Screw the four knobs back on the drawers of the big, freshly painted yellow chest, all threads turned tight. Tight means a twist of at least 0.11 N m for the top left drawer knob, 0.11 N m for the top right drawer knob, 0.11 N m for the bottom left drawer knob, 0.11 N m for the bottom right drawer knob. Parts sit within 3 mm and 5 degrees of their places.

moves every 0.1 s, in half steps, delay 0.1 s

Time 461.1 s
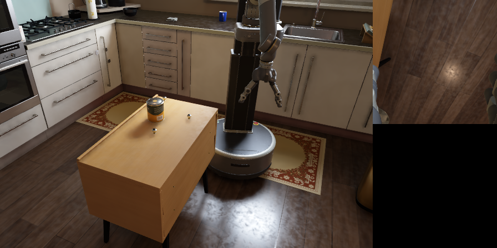C531 R595657568500600500600500492152t500408676i530590678m500590678r470590678e595520640

hold
Ri500503499r500503499
Ri500513494r500513494
Ri500520490r500520490
Ri500528482r500528482
Ri500522485r500522485
Ri500515489r500515489
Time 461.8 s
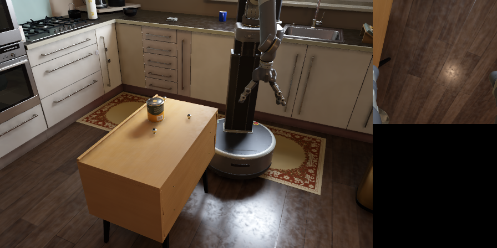C531 R595657568500600500600500492152t500407676i530613666m500590678r470613666e595520640

Ri500508494r500508494
hold
Rt500501500m500499500
R490502508500502500500t500509500m500491500
R475506521500506500500t500512500m500488500
R459510535500510500500t500511500m500489500
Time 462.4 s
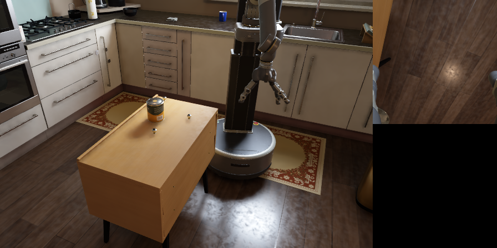C531 R594657569500600500600500491152t500410676i530625657m500588679r470625657e595519640

R448514547500512500500t500509499m500490499
R438516555500514500500t500508499m500489499
R431518559500518500500t500507500m500489500
R426520563500518500500t500507500m500488500
R425520565500518500500t500507500m500488500
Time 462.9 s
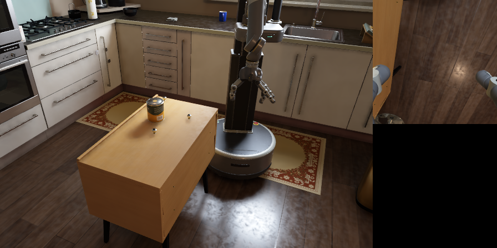C531 R579661581500600500598500479121t500425676i530625657m500569678r470625657e587516644

R425520565500518500500t500507500m500488500
R424520564502518499500t500508500m500488500
R422520564502518499500t500508499m500488500
R423520566500518500500t500509500m500488500
R425520565500520500500t500510500m500488500
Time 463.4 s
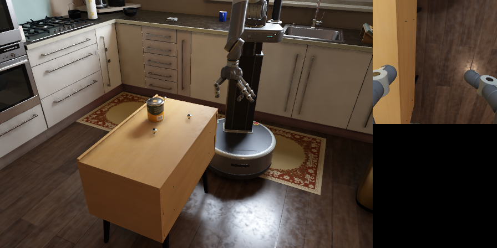C531 R558667599500600500593500462093t500434676i530625657m500551678r470625657e575515650

R425520565500520500500t500510500m500488500
R425520565500518500500t500510500m500488500
R425520565501518502500t500509500m500495500
R425520565501518502500t500511500m500495500
R425520565500518500500t500512500
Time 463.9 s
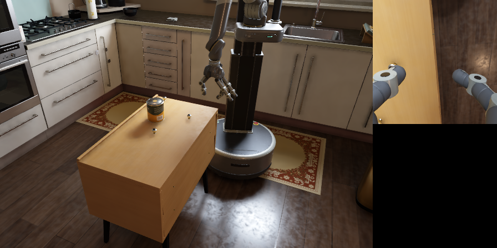C531 R538673617500600500584500446064t500447676i530625657m500535678r470625657e561516657

R423520566500518500500t500512500m500498500
R423520566500518500500t500512500
R425520565500518500500t500507498i500498502m500488497r500498502
R424520564500520500500t500503500i500499500m500499500r500499500e458520531
R422520564501518502500t500506498i500499501m500493498r500499501e460522531
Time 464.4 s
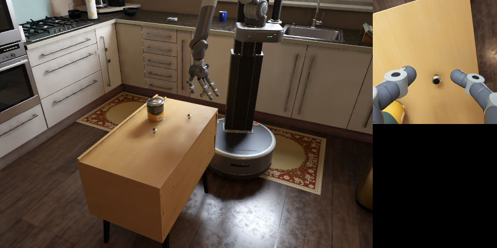C531 R517678636501600500574499432045t500463676i530625657m500531678r470625657e547520667

R424520564501518502500t500502500i500501499m500506501r500501499e457522536
R425518565500518500500i500504496r500504496
R426520567500518500500i500503497r500503497
R425520565500518500500
R424520564501520502500t500500501i500503497r500503497
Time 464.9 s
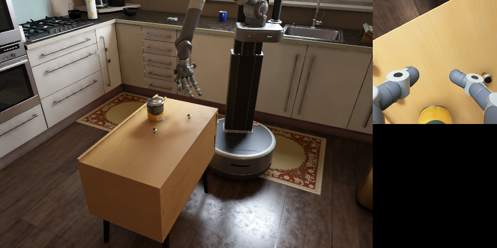C531 R496684654501600500560500420043t500466675i530623659m500532678r470623659e534527678

R425520565501518502500
R428518562500518500500
R433518558500518500500
R438516553501516502500
R448514545499512503500
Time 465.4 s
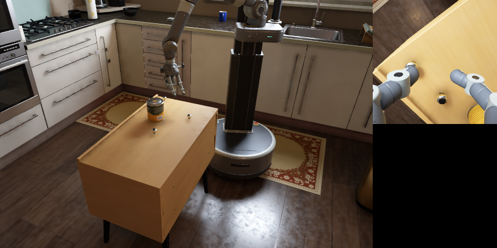C531 R475689671501600500545500411044t500465676i530622659m500532678r470622659e524537689

R458510537498510501500
R472506524500506500500
R490502508
R499500498501500502500
R502500499
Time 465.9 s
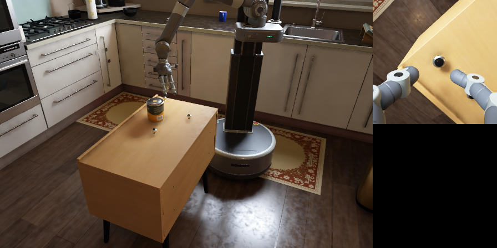C531 R466692679501600500538499408044t500465676i530622659m500532678r470622659e520542695

hold
R501508497
R502520493
R501530491
R501532491
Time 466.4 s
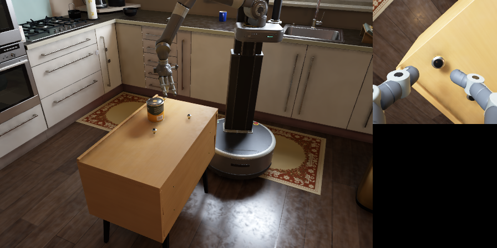C531 R466694679500600500538500408044t500465676i530622659m500532678r470622659e520544694

R502522493501500502500
hold
hold
hold
hold
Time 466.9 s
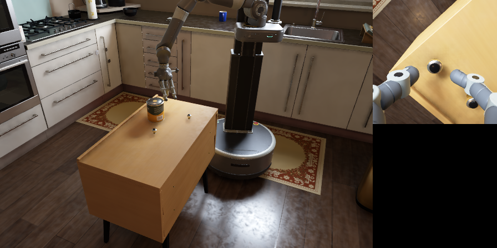C531 R466699677499600500538501408044t500465676i530622659m500532678r470622659e519547693

R500512500
R501526502t500505500i500503498m500497501r500503498
R503532501499500498500t500512500m500489501
R502526499m500488500
R500514500t500508498i500499501m500488497r500499501
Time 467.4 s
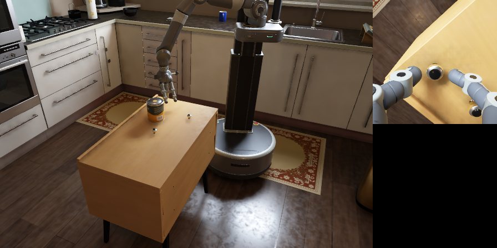C531 R466704677500600500538500408032t500471676i530624658m500527679r470624658e518551693

Rt500503500i500501499m500496500r500501499
R500500500t500506498i500498502m500492497r500498502
Rt500510497i500493506m500487496r500493506
Rt500512496m500482493
Rt500510497i500492506m500485495r500492506
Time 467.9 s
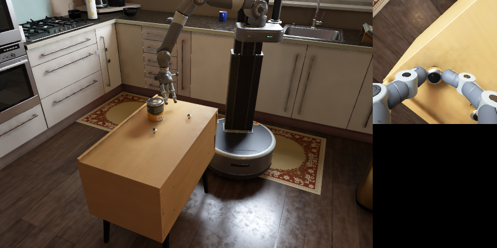C531 R467705677500600500538500408020t500477675i530621661m500520677r470621661e518553693

R500496500t500509497i500492506m500487495r500492506
R502476499t500508497i500492506m500489496r500492506
R506454498500498500500t500506498i500492505m500491497r500492505
R519430494500494500500t500504499i500492505m500495499r500492505
R533412491500488500500t500503499i500493504m500496499r500493504e532414494
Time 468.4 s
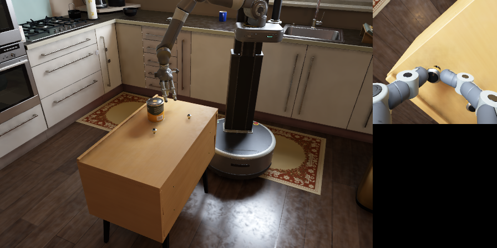C531 R467698677500600500539500408016t500479675i530608669m500518677r470608669e519548693

R550406485500482500500t500502499i500494503m500497499r500494503
R565406480500476500500t500501500i500497501m500498500r500497501
R571406478501474497500i500501499m500499500r500501499
R573404478501474497500t500501500i500506496m500499500r500506496
R573406478501474497500i500508495r500508495
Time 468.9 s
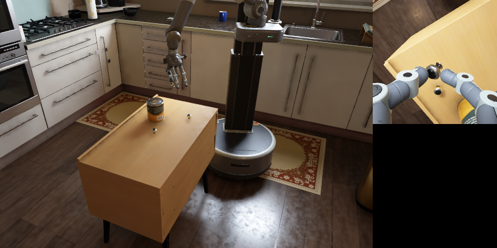C531 R483672672499600500557500418016t500479675i530603672m500518677r470603672e531522693

R573406479501474497500t500498501i500517489m500503501r500517489
R571406480501474497500i500515490r500515490
R573406478499474498500i500513490r500513490
R573406478499474498500
R573406478501474497500i500504496r500504496
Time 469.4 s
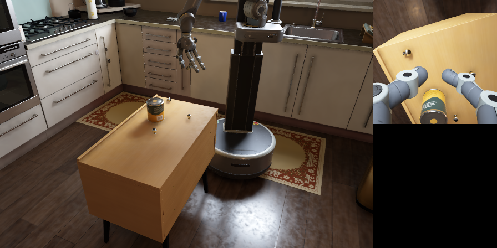C531 R503646666499600499575500434019t500478676i530621660m500520678r470621660e551499696

R573406478501474497500i500505496r500505496
R573406478501474497500
R571406478502474499500
R569406479502474499500i500501499r500501499
R567410479501474497500
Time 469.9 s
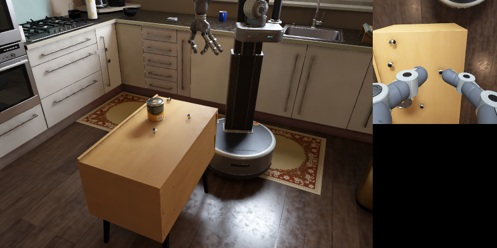C531 R523621661499600500589501455020t500477676i530625657m500520678r470625657e576483704

R563418481501478497500
R549434483501482497500
R535452486499486498500
R518476492
hold
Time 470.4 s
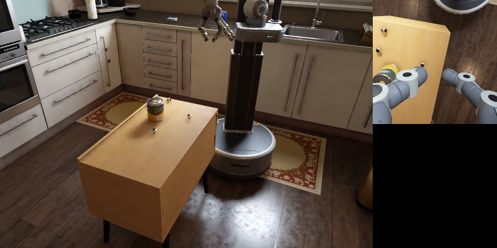C531 R536603656499600499596501471020t500477676i530625657m500520678r470625657e597477711

R500500500501500497500
hold
hold
hold
B502500506
B505500518
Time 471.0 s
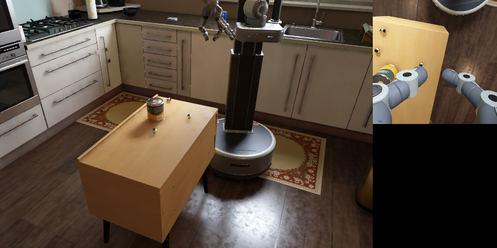C531 R537602657500600500596500471020t500477676i530625657m500520678r470625657e597477711

B509500531
R501500496 B513500542
R501500497 B516501552
R501500497 B519501562
B521501568
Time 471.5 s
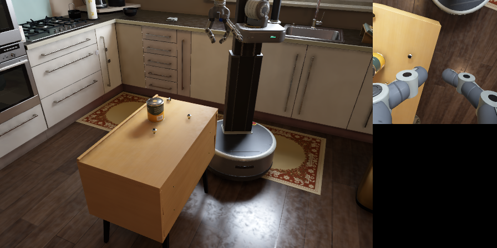C531 R547602642500600500599500483020t500477676i530625657m500520678r470625657e600477704

R502500499 B522501572
B522502575
B523502576
B523502573
B521502568
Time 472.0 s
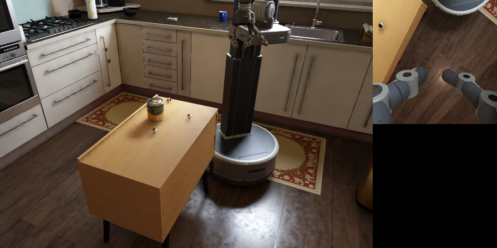C531 R576602616500600500599500511020t500477676i530625657m500520678r470625657e610477690

R500500500 B519501563
B517501555
B514501547
B511501536
B507501524
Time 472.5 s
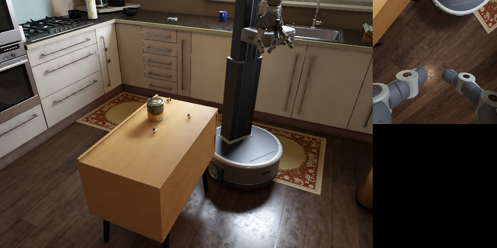C531 R604602601500600500594500534020t500477676i530625657m500520678r470625657e620477681

R496500501 B504500512
B503500501
B506500493
B512500487
B518500482
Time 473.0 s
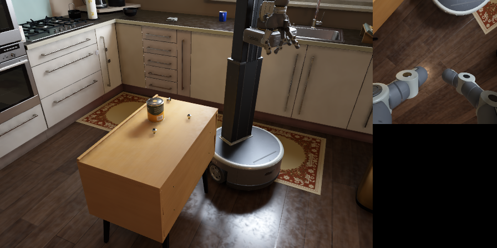C531 R609602598500600500593500537020t500477676i530625657m500520678r470625657e623477678

R501500497 B524500476
B529500469
R497500499 B534499464
B539499459
B544498456
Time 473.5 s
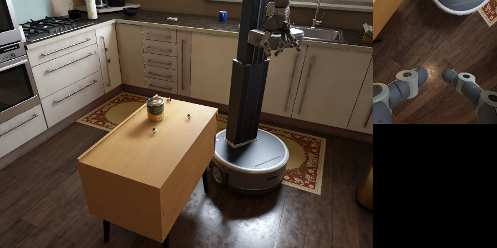C531 R606602588500600500596500528020t500477676i530625657m500520678r470625657e628477666

B549498451
B553498447
B557497443
R500500500 B561496439
B564496437
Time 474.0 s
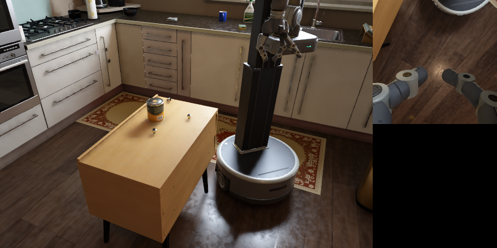C531 R598602568500600500600500510020t500477676i530625657m500520678r470625657e633477641

B566496436
B568496433
B570495432
B572495430
B573495430
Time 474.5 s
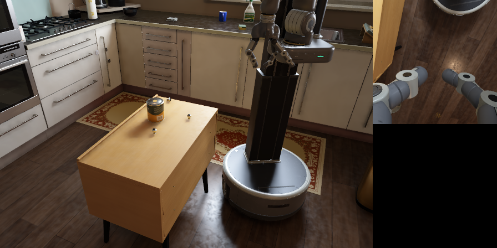C531 R580602545500600500599500484020t500477676i530625657m500520678r470625657e633477607

B573495430
B573495430
B572495430
B571495431
B570495433
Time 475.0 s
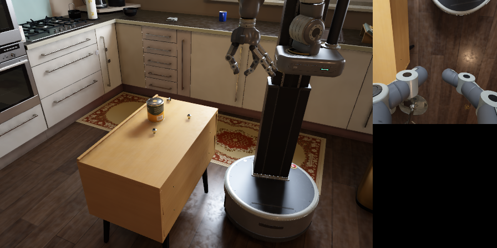C531 R556602525500600500591500458020t500477676i530625657m500520678r470625657e624477570

B568495435
B566495437
B563495440
B560496444
B557496447
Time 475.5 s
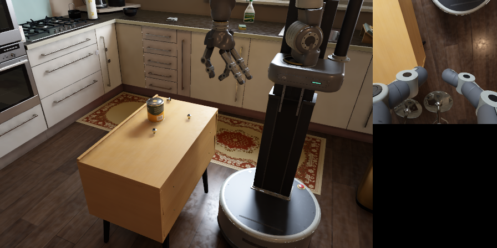C531 R529602514500600500577500436020t500477676i530625657m500520678r470625657e606477540

B553497450
B548497455
B544497459
B539498464
B534498470
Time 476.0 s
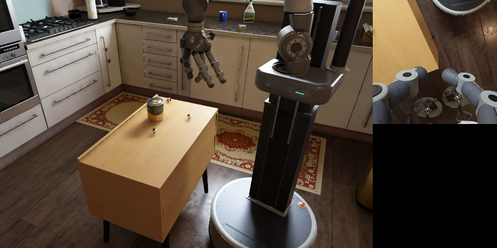C531 R507602510500600500563500422020t500477676i530625657m500520678r470625657e588477521

B528498475
B523499481
B518499488
R501500497 B512499491
B506499495
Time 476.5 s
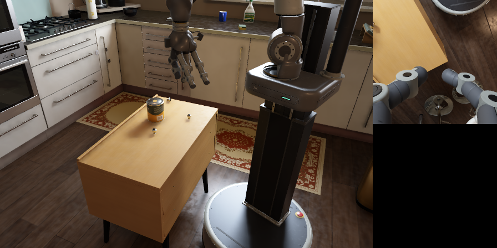C531 R495602509500600500555500416020t500477676i530625657m500520678r470625657e577477512

B501499496
B499499491
B500499481
R499500503 B500499471
B500499464
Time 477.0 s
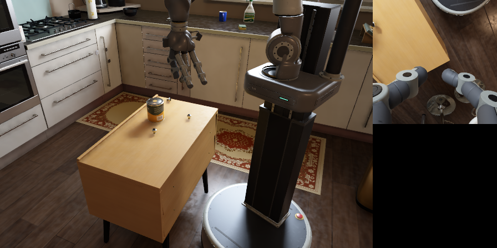C531 R494602511500600500553500415020t500477676i530625657m500520678r470625657e576477512

B500499457
B500499450
B500499444
B500499438
B499499433
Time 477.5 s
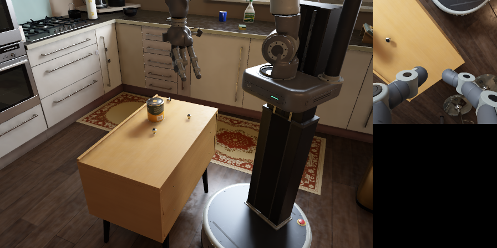C531 R494602530500600500537500407020t500477676i530625657m500520678r470625657e574477516

B499499428
R501500502 B499499423
B499499421
B499499420
B499499419
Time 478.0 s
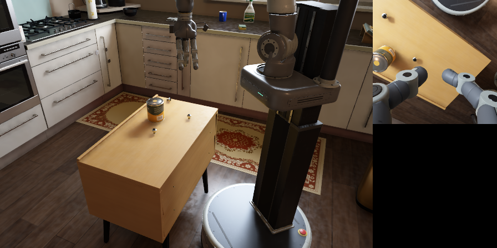C531 R501603559500600500510500400020t500477676i530625657m500520678r470625657e574477524

B499499419
B499499420
B499499422
B499498426
B499498430
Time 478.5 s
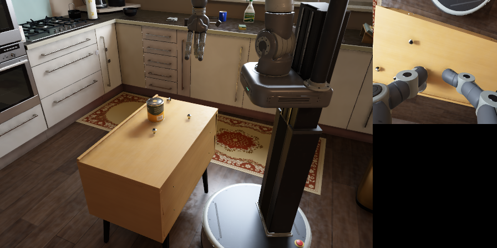C531 R517603588500600500479500402020t500477676i530625657m500520678r470625657e576477532

B499498434
B498498439
B498498445
R499498498 B498498452
B499498460
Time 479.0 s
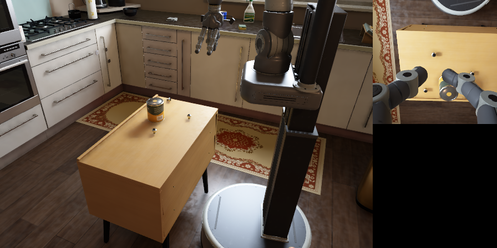C531 R536603606500600500456500410020t500477676i530625657m500520678r470625657e579477537

B499498468
B499498477
B498498485
R499500498
hold
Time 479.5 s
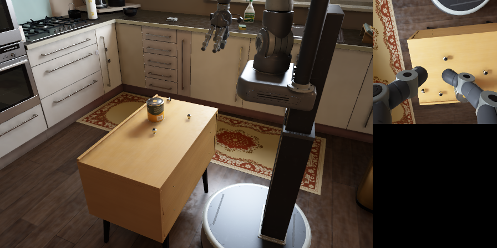C531 R546602613500600500446500416020t500477676i530625657m500520678r470625657e582477539

hold
hold
R500502500 B500500500
R500506500e500506500
R500514500e500514500
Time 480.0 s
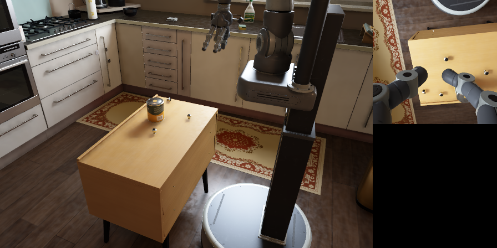C531 R546603613500600500446500416020t500477676i530625657m500520678r470625657e582477539

R500520500e499522498
R500526500e499530498
R500534500e502536499
R500542500e501540502
R502548499e499542504
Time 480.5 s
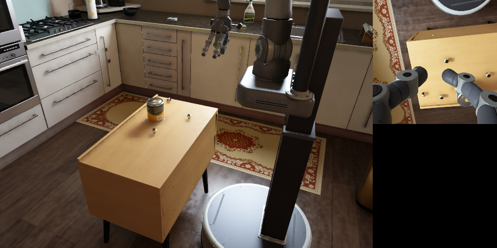C531 R546610613500600500446500416020t500477676i530625657m500520678r470625657e582484539

R500550500e497542505
R500546500e499542504
R500542500e500540500
R502540499e499540498
R499538498e499540498
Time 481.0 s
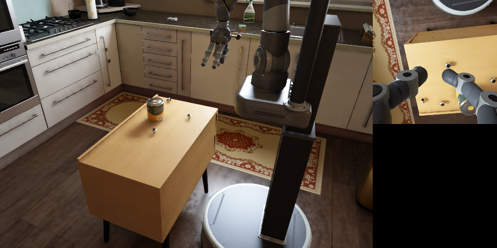C531 R546623613500600500446500416020t500477676i530625657m500520678r470625657e582496541

R500536500e501540497
R500538500e500540500
R500540500e500540500
R500542500e501540502
R500540500e500540500
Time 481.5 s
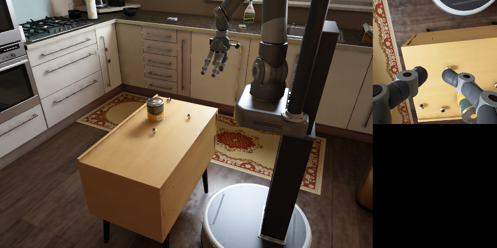C531 R546634613500600500446500416020t500477676i530625657m500520678r470625657e582507540

R500538500e499540498
R500540500e500540500
R500540500e500540500
R500540500e500540500
R500538500e501540497
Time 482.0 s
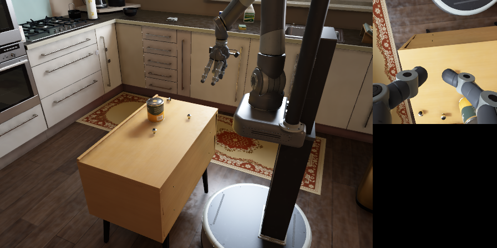C531 R546645613500600500446500416020t500477676i530625657m500520678r470625657e582518541

R500540500e500542500
R500540500e500542500
R500542500e500542500
R500542500e500542500
R500540500e499542498
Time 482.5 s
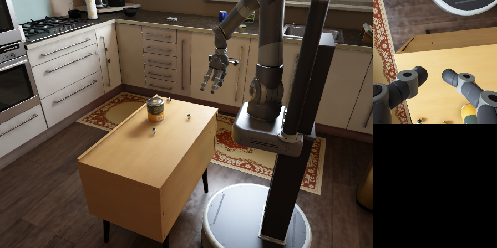C531 R546657613500600500446500416020t500477676i530625657m500520678r470625657e582529540

R500542500e500542500
R500542500e500542500
R500540500e500542500
R500540500e500540500
R500538500e500540500
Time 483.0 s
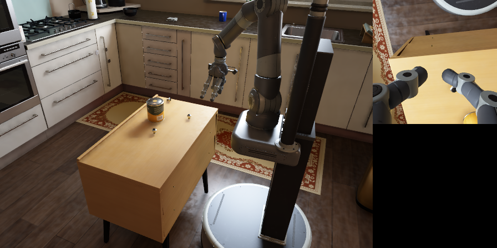C531 R546668613500600500446500416020t500477676i530625657m500520678r470625657e582541540

R500540500e500540500
R500540500e500540500
R500538500e499540498
R500538500e501540497
R500536500e501540497
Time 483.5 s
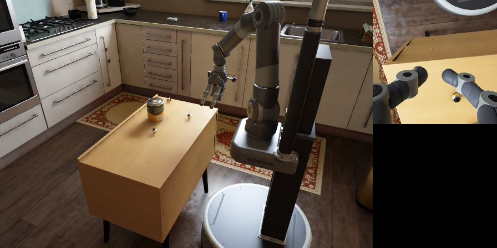C531 R546679613500600500446500416020t500477676i530625657m500520678r470625657e582552540

R500530500e502540493
R500522500e500530494
R500514500e499518498
R500508500
hold
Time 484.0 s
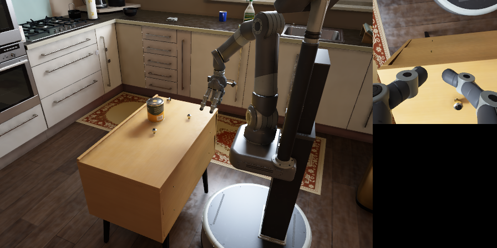C531 R546685613500600500446500416020t500477676i530625657m500520678r470625657e582561539

hold
hold
R508504506503520508500
R519506513506542517500
R530510519505562526500
R536514524503578535500
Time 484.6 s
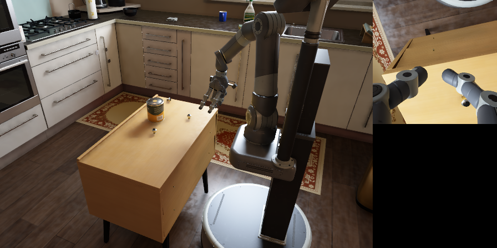C531 R548686614494600502434498425020t500477676i530625657m500520678r470625657e583560538

R540520524499584540500
R540522524494584544500
R538528525488580546500
R536534524487574549500
R532544521482570553500
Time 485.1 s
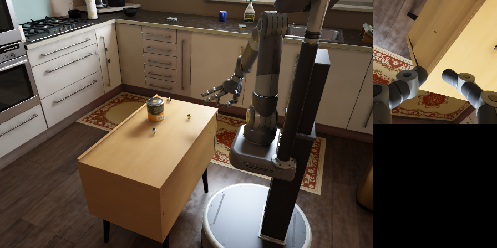C531 R557692621464592514407465492020t500477676i530625657m500520678r470625657e586560539

R532556519477568558500
R527562516477560556500e557538612
R519564506481544551500
R512564498484534546500
R507566496484530541500
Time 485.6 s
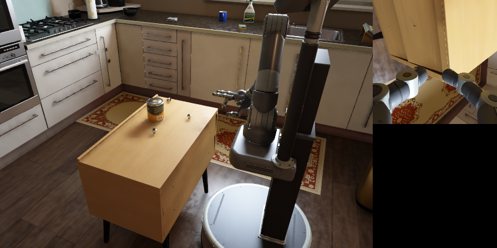C531 R564706625434570528446431548020t500477676i530625657m500520678r470625657e598569564

R504566492484524539500
R501568489483520537500
R498570488482520535500
R495572485481518536500e559614581
R492576484478516535500e548622574
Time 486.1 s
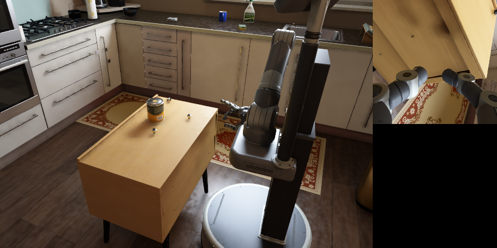C531 R565724624420548535487428568020t500477676i530625657m500520678r470625657e619592591

R490580484477514533500e554628560
R491580486477514531500
R489584485477512531500e539636540
R486588484475512532500e513640540
R483590482474510530500e506640530
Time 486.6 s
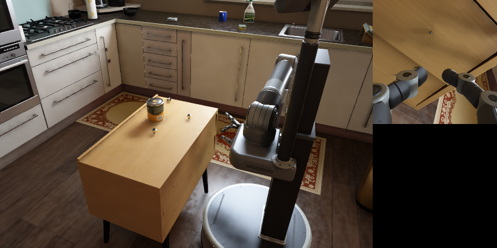C531 R562745620412528538518446582020t500477676i530625657m500520678r470625657e633628606

R483592482472508530500
R483596482472508530500
R483598480470506531500
R483584482474504528500
R489564487482504521500
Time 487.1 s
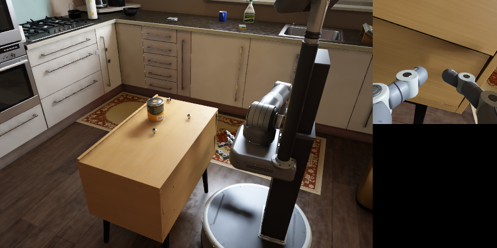C531 R557771615409511540537478590020t500477676i530625657m500520678r470625657e635668609

R494538494489502510500
R497514497
R500502500
hold
hold
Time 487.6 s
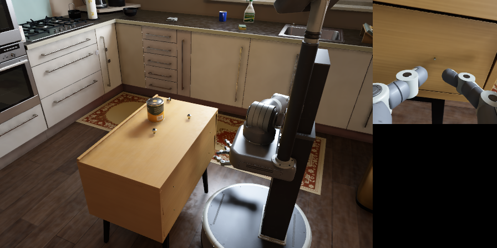C531 R555780613409505540540491591020t500477676i530625657m500520678r470625657e634682606

hold
R501476504499500498500t500495500m500506500
R504450507496500495500t500488500m500512500
R506424511493502492500
R506406513492502490500e483376525
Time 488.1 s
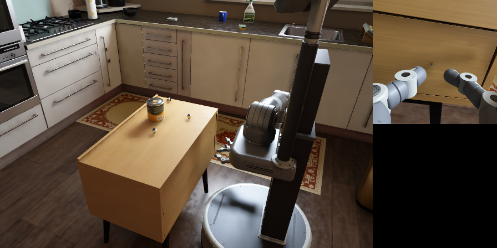C531 R556775614409508540540491591028t500474676i530625657m500525678r470625657e635675608

R507396515492500490500
R508392516492500490500
R509394514492500490500e454360501
R507398515491502492500e441364495
R505402515491502492500e441370482
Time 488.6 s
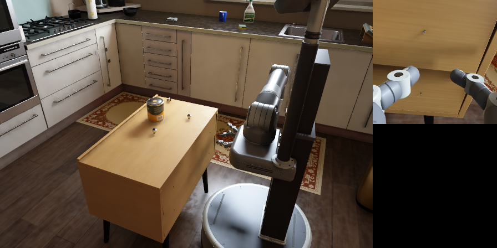C531 R558747618411521541540494591043t500466676i530625657m500532678r470625657e626637612

R506402517493502492500
R506404517495500491500
R501408521493500492500
R494408527493502492500
R484408535493502492500
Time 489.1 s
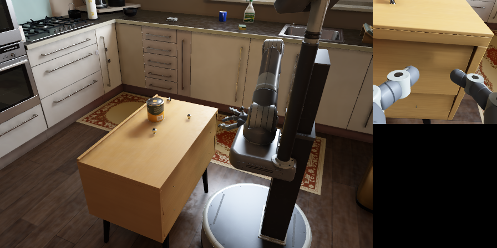C531 R560721622414532540541497591043t500465676i530625657m500532678r470625657e609601602

R467408545492502490500
R446418552492502490500
R426434550495502491500
R415456548496502493500
R408476546498502494500
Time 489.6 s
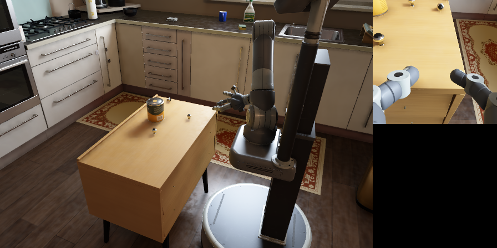C531 R548699634418543539543500590043t500465676i530625657m500532678r470625657e588576579

R405492549499502496500
R405504551
R406510553
R406514553501500497500
R405514551e459522522
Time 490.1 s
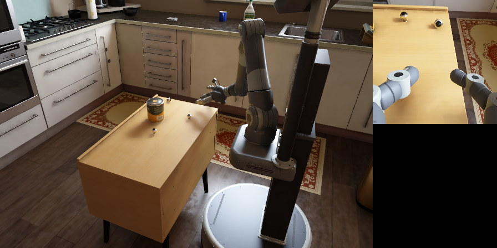C531 R523696648420546538543501590044t500465676i530625657m500532678r470625657e574576578

R405514551499502498500e461524522
R408514552499502498500
R411514549
R422512545501502497500
R438510536
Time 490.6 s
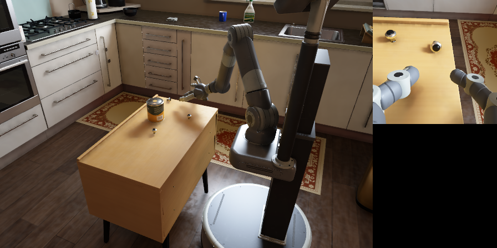C531 R497699662421547538543500590044t500465676i530625657m500532678r470625657e563583584

R459506522499500498500
R484506510
hold
hold
hold
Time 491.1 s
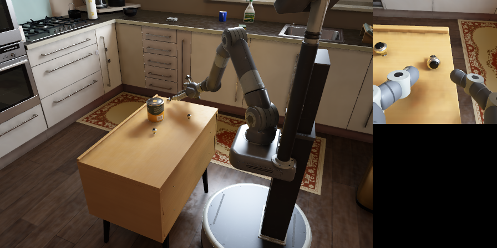C531 R488701668421549538543500590044t500465676i530625657m500532678r470625657e558587586

hold
R490510508501494504500
R480520515503486508500
R471530520503482509500
R467530520505484509500t500505500m500495500
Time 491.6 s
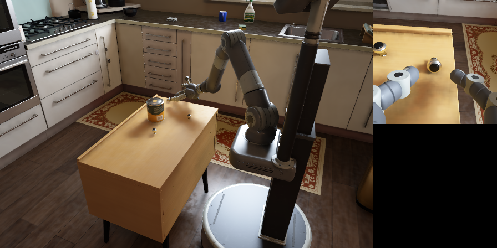C531 R484704670417545533537500593044t500465676i530625657m500532678r470625657e557591590

R463528517t500512500m500488500
R468522511501498502500t500508498i500497502m500488497r500497502
R482510504t500503500i500499500m500497500r500499500
Rt500502499m500497499
Rt500512496i500498502m500483494r500498502
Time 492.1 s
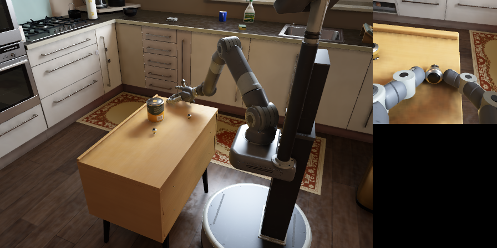C531 R477709673414542529532500595026t500473675i530623658m500523677r470623658e554600597

R500500500t500522492i500496504m500468486r500496504
Rt500526489i500493506m500464481r500493506
Rt500523491i500492506m500468484r500492506
R502496499t500520492i500492506m500471487r500492506
R506478498t500518493i500492505m500473488r500492505
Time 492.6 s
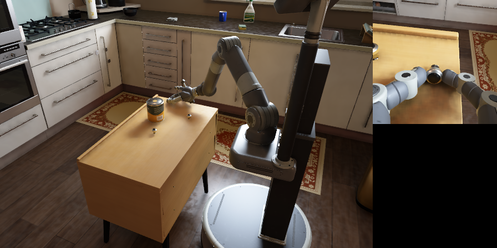C531 R477709673414542529532500595019t500477675i530616664m500519676r470616664e554600597

R515456493t500517494i500492505m500474489r500492505
R533446480i500492505m500475489r500492505
R550448468t500516494i500492505m500476490r500492505
R551460464i500492505m500477491r500492505
R540476469t500515495i500492504m500478491r500492504
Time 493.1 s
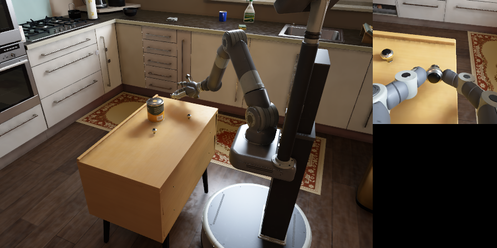C531 R486697668414542530532500595020t500476675i530604671m500519677r470604671e559591591

R524490483t500514495i500491504r500491504
Rm500479491
Rm500479492
Rt500513495m500480492
R504500499
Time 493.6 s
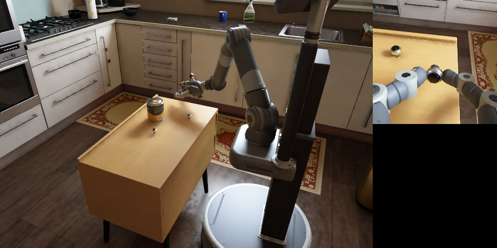C531 R490695665414542529532500595020t500476675i530595676m500520677r470595676e562586588

R521500489
R543498477501502502500
R568496462501504502500e538476487
R587498452501504502500
R600498445501504502500
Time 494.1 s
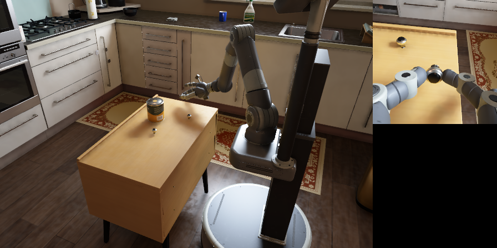C531 R501695658414541531534500594020t500476675i530595676m500520677r470595676e567583586

R605498441501504502500
R609498440501504502500
R609498440499504503500
R607502443499504503500
R606508445501504504500
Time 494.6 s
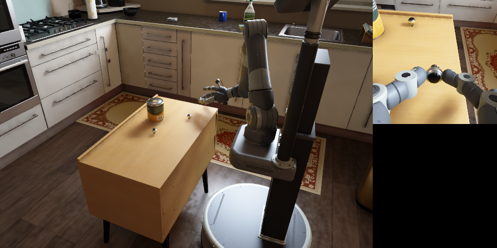C531 R530694642416540536539499592020t500476675i530595676m500520677r470595676e580576580

R604522446502502506500
R600540445504502505500
R585566444504500507500e581558565
R568586445505500509500
R545594457508500510500
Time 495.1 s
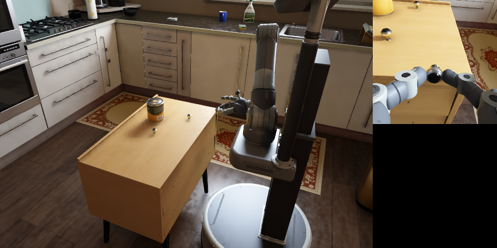C531 R556705627415534540542498591020t500476675i530595676m500520677r470595676e597582587

R522596465508498510500
R507596472507498508500e582620561
R502598480506498506500e579622545
R495598485506498506500e563628538
R491602486507498508500e548634535
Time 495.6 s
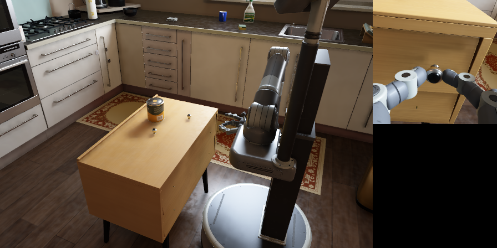C531 R560732619412523541541495591020t500476675i530595676m500520677r470595676e621615606

R491606486509498508500
R489608487509498508500
R489610487508498506500
R489608485508498506500
R489608487506500506500
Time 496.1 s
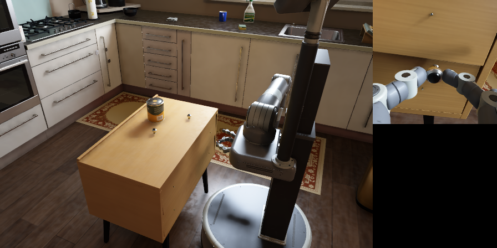C531 R557761616409512541540490591020t500476675i530595676m500520677r470595676e632654611

R490596489506500506500
R492574490506500504500
R497546492503500501500
R499518498
hold
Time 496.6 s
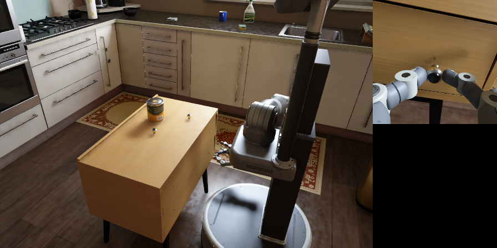C531 R555781613409504541540487591020t500476675i530595676m500520677r470595676e635682606

hold
hold
R487496504505500490500
R473492509509500482500
R468492513508500480500e468464525
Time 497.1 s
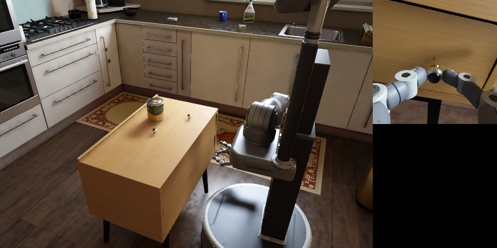C531 R553780614409508541539483590020t500476675i530595676m500520677r470595676e634681607

R470494512507500483500
R474496511
R482498508497500499500
R489500504474500511500
R495502504450502521500
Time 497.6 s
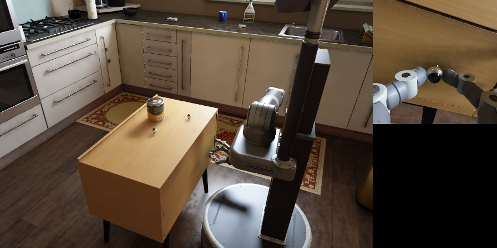C531 R547779617410516541537480590020t500477675i530595676m500520677r470595676e627674612

R495502504430504530500
R495502504417506536500t500514495m500478491
R495502504412506540500
R494502502410506541500
R494502502417506536500e457518510
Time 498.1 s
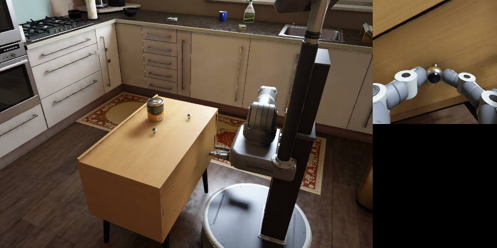C531 R547779617407513534535554576020t500477675i530595676m500520677r470595676e618674616

R494502502430504530500
R494502502456504519500
R495504504482502508500
hold
hold
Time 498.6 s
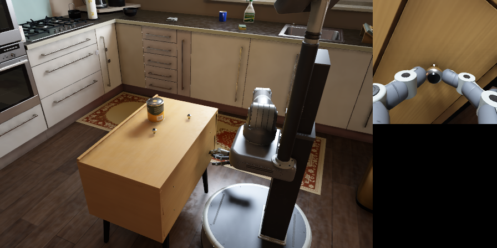C531 R547780617406510531523587544020t500476675i530595676m500519677r470595676e611677617

R496502501473502513500t500516495m500478491
R496500499443504526500
R496500499421506535500m500477491
R496500499407506542500t500515495m500477491e462528500
R496500499397506545500
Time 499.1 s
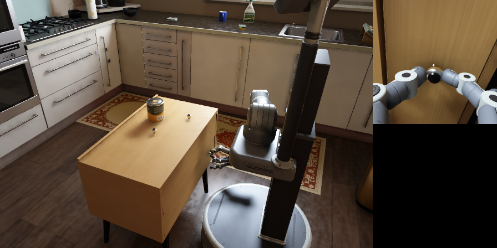C531 R547780617405504531504600500020t500477675i530595676m500520677r470595676e608680618

R496500499393508547500t500513495m500479491
R496500499394508549500t500512496m500480492
R496500499394508549500t500511496
R496500499394508549500e451524498
R496498499394506549500
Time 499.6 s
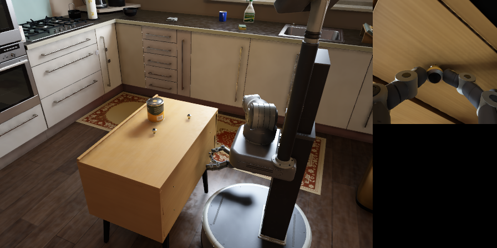C531 R547780616407497538465548419020t500477675i530595676m500520677r470594676e598688617

R496498499394506549500
R496498501394508549500
R496498501397508545500
R496498501401508544500
R497498503407508542500
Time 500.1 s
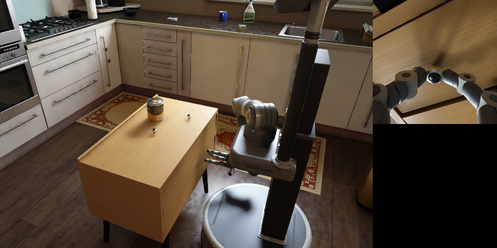C531 R547780616411499546462445426020t500477675i530595676m500520677r470594676e583691616

R497498503412506540500
R497498503414506540500
R497498505416506539500
R497498505417506536500t500512496
R497500505423506534500t500506498m500490497
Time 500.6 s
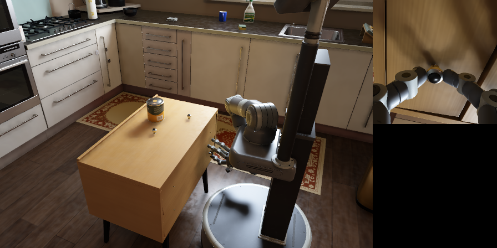C531 R547780616413506549490401496020t500477675i530595676m500520677r470594676e573689616

R497500505431506532500t500499500m500500501
R499500504453504522500t500498500m500501500
R497500503480502509500t500497500m500502500
R499500503494500502500t500496500m500503499
Ri500502499m500503500r500502499
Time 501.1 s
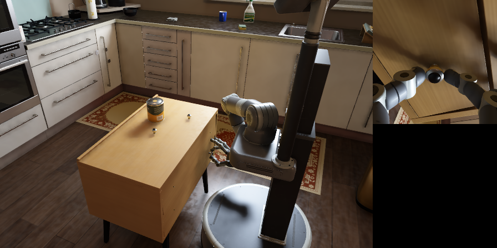C531 R547780616413510548510408538025t500474675i530595676m500523677r470594676e568688616

R500500500t500498500m500503500
R500500500517492494500i500502499e532494508
R503500501546480487500i500502499m500501500e570492514
R503500503571480474500
R502500499592486460500i500511494m500501500r500512494
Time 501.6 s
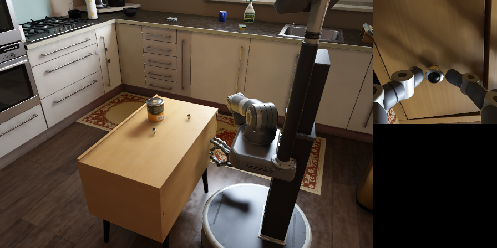C531 R547780617410506542501401516031t500472675i530597675m500526677r470596675e575687617

R502500499601490455500t500499501i500515492r500516491
R503500501601492455500t500498501i500521488m500502501r500521488
R501500502601494455500i500514491r500517488
R500500500599494456500i500512491r500512491
R500500500597494457500r500506495
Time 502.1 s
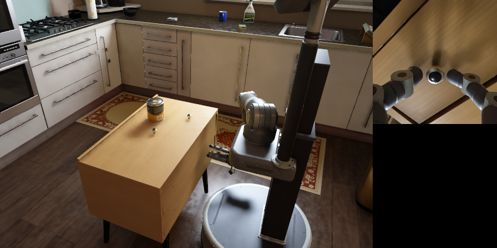C531 R547780617409505541465438430034t500470676i530618663m500528678r470619662e591684619

R502500499597494457500i500505496
R502500499595494457500i500504496
R500500500595494457500r500503497
R500498500595494457500
R502498499593494458500r500502498
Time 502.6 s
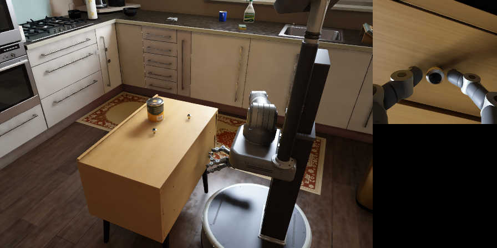C531 R547780617409505541463534413034t500470676i530624658m500528678r470623659e606682617

R502500499593494458500r500504496
R500500500595494457500
R500500500595494457500r500504496
R500500500595494457500r500504496
R502500499595494457500
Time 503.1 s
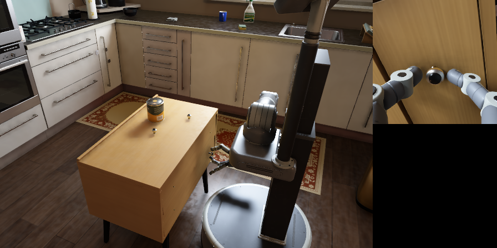C531 R547780617409506541496597478034t500470676i530624657m500528678r470622659e620681614

R501500497595494457500r500503497
R499500498593492458500
R500500500593492458500t500505500m500495500
R501500502590494461500
R500500500574496469500t500505500m500495500
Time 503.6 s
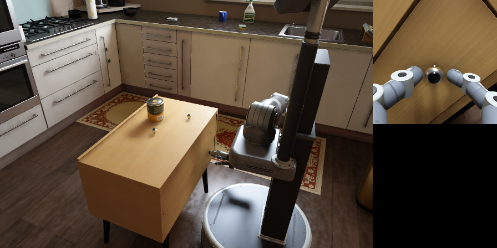C531 R547780617409506541532571562031t500472676i530624657m500526678r470621660e633682607

R500500500540496482500t500501499m500497499e507498496
R500500500501498497500t500507498i500497503m500490497r500501499e474494517
R500500500465502514500t500512496i500493506m500482493r500498502e456494527
R500500500439504527500t500516495i500493506m500477491r500494505
R500500500421506535500t500514495i500492506m500480492r500492506
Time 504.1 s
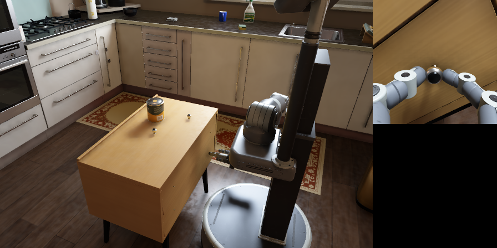C531 R547780617409506540534565568021t500476675i530621660m500520677r470619662e633681608

R500500500410506539500i500492506r500492506
R500498500407506542500t500512496i500492506m500482494r500493505
R500498500405506543500t500511496i500492505m500484494r500494504
R500500500408506540500t500510497i500492505m500485495r500495503
R501500502417506536500t500509497i500492505m500486495e468500511
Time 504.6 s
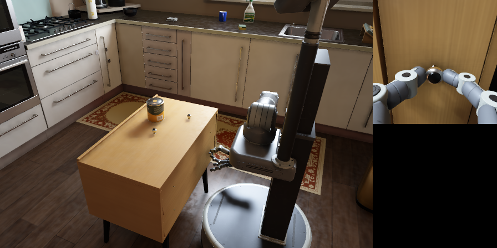C531 R547780617409506540502599490021t500477675i530609669m500520677r470609670e620681613

R501498502423506534500i500492505r500496502
R500498500419506536500t500508497i500492504m500487495r500496502
R500500500412506538500r500495503
R501500502407506542500t500507498i500496502m500487496r500495502
R501500502405508543500i500496502r500496502
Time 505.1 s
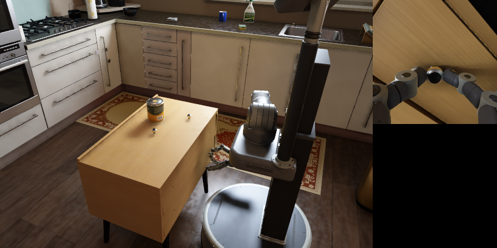C531 R547780616408506540470556423021t500477675i530598675m500521678r470602673e609681617

R500500500404508541500
R500500500403506543500r500496502
R501500502401508544500i500499500m500488496
R499500503401508544500r500497501
R498500501401508544500t500506498m500489496r500498500
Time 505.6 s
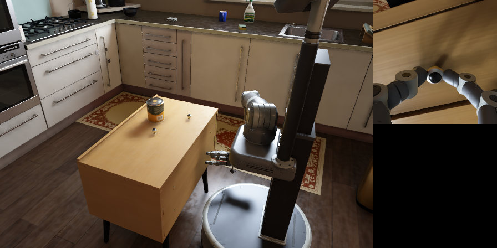C531 R547780617409506540461459418021t500477675i530594677m500521678r470596676e595683619

R500500500401506544500
R500500500401506544500t500505498r500499500
R499500503397508545500t500506498
R498500501397508545500t500505498m500491497
R500500500405506543500t500502499m500497499
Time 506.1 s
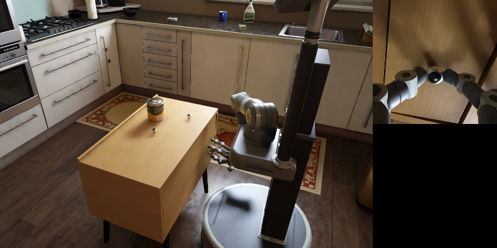C531 R547780617409506540491401495021t500476676i530595676m500521677r470595676e581686618

R501500502415506537500t500499500m500501500
R498500501446504522500t500498500m500502500
Rt500497500m500504500
Rt500496500m500505500
Rt500496500i500514493m500505500r500513493
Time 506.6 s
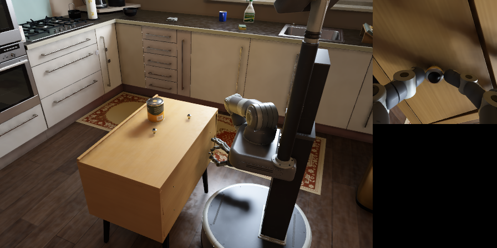C531 R547780617409506540513411544027t500473676i530595676m500524678r470595676e572688616

R500500500504500499500i500517491r500517491
R502500499533498487500i500517490r500521488
R502500499569498473500i500516489r500518488
R502500499591496463500i500514489r500513491
R502500499601494455500r500508493
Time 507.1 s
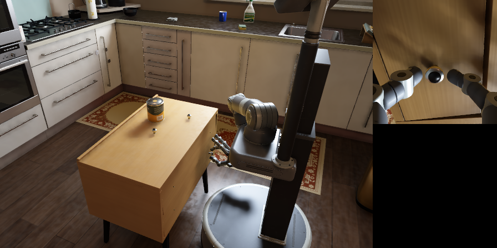C531 R547780617409505541500401510034t500470676i530616664m500528678r470618663e577688617

R502498499602494453500i500506495r500504496
R500498500601494455500r500503498
R500500500599494456500
R500500500598494454500
R502500499598494454500
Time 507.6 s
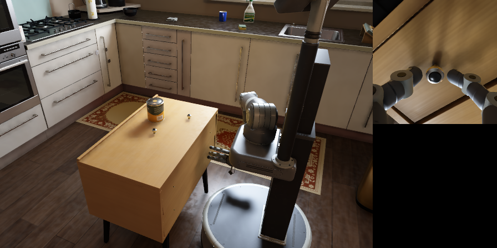C531 R547780617409504541464444426035t500470676i530625657m500528678r470625657e593684618

R502500499599494456500
R500500500599494456500
R500500500597494457500
R500500500593494458500
R502498499593496458500
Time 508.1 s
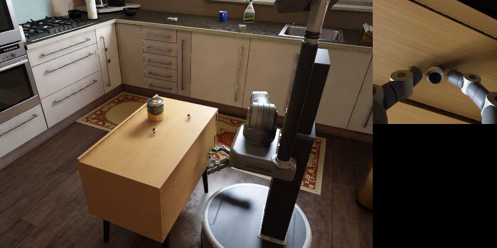C531 R547780617409504541465543417035t500470676i530625657m500528678r470625657e608682617

R502498499595496457500
R500500500595494457500
R500500500595494457500
R500500500595494457500
R500500500593496458500
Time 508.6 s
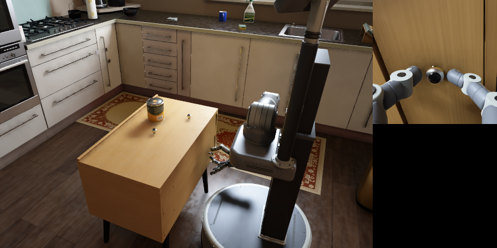C531 R547780617409504541499599487035t500470676i530625657m500528678r470625657e622682613

R500500500593496458500
R501500497595494457500t500501500e540500480
R502500499592494458500t500505500m500496500
R500500500586494460500
R500498500562496473500t500505500
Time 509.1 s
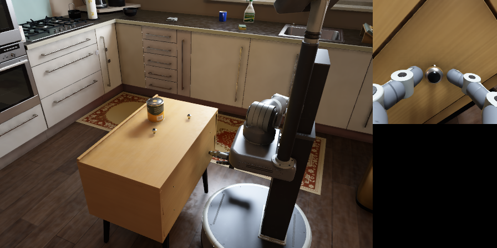C531 R547780617409505541534565568031t500472676i530625657m500526678r470625657e634683606

R500500500526498489500t500504500m500496500e500500500
R500500500485500507500t500502499m500497499e465496522
R500500500452502520500t500509496i500496504m500486495r500495504
R500500500432504529500t500516494i500493506m500477491r500493506
R500500500417506536500t500517493i500493506m500476490r500493506
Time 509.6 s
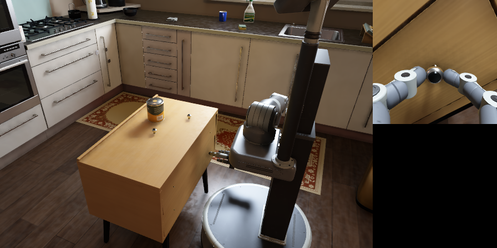C531 R547780617409505540533568565021t500476675i530623659m500521677r470623659e632682608

R500500500408506542500i500492506m500476490r500492506
R500500500405506543500t500517494i500492506m500476490r500492506
R500500500405504543500i500492506r500492506e444498523
R500500500412504540500t500516494i500492505m500477491r500492505
R500500500421504535500i500492505m500478491r500492505e472500510
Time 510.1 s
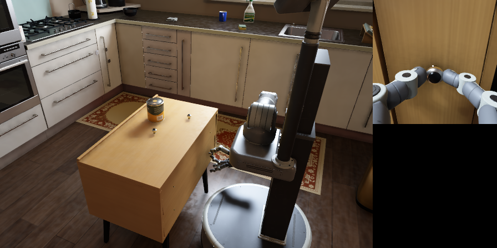C531 R547780616409505540499599485020t500477675i530611668m500520676r470611668e619681614

R500500500423506534500t500515495i500493504r500492505
R500500500415506537500i500493504m500479492r500492505
R500500500408504542500t500514495i500494503r500493504
R498498501407504542500i500495503m500480492r500496502
R498500501405506543500t500513496i500496502m500481493
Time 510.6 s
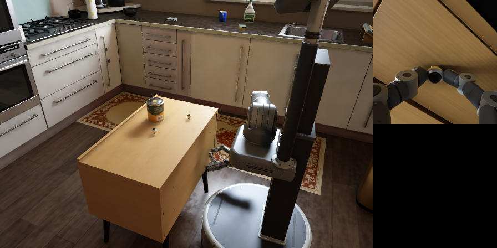C531 R547780616409505540467551420020t500477675i530601674m500521677r470600675e609682617

R498500501405506543500t500512496i500496502r500498500
R498500501403506543500i500498501m500482493
R498500501401506544500i500498501r500497501
R498498501401506544500t500511496m500483494r500497501
R498498501399506545500
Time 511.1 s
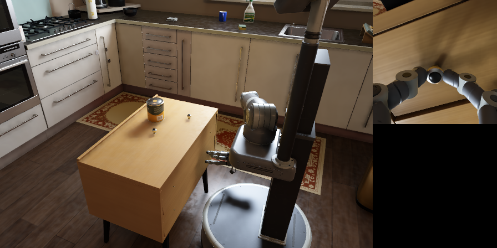C531 R547780616409505541462453420020t500477675i530597676m500521677r470596675e594684619

R498500501398506547500m500484494
R498500501396506548500
R500498500395506546500
R500498500401506544500t500506498m500491497
R498500501408506542500t500501500m500499500
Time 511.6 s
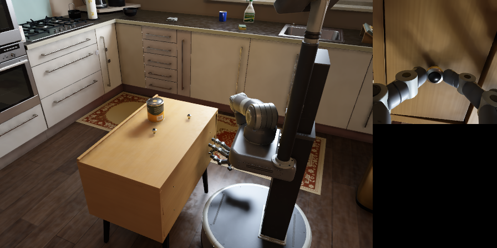C531 R547780616409505540495400503020t500477675i530596676m500520677r470594676e579687618

R498500501431504532500t500499500m500502500
R498500501467502515500t500498500m500503500
R498500501493502504500t500497500m500504500
Rt500497500
Rt500497500m500502500
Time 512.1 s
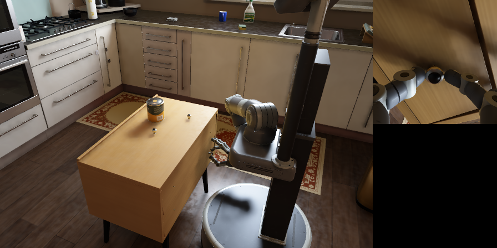C531 R546780617409505541515411542027t500474676i530596676m500524677r470594676e573689616

R502500499516498492500i500509495m500501500r500510495
R502498499549496477500t500498500i500516490m500502501r500520489
R503498501579494465500t500498500i500517490r500518490
R502500499595494457500i500516489r500516490
R500500500603494455500i500513490m500501500r500512491
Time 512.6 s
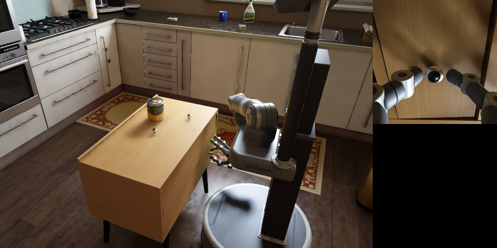C531 R547780617409505540495400500033t500471676i530612667m500527678r470612667e577687617

R500500500603494455500i500510492m500501500r500510492
R500500500599494456500r500507494
R500500500599494456500i500504497
R502498499598494454500
R503498501598494454500
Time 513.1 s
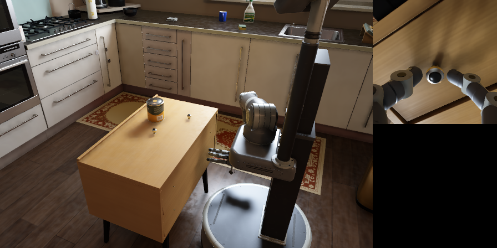C531 R547780617409505541462454420034t500470676i530625657m500528678r470624658e593684619

R500500500599494456500
R500500500597494457500
R502500499595494457500
R500500500595494457500
R500500500595494457500
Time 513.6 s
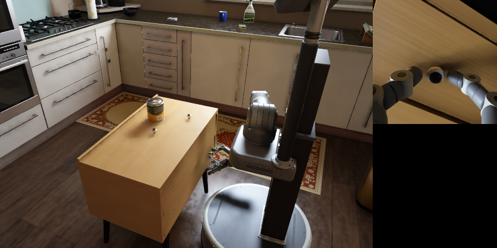C531 R547780617409505541468552421034t500470676i530625657m500528678r470624657e607682617

R502498499595494457500
R502498499595494457500
R500500500595494457500
R499500498595492457500
R499500498593492458500
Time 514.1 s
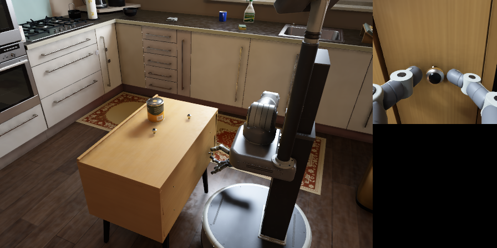C531 R547780617409505541504600497034t500470676i530625657m500528678r470624657e621681613

R500500500595494457500
R500500500594494460500t500505500m500495500
R502500499590494461500
R502500499577496466500m500495500
R500500500544498481500t500505500m500495500e512502492
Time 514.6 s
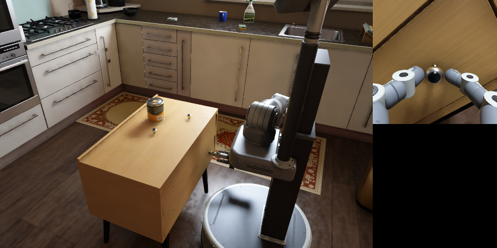C531 R547780617409505541536558573027t500474676i530625657m500524678r470624657e634682606

R500500500508498497500t500505500m500495500e479496513
R500500500468500513500t500503499i500499501m500495498r500500501e458492527
R500500500439504527500t500512495i500496503m500481492r500495505
R498500501423506534500t500520491i500492506m500470485r500493506
R500500500412504538500t500519492i500492507m500472487r500491508
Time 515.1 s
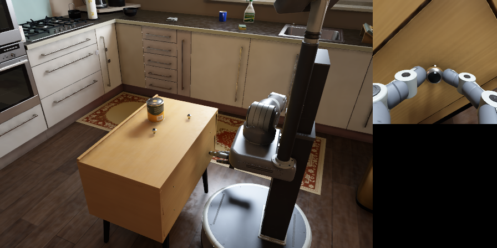C531 R547780617409505541531573561021t500476675i530622659m500520677r470622659e630682609

R500500500406504540500t500520492i500492506m500470486r500491507
R500500500405506543500t500520492i500492506m500469486r500493505
R500500500407506542500t500521492i500492506r500494504
R500500500415506537500i500497502r500495503e466500512
R500498500422506533500t500520492r500495503
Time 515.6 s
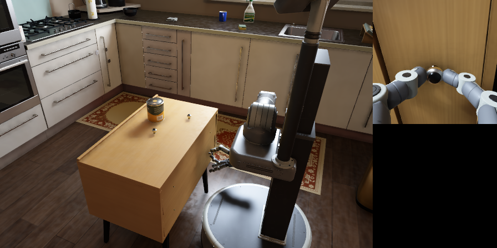C531 R547780617408505540496597478019t500477675i530607671m500520677r470610669e617681614

R498498501421506535500r500495503
R498500501412506540500t500519492m500469486r500494503
R498500501407506542500
R499498503407506542500t500518493i500503498m500470487r500496502
R499498503405506543500r500495502
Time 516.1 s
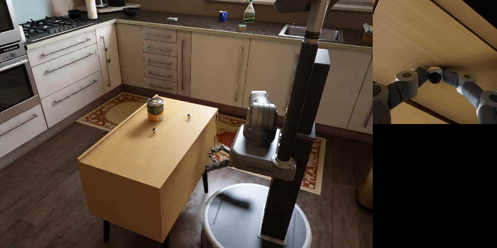C531 R547780617409505540466543417019t500478675i530605672m500520677r470602673e606682617

R499498503403506543500
R499498503401506544500m500471487r500495502
R499498503401506544500r500496502
R499498503401508544500t500517493
R499498503399508545500
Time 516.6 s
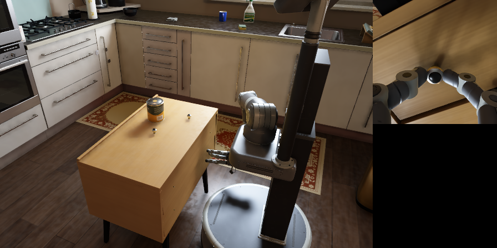C531 R547780617408506540464445425020t500478675i530605672m500520677r470596676e592683619

R499498503397508545500
R499498503395508546500
R499498503395508546500
R499500503403506543500t500519493m500471487
R499500503416506539500
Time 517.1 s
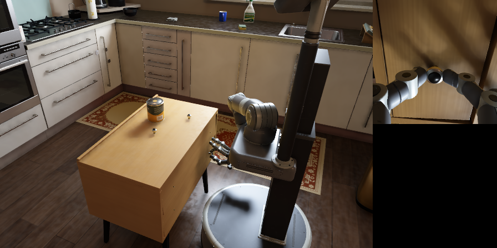C531 R546780617409506540498401511020t500477675i530605672m500520677r470594677e577687617

R499500503449504524500
R499500503482502508500
hold
hold
R499500503480502509500e505496503
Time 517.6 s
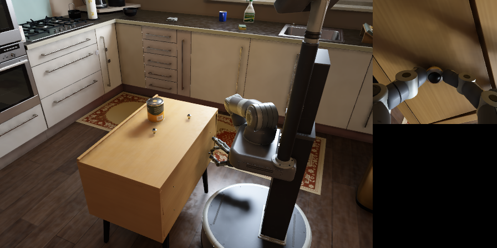C531 R546780617409505540513410542020t500477675i530605672m500520677r470594677e572689616

R499500503461502517500e510496503
R499500503471502514500
hold
R498498501498500501500
hold
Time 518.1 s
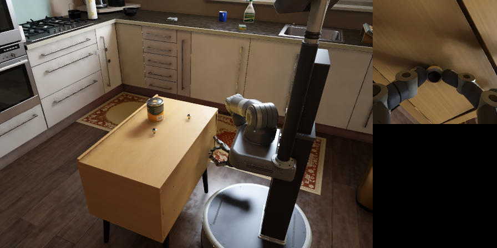C531 R547780617409505540521421558020t500477675i530605672m500520677r470594677e574688616

R498498501496500501500
R498498501480502509500m500473488e510494503
R498500501465502516500e514496504
R498500501475502513500
hold
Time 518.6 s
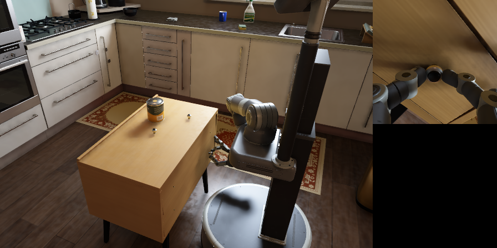C531 R547780617409505540527433570019t500477675i530605672m500519677r470594677e575688617

R497496499498500501500
Rt500518493m500474489
Rt500514495i500502499m500480492
Rt500505499i500501500m500493498
Rt500499500m500501500
Rt500498500m500502500
Rt500497500m500503500
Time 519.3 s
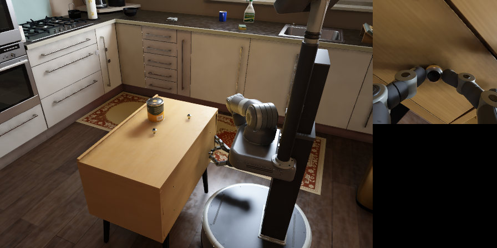C531 R547780617409505541528435571022t500475676i530606672m500520677r470594677e575688617

Rt500497500m500504500
Rt500491499i500509494m500511500r500515492
Rt500492500i500514489r500517491
Rt500494500i500511492m500507501r500517490
Rt500498500i500508494r500516489
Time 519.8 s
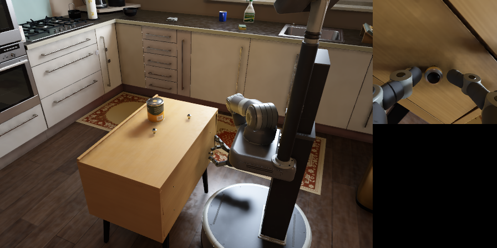C531 R546779617409505540528435571038t500468676i530611668m500529677r470605671e575688617

R504500499i500509493r500514489
R522500490m500501500r500511491e537498504
R540494482504500499500e572494507
R553478482525498485500i500503497e585468514
R552460486550494468500e590438516
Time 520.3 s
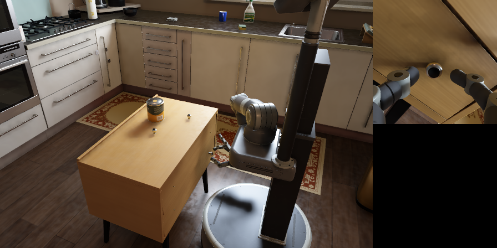C531 R551779615409505541528434570044t500466676i530622659m500532678r470623658e583687618

R537444498572492457500i500503497e569416517
R520436508585488450500i500504496e539406514
R509434514588484447500e523396511
R509434514588482447500
R509434514588480449500
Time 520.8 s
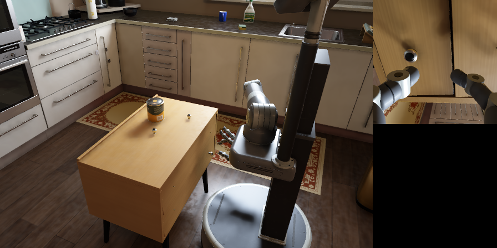C531 R560765615410516540488401512044t500466676i530622660m500533678r470624657e598664622

R511434513588478449500i500503497
R511434513586476450500
R509434514585474450500
R509434514584470448500
R508432512583468447500i500503497
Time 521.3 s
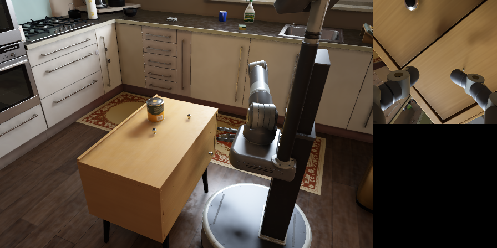C531 R562747618412527539452443433044t500466676i530621660m500533678r470624657e601636619

R506430513581466447500
R504428513579462446500
R505426515576458445500i500503497
R505426515572454444500
R503428516564454445500i500503497
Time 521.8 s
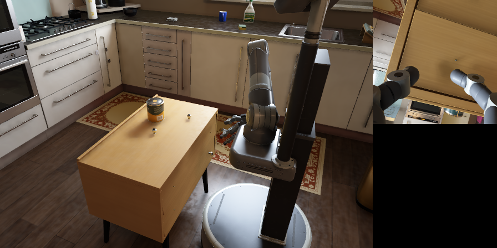C531 R564728622418544537475530408044t500466676i530620661m500533678r470624657e592604607

R501430516556456447500i500503497
R496430514547456450500i500503497e459400385
R492434509538456451500i500507494e468408374
R489436506534456451500
R481438500530450450500i500507494
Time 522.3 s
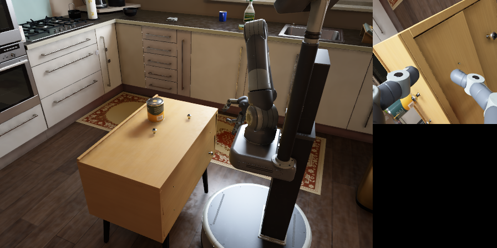C531 R565709626431565530538569439044t500466676i530618663m500533678r470624657e580575577

R473438494527444449500
R463442489527442449500
R450452489524438452500
R437462490520434453500
R416478488519428456500
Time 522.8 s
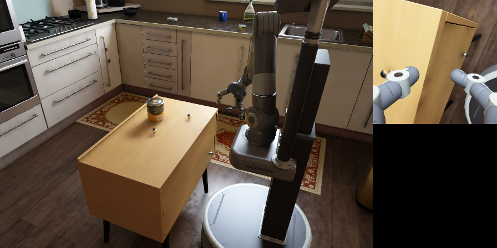C531 R557693623454586520587549491044t500466676i530625657m500533678r470624657e582561543

R392490486515424457500
R378498484509422459500
R376502483506420460500
R382504483501422466500
R389506485498428469500
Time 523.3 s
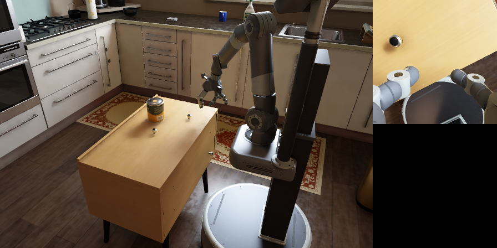C531 R529691620482598508579510560044t500466676i530625657m500533678r470624657e572562542

R410506488496442476500
R432504491494458483500
R465502495496476493500
R489500498497492499500
hold
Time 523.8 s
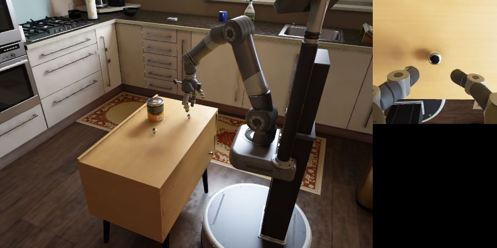C531 R507692617500600501542499591044t500466676i530625657m500533678r470624657e555568549

hold
R501518502
R501536504
R499548504
R499546503t500504500m500496500
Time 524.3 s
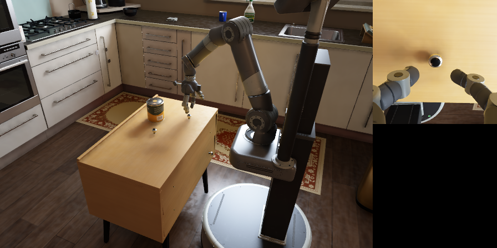C531 R507696617500600500542500591044t500466676i530625657m500533678r470624657e553569551

R501544502t500512500m500488500
R499540503t500502500m500499500
R501524502t500508498i500498501m500488496r500497502
R500508500t500503500i500500499m500496500r500501500
Rt500504500i500501499
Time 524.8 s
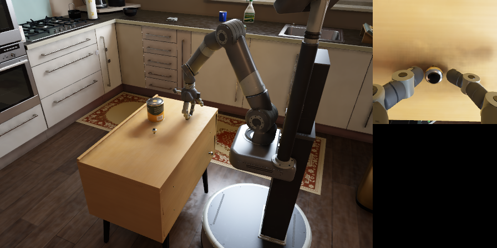C531 R507706617500600500542500591031t500472676i530624658m500526678r470623658e548573555

Rt500503501m500499502
Rt500507498i500498502m500489496r500498502
Rt500516493i500493506m500474488r500493506
R500496500t500518492i500493506m500471486r500493506
R502482499t500515494i500492506m500476490r500492506
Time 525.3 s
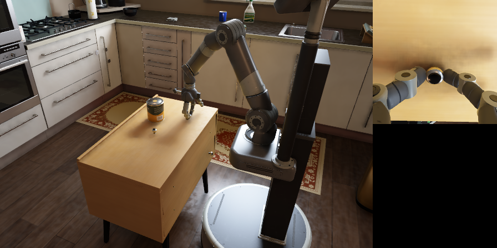C531 R507707617500600500542500591021t500476675i530622659m500520677r470623659e548573555

R504464501501500502500t500516495i500492506m500475490r500492506
R515452501501500504500i500492506m500476490r500492506
R528448503503500508500t500515495i500492505r500492505
R531454504503500508500i500492505m500477491r500492505
R527464504502500506500t500513495i500492505m500478492r500492505
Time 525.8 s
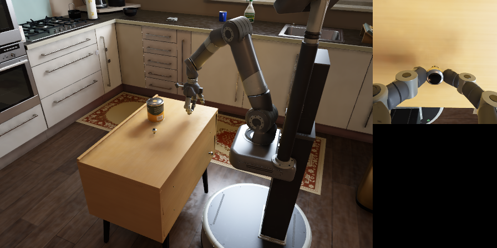C531 R510697618497600502542500591020t500477675i530611668m500520677r470611668e555568550

R515482501i500492505m500480492r500492505
Rt500512496i500492505m500480493r500492505
R500500500500500500500t500511496i500493503m500482493r500494503
hold
R504500501t500510497i500497501m500483494
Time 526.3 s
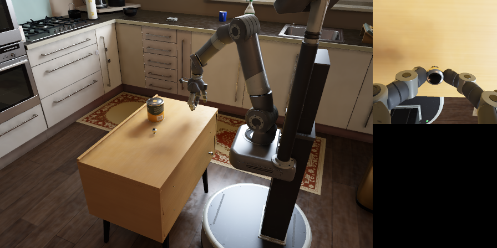C531 R514692618494600503542500591020t500477675i530599675m500521677r470599675e561566548

R522500503504500505500i500497501m500484494r500498501
R546496505506500511500t500509497i500498501r500498501
R575492509508500518500
R594494510510500524500
R603496512511500526500
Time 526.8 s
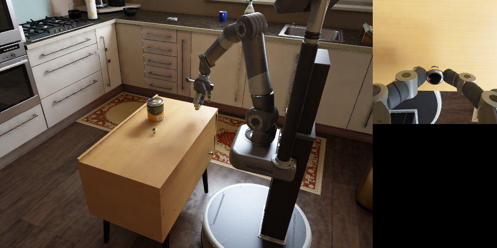C531 R523691620486599507542500591021t500477675i530595676m500521677r470596676e569563545

R601500512510498524500m500485495r500499500
R593504513510498524500
R582510510510500524500r500499500
R575512510511500521500t500509497
R563518510511500521500m500486495
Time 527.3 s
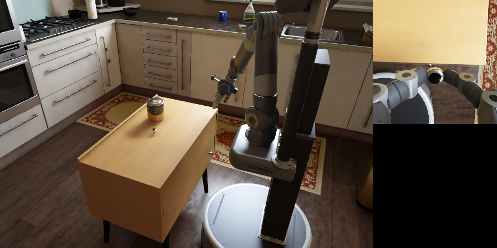C531 R549692623463591516542501591021t500477675i530595676m500521678r470595676e582561540

R549526509510498524500
R541534507513498525500
R536538507513500525500e506522580
R527544506513498527500
R520552504514498529500
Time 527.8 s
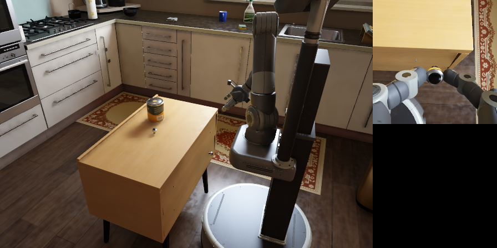C531 R562699625443578525541500591021t500477675i530595676m500521678r470594676e583564554

R513558502515500531500
R506558492517500530500
R499560484517500530500
R493558479515498531500
R490558478514498529500
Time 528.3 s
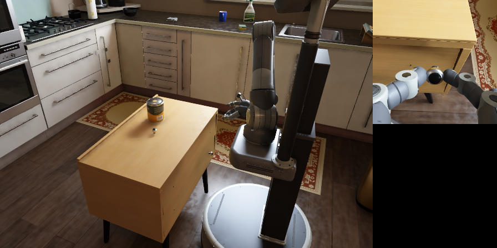C531 R564714624424555535541499591021t500477675i530595676m500521678r470594676e593581587

R485558475513500527500
R483556474513500527500
R483556474514498529500
R481556475513500527500
R479556475513500527500
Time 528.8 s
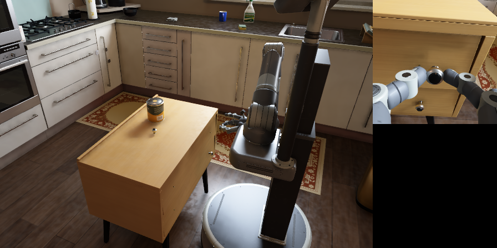C531 R560729618412527539540498591021t500477675i530595676m500521678r470594676e616613607

R480552477511498526500
R485544480509500520500
R489526487506500511500
hold
R500500500500500500500
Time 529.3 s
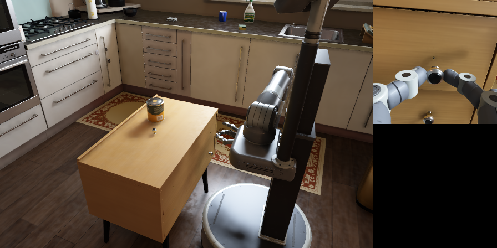C531 R555741613409505541541497591021t500477675i530595676m500521678r470594676e633643610

hold
R498498501
R485496505509498495500
R472494510516496492500
R468494513518498492500
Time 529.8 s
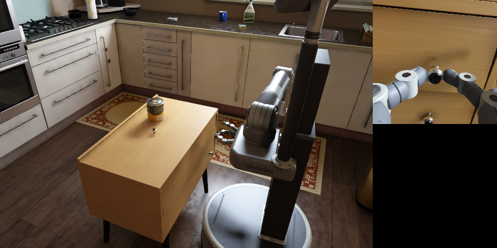C531 R554741613409505541541494591021t500477675i530595676m500521678r470594676e632643610

R470496512515500493500
R474498511507500496500
R482500508497500499500
R491500503476500510500
R496500501450502521500
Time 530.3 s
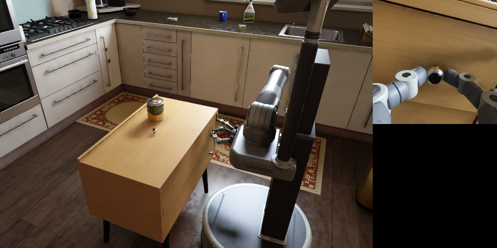C531 R547740616409506540539484591021t500477675i530595676m500521678r470594676e628642612

R498500501426506531500
R498500501410506539500
R498500501405506543500
R498500501407506542500
R498500501417506536500
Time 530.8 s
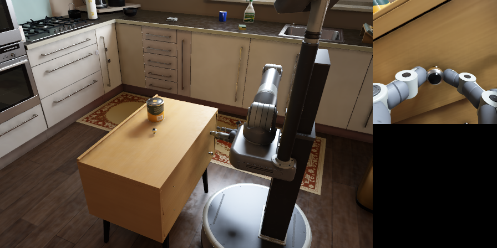C531 R547740617409506540536556575021t500477675i530595676m500521678r470594676e618641616

R498500501436504528500e460504512
R498502501463502517500
R499504503
hold
hold
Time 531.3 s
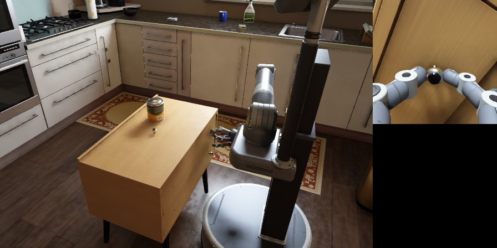C531 R547740617408505540522590538021t500476675i530595676m500520677r470594676e610642618

R498500501474502511500
R498500501443504524500
R498500501420504533500
R500500500406506540500
R498500501399508545500
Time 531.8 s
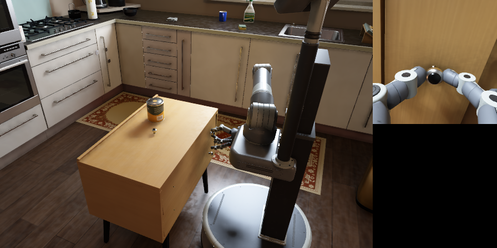C531 R547740617408506540507600502021t500476675i530595676m500520677r470594676e605642620

R498500501399508545500e442512509
R500500500399506545500
R498500501399506545500
R498500501397508545500
R498500501397508545500
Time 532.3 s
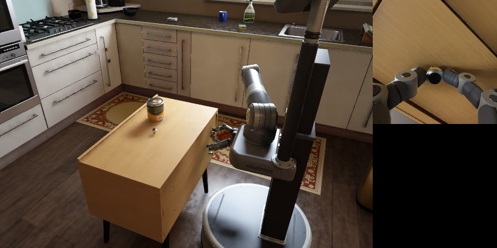C531 R546740617408506540469553421021t500477675i530595676m500521677r470594676e590645622

R498500501395506546500e441520499
R500500500395506546500
R498500501395508546500
R498500501395508546500
R500500500401506544500
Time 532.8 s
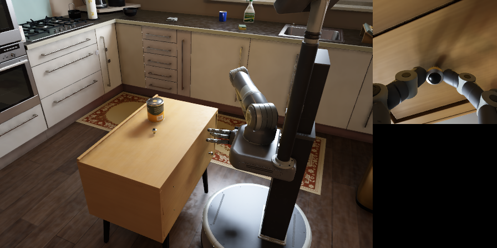C531 R546740617408506540463449422021t500477675i530595676m500521677r470595676e575649622

R500500500408506542500
R500500500412506538500
R500500500412506538500
R500500500414506538500t500508497m500488496
R500500500423506534500t500503499m500496499
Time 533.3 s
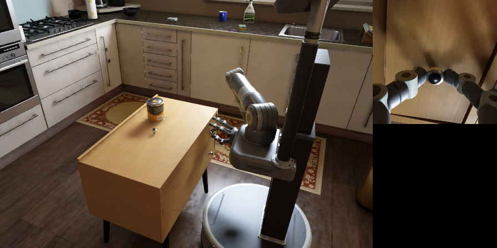C531 R546740616408506540493400497021t500477675i530595676m500521677r470595676e571651621

R500500500436504528500t500499500m500501500
R500500500461502517500t500498500m500502500
R498500501485500507500t500497500m500503500
R498500501498500501500t500496500m500504500
R500500500t500496500
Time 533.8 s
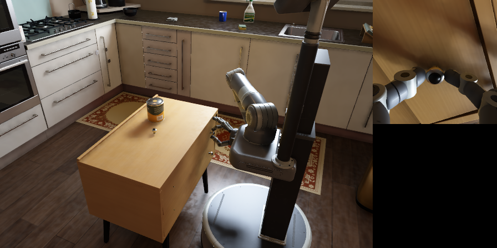C531 R546740617409505540514411544025t500475675i530595676m500523678r470595676e572651621

Ri500512494m500503500r500512494
R500500500504500499500t500498500i500520489r500517491
R502498499532498487500i500523486r500520488e533490504
R504498499564496472500i500516489m500501500r500516489e553480505
R504500501588496460500t500499500i500511491r500514490
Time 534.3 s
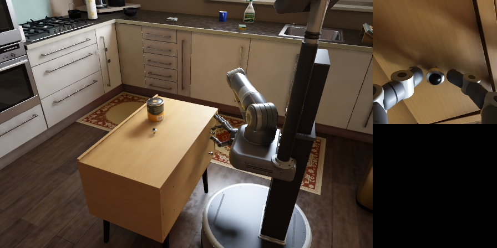C531 R546740616409505540510407534033t500471675i530612667m500527678r470610669e574650622

R502502499599494456500i500507494r500510492
R502500499605494454500
R500498500604494452500
R500500500602494453500
R502500499601494455500i500501499
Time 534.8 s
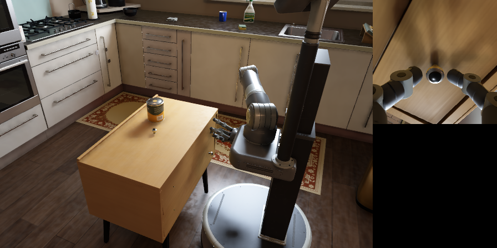C531 R547740616409505541471421446035t500470675i530624658m500528678r470624658e590646622

R503500501601494455500
R500500500600494453500
R500500500597494455500
R499498498595492457500
R500498500595492457500
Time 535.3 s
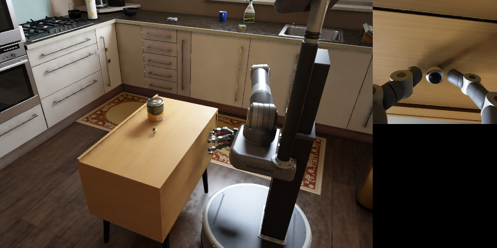C531 R547740617409505541460515410035t500470675i530625657m500528678r470624657e605643620

R502500499595494457500
R502500499595494457500
R500500500595494457500
R500500500595494457500
R500500500595494457500
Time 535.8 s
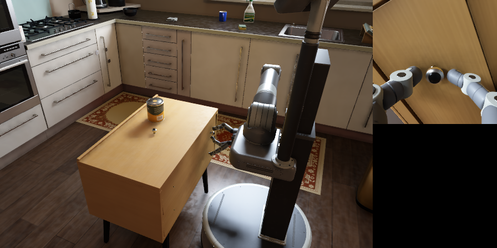C531 R547740617409505541488592462035t500470675i530625657m500528678r470624657e619642616

R500500500595494457500
R502500499595494457500
R502500499595494457500
R499500498592494458500t500504500m500495500
R499500498586494462500
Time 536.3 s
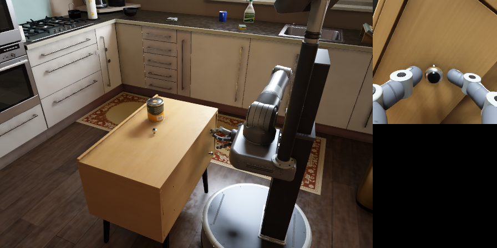C531 R547740617409505541527582550035t500470675i530625657m500528678r470624657e632643610

R500498500562494473500
R500498500525498487500t500504500m500496500e501498497
R500500500485500505500t500500501m500499500e468492517
R500500500451502523500t500506499i500497503m500490497r500497502
R498500501429504533500t500513496i500493506m500479492r500493506
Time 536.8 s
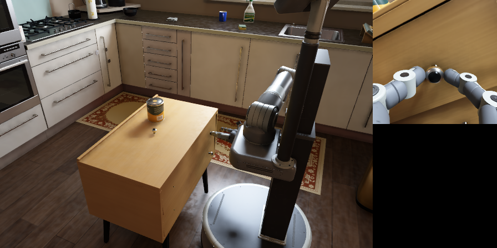C531 R547740616409506540538551578025t500474676i530625657m500522678r470624657e635642609

R500500500414506538500t500517493i500493506m500473488r500492506
R500500500406506540500t500514495i500492506m500478491r500492506
R500500500405506543500i500492506m500480492r500492506
R500500500405506543500t500511497i500492506m500483494r500492505
R500500500412506538500t500510497i500492505m500484495r500492505
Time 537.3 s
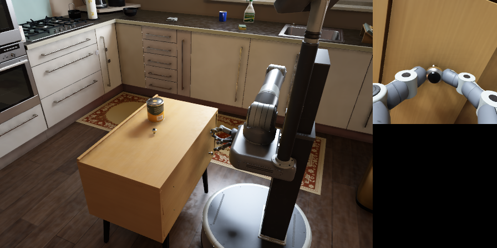C531 R547740616409506540511599512020t500476675i530615665m500520677r470614665e623642614

R500498500421506535500i500492505m500485495r500492505
R498498501423506534500t500509497i500492505m500486495r500492505e473500509
R498500501415506537500t500508497i500492505m500487495r500492504
R501500502408506542500t500506498i500492504m500489496r500491504
R501500502405506543500m500490497r500492504
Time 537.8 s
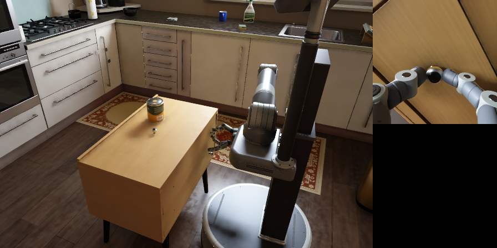C531 R547740616409506540477574437021t500476675i530603672m500520678r470602672e612642618

R498500501405506543500
R498500501403506543500i500496502m500489496
R500500500401506544500
R500500500401508544500
R499500503401508544500
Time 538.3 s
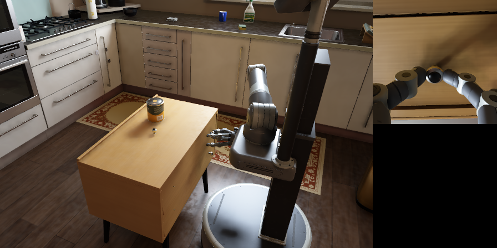C531 R547740616408505540460481410021t500476675i530596676m500521678r470595676e598644621

R498500501399506545500m500488496
R500500500395506546500t500507498
R500500500395508546500m500487496
R498500501395508546500
R498500501399506545500t500504499m500493498
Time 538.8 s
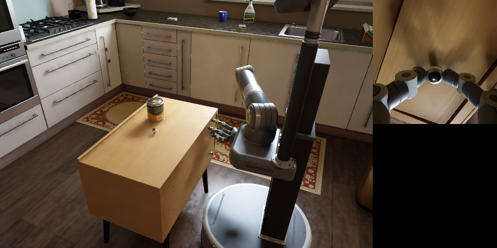C531 R547740616409506540483405475021t500476676i530595677m500521677r470594676e582647622

R500500500408506542500t500501500m500501500
R500502500434506531500t500499500m500502500
R498502501471502514500t500497500m500503500
Rt500496500m500503500
Rt500495500m500503500
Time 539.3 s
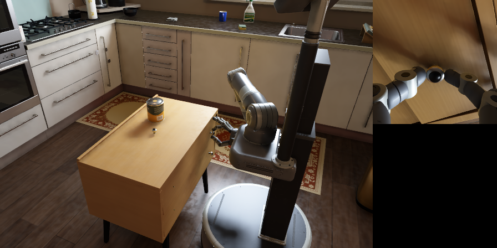C531 R547740617409506541513411543025t500475676i530595677m500523678r470594676e574650621

Rt500497500i500504498m500503500r500504498
Rt500498500i500517491m500503500r500516492
R500498500520500491500t500499500i500520488r500520489
R499498498554498478500i500520487r500519488e533488504
R502498499583496464500t500499500i500514490r500514490
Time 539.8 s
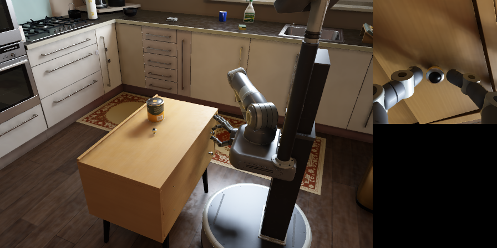C531 R547740617409505541511408537033t500471676i530608670m500527678r470607670e574650622

R502500499597494457500i500511492r500511491
R500500500603494455500r500508494
R500500500605494454500i500503497
R502500499604494452500i500503497
R502500499602494453500r500501499
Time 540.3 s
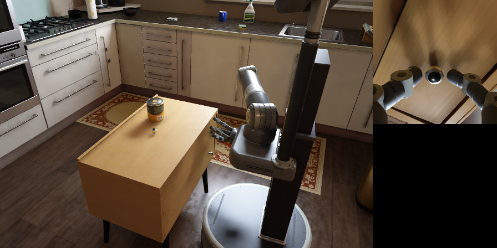C531 R546740616409504541474418450035t500470676i530622660m500528678r470624658e589646622

R502498499600494453500i500504496
R500498500598494454500
R500500500597494457500
R502500499597494457500
R502500499595494457500
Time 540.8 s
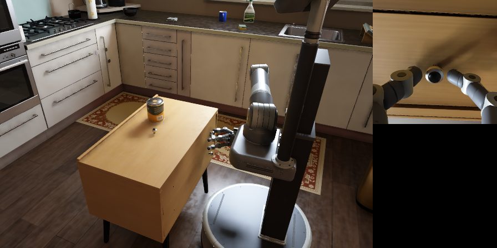C531 R546740616409505541460510409035t500470676i530622660m500528678r470624657e605643620

R500500500595494457500
R500500500595494457500i500505496
R502498499595494457500
R500500500595494457500i500503497
R500500500595494457500
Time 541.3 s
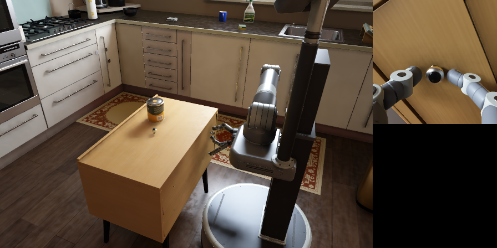C531 R547740616409505541486589458035t500470676i530624657m500528678r470624657e619642616

R500500500595494457500
R502500499595494457500
R500500500595494457500
R500500500593494458500t500506500m500496500
R500500500588496462500
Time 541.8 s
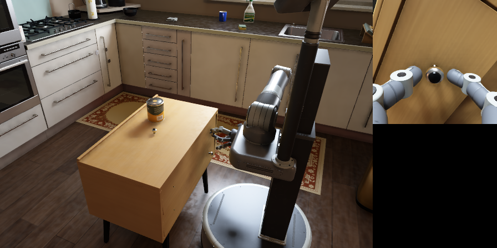C531 R547740617409505541525585546035t500470676i530625656m500528678r470624657e631643611

R502500499572496469500m500496500
R502500499537498483500t500504500m500496500e509500495
R500500500498500501500t500505498i500498502m500494498r500499501e472494516
R498500501460502518500t500511496i500493506m500485495r500493506e454490526
R498500501434504529500t500511496m500484494
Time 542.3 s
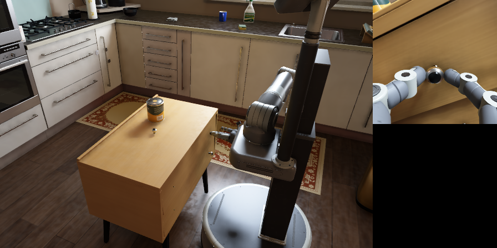C531 R547740616409505541538548579024t500475676i530625657m500522678r470624657e635643609

R500500500417504536500t500511496i500493506m500484494r500492506
R500500500408504542500i500492506m500484494r500492506
R500500500405506543500t500512496i500492506m500483494r500492506
R499500498405506543500i500492506r500492505
R499500498410506539500i500492505r500492505
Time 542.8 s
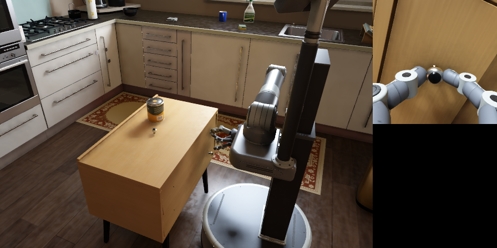C531 R547740617409505541513597518021t500477675i530614666m500521677r470613666e623642614

R500498500417504536500i500492505r500492505
R500498500423504534500t500511496i500493504m500484494r500492505e477498508
R500500500417506536500i500493504r500492505
R499500498410506541500t500510497i500494503m500485495r500494503
R497500499407506542500
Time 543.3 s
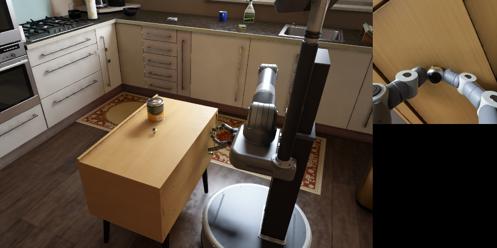C531 R547740617409505541479578441021t500477675i530603673m500521677r470601674e613642618

R498498501405506543500t500509497i500496502
R498498501403506543500i500496502m500486495r500497501
R498498501401506544500
R498498501401506544500m500487496r500497501
R498498501402506546500
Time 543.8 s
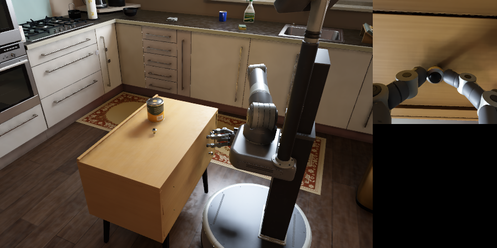C531 R547740617409506540459488409021t500477675i530597676m500521677r470596676e598643621

R498498501400508547500
R498498501397506545500
R498498501395506546500t500509497i500499500
R500498500396508548500t500509497m500488496
R500498500398508547500t500506498m500492497
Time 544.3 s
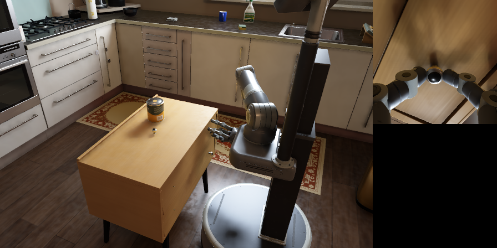C531 R547740616409506540480407468021t500476676i530596676m500521677r470594676e583647622

R498500501407506542500t500502500i500501500m500498500
R498500501425504534500t500499500m500501500
R500500500458502519500t500498500m500503500
Rt500497500m500504500
Rt500496500m500504500
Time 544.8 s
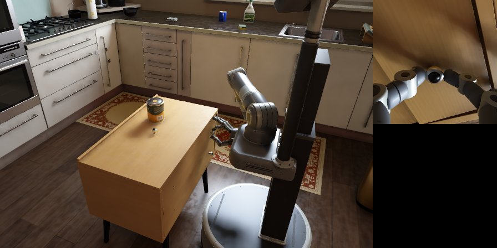C531 R547740617409506540513410542024t500474676i530596676m500522678r470594676e573650621

hold
Ri500513493m500502500r500514493
R500500500511500496500i500517490m500502500r500517491
R500500500545498483500t500499500i500516490r500517490
R500500500576496468500i500514490r500516489e544486504
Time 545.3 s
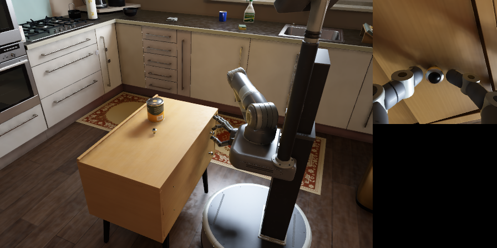C531 R547740617409505541512409539032t500471676i530605671m500526678r470604672e574650622

R503500501593496458500i500513490r500514489
R502500499603494455500i500510492r500511491
R500498500604494452500i500506495
R500500500604494452500i500503497
R500500500602494453500r500502499
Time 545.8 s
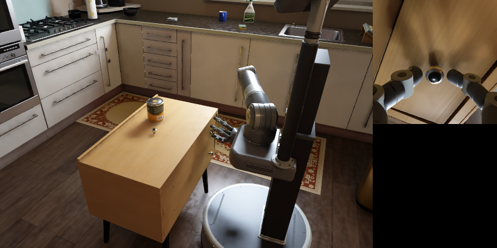C531 R547740617409504541475415454034t500470676i530623659m500527678r470623658e588646622

R502500499601494455500
R502498499599494456500
R500500500599494456500
R500500500598494454500
R502500499597496455500
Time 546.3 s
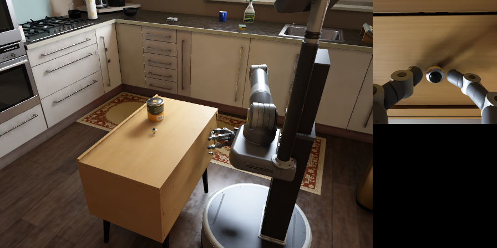C531 R546740617409504541459504409034t500470676i530624657m500527678r470625657e604644620

R502498499595496457500
R500498500593494458500
R500500500595494457500
R500500500595494457500
R502500499595494457500
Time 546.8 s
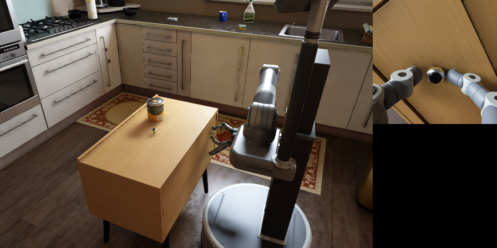C531 R546740617409505541484587454034t500470676i530624657m500527678r470625657e618642616

R500500500595494457500
R500500500595496457500
R500500500595496457500
R502500499595494457500t500505500m500497501
R502500499590494459500t500506500m500496501
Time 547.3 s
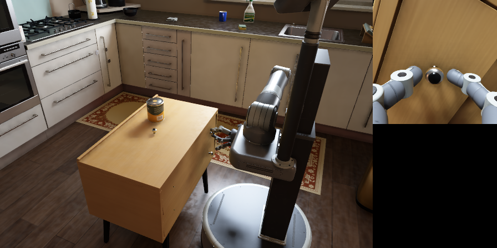C531 R546740617409504541523588542034t500470676i530624657m500527678r470625657e631643611

R500500500579496465500m500496500
R500500500548498480500t500506500m500494500
R500500500511498494500t500503499m500496499e484498508
R500500500470500512500t500510496i500496504m500485494r500497503e450488527
R500500500439502527500t500517493i500493506m500476489r500493506
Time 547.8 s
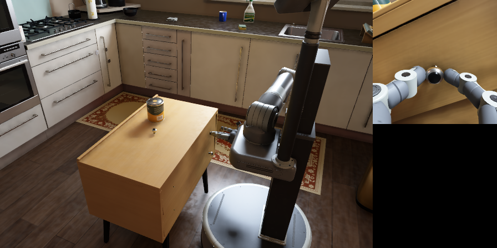C531 R547740617409504541538545581024t500475677i530624657m500522678r470625657e636644608

R500500500421504535500t500518493i500493506m500475489r500491508
R500500500410506539500t500518492i500492506m500473488r500492507
R500500500405506543500t500519492i500492506m500472487r500492506
R500500500405506543500t500520492i500492506m500470487r500492506
R500500500408504542500t500521492i500492505m500469486r500494504
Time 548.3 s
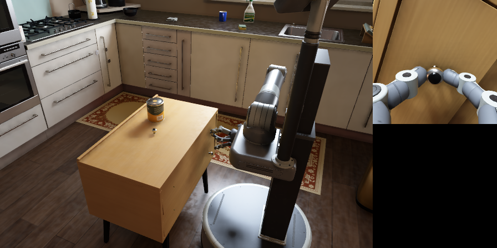C531 R547740617409505541516596524020t500477675i530615665m500520677r470615666e623642614

R500500500415504537500i500492505e466500512
R500500500421504535500i500492505
R498498501421506535500t500520492i500492505m500470487r500497502e473504507
R498500501412506538500i500492504m500470487r500496503
R498498501407506542500
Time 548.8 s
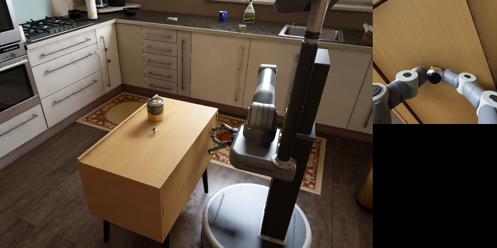C531 R546740617409505541481582446020t500478675i530603673m500521677r470608670e613642618

R498498501405506543500t500519492m500471487r500499500
R498500501405506545500t500518493i500497501m500472488r500502498
R498498501403506545500
R500498500401506544500
R500498500399506545500
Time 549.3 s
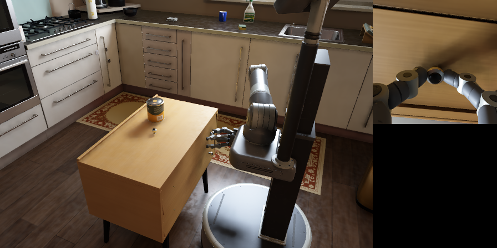C531 R546740617409505541459496409020t500478675i530596676m500521677r470602674e600644621

R498498501400506547500
R498498501398506547500
R498498501397506545500
R498498501395506546500t500518493m500474489
R498498501396506548500
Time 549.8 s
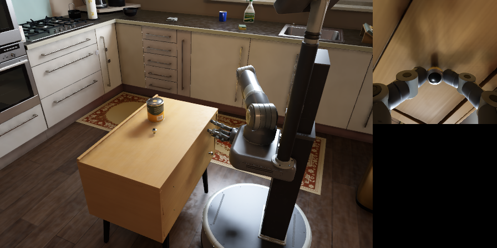C531 R546740617409505540478411461020t500477676i530595676m500520677r470602674e584647622

R499498503405506545500t500518493
R499500503416506539500
R498500501447504524500m500475489
hold
hold
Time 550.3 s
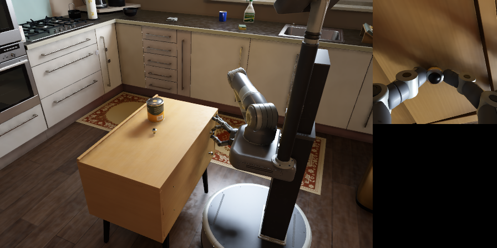C531 R546740617409505541513409540020t500477676i530595676m500520677r470601674e574650621

R500500500478502510500e504498501
R501500502460502518500e509496501
R498498501471500514500
hold
R497498499498500501500
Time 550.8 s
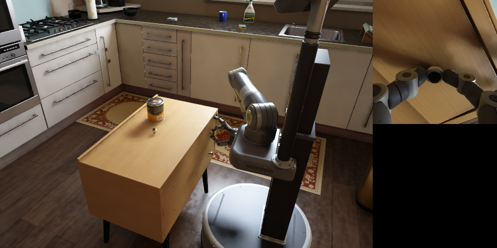C531 R546740617409505541521420557020t500477676i530595676m500520677r470601674e575650622

hold
Rt500513495m500481493r500505497
Rt500505499m500493498r500502499
Rt500499500m500501500r500501500
Rt500498500m500502500r500499500
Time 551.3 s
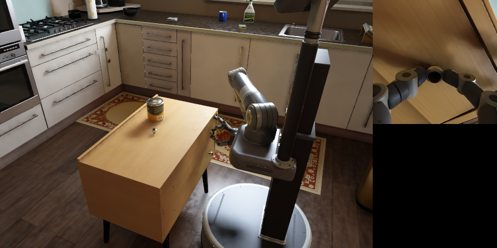C531 R546740617409505541521421557021t500476676i530595676m500521677r470603674e574650622

Rt500497500m500503500
Rt500496500m500504500r500498501
Rt500490499i500514493m500510500r500510494
Rt500492500i500517491r500516489
Ri500517490r500517488
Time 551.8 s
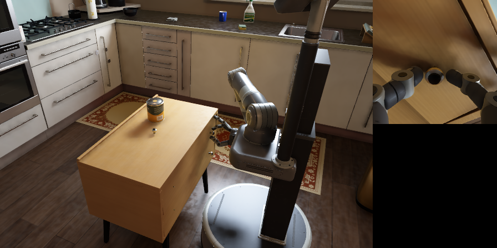C531 R546740617409505541521421557035t500469676i530602673m500528678r470605672e574650622

Ri500515489r500514489
R506500498i500513490r500510492
R522498490i500510492e541500503
R542496481505500496500i500506495r500503497e578488505
R554486484528498482500r500501499e597468499
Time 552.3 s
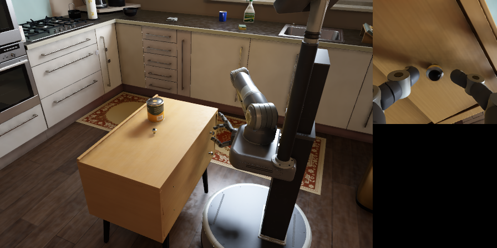C531 R549740615409505541521420557043t500466676i530622659m500532678r470624658e578650622

R553478488554494465500r500501499e590444491
R538472500573490452500r500504496e552424486
R520468510583486445500r500504497
R511468515586482441500
R510468516586480443500r500502498
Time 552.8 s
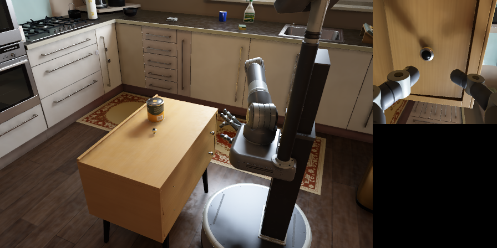C531 R559733615410517540482402500044t500466676i530624657m500533678r470624658e595634620

R510468516586476443500
R511468515586474443500
R511466513585470444500
R510466516582466443500
R508462518579464441500
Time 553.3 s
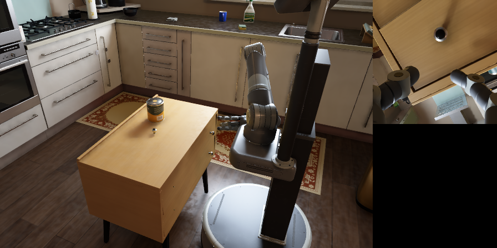C531 R563725619414533538450456425044t500466676i530624657m500533678r470625656e591612612

R509458520578460442500
R510454522572454440500
R508450523568452439500e454402408
R502444518558450440500e457402392
R499442515548450442500e459406379
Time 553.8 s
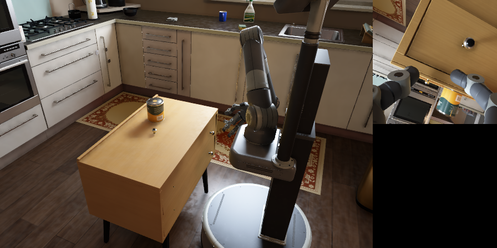C531 R565713624424555534488540409044t500466676i530624657m500533678r470625657e580588593

R491442510539454447500e470416369
R483442499528458451500
R479442494520460453500
R469450496516458454500e531452373
R456460496512456456500e538468401
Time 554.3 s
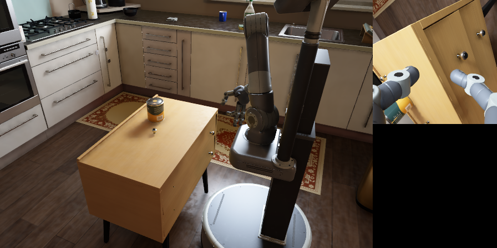C531 R562698625443579525549556433044t500466676i530624657m500533678r470625657e575566557

R447462499512454456500
R425470504511452456500
R398484511509448457500
R379496518506448462500
R374500521504450469500
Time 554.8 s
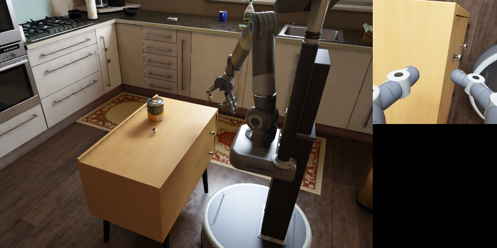C531 R542690626471595514590532472044t500466676i530624657m500533678r470625657e578561541

R376500527503454478500
R378502533502456482500
R381502536502456487500
R381502536502456489500
R382502538502458489500
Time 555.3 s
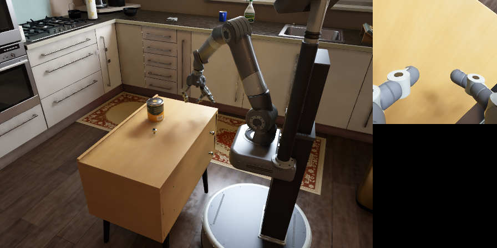C531 R508691635486599507598513515044t500466676i530624657m500533678r470625657e553569552

R381502540501458489500
R383502540501460491500
R386500538499460492500
R393500534500462494500
R404502535500466494500
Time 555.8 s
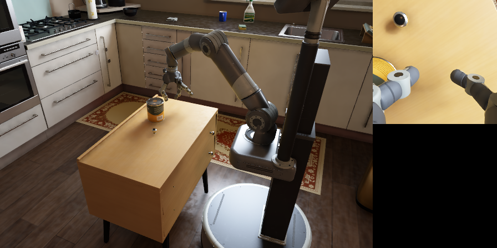C531 R476691645496600502585502552044t500466676i530624657m500533678r470625657e532586564

R413498531499470496500
R427498527499474496500
R445500519499480498500
R472500510500490500500
hold
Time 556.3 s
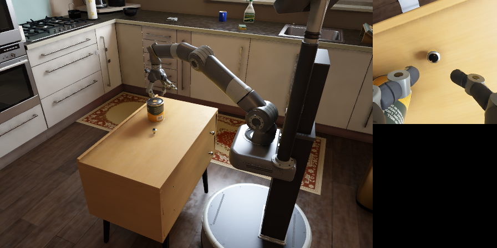C531 R457692651500600500570500571044t500466676i530624657m500533678r470625657e520607576

hold
hold
R498518501
R498536501
R498548501
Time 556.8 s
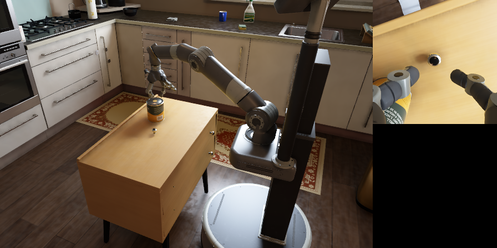C531 R457694652500600501570500571044t500466676i530624657m500533678r470625657e520609577

R498548501t500504500m500497501
R500546500t500512500m500489501
R501540502t500511500
R501524502t500504499m500494498r500499501
Rt500514496i500495504m500480493r500494505
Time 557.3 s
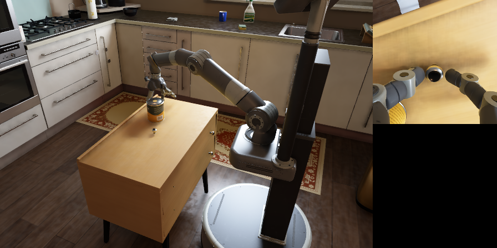C531 R456706652500600500570500571026t500475676i530624657m500524679r470625657e518613578

Rt500502499i500501500m500496499r500499500
Rt500508498i500497503m500489497r500497503
Rt500514495i500494505m500479492r500493505
Rt500518493m500472488
R500496500t500516494i500492506m500476490r500492506
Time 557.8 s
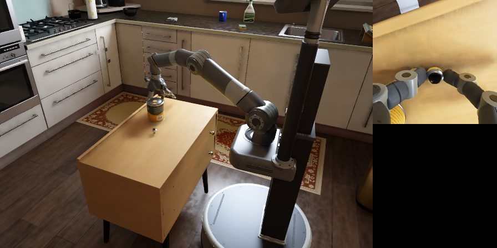C531 R456706652500600501570500571021t500477675i530619661m500521677r470618662e518613578

R500482500t500514495i500492506m500478491r500492505
R500464500t500513496i500492505m500480492r500492505
R499446498t500512496i500492505m500481493r500492505
R499440498i500492505r500492505
R502444499t500511496i500492505m500482493r500492505
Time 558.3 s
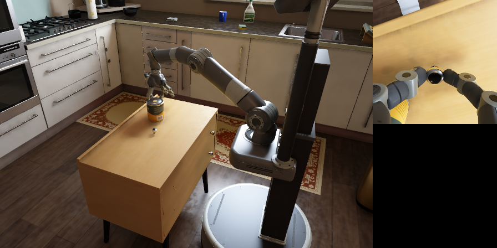C531 R456698652500600501570500571020t500477675i530608669m500521677r470607670e519611577

R502458499i500492505m500483494r500492504
R500478500t500510497i500493504r500492504
Rm500484494r500494503
R500500500
hold
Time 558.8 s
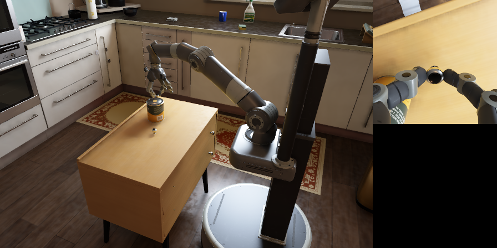C531 R456690652500600501570500571021t500477675i530598675m500521678r470596676e520608577

R503496497500498500500t500509497m500485495
R514482491500494500500i500499500
R526466483500490500500
R549458469500484500500i500499500
R567464456500476500500i500498501m500486495
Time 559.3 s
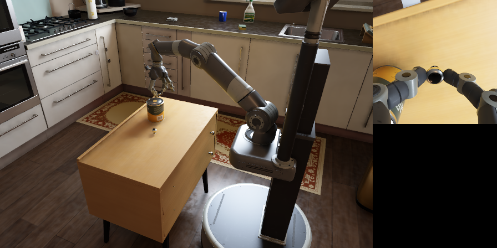C531 R461685649500600501566500575021t500477675i530597676m500521678r470595676e522603574

R581476445501470502500
R588488441500468500500
R595496436500466500500
R600498434500464500500
R602498434499464498500
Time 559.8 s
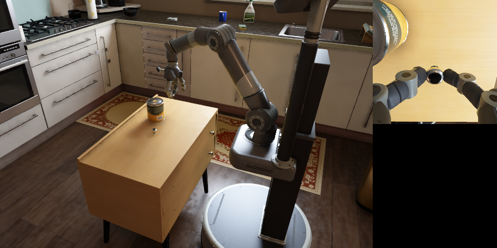C531 R484681633497600502541500591021t500477675i530595677m500521678r470595676e539579560

R602498432499464498500
R598498429500462500500
R595498426502458499500
R584500417502450499500
R570500407502442499500
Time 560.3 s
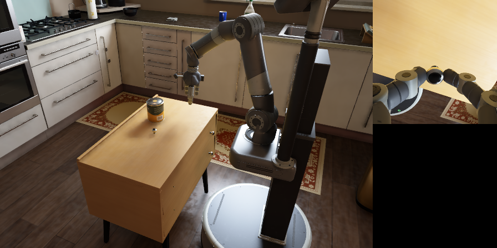C531 R511681614495600503503497600021t500477675i530595677m500521678r470595676e564564545

R548498397504432501500
R520498390507422502500t500508497
R487500388510416503500
R461500391510412503500
R441500395511416502500
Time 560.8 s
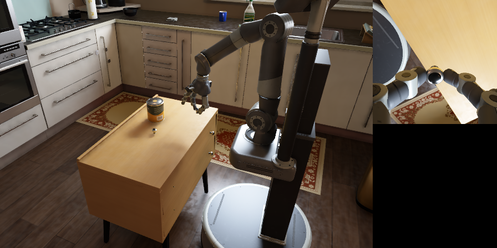C531 R516680584490599506437489577021t500477675i530595677m500521678r470595676e587560528

R433500400511422502500
R433500400511426502500
R434500398511430502500
R441500393513434502500
R450500390513436502500
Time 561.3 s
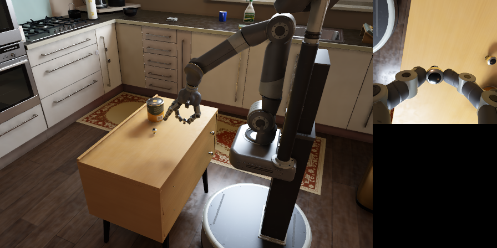C531 R499681556483598509403482513021t500477675i530595677m500521678r470595676e590560525

R463500386513438502500
R475500382513440502500
R485500381515438501500
R495500379516436499500
R508500379518432498500
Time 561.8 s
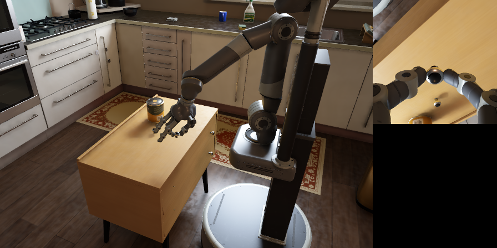C531 R492681525476596512413484453021t500477675i530595677m500521678r470595676e590560523

R517502380521428499500
R523506387525424500500
R525512394530418501500
R523524406537412502500
R517534420544412504500
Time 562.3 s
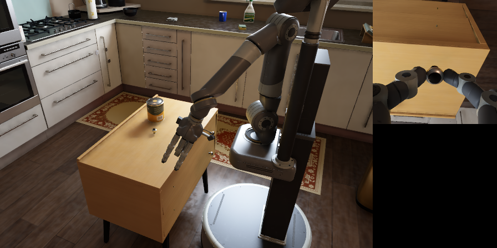C531 R497683494467593516469505405021t500477675i530595677m500521678r470595676e590560522

R509544438544420506500
R501548453542430507500
R498550463543438509500
R497552467546444510500
R499556471547446509500
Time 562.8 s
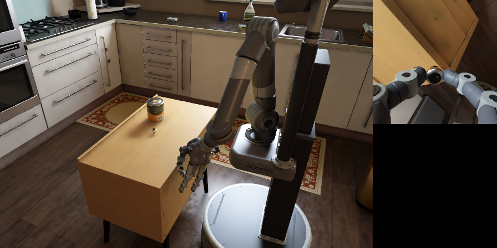C531 R498695479448581525533546418021t500477675i530595677m500521678r470595676e571561516

R499560477551448508500m500485494
R502564487556450509500
R506568494558452508500
R510570505561454507500t500509497m500485494
R512572517566456503500t500510497m500484494
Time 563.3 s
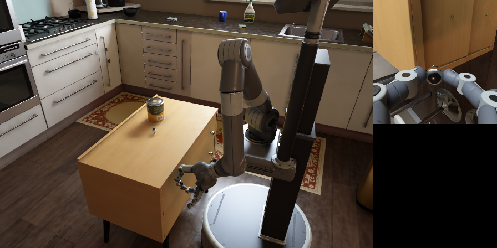C531 R498712475429563532557578474021t500476675i530595677m500520677r470595676e544576494

R515576525572458501500m500483494
R513576527573462498500
R512576528575464496500
R508576531578466493500
R508580531581470490500
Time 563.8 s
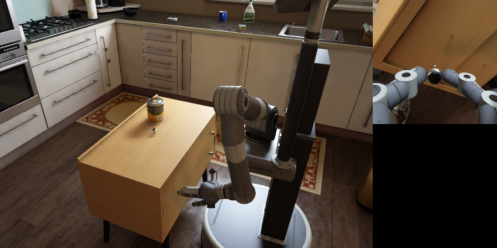C531 R501733480416540537554568550021t500476675i530595677m500520677r470595676e538605459

R506584530584472486500m500485494e538638413
R503588528589474483500e543642428
R502580525581478483500e538630451
R503544514545488489500e522570478
hold
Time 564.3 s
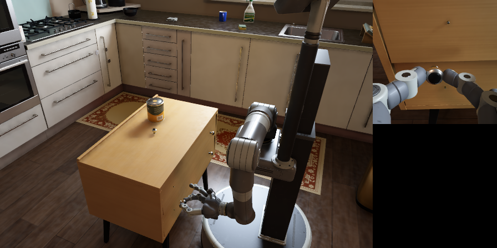C531 R503755488411522539541503591021t500476675i530595677m500520677r470595676e549643437

R500500500499500498500
hold
R499512504511498496500
R501548515549490488500
R503582522582484481500
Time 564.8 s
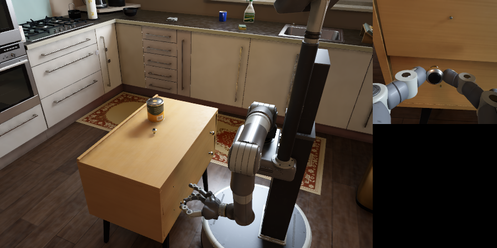C531 R502757488411521540539493592021t500476675i530595677m500520677r470595676e550646436

R503594527594484479500e555646488
R502586525588488481500e545630502
R503568520570494483500
R503548514549496488500
R500524506525498492500
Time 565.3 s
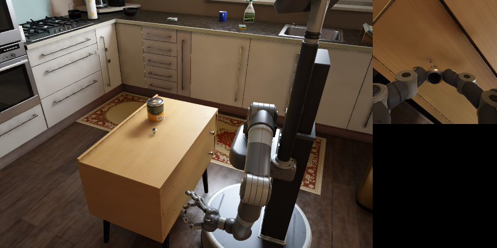C531 R503779495409505541523425562021t500476675i530595677m500520677r470595676e563680434

hold
hold
hold
R486498503507500496500
R470494506515498493500
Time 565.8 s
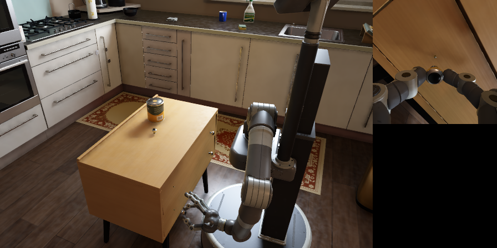C531 R503781495409505541520420556021t500476675i530595677m500520677r470595676e565684435

R465494508516498492500
R471496508513500494500
R475498508507500496500
R481500506498500501500
R489498506474502511500
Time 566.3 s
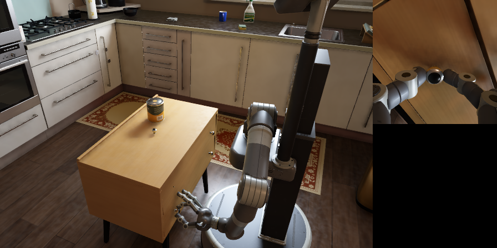C531 R494780497409506540516413547021t500476675i530595677m500520677r470595676e562683435

R496500501450502521500e479496505
R498500501429504533500
R498500501414506538500m500483494
R499500503408504540500t500511497e468498511
R499500503408504542500
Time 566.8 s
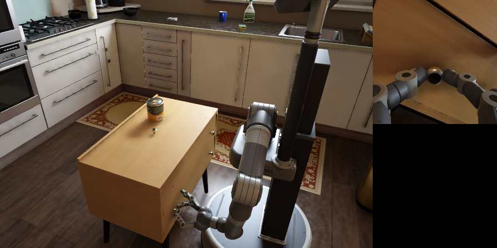C531 R494780497409506540535461585021t500476675i530595677m500520677r470595676e557682437

R498500501419506536500
R498500501434504529500e473496509
R499500504458502519500
R500500506t500509497m500485495
Rt500509497m500486495
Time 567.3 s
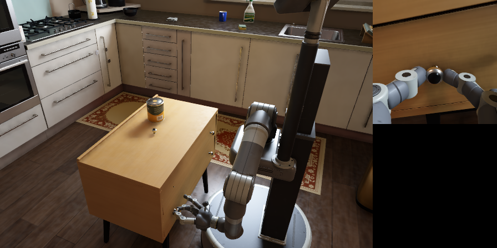C531 R494780497409506540540524588021t500476676i530595677m500520677r470595676e550682439

Rt500509497m500487495
Rt500509497m500488496
hold
R499500504498502501500
R499500503478502510500
R499498498450502521500
R499498498427504533500e472496512
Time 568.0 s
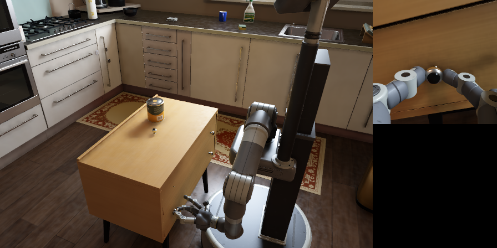C531 R494780498409506540540531586021t500475676i530595677m500520677r470595676e549682439

R500498500412506538500
R500500500406506540500e462500519
R500500500405506543500
R500500500403506543500e462504524
R500500500401506544500
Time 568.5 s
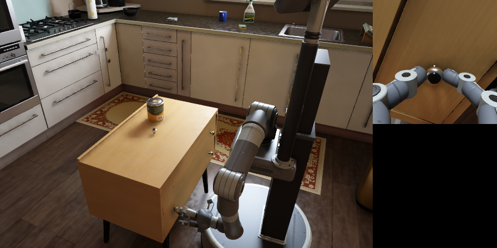C531 R494780497409506540519593531021t500476676i530595677m500520678r470595676e541682444

R500500500401506544500t500507498m500488496
R501500502401506544500e461504528
R501500502402504542500
R500500500414504538500m500489496
R500500500423504534500
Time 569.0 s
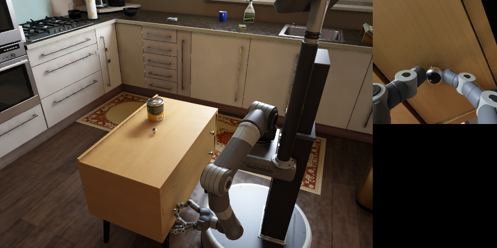C531 R494780497409506540479578441021t500476676i530595677m500520678r470595676e530683451

R501500502425504534500e492502507
R500500500424504532500e500500500
R500500500424504532500e502502499
R500500500426504531500e500500500
R500500500427504533500e500500500
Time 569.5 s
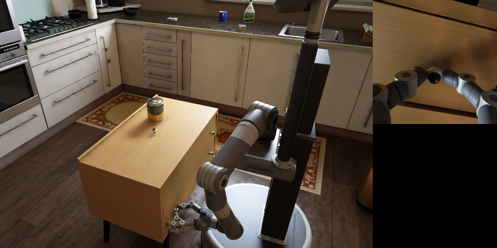C531 R494780497408506540461509409021t500476676i530595677m500521678r470595676e527683453

R500500500425506534500e500500500
R500500500424506532500e500500500
R500500500424504532500e498498501
R500500500427504533500t500505498m500492497e497500503
R500500500430504530500t500502499m500497499e503500497
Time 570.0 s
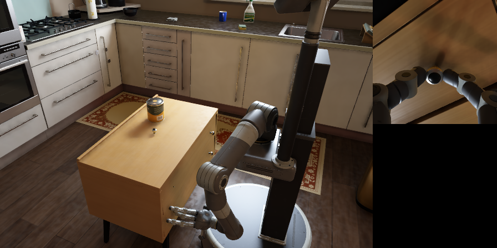C531 R494780497409506540466436431021t500476676i530595677m500521678r470595676e527683453

R500500500439502527500t500499500m500501500e511498490
R500498500463502517500t500498500m500502500
Rt500496500m500503500e505498496
Rt500496500m500504500
R500500500t500495500i500515492m500505500r500515492
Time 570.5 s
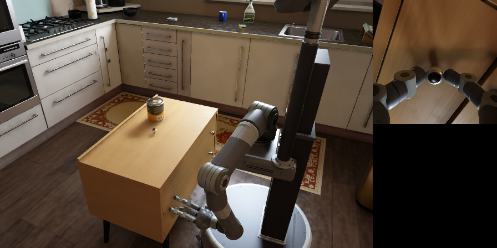C531 R494780497409505540480408466026t500474676i530595677m500523678r470595676e528683452

Rt500497500i500517491r500520489
R500500500506500498500i500517490r500520488
R503500501537498483500i500514490r500516489e532496475
R503500501569496468500i500510492r500511491
R504498499588494462500i500511491r500508493
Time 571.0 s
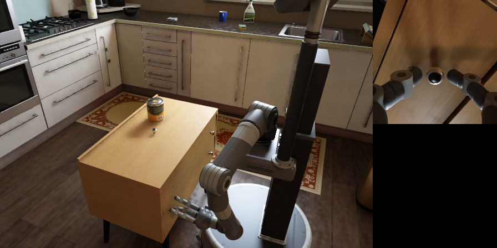C531 R494780497409505540475414455035t500470676i530613666m500528678r470616664e531683450

R502500499597494457500
R500500500599496456500
R500498500598496458500e533498480
R500498500596494459500i500501499
R502500499595496457500
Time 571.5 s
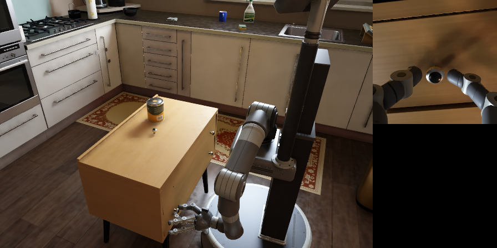C531 R494780497408505540460495409035t500470676i530624658m500528678r470624657e543682442

R500500500590496461500
R499500498583496464500e522500490
R500500500577496466500e508500497
R502500499581496464500
R502500499586494462500
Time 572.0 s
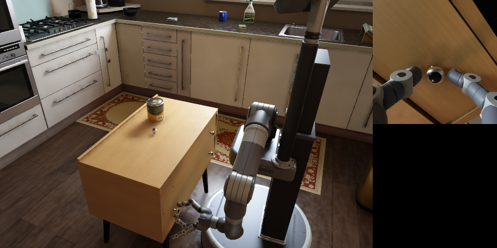C531 R494780497409505540478576439035t500470676i530625657m500528678r470624657e550682439

R500500500590494461500
R500500500592496460500e525502492
R500500500592496460500
R500500500592494460500
R500500500590494459500
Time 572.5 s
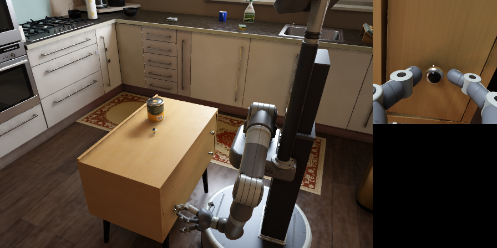C531 R494780497409505540514597520035t500470676i530625657m500528678r470624657e559683436

R500500500590496459500e520502495
R500498500592496460500
R500500500592494460500
R502500499590494461500
R500500500588494462500t500505500m500496500e516502497
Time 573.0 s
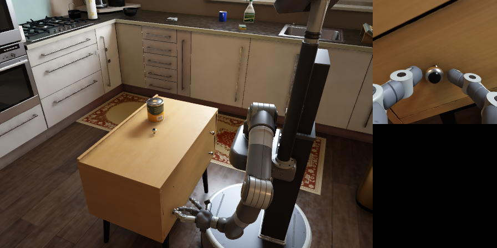C531 R494780497409506540539536585035t500470676i530625657m500528678r470624657e566684434

R500500500585496463500
R500500500576496468500t500505500m500496500
R500500500544498481500t500505500m500496500e502498499
R500500500505500496500t500504499i500499501m500495499r500499501e476494504
R500500500463502515500t500510497i500494505m500484495r500494505e464494506
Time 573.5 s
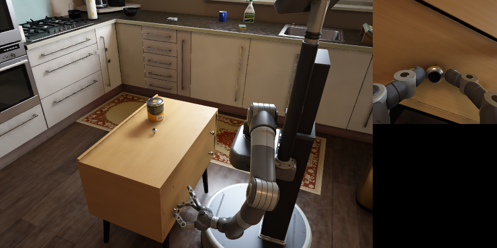C531 R494780497409505540535462585026t500475676i530625657m500524678r470624657e570685434

R501500502432504529500t500513495i500493506m500480492r500493506
R500500500415504537500i500493506m500482493r500492506e488498502
R500500500410506541500i500492506m500484494r500492506
R500500500408506542500t500512496i500492506r500492506
R500498500408506540500t500511497i500492506m500485495r500492505
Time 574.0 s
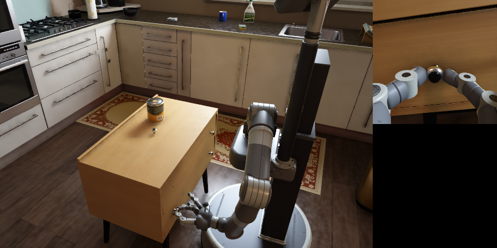C531 R494780497409506540540527587020t500477675i530617664m500520677r470616664e563684435

R501498502408504540500i500492505r500492505
R501498502408506542500i500492505r500492505e471496508
R501500502408506540500t500510497m500486495r500492505
R501500502408506540500t500509497i500493504m500487496r500492505
R501498502410506541500t500507497m500489496r500492504e466498512
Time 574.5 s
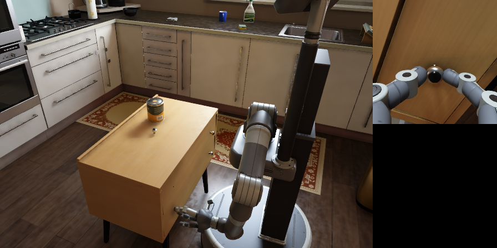C531 R494780497409506540518594527021t500477676i530605671m500521677r470604672e556683437

R501500502410506541500t500507498m500490497
R499500503408506540500t500506498i500497501m500491497
R501500502406504540500r500497501
R501500502407506542500i500497501e463498517
R499500503405506543500i500496501
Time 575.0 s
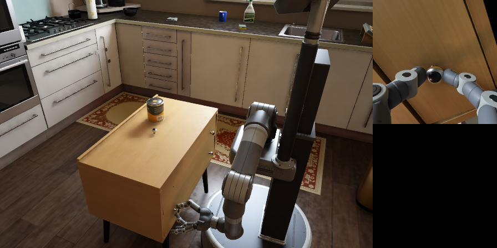C531 R494780497409506540480580444021t500477676i530598675m500521678r470596676e548682440

R499500503404506541500
R500500500404506541500e459500522
R498500501403506543500
R498500501399506545500
R500500500399506545500e461504528
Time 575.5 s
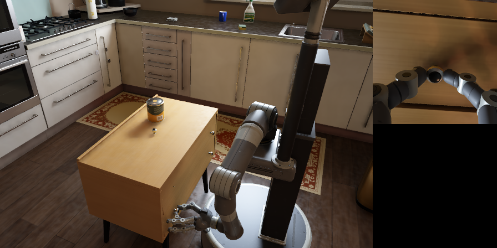C531 R494780497409506541459493409021t500477676i530594676m500521678r470594676e537682446

R498500501401506544500t500505498m500492497
R498500501407504542500t500502499m500497499
R500500500415504537500t500499500m500501500e469508527
R501500502446502522500t500498500m500502500
R499500503482500508500t500497500m500504500
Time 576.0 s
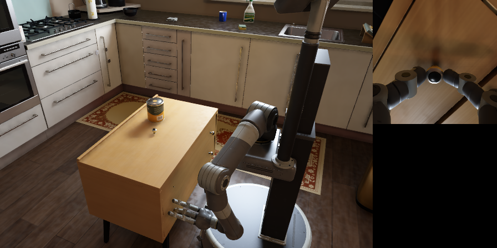C531 R494780497409506541476413458023t500476676i530594676m500522677r470594676e527683453

Rt500496500m500504500
Rt500495500i500513494m500504500r500514493
Ri500517491r500517491
R500500500506500498500t500498500i500521488r500517490
R501500497533498487500i500518488m500501500r500516489
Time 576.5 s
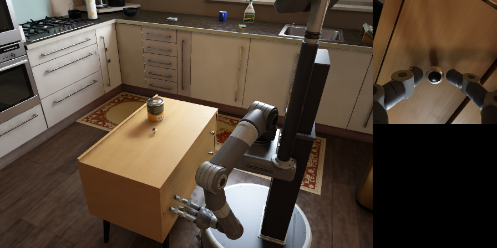C531 R494780497409506540479409465033t500471676i530604672m500527678r470604672e526683454

R501500497566496471500i500513490r500514490
R502500499588496462500i500508493r500511492
R500500500597496457500r500506495
R500498500597496457500i500505496
R502498499597494457500
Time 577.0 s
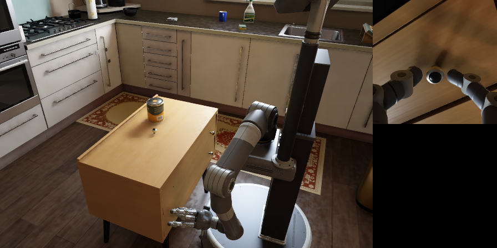C531 R494780497409505540462455419034t500470676i530620661m500528678r470624658e534683448

R502500499596494459500r500502498
R500500500596496459500e535498480
R500500500595496457500r500503497
R500500500595496457500
R500498500596496459500e531500485
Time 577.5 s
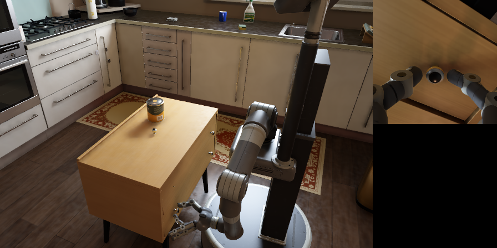C531 R494780497409505540468552421034t500470676i530625657m500528678r470622659e545682441

R500500500594494460500
R500500500592494458500
R502500499592496458500
R500498500592496460500e527500491
R500500500592496460500
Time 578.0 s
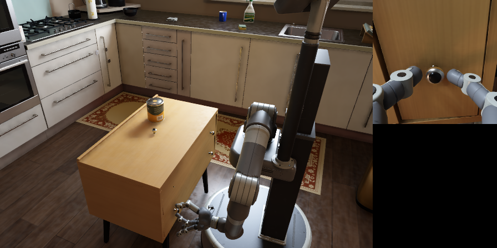C531 R494780497409505540504600495034t500470676i530625657m500528678r470622659e555683437

R500500500592496460500
R500500500592494460500e525504494
R502500499590494459500
R500500500590496459500
R500500500590496461500
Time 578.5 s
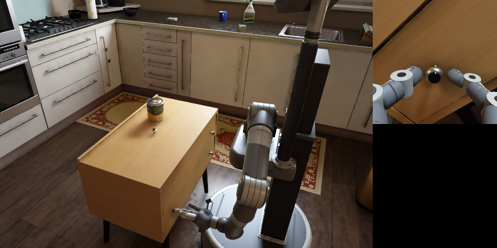C531 R494780497409505540535560572034t500470676i530625657m500528678r470622659e562683435

R500500500588494462500t500501500r500502498
R500500500586494462500t500505500m500496500e518502496
R500500500586496462500
R500500500562496473500t500505500r500503497e506498498
R502500499526498489500t500504500m500496500
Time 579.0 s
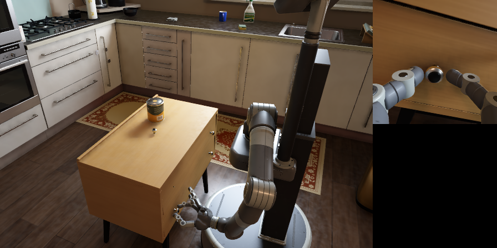C531 R494780497409505540538472588029t500473676i530625657m500525678r470621660e568685434

R500500500485502507500t500503499i500499501m500496499e470496506
R500500500448504522500t500509497i500496503m500486496r500501499
R498500501424504532500t500515494i500493506m500478491r500497503
R500500500414504538500i500493506r500493505
R500500500408504542500t500515495i500492506r500492506
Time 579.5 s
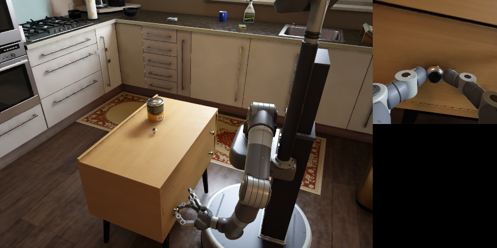C531 R494780497409505541540495591021t500476675i530621660m500521677r470619662e563683435

R500500500408506542500i500492506m500481493r500492506
R500498500408506540500t500513495i500492506r500492505
R500498500408504540500t500513496i500492505m500482494r500493504
R500500500408504542500t500512496i500492505r500496502e472500510
R500500500408506542500t500511496i500492505m500483494r500494503
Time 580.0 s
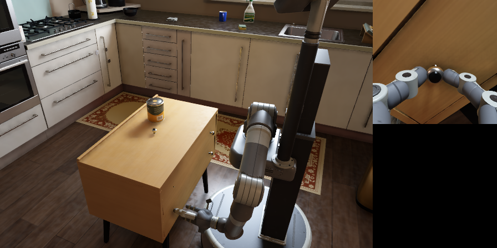C531 R494780497409506540529579554020t500477675i530610668m500521677r470607671e558683436

R500500500408506540500i500492504m500484494r500493504
R500500500408504540500t500510497m500485495e468496511
R500500500407504542500t500509497i500496502m500486495r500495503
R500500500407506542500i500495502
R500500500405506543500i500495502m500487495e463498517
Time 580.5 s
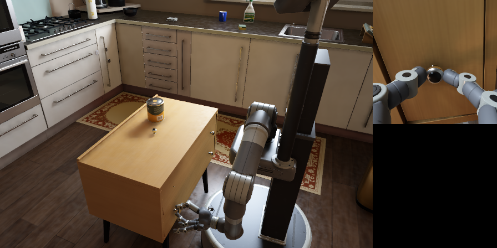C531 R494780497409505540492595469021t500477676i530599674m500521677r470599675e549682440

R500500500405504543500t500509497m500487496r500499500
R500500500405504543500
R500500500404504541500e461500522
R498500501402506542500m500488496r500498500
R498500501401506544500t500508497
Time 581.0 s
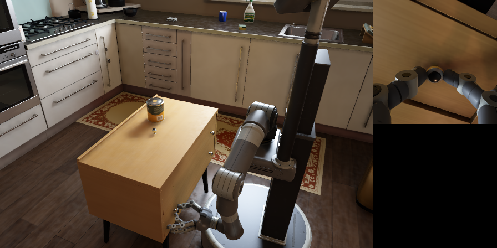C531 R494780497409505540462525411021t500477676i530595676m500521677r470597676e539682445

R498500501401506544500m500489496r500498501e463506527
R500500500399504545500
R500500500405504543500t500504499m500494498
R498500501415504537500t500501500m500499500e480504517
R498500501432504529500t500499500m500501500r500500499
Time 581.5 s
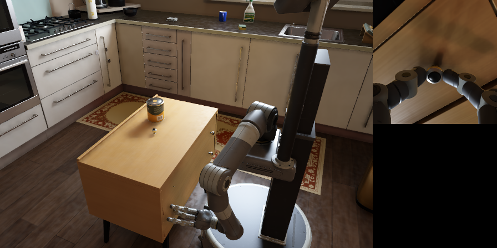C531 R494780497409505540468430437021t500476676i530595676m500521677r470595676e529683452

R500500500461502517500t500498500m500503500
Rt500496500m500504500
Rt500496500m500504500r500501500
Ri500502499r500503499
Rt500498500i500515492m500502500r500516492
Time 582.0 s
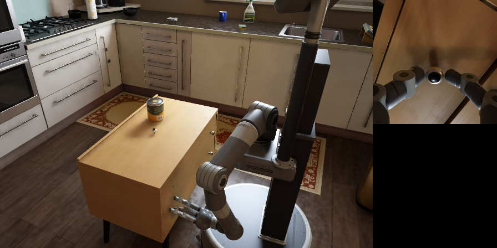C531 R494780497409505540479409464029t500472676i530595676m500525678r470595676e527683454

R501500502509500497500i500520489m500502501r500520489e511498490
R501500502539498483500t500499500i500520488r500519488e526498478
R500498500571496467500i500516488r500515489
R500498500590494459500i500511491r500510492
R501500502597494457500r500507494
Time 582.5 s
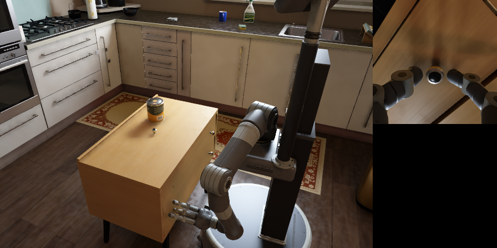C531 R494780497409505540469427439034t500470676i530617663m500528678r470617663e531683450

R501500502598496458500i500504497r500504497e536496475
R500498500598496458500
R500498500595494457500i500501499r500501499
R500498500595494457500e534500482
R500500500596496459500
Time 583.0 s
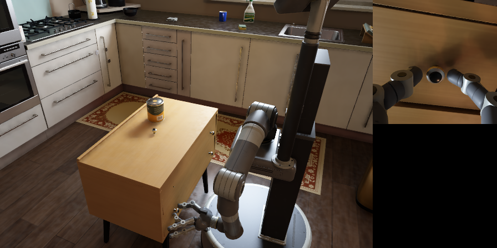C531 R494780498408505540462520410034t500470676i530624657m500528679r470625657e543682443

R499500498596496459500r500504497
R501500497595496457500e533498485
R502500499594496460500r500504496
R501500502592494460500r500501499
R500500500590494459500e527502491
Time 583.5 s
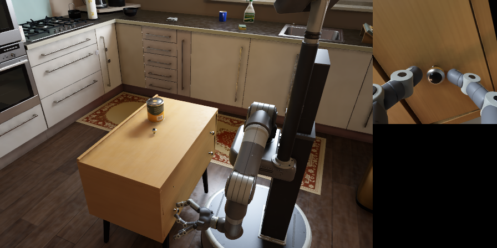C531 R494780497409505540490593465034t500470676i530624657m500528679r470625657e552683438

R500500500590496459500
R500500500592496460500
R500500500592494460500e525504494
R502500499592494460500
R501500502592496460500
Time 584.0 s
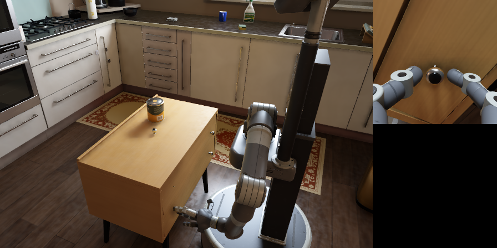C531 R494780497408505540526583549034t500470676i530624657m500528679r470625657e560683436

R500500500590496461500
R499500498588494462500e520502495
R500500500588494462500t500503500m500496500
R500500500588496462500t500506500m500494500
R500500500583496464500m500494500
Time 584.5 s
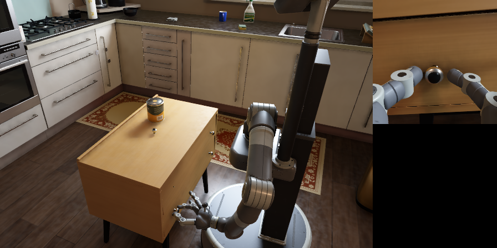C531 R494780498408505540540503592034t500470676i530624657m500527679r470625657e567685434

R500500500555496475500t500506500m500494500e502498499
R500500500518498492500t500502499m500497499e484494501
R500500500476502510500t500508497i500497503m500487495r500496504e468494505
R501500502441504526500t500515494i500494505m500478490r500493506
R500500500421504535500t500516493i500493506m500476489r500493506
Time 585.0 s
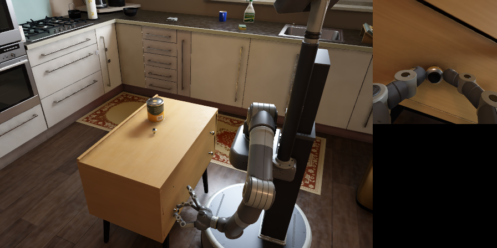C531 R494780497409505540536467587023t500475676i530624657m500521678r470625657e566684434

R502500499414504538500t500518493i500492506m500475489r500492506
R502498499410506539500t500519493i500492506m500473488r500492506
R500498500408506540500i500492506m500471487r500492506
R498498501408506540500i500492505r500492505
R501498502408504542500i500492505r500492505
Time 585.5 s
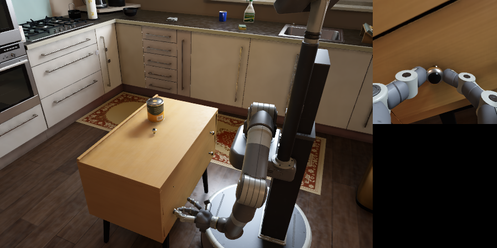C531 R494780497409506540537553577020t500477675i530613666m500520677r470613667e560683436

R501498502408504542500i500492505m500472488r500492505
R499498503408506540500i500492505r500492505e466496512
R499498503408506540500i500492504r500493504
R499498503408506542500t500517493i500492504m500473488r500496502
R501498502407506542500e465500514
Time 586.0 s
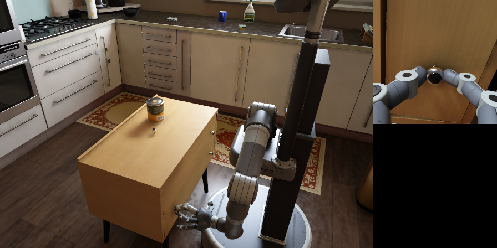C531 R494780497409506540507600502020t500477675i530601673m500520678r470601674e553682438

R499500503405506543500t500516494i500496502m500473489r500498501
R499498503405506543500
R501498502405504543500e462500519
R501498502404504541500
R499498503404506541500
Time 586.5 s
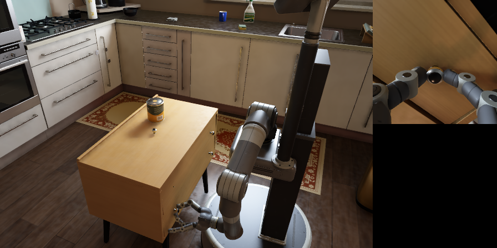C531 R494780497409505540470558424020t500477675i530595676m500521678r470598675e543682442

R499500503403506543500t500515494m500474489r500499500
R498500501401506544500m500475489e460504526
R498498501399506545500r500499500
R499498503399506545500r500498501
R501500502407506542500
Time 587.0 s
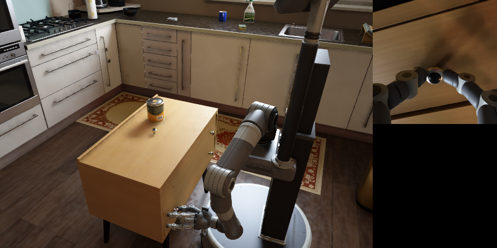C531 R494780497409506540461460417020t500477675i530595676m500520678r470597676e532682449

R501500502419504536500t500517494m500473489
R501500502438504527500
R501500502467502513500
R500500500
hold
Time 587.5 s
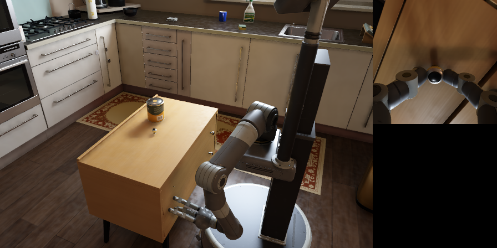C531 R494780498409505540478410462020t500477675i530595676m500520678r470595676e526683454

Rt500516494m500474489
R498500501491500505500e505500496
R498500501471502514500m500475490e513498489
R500500500461502517500e516496486
R500500500476502510500
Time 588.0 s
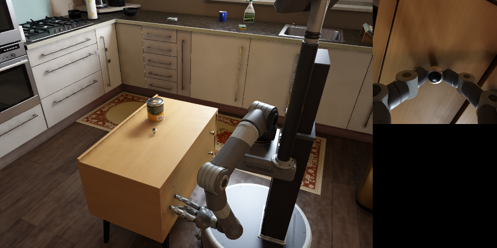C531 R494780498409505540484405475020t500477675i530595676m500520678r470595676e528683453

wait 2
R499500498498500501500t500509497m500485495
Rt500502499m500497499
Rt500499500m500501500
Rt500498500m500502500
Rt500497500m500503500
Rt500494500i500505497m500506500r500505497
Rt500489500i500516491m500510500r500517491
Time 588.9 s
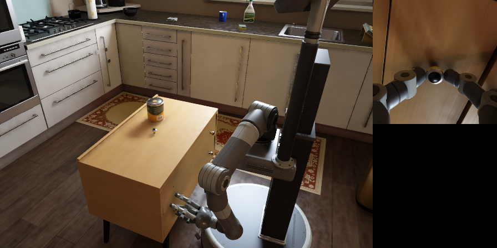C531 R494780497409505540487403482025t500474676i530595676m500523678r470595676e529683452

Rt500492500i500517491r500519489
Ri500516490m500505500r500518489
Ri500514490r500512491
R508498497i500512491r500511491
R528498488i500509493
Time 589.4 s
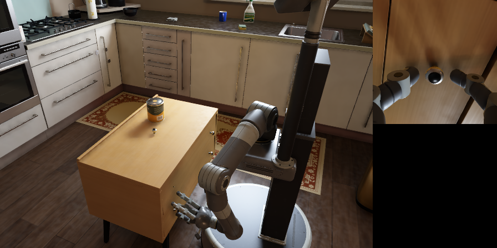C531 R494780497409505540487403482043t500465676i530615665m500532678r470617664e529683452

R545486478503500495500
R549460469512498485500i500501499r500502498
R537432466520498478500i500503497
R517412469526496470500r500501499e482382491
R499402473529494467500
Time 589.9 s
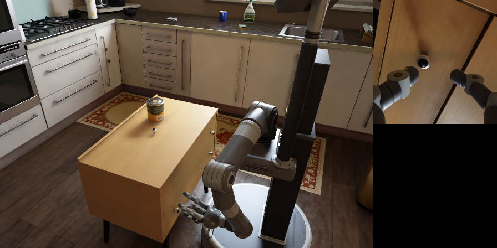C531 R504771491409511540477406474044t500465676i530622659m500532678r470624658e532673447

R492402475529494467500
R494404477528492470500e482362529
R494406477526490470500e488360540
R492410475523490469500
R491414473519490470500
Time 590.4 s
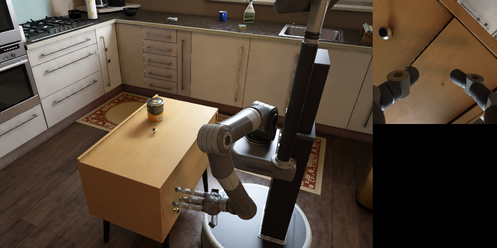C531 R503745484412530538454428449044t500465676i530622659m500532678r470624657e526633453

R489416474516490471500
R488420477513490470500
R486422477509490470500
R485424480506492468500
R482426485502492468500
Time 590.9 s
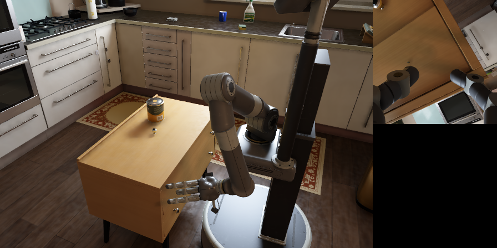C531 R500723477420550534442452434044t500465676i530622659m500532678r470624657e529596476

R482428489497492467500
R482430496495494466500
R482436510495494468500
R484444529494494468500
R486450541492494469500
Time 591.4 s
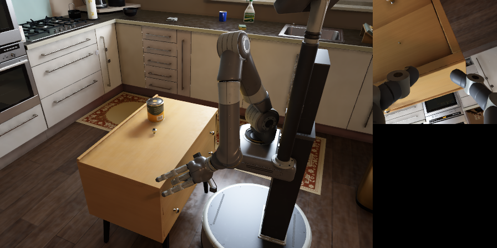C531 R496704475437572529435471430044t500465676i530622659m500532678r470624657e546570507

R486456545493494473500
R484466552494494477500
R480474560495494479500
R479478564495494480500
R478482571495494480500
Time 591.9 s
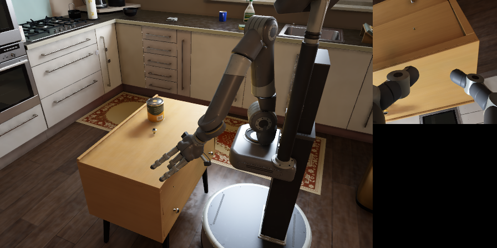C531 R492694488455587521434483426044t500465676i530622659m500532678r470624657e572561520

R474488585494494481500
R468494599494494483500
R463498608496492482500
R457502611498490482500
R452502615496490482500
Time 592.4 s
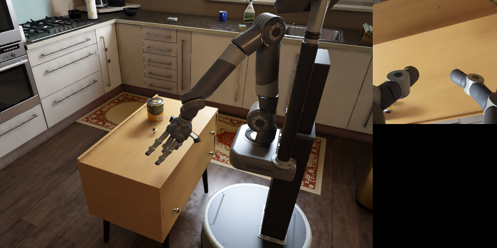C531 R485691513469594514437491423044t500465676i530622659m500532678r470624657e577560523

R453500617496490482500
R453500617496490482500
R452500615497490484500
R450502614497490484500
R452502613495492485500
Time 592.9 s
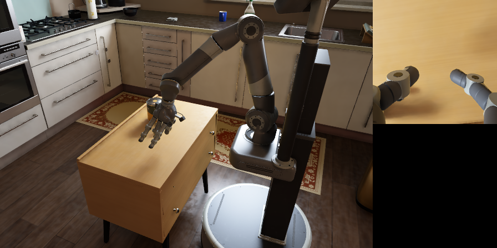C531 R472691545485599507444497417044t500465676i530622659m500532678r470624657e561564537

R454502608495492485500
R458500601495492485500
R466500579496492489500
R475502557497496492500
R489500529
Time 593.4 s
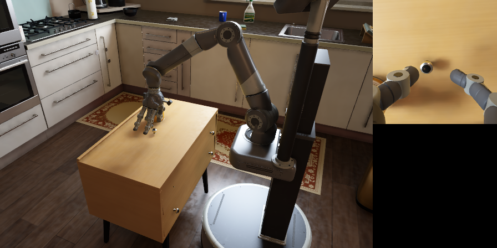C531 R460692572499600500450500413044t500465676i530622659m500532678r470624657e546574555

R497500510502500499500
hold
hold
hold
hold
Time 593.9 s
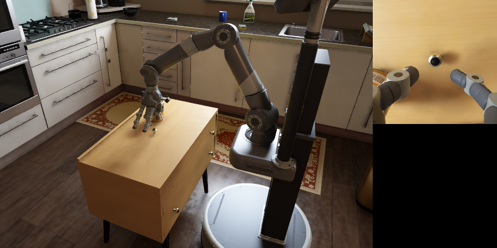C531 R459692576501600500451501413044t500465676i530622659m500532678r470624657e543576557

R497518499
R497536499
R498546501
R500546500t500504500i500502498m500496500
R500544500501500502500t500512500m500488500
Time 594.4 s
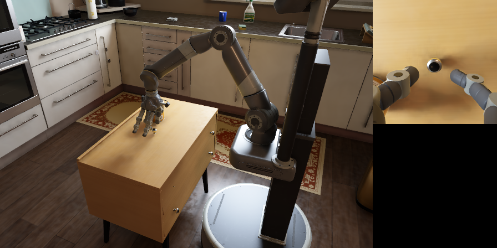C531 R458699576501600500451501413044t500465676i530622659m500532678r470624657e541578558

R501540502t500508500m500492500
R501524502t500507498i500501499m500488496r500498502
Rt500502500i500503497m500497500r500501500
Rt500506498i500503497m500491497r500499501
Rt500515495i500500499m500479492r500496503
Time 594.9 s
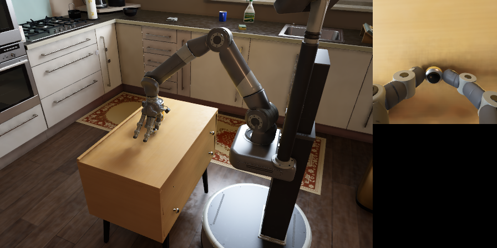C531 R458706576500600501451501413024t500474675i530621661m500521677r470625657e538581560

Rt500524491i500496503m500465483r500492507
Rt500522491i500493505m500468484r500491507
R500496500t500520492i500494504m500470486r500493505
R499482498t500518493i500497502m500473488r500494504
R501466496500498500500t500516494i500499500m500475489r500493505
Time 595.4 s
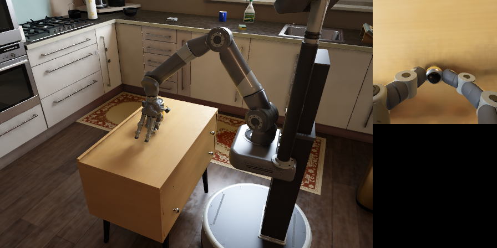C531 R458706576500600501451501413019t500477675i530608671m500519677r470612667e538580560

R506454487501490502500m500476490r500492505
R511450477501482504500t500515495
R511454475501482504500m500477491r500498501
R507466478501484502500t500514495i500505497m500478491r500498501
R506484487r500497501
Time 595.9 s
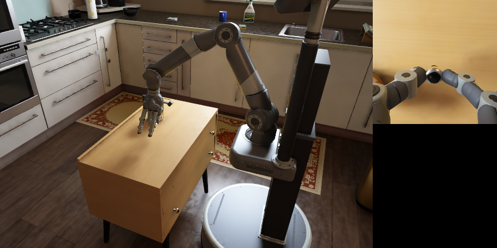C531 R460694572497600502461500408020t500476675i530602674m500520677r470604672e545574556

R503494495500498500500t500513495m500479491
Rt500513496m500479492r500497502
Rm500480492r500495502
R501500497500498500500t500512496r500496502
R510498480501484504500r500498501
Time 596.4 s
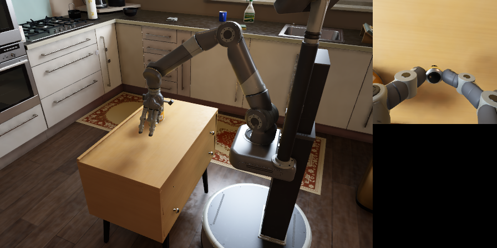C531 R461692570497600502464500407020t500476675i530607671m500520677r470598675e547573554

R521496455504466505500m500481493r500498501
R532494426509446508500
R539496404512432511500t500511496m500482493r500498500
R548496391515424512500r500499500
R550498386518420511500r500499500
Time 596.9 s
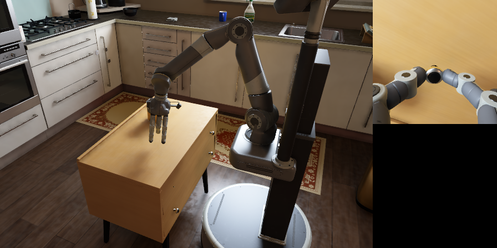C531 R468692552488599506509507401020t500476675i530607671m500520677r470595676e556567546

R549500384522418509500
R549500384523418507500
R550498386525418506500
R550498386527420506500
R549500384531422504500
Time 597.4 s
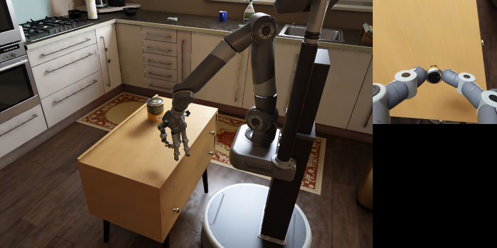C531 R482691521472595513574530440020t500476675i530607671m500520677r470595676e573561528

R544502386533422504500
R537506390535426503500
R535512397537430504500
R528518414535440505500
R520520434531450504500e412512519
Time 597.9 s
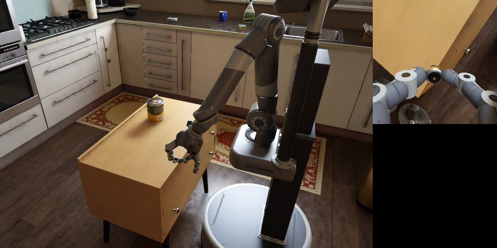C531 R493693491457588520590541515020t500476675i530607671m500520677r470595676e577560521

R512522447530456507500e400520511
R511524452530460509500e400528492
R513528458532462508500e404536473
R509532471532466508500
R508536480533470510500
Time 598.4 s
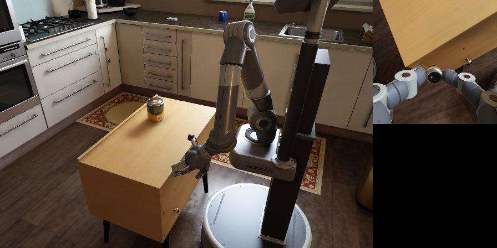C531 R496699478442578526572534560020t500476675i530607671m500520677r470594676e551566520

R508536480535470511500
R509538484537470511500
R511544496542472511500
R511550509544474512500
R513554513546472512500
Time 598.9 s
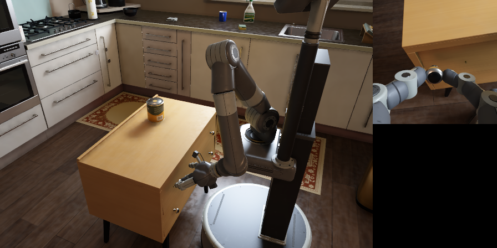C531 R498710475427561532549513586020t500476675i530607671m500520677r470594676e534579500

R514556523553474512500
R514560535557476512500
R514564542559478512500e504622368
R513562546559482512500e517632376
R512560547558486510500e531636390
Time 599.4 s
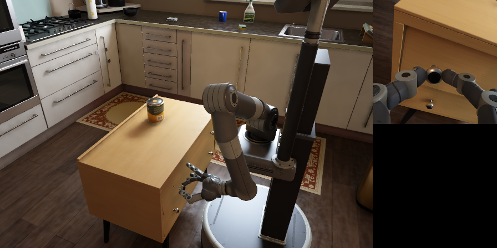C531 R501726483414533538528469591020t500476675i530607671m500520677r470595676e530605465

R512558547558490510500e543638403
R508554544556492509500e551632419
R503550535549494507500e544618443
R501532523531498504500e528576470
Re509526490
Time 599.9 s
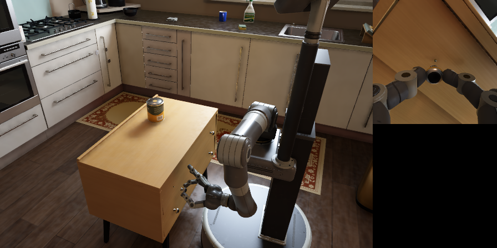C531 R503740494408506539524431568020t500476675i530607671m500520677r470594676e542642441

hold
hold
R487500504509502495500
R472498510520502491500
R466496512520500489500
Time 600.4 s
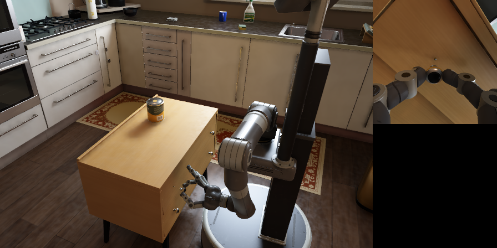C531 R501740495409505540524426563020t500476675i530607671m500520677r470594676e543645440

R470496510516500490500e485490511
R474498511509500495500e486494509
R480500509498500501500e486502509
R491500505474500511500e484502510
R499502503451502523500e477504512
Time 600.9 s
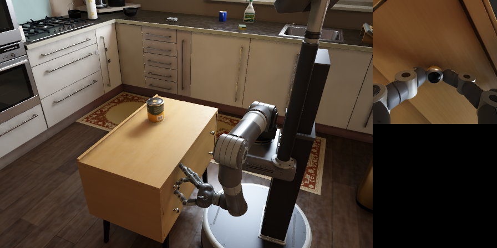C531 R494740497409506541521421558020t500476675i530607671m500520677r470594676e539643442

R499502503427504533500
R498502501412506538500e460506526
R500502500404506541500
R499502503407506542500
R499500503419504536500
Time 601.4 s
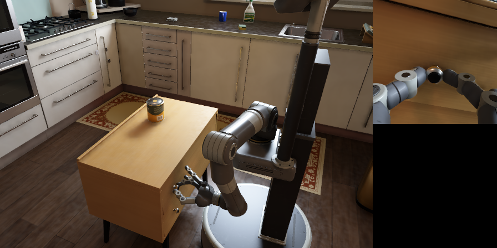C531 R494740497409506541541492591020t500476675i530607671m500520677r470594676e530643447

R501500502438504527500e487504511
R501502504463502517500
hold
R502502506
hold
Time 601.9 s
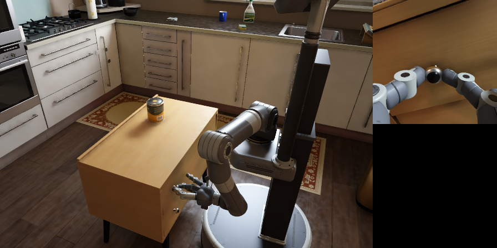C531 R494740498409506541540535585020t500475675i530607671m500519677r470594676e527644450

hold
hold
R500500500474502511500e507500496
R499500498445504525500
R499500498419506536500t500514495
R499500498403506543500e462504530
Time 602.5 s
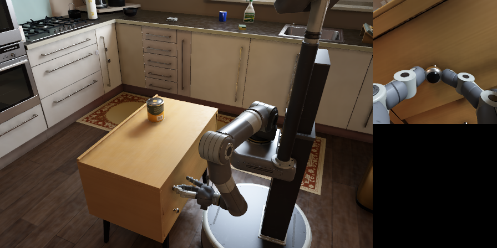C531 R494740498409505541537554576020t500475675i530607671m500518677r470594676e527645450

R500498500397506545500
R500498500395506546500e462512536
R500498500396506548500
R501500502396506548500m500481493e463516536
R501500502403506543500
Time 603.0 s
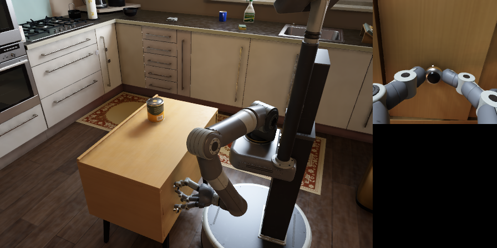C531 R494740497409506541502600491020t500476675i530607671m500519677r470594676e517647459

R501500502410506541500
R501500502414504540500
R501500502414504540500
R501500502414506538500
R501500502412506538500
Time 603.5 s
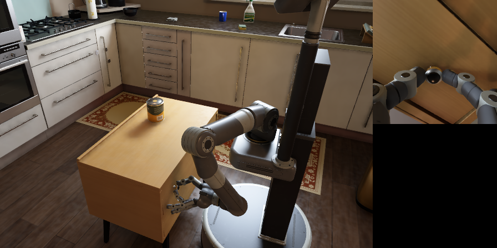C531 R494740497409505540468551420020t500476675i530607671m500519677r470594676e513648463

R501500502412506538500
R503500501414506540500
R503500503414506540500
R501502504414504538500
R501502502414504538500
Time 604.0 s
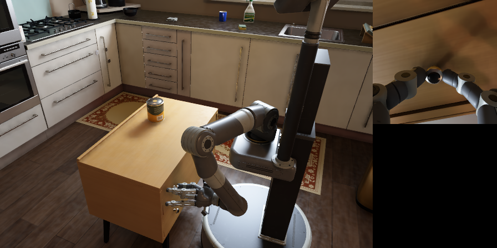C531 R494740497409505541460462417020t500476675i530607671m500520677r470594676e513648463

R501500502415506537500t500508498m500485495
R501502502425506534500t500503499m500495498e506496492
R501502502438504527500t500499500m500501500e512494485
R501500502463502517500t500498500m500502500
R500500500t500496500m500502500
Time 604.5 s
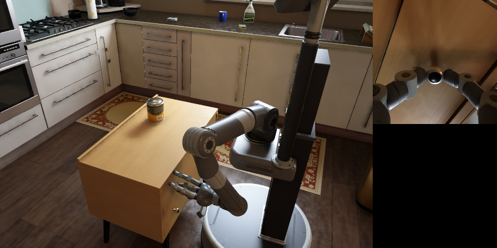C531 R494740497409505541481407470022t500476675i530607671m500522678r470594676e514648461

Rt500496500m500503500
hold
R500500500507500496500t500499500i500501499m500503500r500502499
R502500499535496484500t500499500i500508494m500503500r500515492e533486466
R502498499568494469500i500511492r500517491e567478437
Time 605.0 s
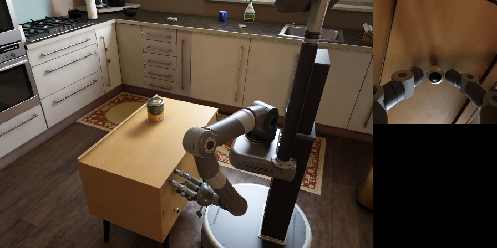C531 R494740497409505541482405473030t500472675i530607671m500525678r470595676e514648461

R503498497588494462500t500499500i500511492r500517490e575480435
R502498499597496457500r500515489
R500500500601496455500t500499500i500509492m500501500r500513490
R500500500601494455500i500507494r500510492
R502500499601494455500i500507494r500506495
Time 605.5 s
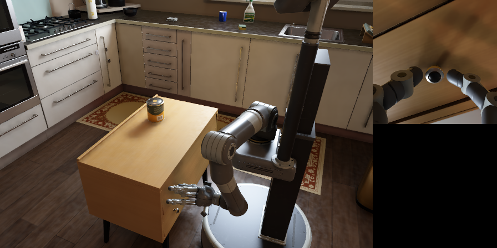C531 R494740497408505540461466415033t500471675i530618663m500527678r470618662e531644447

R502498499601496455500e542492475
R500498500600496458500
R500500500595494457500
R500500500590494459500e535500484
R500500500583496464500
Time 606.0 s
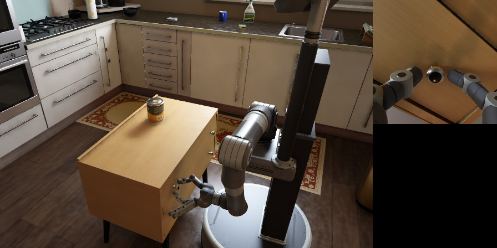C531 R494740497408506540473564428034t500470675i530625657m500528678r470624657e544643439

R500500500577496466500e522498490
R500500500581496464500e520498491
R500500500590494461500
R502500499594494460500e533506487
R503498501592494460500
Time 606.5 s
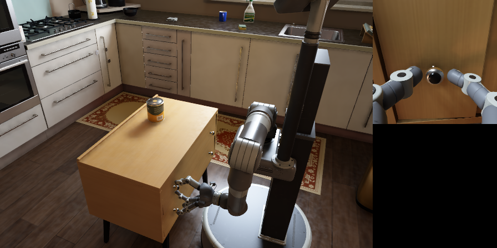C531 R494740497409506540506600499034t500470675i530625657m500528678r470624657e552643436

R500500500592494460500
R500500500592494460500
R500500500592496460500
R500500500592496460500e527500491
R500500500592494458500
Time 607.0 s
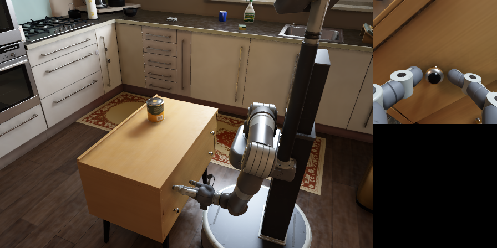C531 R494740497408505540536555575035t500470675i530625657m500528678r470624657e562645432

R500500500588494460500t500504500m500496500
R502500499585496463500
R500500500563496474500m500496500e513502496
R500500500528498488500t500504500m500496500
R500500500484502508500t500499500m500499500e463492508
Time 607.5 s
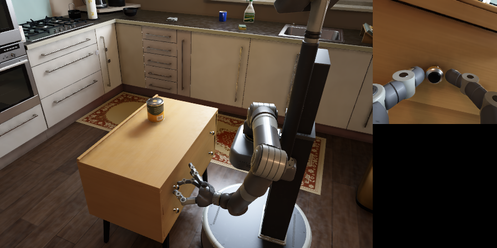C531 R494740497409506540537474589028t500474675i530625657m500525678r470624657e569646430

R500500500441504526500t500506498i500498502m500489496r500497503
R499500503417504536500t500514495i500495505m500478491r500495505
R500500500410504539500t500521492i500491508m500469486r500493506e463492510
R500500500408506540500i500491507m500472487r500492506
R500500500408506540500i500492506m500472488r500492506
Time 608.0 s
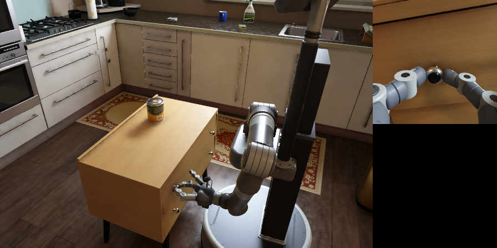C531 R494740497409506540540530587020t500476675i530621661m500520676r470621661e559644433

R500498500410506541500t500518493i500492506m500474488r500492506
R500498500415504537500t500517494i500492505m500474489r500492505e465498514
R500498500421504535500t500516494i500492505m500475490r500492505
R500498500423506534500t500515495i500494504m500477491r500492505e478496510
R498498501415506537500t500514495i500493504r500492505
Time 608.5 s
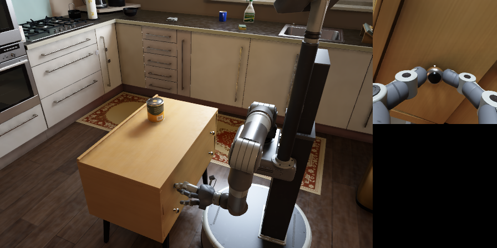C531 R494740497409506540519593530020t500477675i530607670m500520677r470608670e550643437

R498500501407504542500t500513495m500478491r500492505
R498500501405506543500t500512496i500497502m500479492r500495503
R500498500404506541500i500497501m500481493
R500498500403506543500t500511496e455498524
R499498503401506544500i500499500m500482493
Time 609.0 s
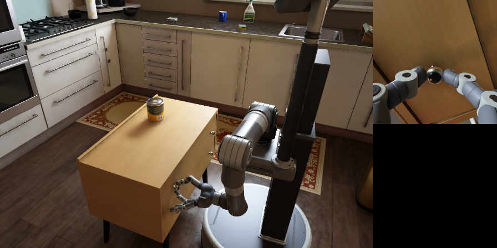C531 R494740497409506540482583447020t500477675i530601674m500520677r470599675e541642441

R499500503399506545500t500510496i500497501
R500498500399506545500i500496502m500483494e455508530
R500498500399506545500
R499500503397506545500i500497501
R499500503395506546500m500483493
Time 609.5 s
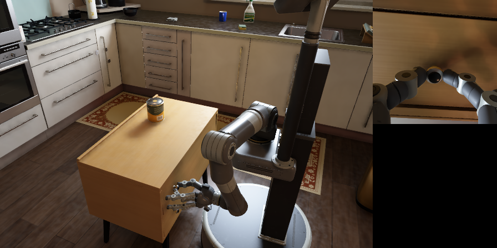C531 R494740497409506540459492409020t500477675i530596676m500520677r470599675e529643449

R501500502395506546500m500483494e455510536
R501500502401506544500t500505498m500492497
R501500502410506539500t500499500i500501500m500500501
R501500502438504527500t500498500m500502500
R501500502475502513500t500497500m500503500
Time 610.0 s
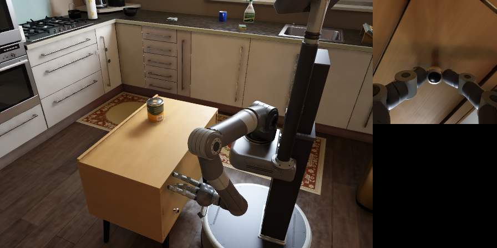C531 R494740497409506540478410464022t500476675i530595676m500521677r470599675e518646458

Rt500497500m500503500
Rt500497500
Ri500510495m500503500r500509495
R499500498521496489500t500498500i500517491m500503500r500515491e520494483
R499500498557494474500i500518489m500503500r500519487e560484446
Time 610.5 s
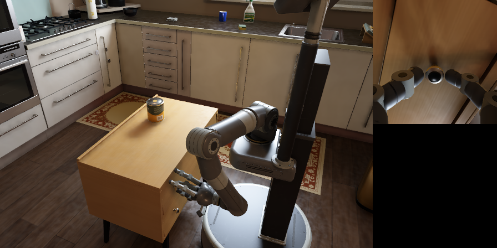C531 R494740497409505540482406472030t500472675i530600674m500525677r470603673e517647459

R499500498583494464500t500498501i500515490r500515488e578484436
R502500499596496459500i500511492r500509492
R501500502600496458500i500510492r500508494
R500500500601496455500i500506494
R500498500599496456500i500504496r500504497
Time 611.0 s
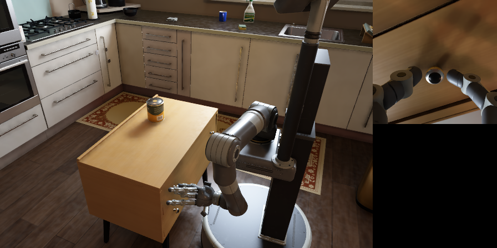C531 R494740497408505539461468414035t500470676i530621661m500527678r470622659e533644445

R502498499597494457500i500504496e541494478
R502500499596494459500
R500500500596494459500
R500500500596496459500
R502500499586496462500e524498490
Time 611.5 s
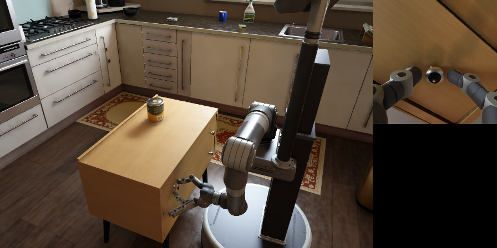C531 R494740497408505539473564428035t500469676i530621661m500527678r470625657e545643438

R502500499579496465500e513500496
R500500500577496466500
R500498500585494463500
R500500500592494460500e535502486
R500500500594494460500
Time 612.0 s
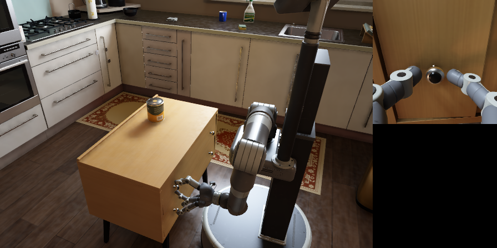C531 R494740497408506539506600499035t500469676i530621661m500527678r470625657e553643435

R500500500594494460500
R500500500592494460500
R500500500592496460500e531506492
R500500500593496462500
R502500499590494461500
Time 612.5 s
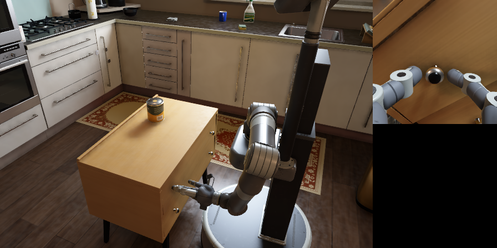C531 R494740497409506540536555576035t500469676i530621661m500527678r470625657e563645432

R502500499590494461500t500506500i500504496m500496501
R500500500588494462500e523502494
R500500500577496466500m500496500
R500500500544498481500t500502499e500498500
R500500500506500498500t500506498i500503497m500490497r500497502e480498505
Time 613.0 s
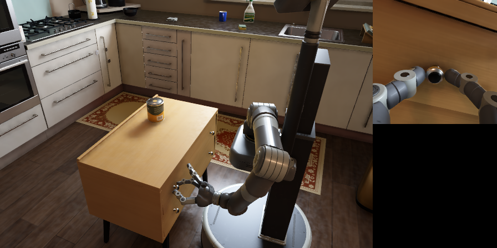C531 R494740497408506540537473589026t500474676i530620661m500524678r470625657e571646430

R498500501461502517500t500512496i500499501m500482494r500493506e463494508
R500498500428504531500t500516494i500496504m500476490r500493506
R500498500414504538500i500494505m500478491r500492506e463490508
R500500500410506539500t500513496i500493505m500481493r500492506
R500500500408506540500t500511496i500492505m500482493r500492506
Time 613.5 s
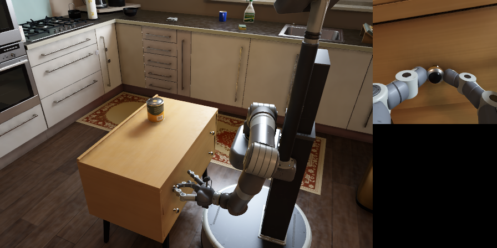C531 R494740497408506540540529587020t500477675i530615665m500521677r470616664e563645432

R500498500408506540500i500494504m500483494r500492505
R500500500406506540500t500510497i500493504r500492505e464494512
R500500500405506543500i500492504m500484494r500492505
R500500500408506542500r500492505e459502516
R498500501417504536500t500509497i500494503m500485495r500492504
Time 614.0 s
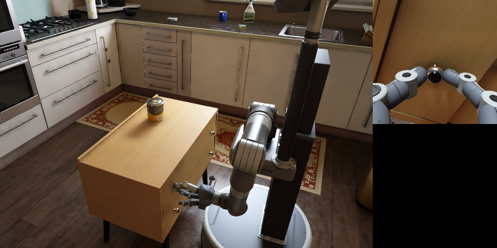C531 R494740497409505540516596525021t500477675i530603672m500521678r470604672e553643435

R498500501422504533500i500493503m500486495r500495502e480498509
R500500500419504534500r500497501
R500500500412504538500r500496501
R500500500406506540500t500508497m500487495
R500500500404506541500e455500524
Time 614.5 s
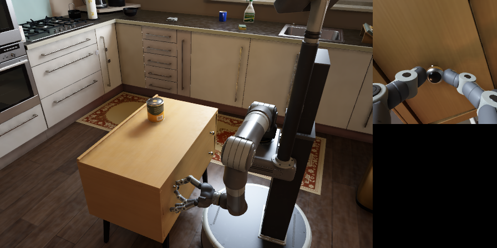C531 R494740497408506540482583447021t500477675i530595676m500521678r470596676e545643439

R500500500404506541500m500487496
R500500500402506542500t500509497
R498500501401506544500m500486495e456506527
R498500501399506545500
R500500500399504545500m500488495
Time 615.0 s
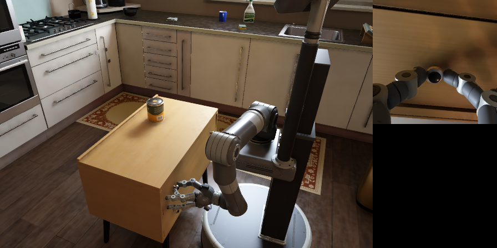C531 R494740497409506540459495409021t500477675i530595676m500521678r470594676e533643446

R500500500399504545500e456510532
R498500501397506545500t500507498m500491497
R498500501402506542500t500503499m500496499
R500500500415504537500t500499500m500501500
R500500500447502524500t500498500m500502500
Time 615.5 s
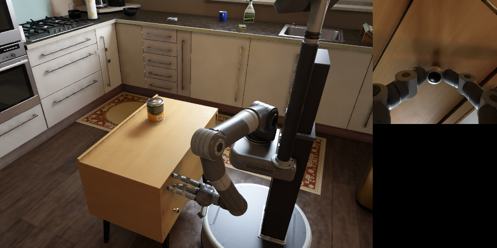C531 R494740497409506540476412459022t500476676i530595676m500521678r470594676e521645455

R498500501482500508500t500497500m500503500
Rt500496500m500504500
Rt500496500i500502499m500504500r500502499
Ri500512494r500512494
R502500499504500499500i500517491m500502500r500517491
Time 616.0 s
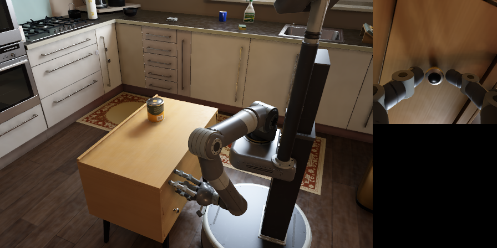C531 R494740497408506540483405474031t500471676i530596675m500526678r470595676e519646457

R502500499533498487500i500517490r500521488e534494469
R503498501568496471500i500516489r500515490e559488450
R502498499590496461500i500513490m500501500r500512491
R500500500600496458500i500510492r500509493
R502500499602496457500
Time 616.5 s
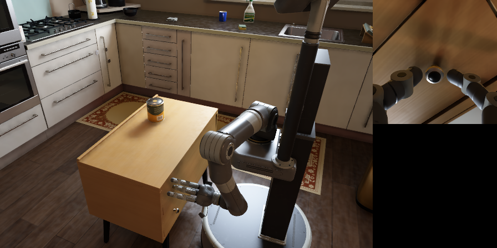C531 R494740497408505540466438429034t500470676i530620661m500528678r470619661e528644449

R502500499599496456500
R500500500597496457500i500502499r500501499
R501498502597496457500e538498481
R502500499595496457500
R500500500595496457500
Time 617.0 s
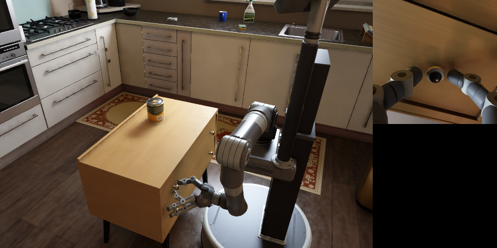C531 R494740497408505540464537414035t500470676i530625657m500528678r470624657e541643441

R500498500592496460500
R500500500585496463500e522504490
R502500499577496466500
R500500500579496465500e522498490
R499500498588494462500
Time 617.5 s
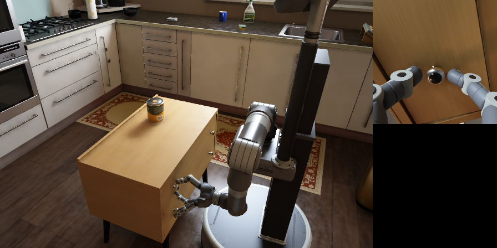C531 R494740497409505540493596472035t500470676i530625657m500528678r470625657e550643436

R500500500594496460500
R502500499592496460500
R500500500592496458500e531504492
R500500500592496458500
R500500500590494459500
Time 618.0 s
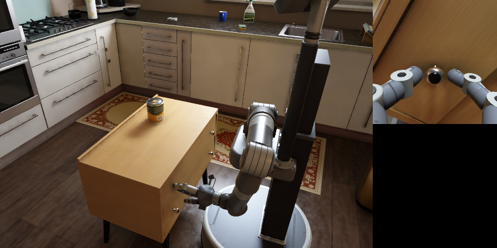C531 R494740498409505541529578556035t500470676i530625657m500528678r470625657e560645433

R500498500590494461500
R500500500592494460500e531508492
R502500499590496461500t500505500m500495500
R500500500588496462500
R500500500570496470500e516506497
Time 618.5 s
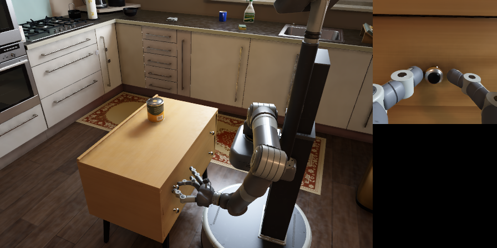C531 R494740497409505540540494591031t500472676i530625657m500526678r470625657e569646430

R500500500533498485500t500504500m500495500e496498501
R500502500491500503500t500499500m500495500e465494508
R501500502450502521500t500502499m500498499e457494510
R500500500423504534500t500511496i500497503m500485494r500496504
R500498500410506539500t500521492i500493506m500472487r500493506
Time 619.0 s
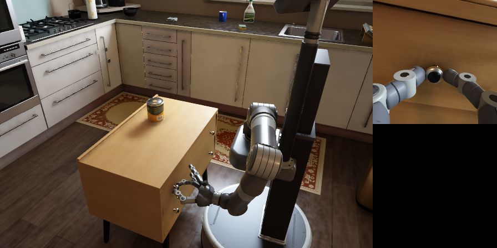C531 R494740497408505540540496592024t500474676i530625657m500521678r470625657e566646431

R500500500408506540500t500525489i500493506m500465482r500493506e461490511
R500500500408504542500i500492506m500465482r500492506
R500498500408504542500t500524490i500492506m500465483r500492506
R500498500408506540500t500523490i500492506m500466483r500492506
R501498502404506541500t500523491i500492505r500492505e459492516
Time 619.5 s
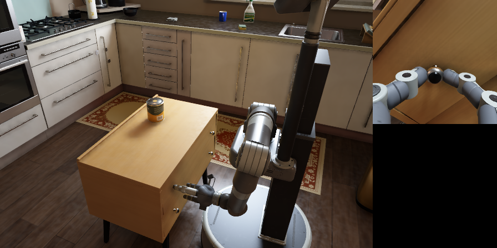C531 R494740497409505540528580554019t500478675i530614666m500520677r470614666e557644434

R501500502410504541500t500522491i500492505r500492505
R499500503419504536500i500492505m500466484r500492505
R498498501423504534500t500521491i500492505m500467484r500492505
R498498501417504536500
R500500500410506541500
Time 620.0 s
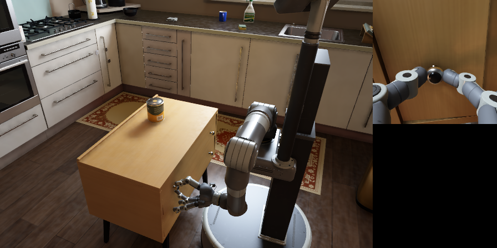C531 R494740497409505540495597475019t500478675i530602673m500520677r470602673e547643438

R498500501407506542500t500520492m500468485
R498498501405504543500
R501498502403504543500
R501498502401506544500e455504528
R498498501401506544500
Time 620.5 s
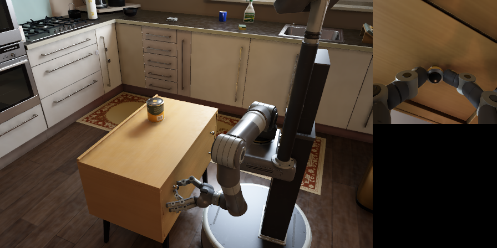C531 R494740497409505540463532412019t500478675i530600675m500520677r470600675e537643443

R498498501401506544500
R499498503399504545500
R499498503397504545500e455508534
R499498503397506545500m500469486
R499498503407506542500
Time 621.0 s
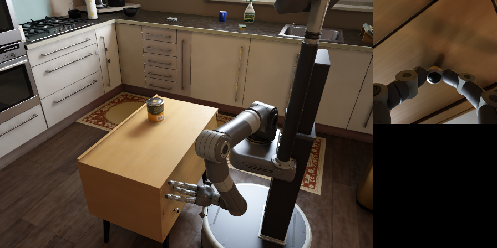C531 R494740497409506540467432434019t500477675i530600675m500520677r470600675e525645451

R498498501425504534500
R499498503458502519500
R499500503487500506500
hold
hold
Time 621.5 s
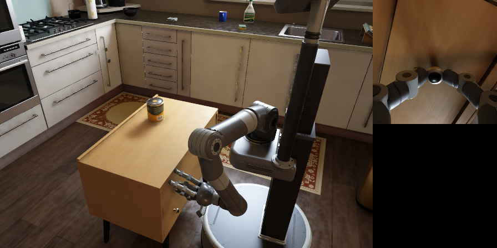C531 R494740497409505540483405473019t500477675i530600675m500520677r470600675e519646457

R499498503480502509500e505498496
R499498503461502517500e511496490
R499498503471502514500t500520492m500470486
hold
R498500501498500501500
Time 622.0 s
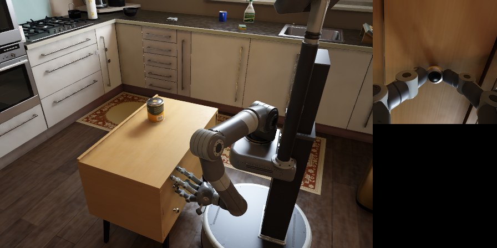C531 R494740497409505540491401492019t500477675i530600675m500520677r470600675e520646455

hold
R498498501496500501500e505496496
R498498501478502510500e511492490
R498498501461502517500
R497500499472500512500
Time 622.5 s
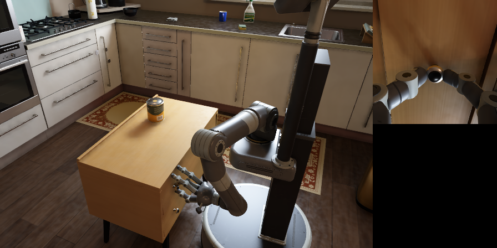C531 R494740498409505541496400503019t500477675i530600675m500520677r470600675e521646454

R497500499489500504500
hold
Rt500519492m500472487
Rt500515494m500478491
Rt500505499m500492498
Rt500499500m500501500
Rt500498500m500502500
Rt500497500m500503500
Rt500496500m500504500
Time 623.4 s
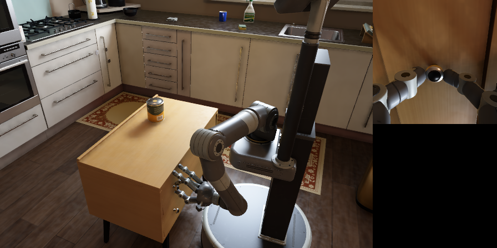C531 R494740498409505540500401513023t500475676i530600675m500521677r470600675e520646455

R499500498t500487500i500512493m500514500r500512493
Rt500483500i500518488m500517500r500518488
Rt500486500i500517488r500517488
Rt500492500i500510492m500508501r500513490
Rr500509492
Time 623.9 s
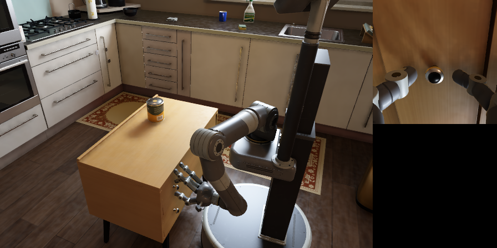C531 R494740497409505540500401512054t500460676i530613667m500537677r470614666e521645455

Rr500506494
R504500499r500504497
R516498492i500506495
R535496486
R550496479
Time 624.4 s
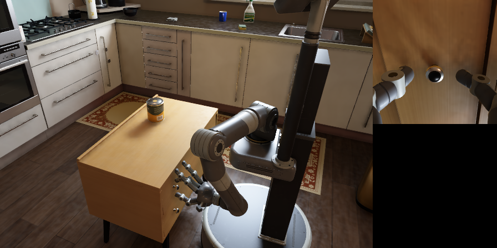C531 R495740497409505540499401512060t500458676i530616665m500541678r470625657e521646454

R556492477i500505496
R552476478i500505496
R540460482i500505496
R525454487i500505496
R515460495
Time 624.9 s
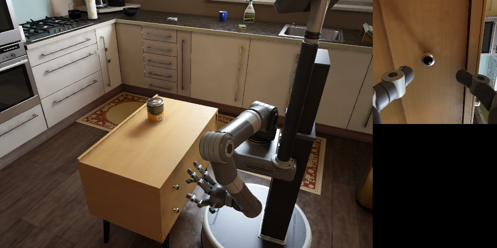C531 R508734491409506540499401512060t500458676i530621660m500541678r470624657e529643449

R506476498
hold
Ri500502498
hold
hold
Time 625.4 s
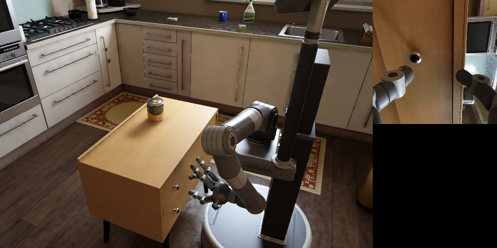C531 R510729490409506540499401512060t500458676i530623659m500541678r470624657e530637449

hold
Ri500503497
hold
hold
hold
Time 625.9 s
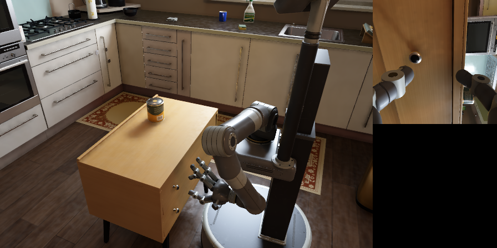C531 R510729490409505540500401512060t500458676i530622659m500541678r470624657e530638449

hold
hold
hold
hold
hold
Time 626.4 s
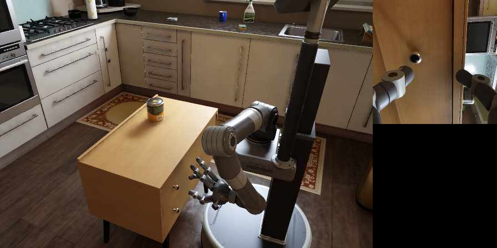C531 R510729490409505540500401512060t500458676i530622659m500541678r470624657e530638449

done
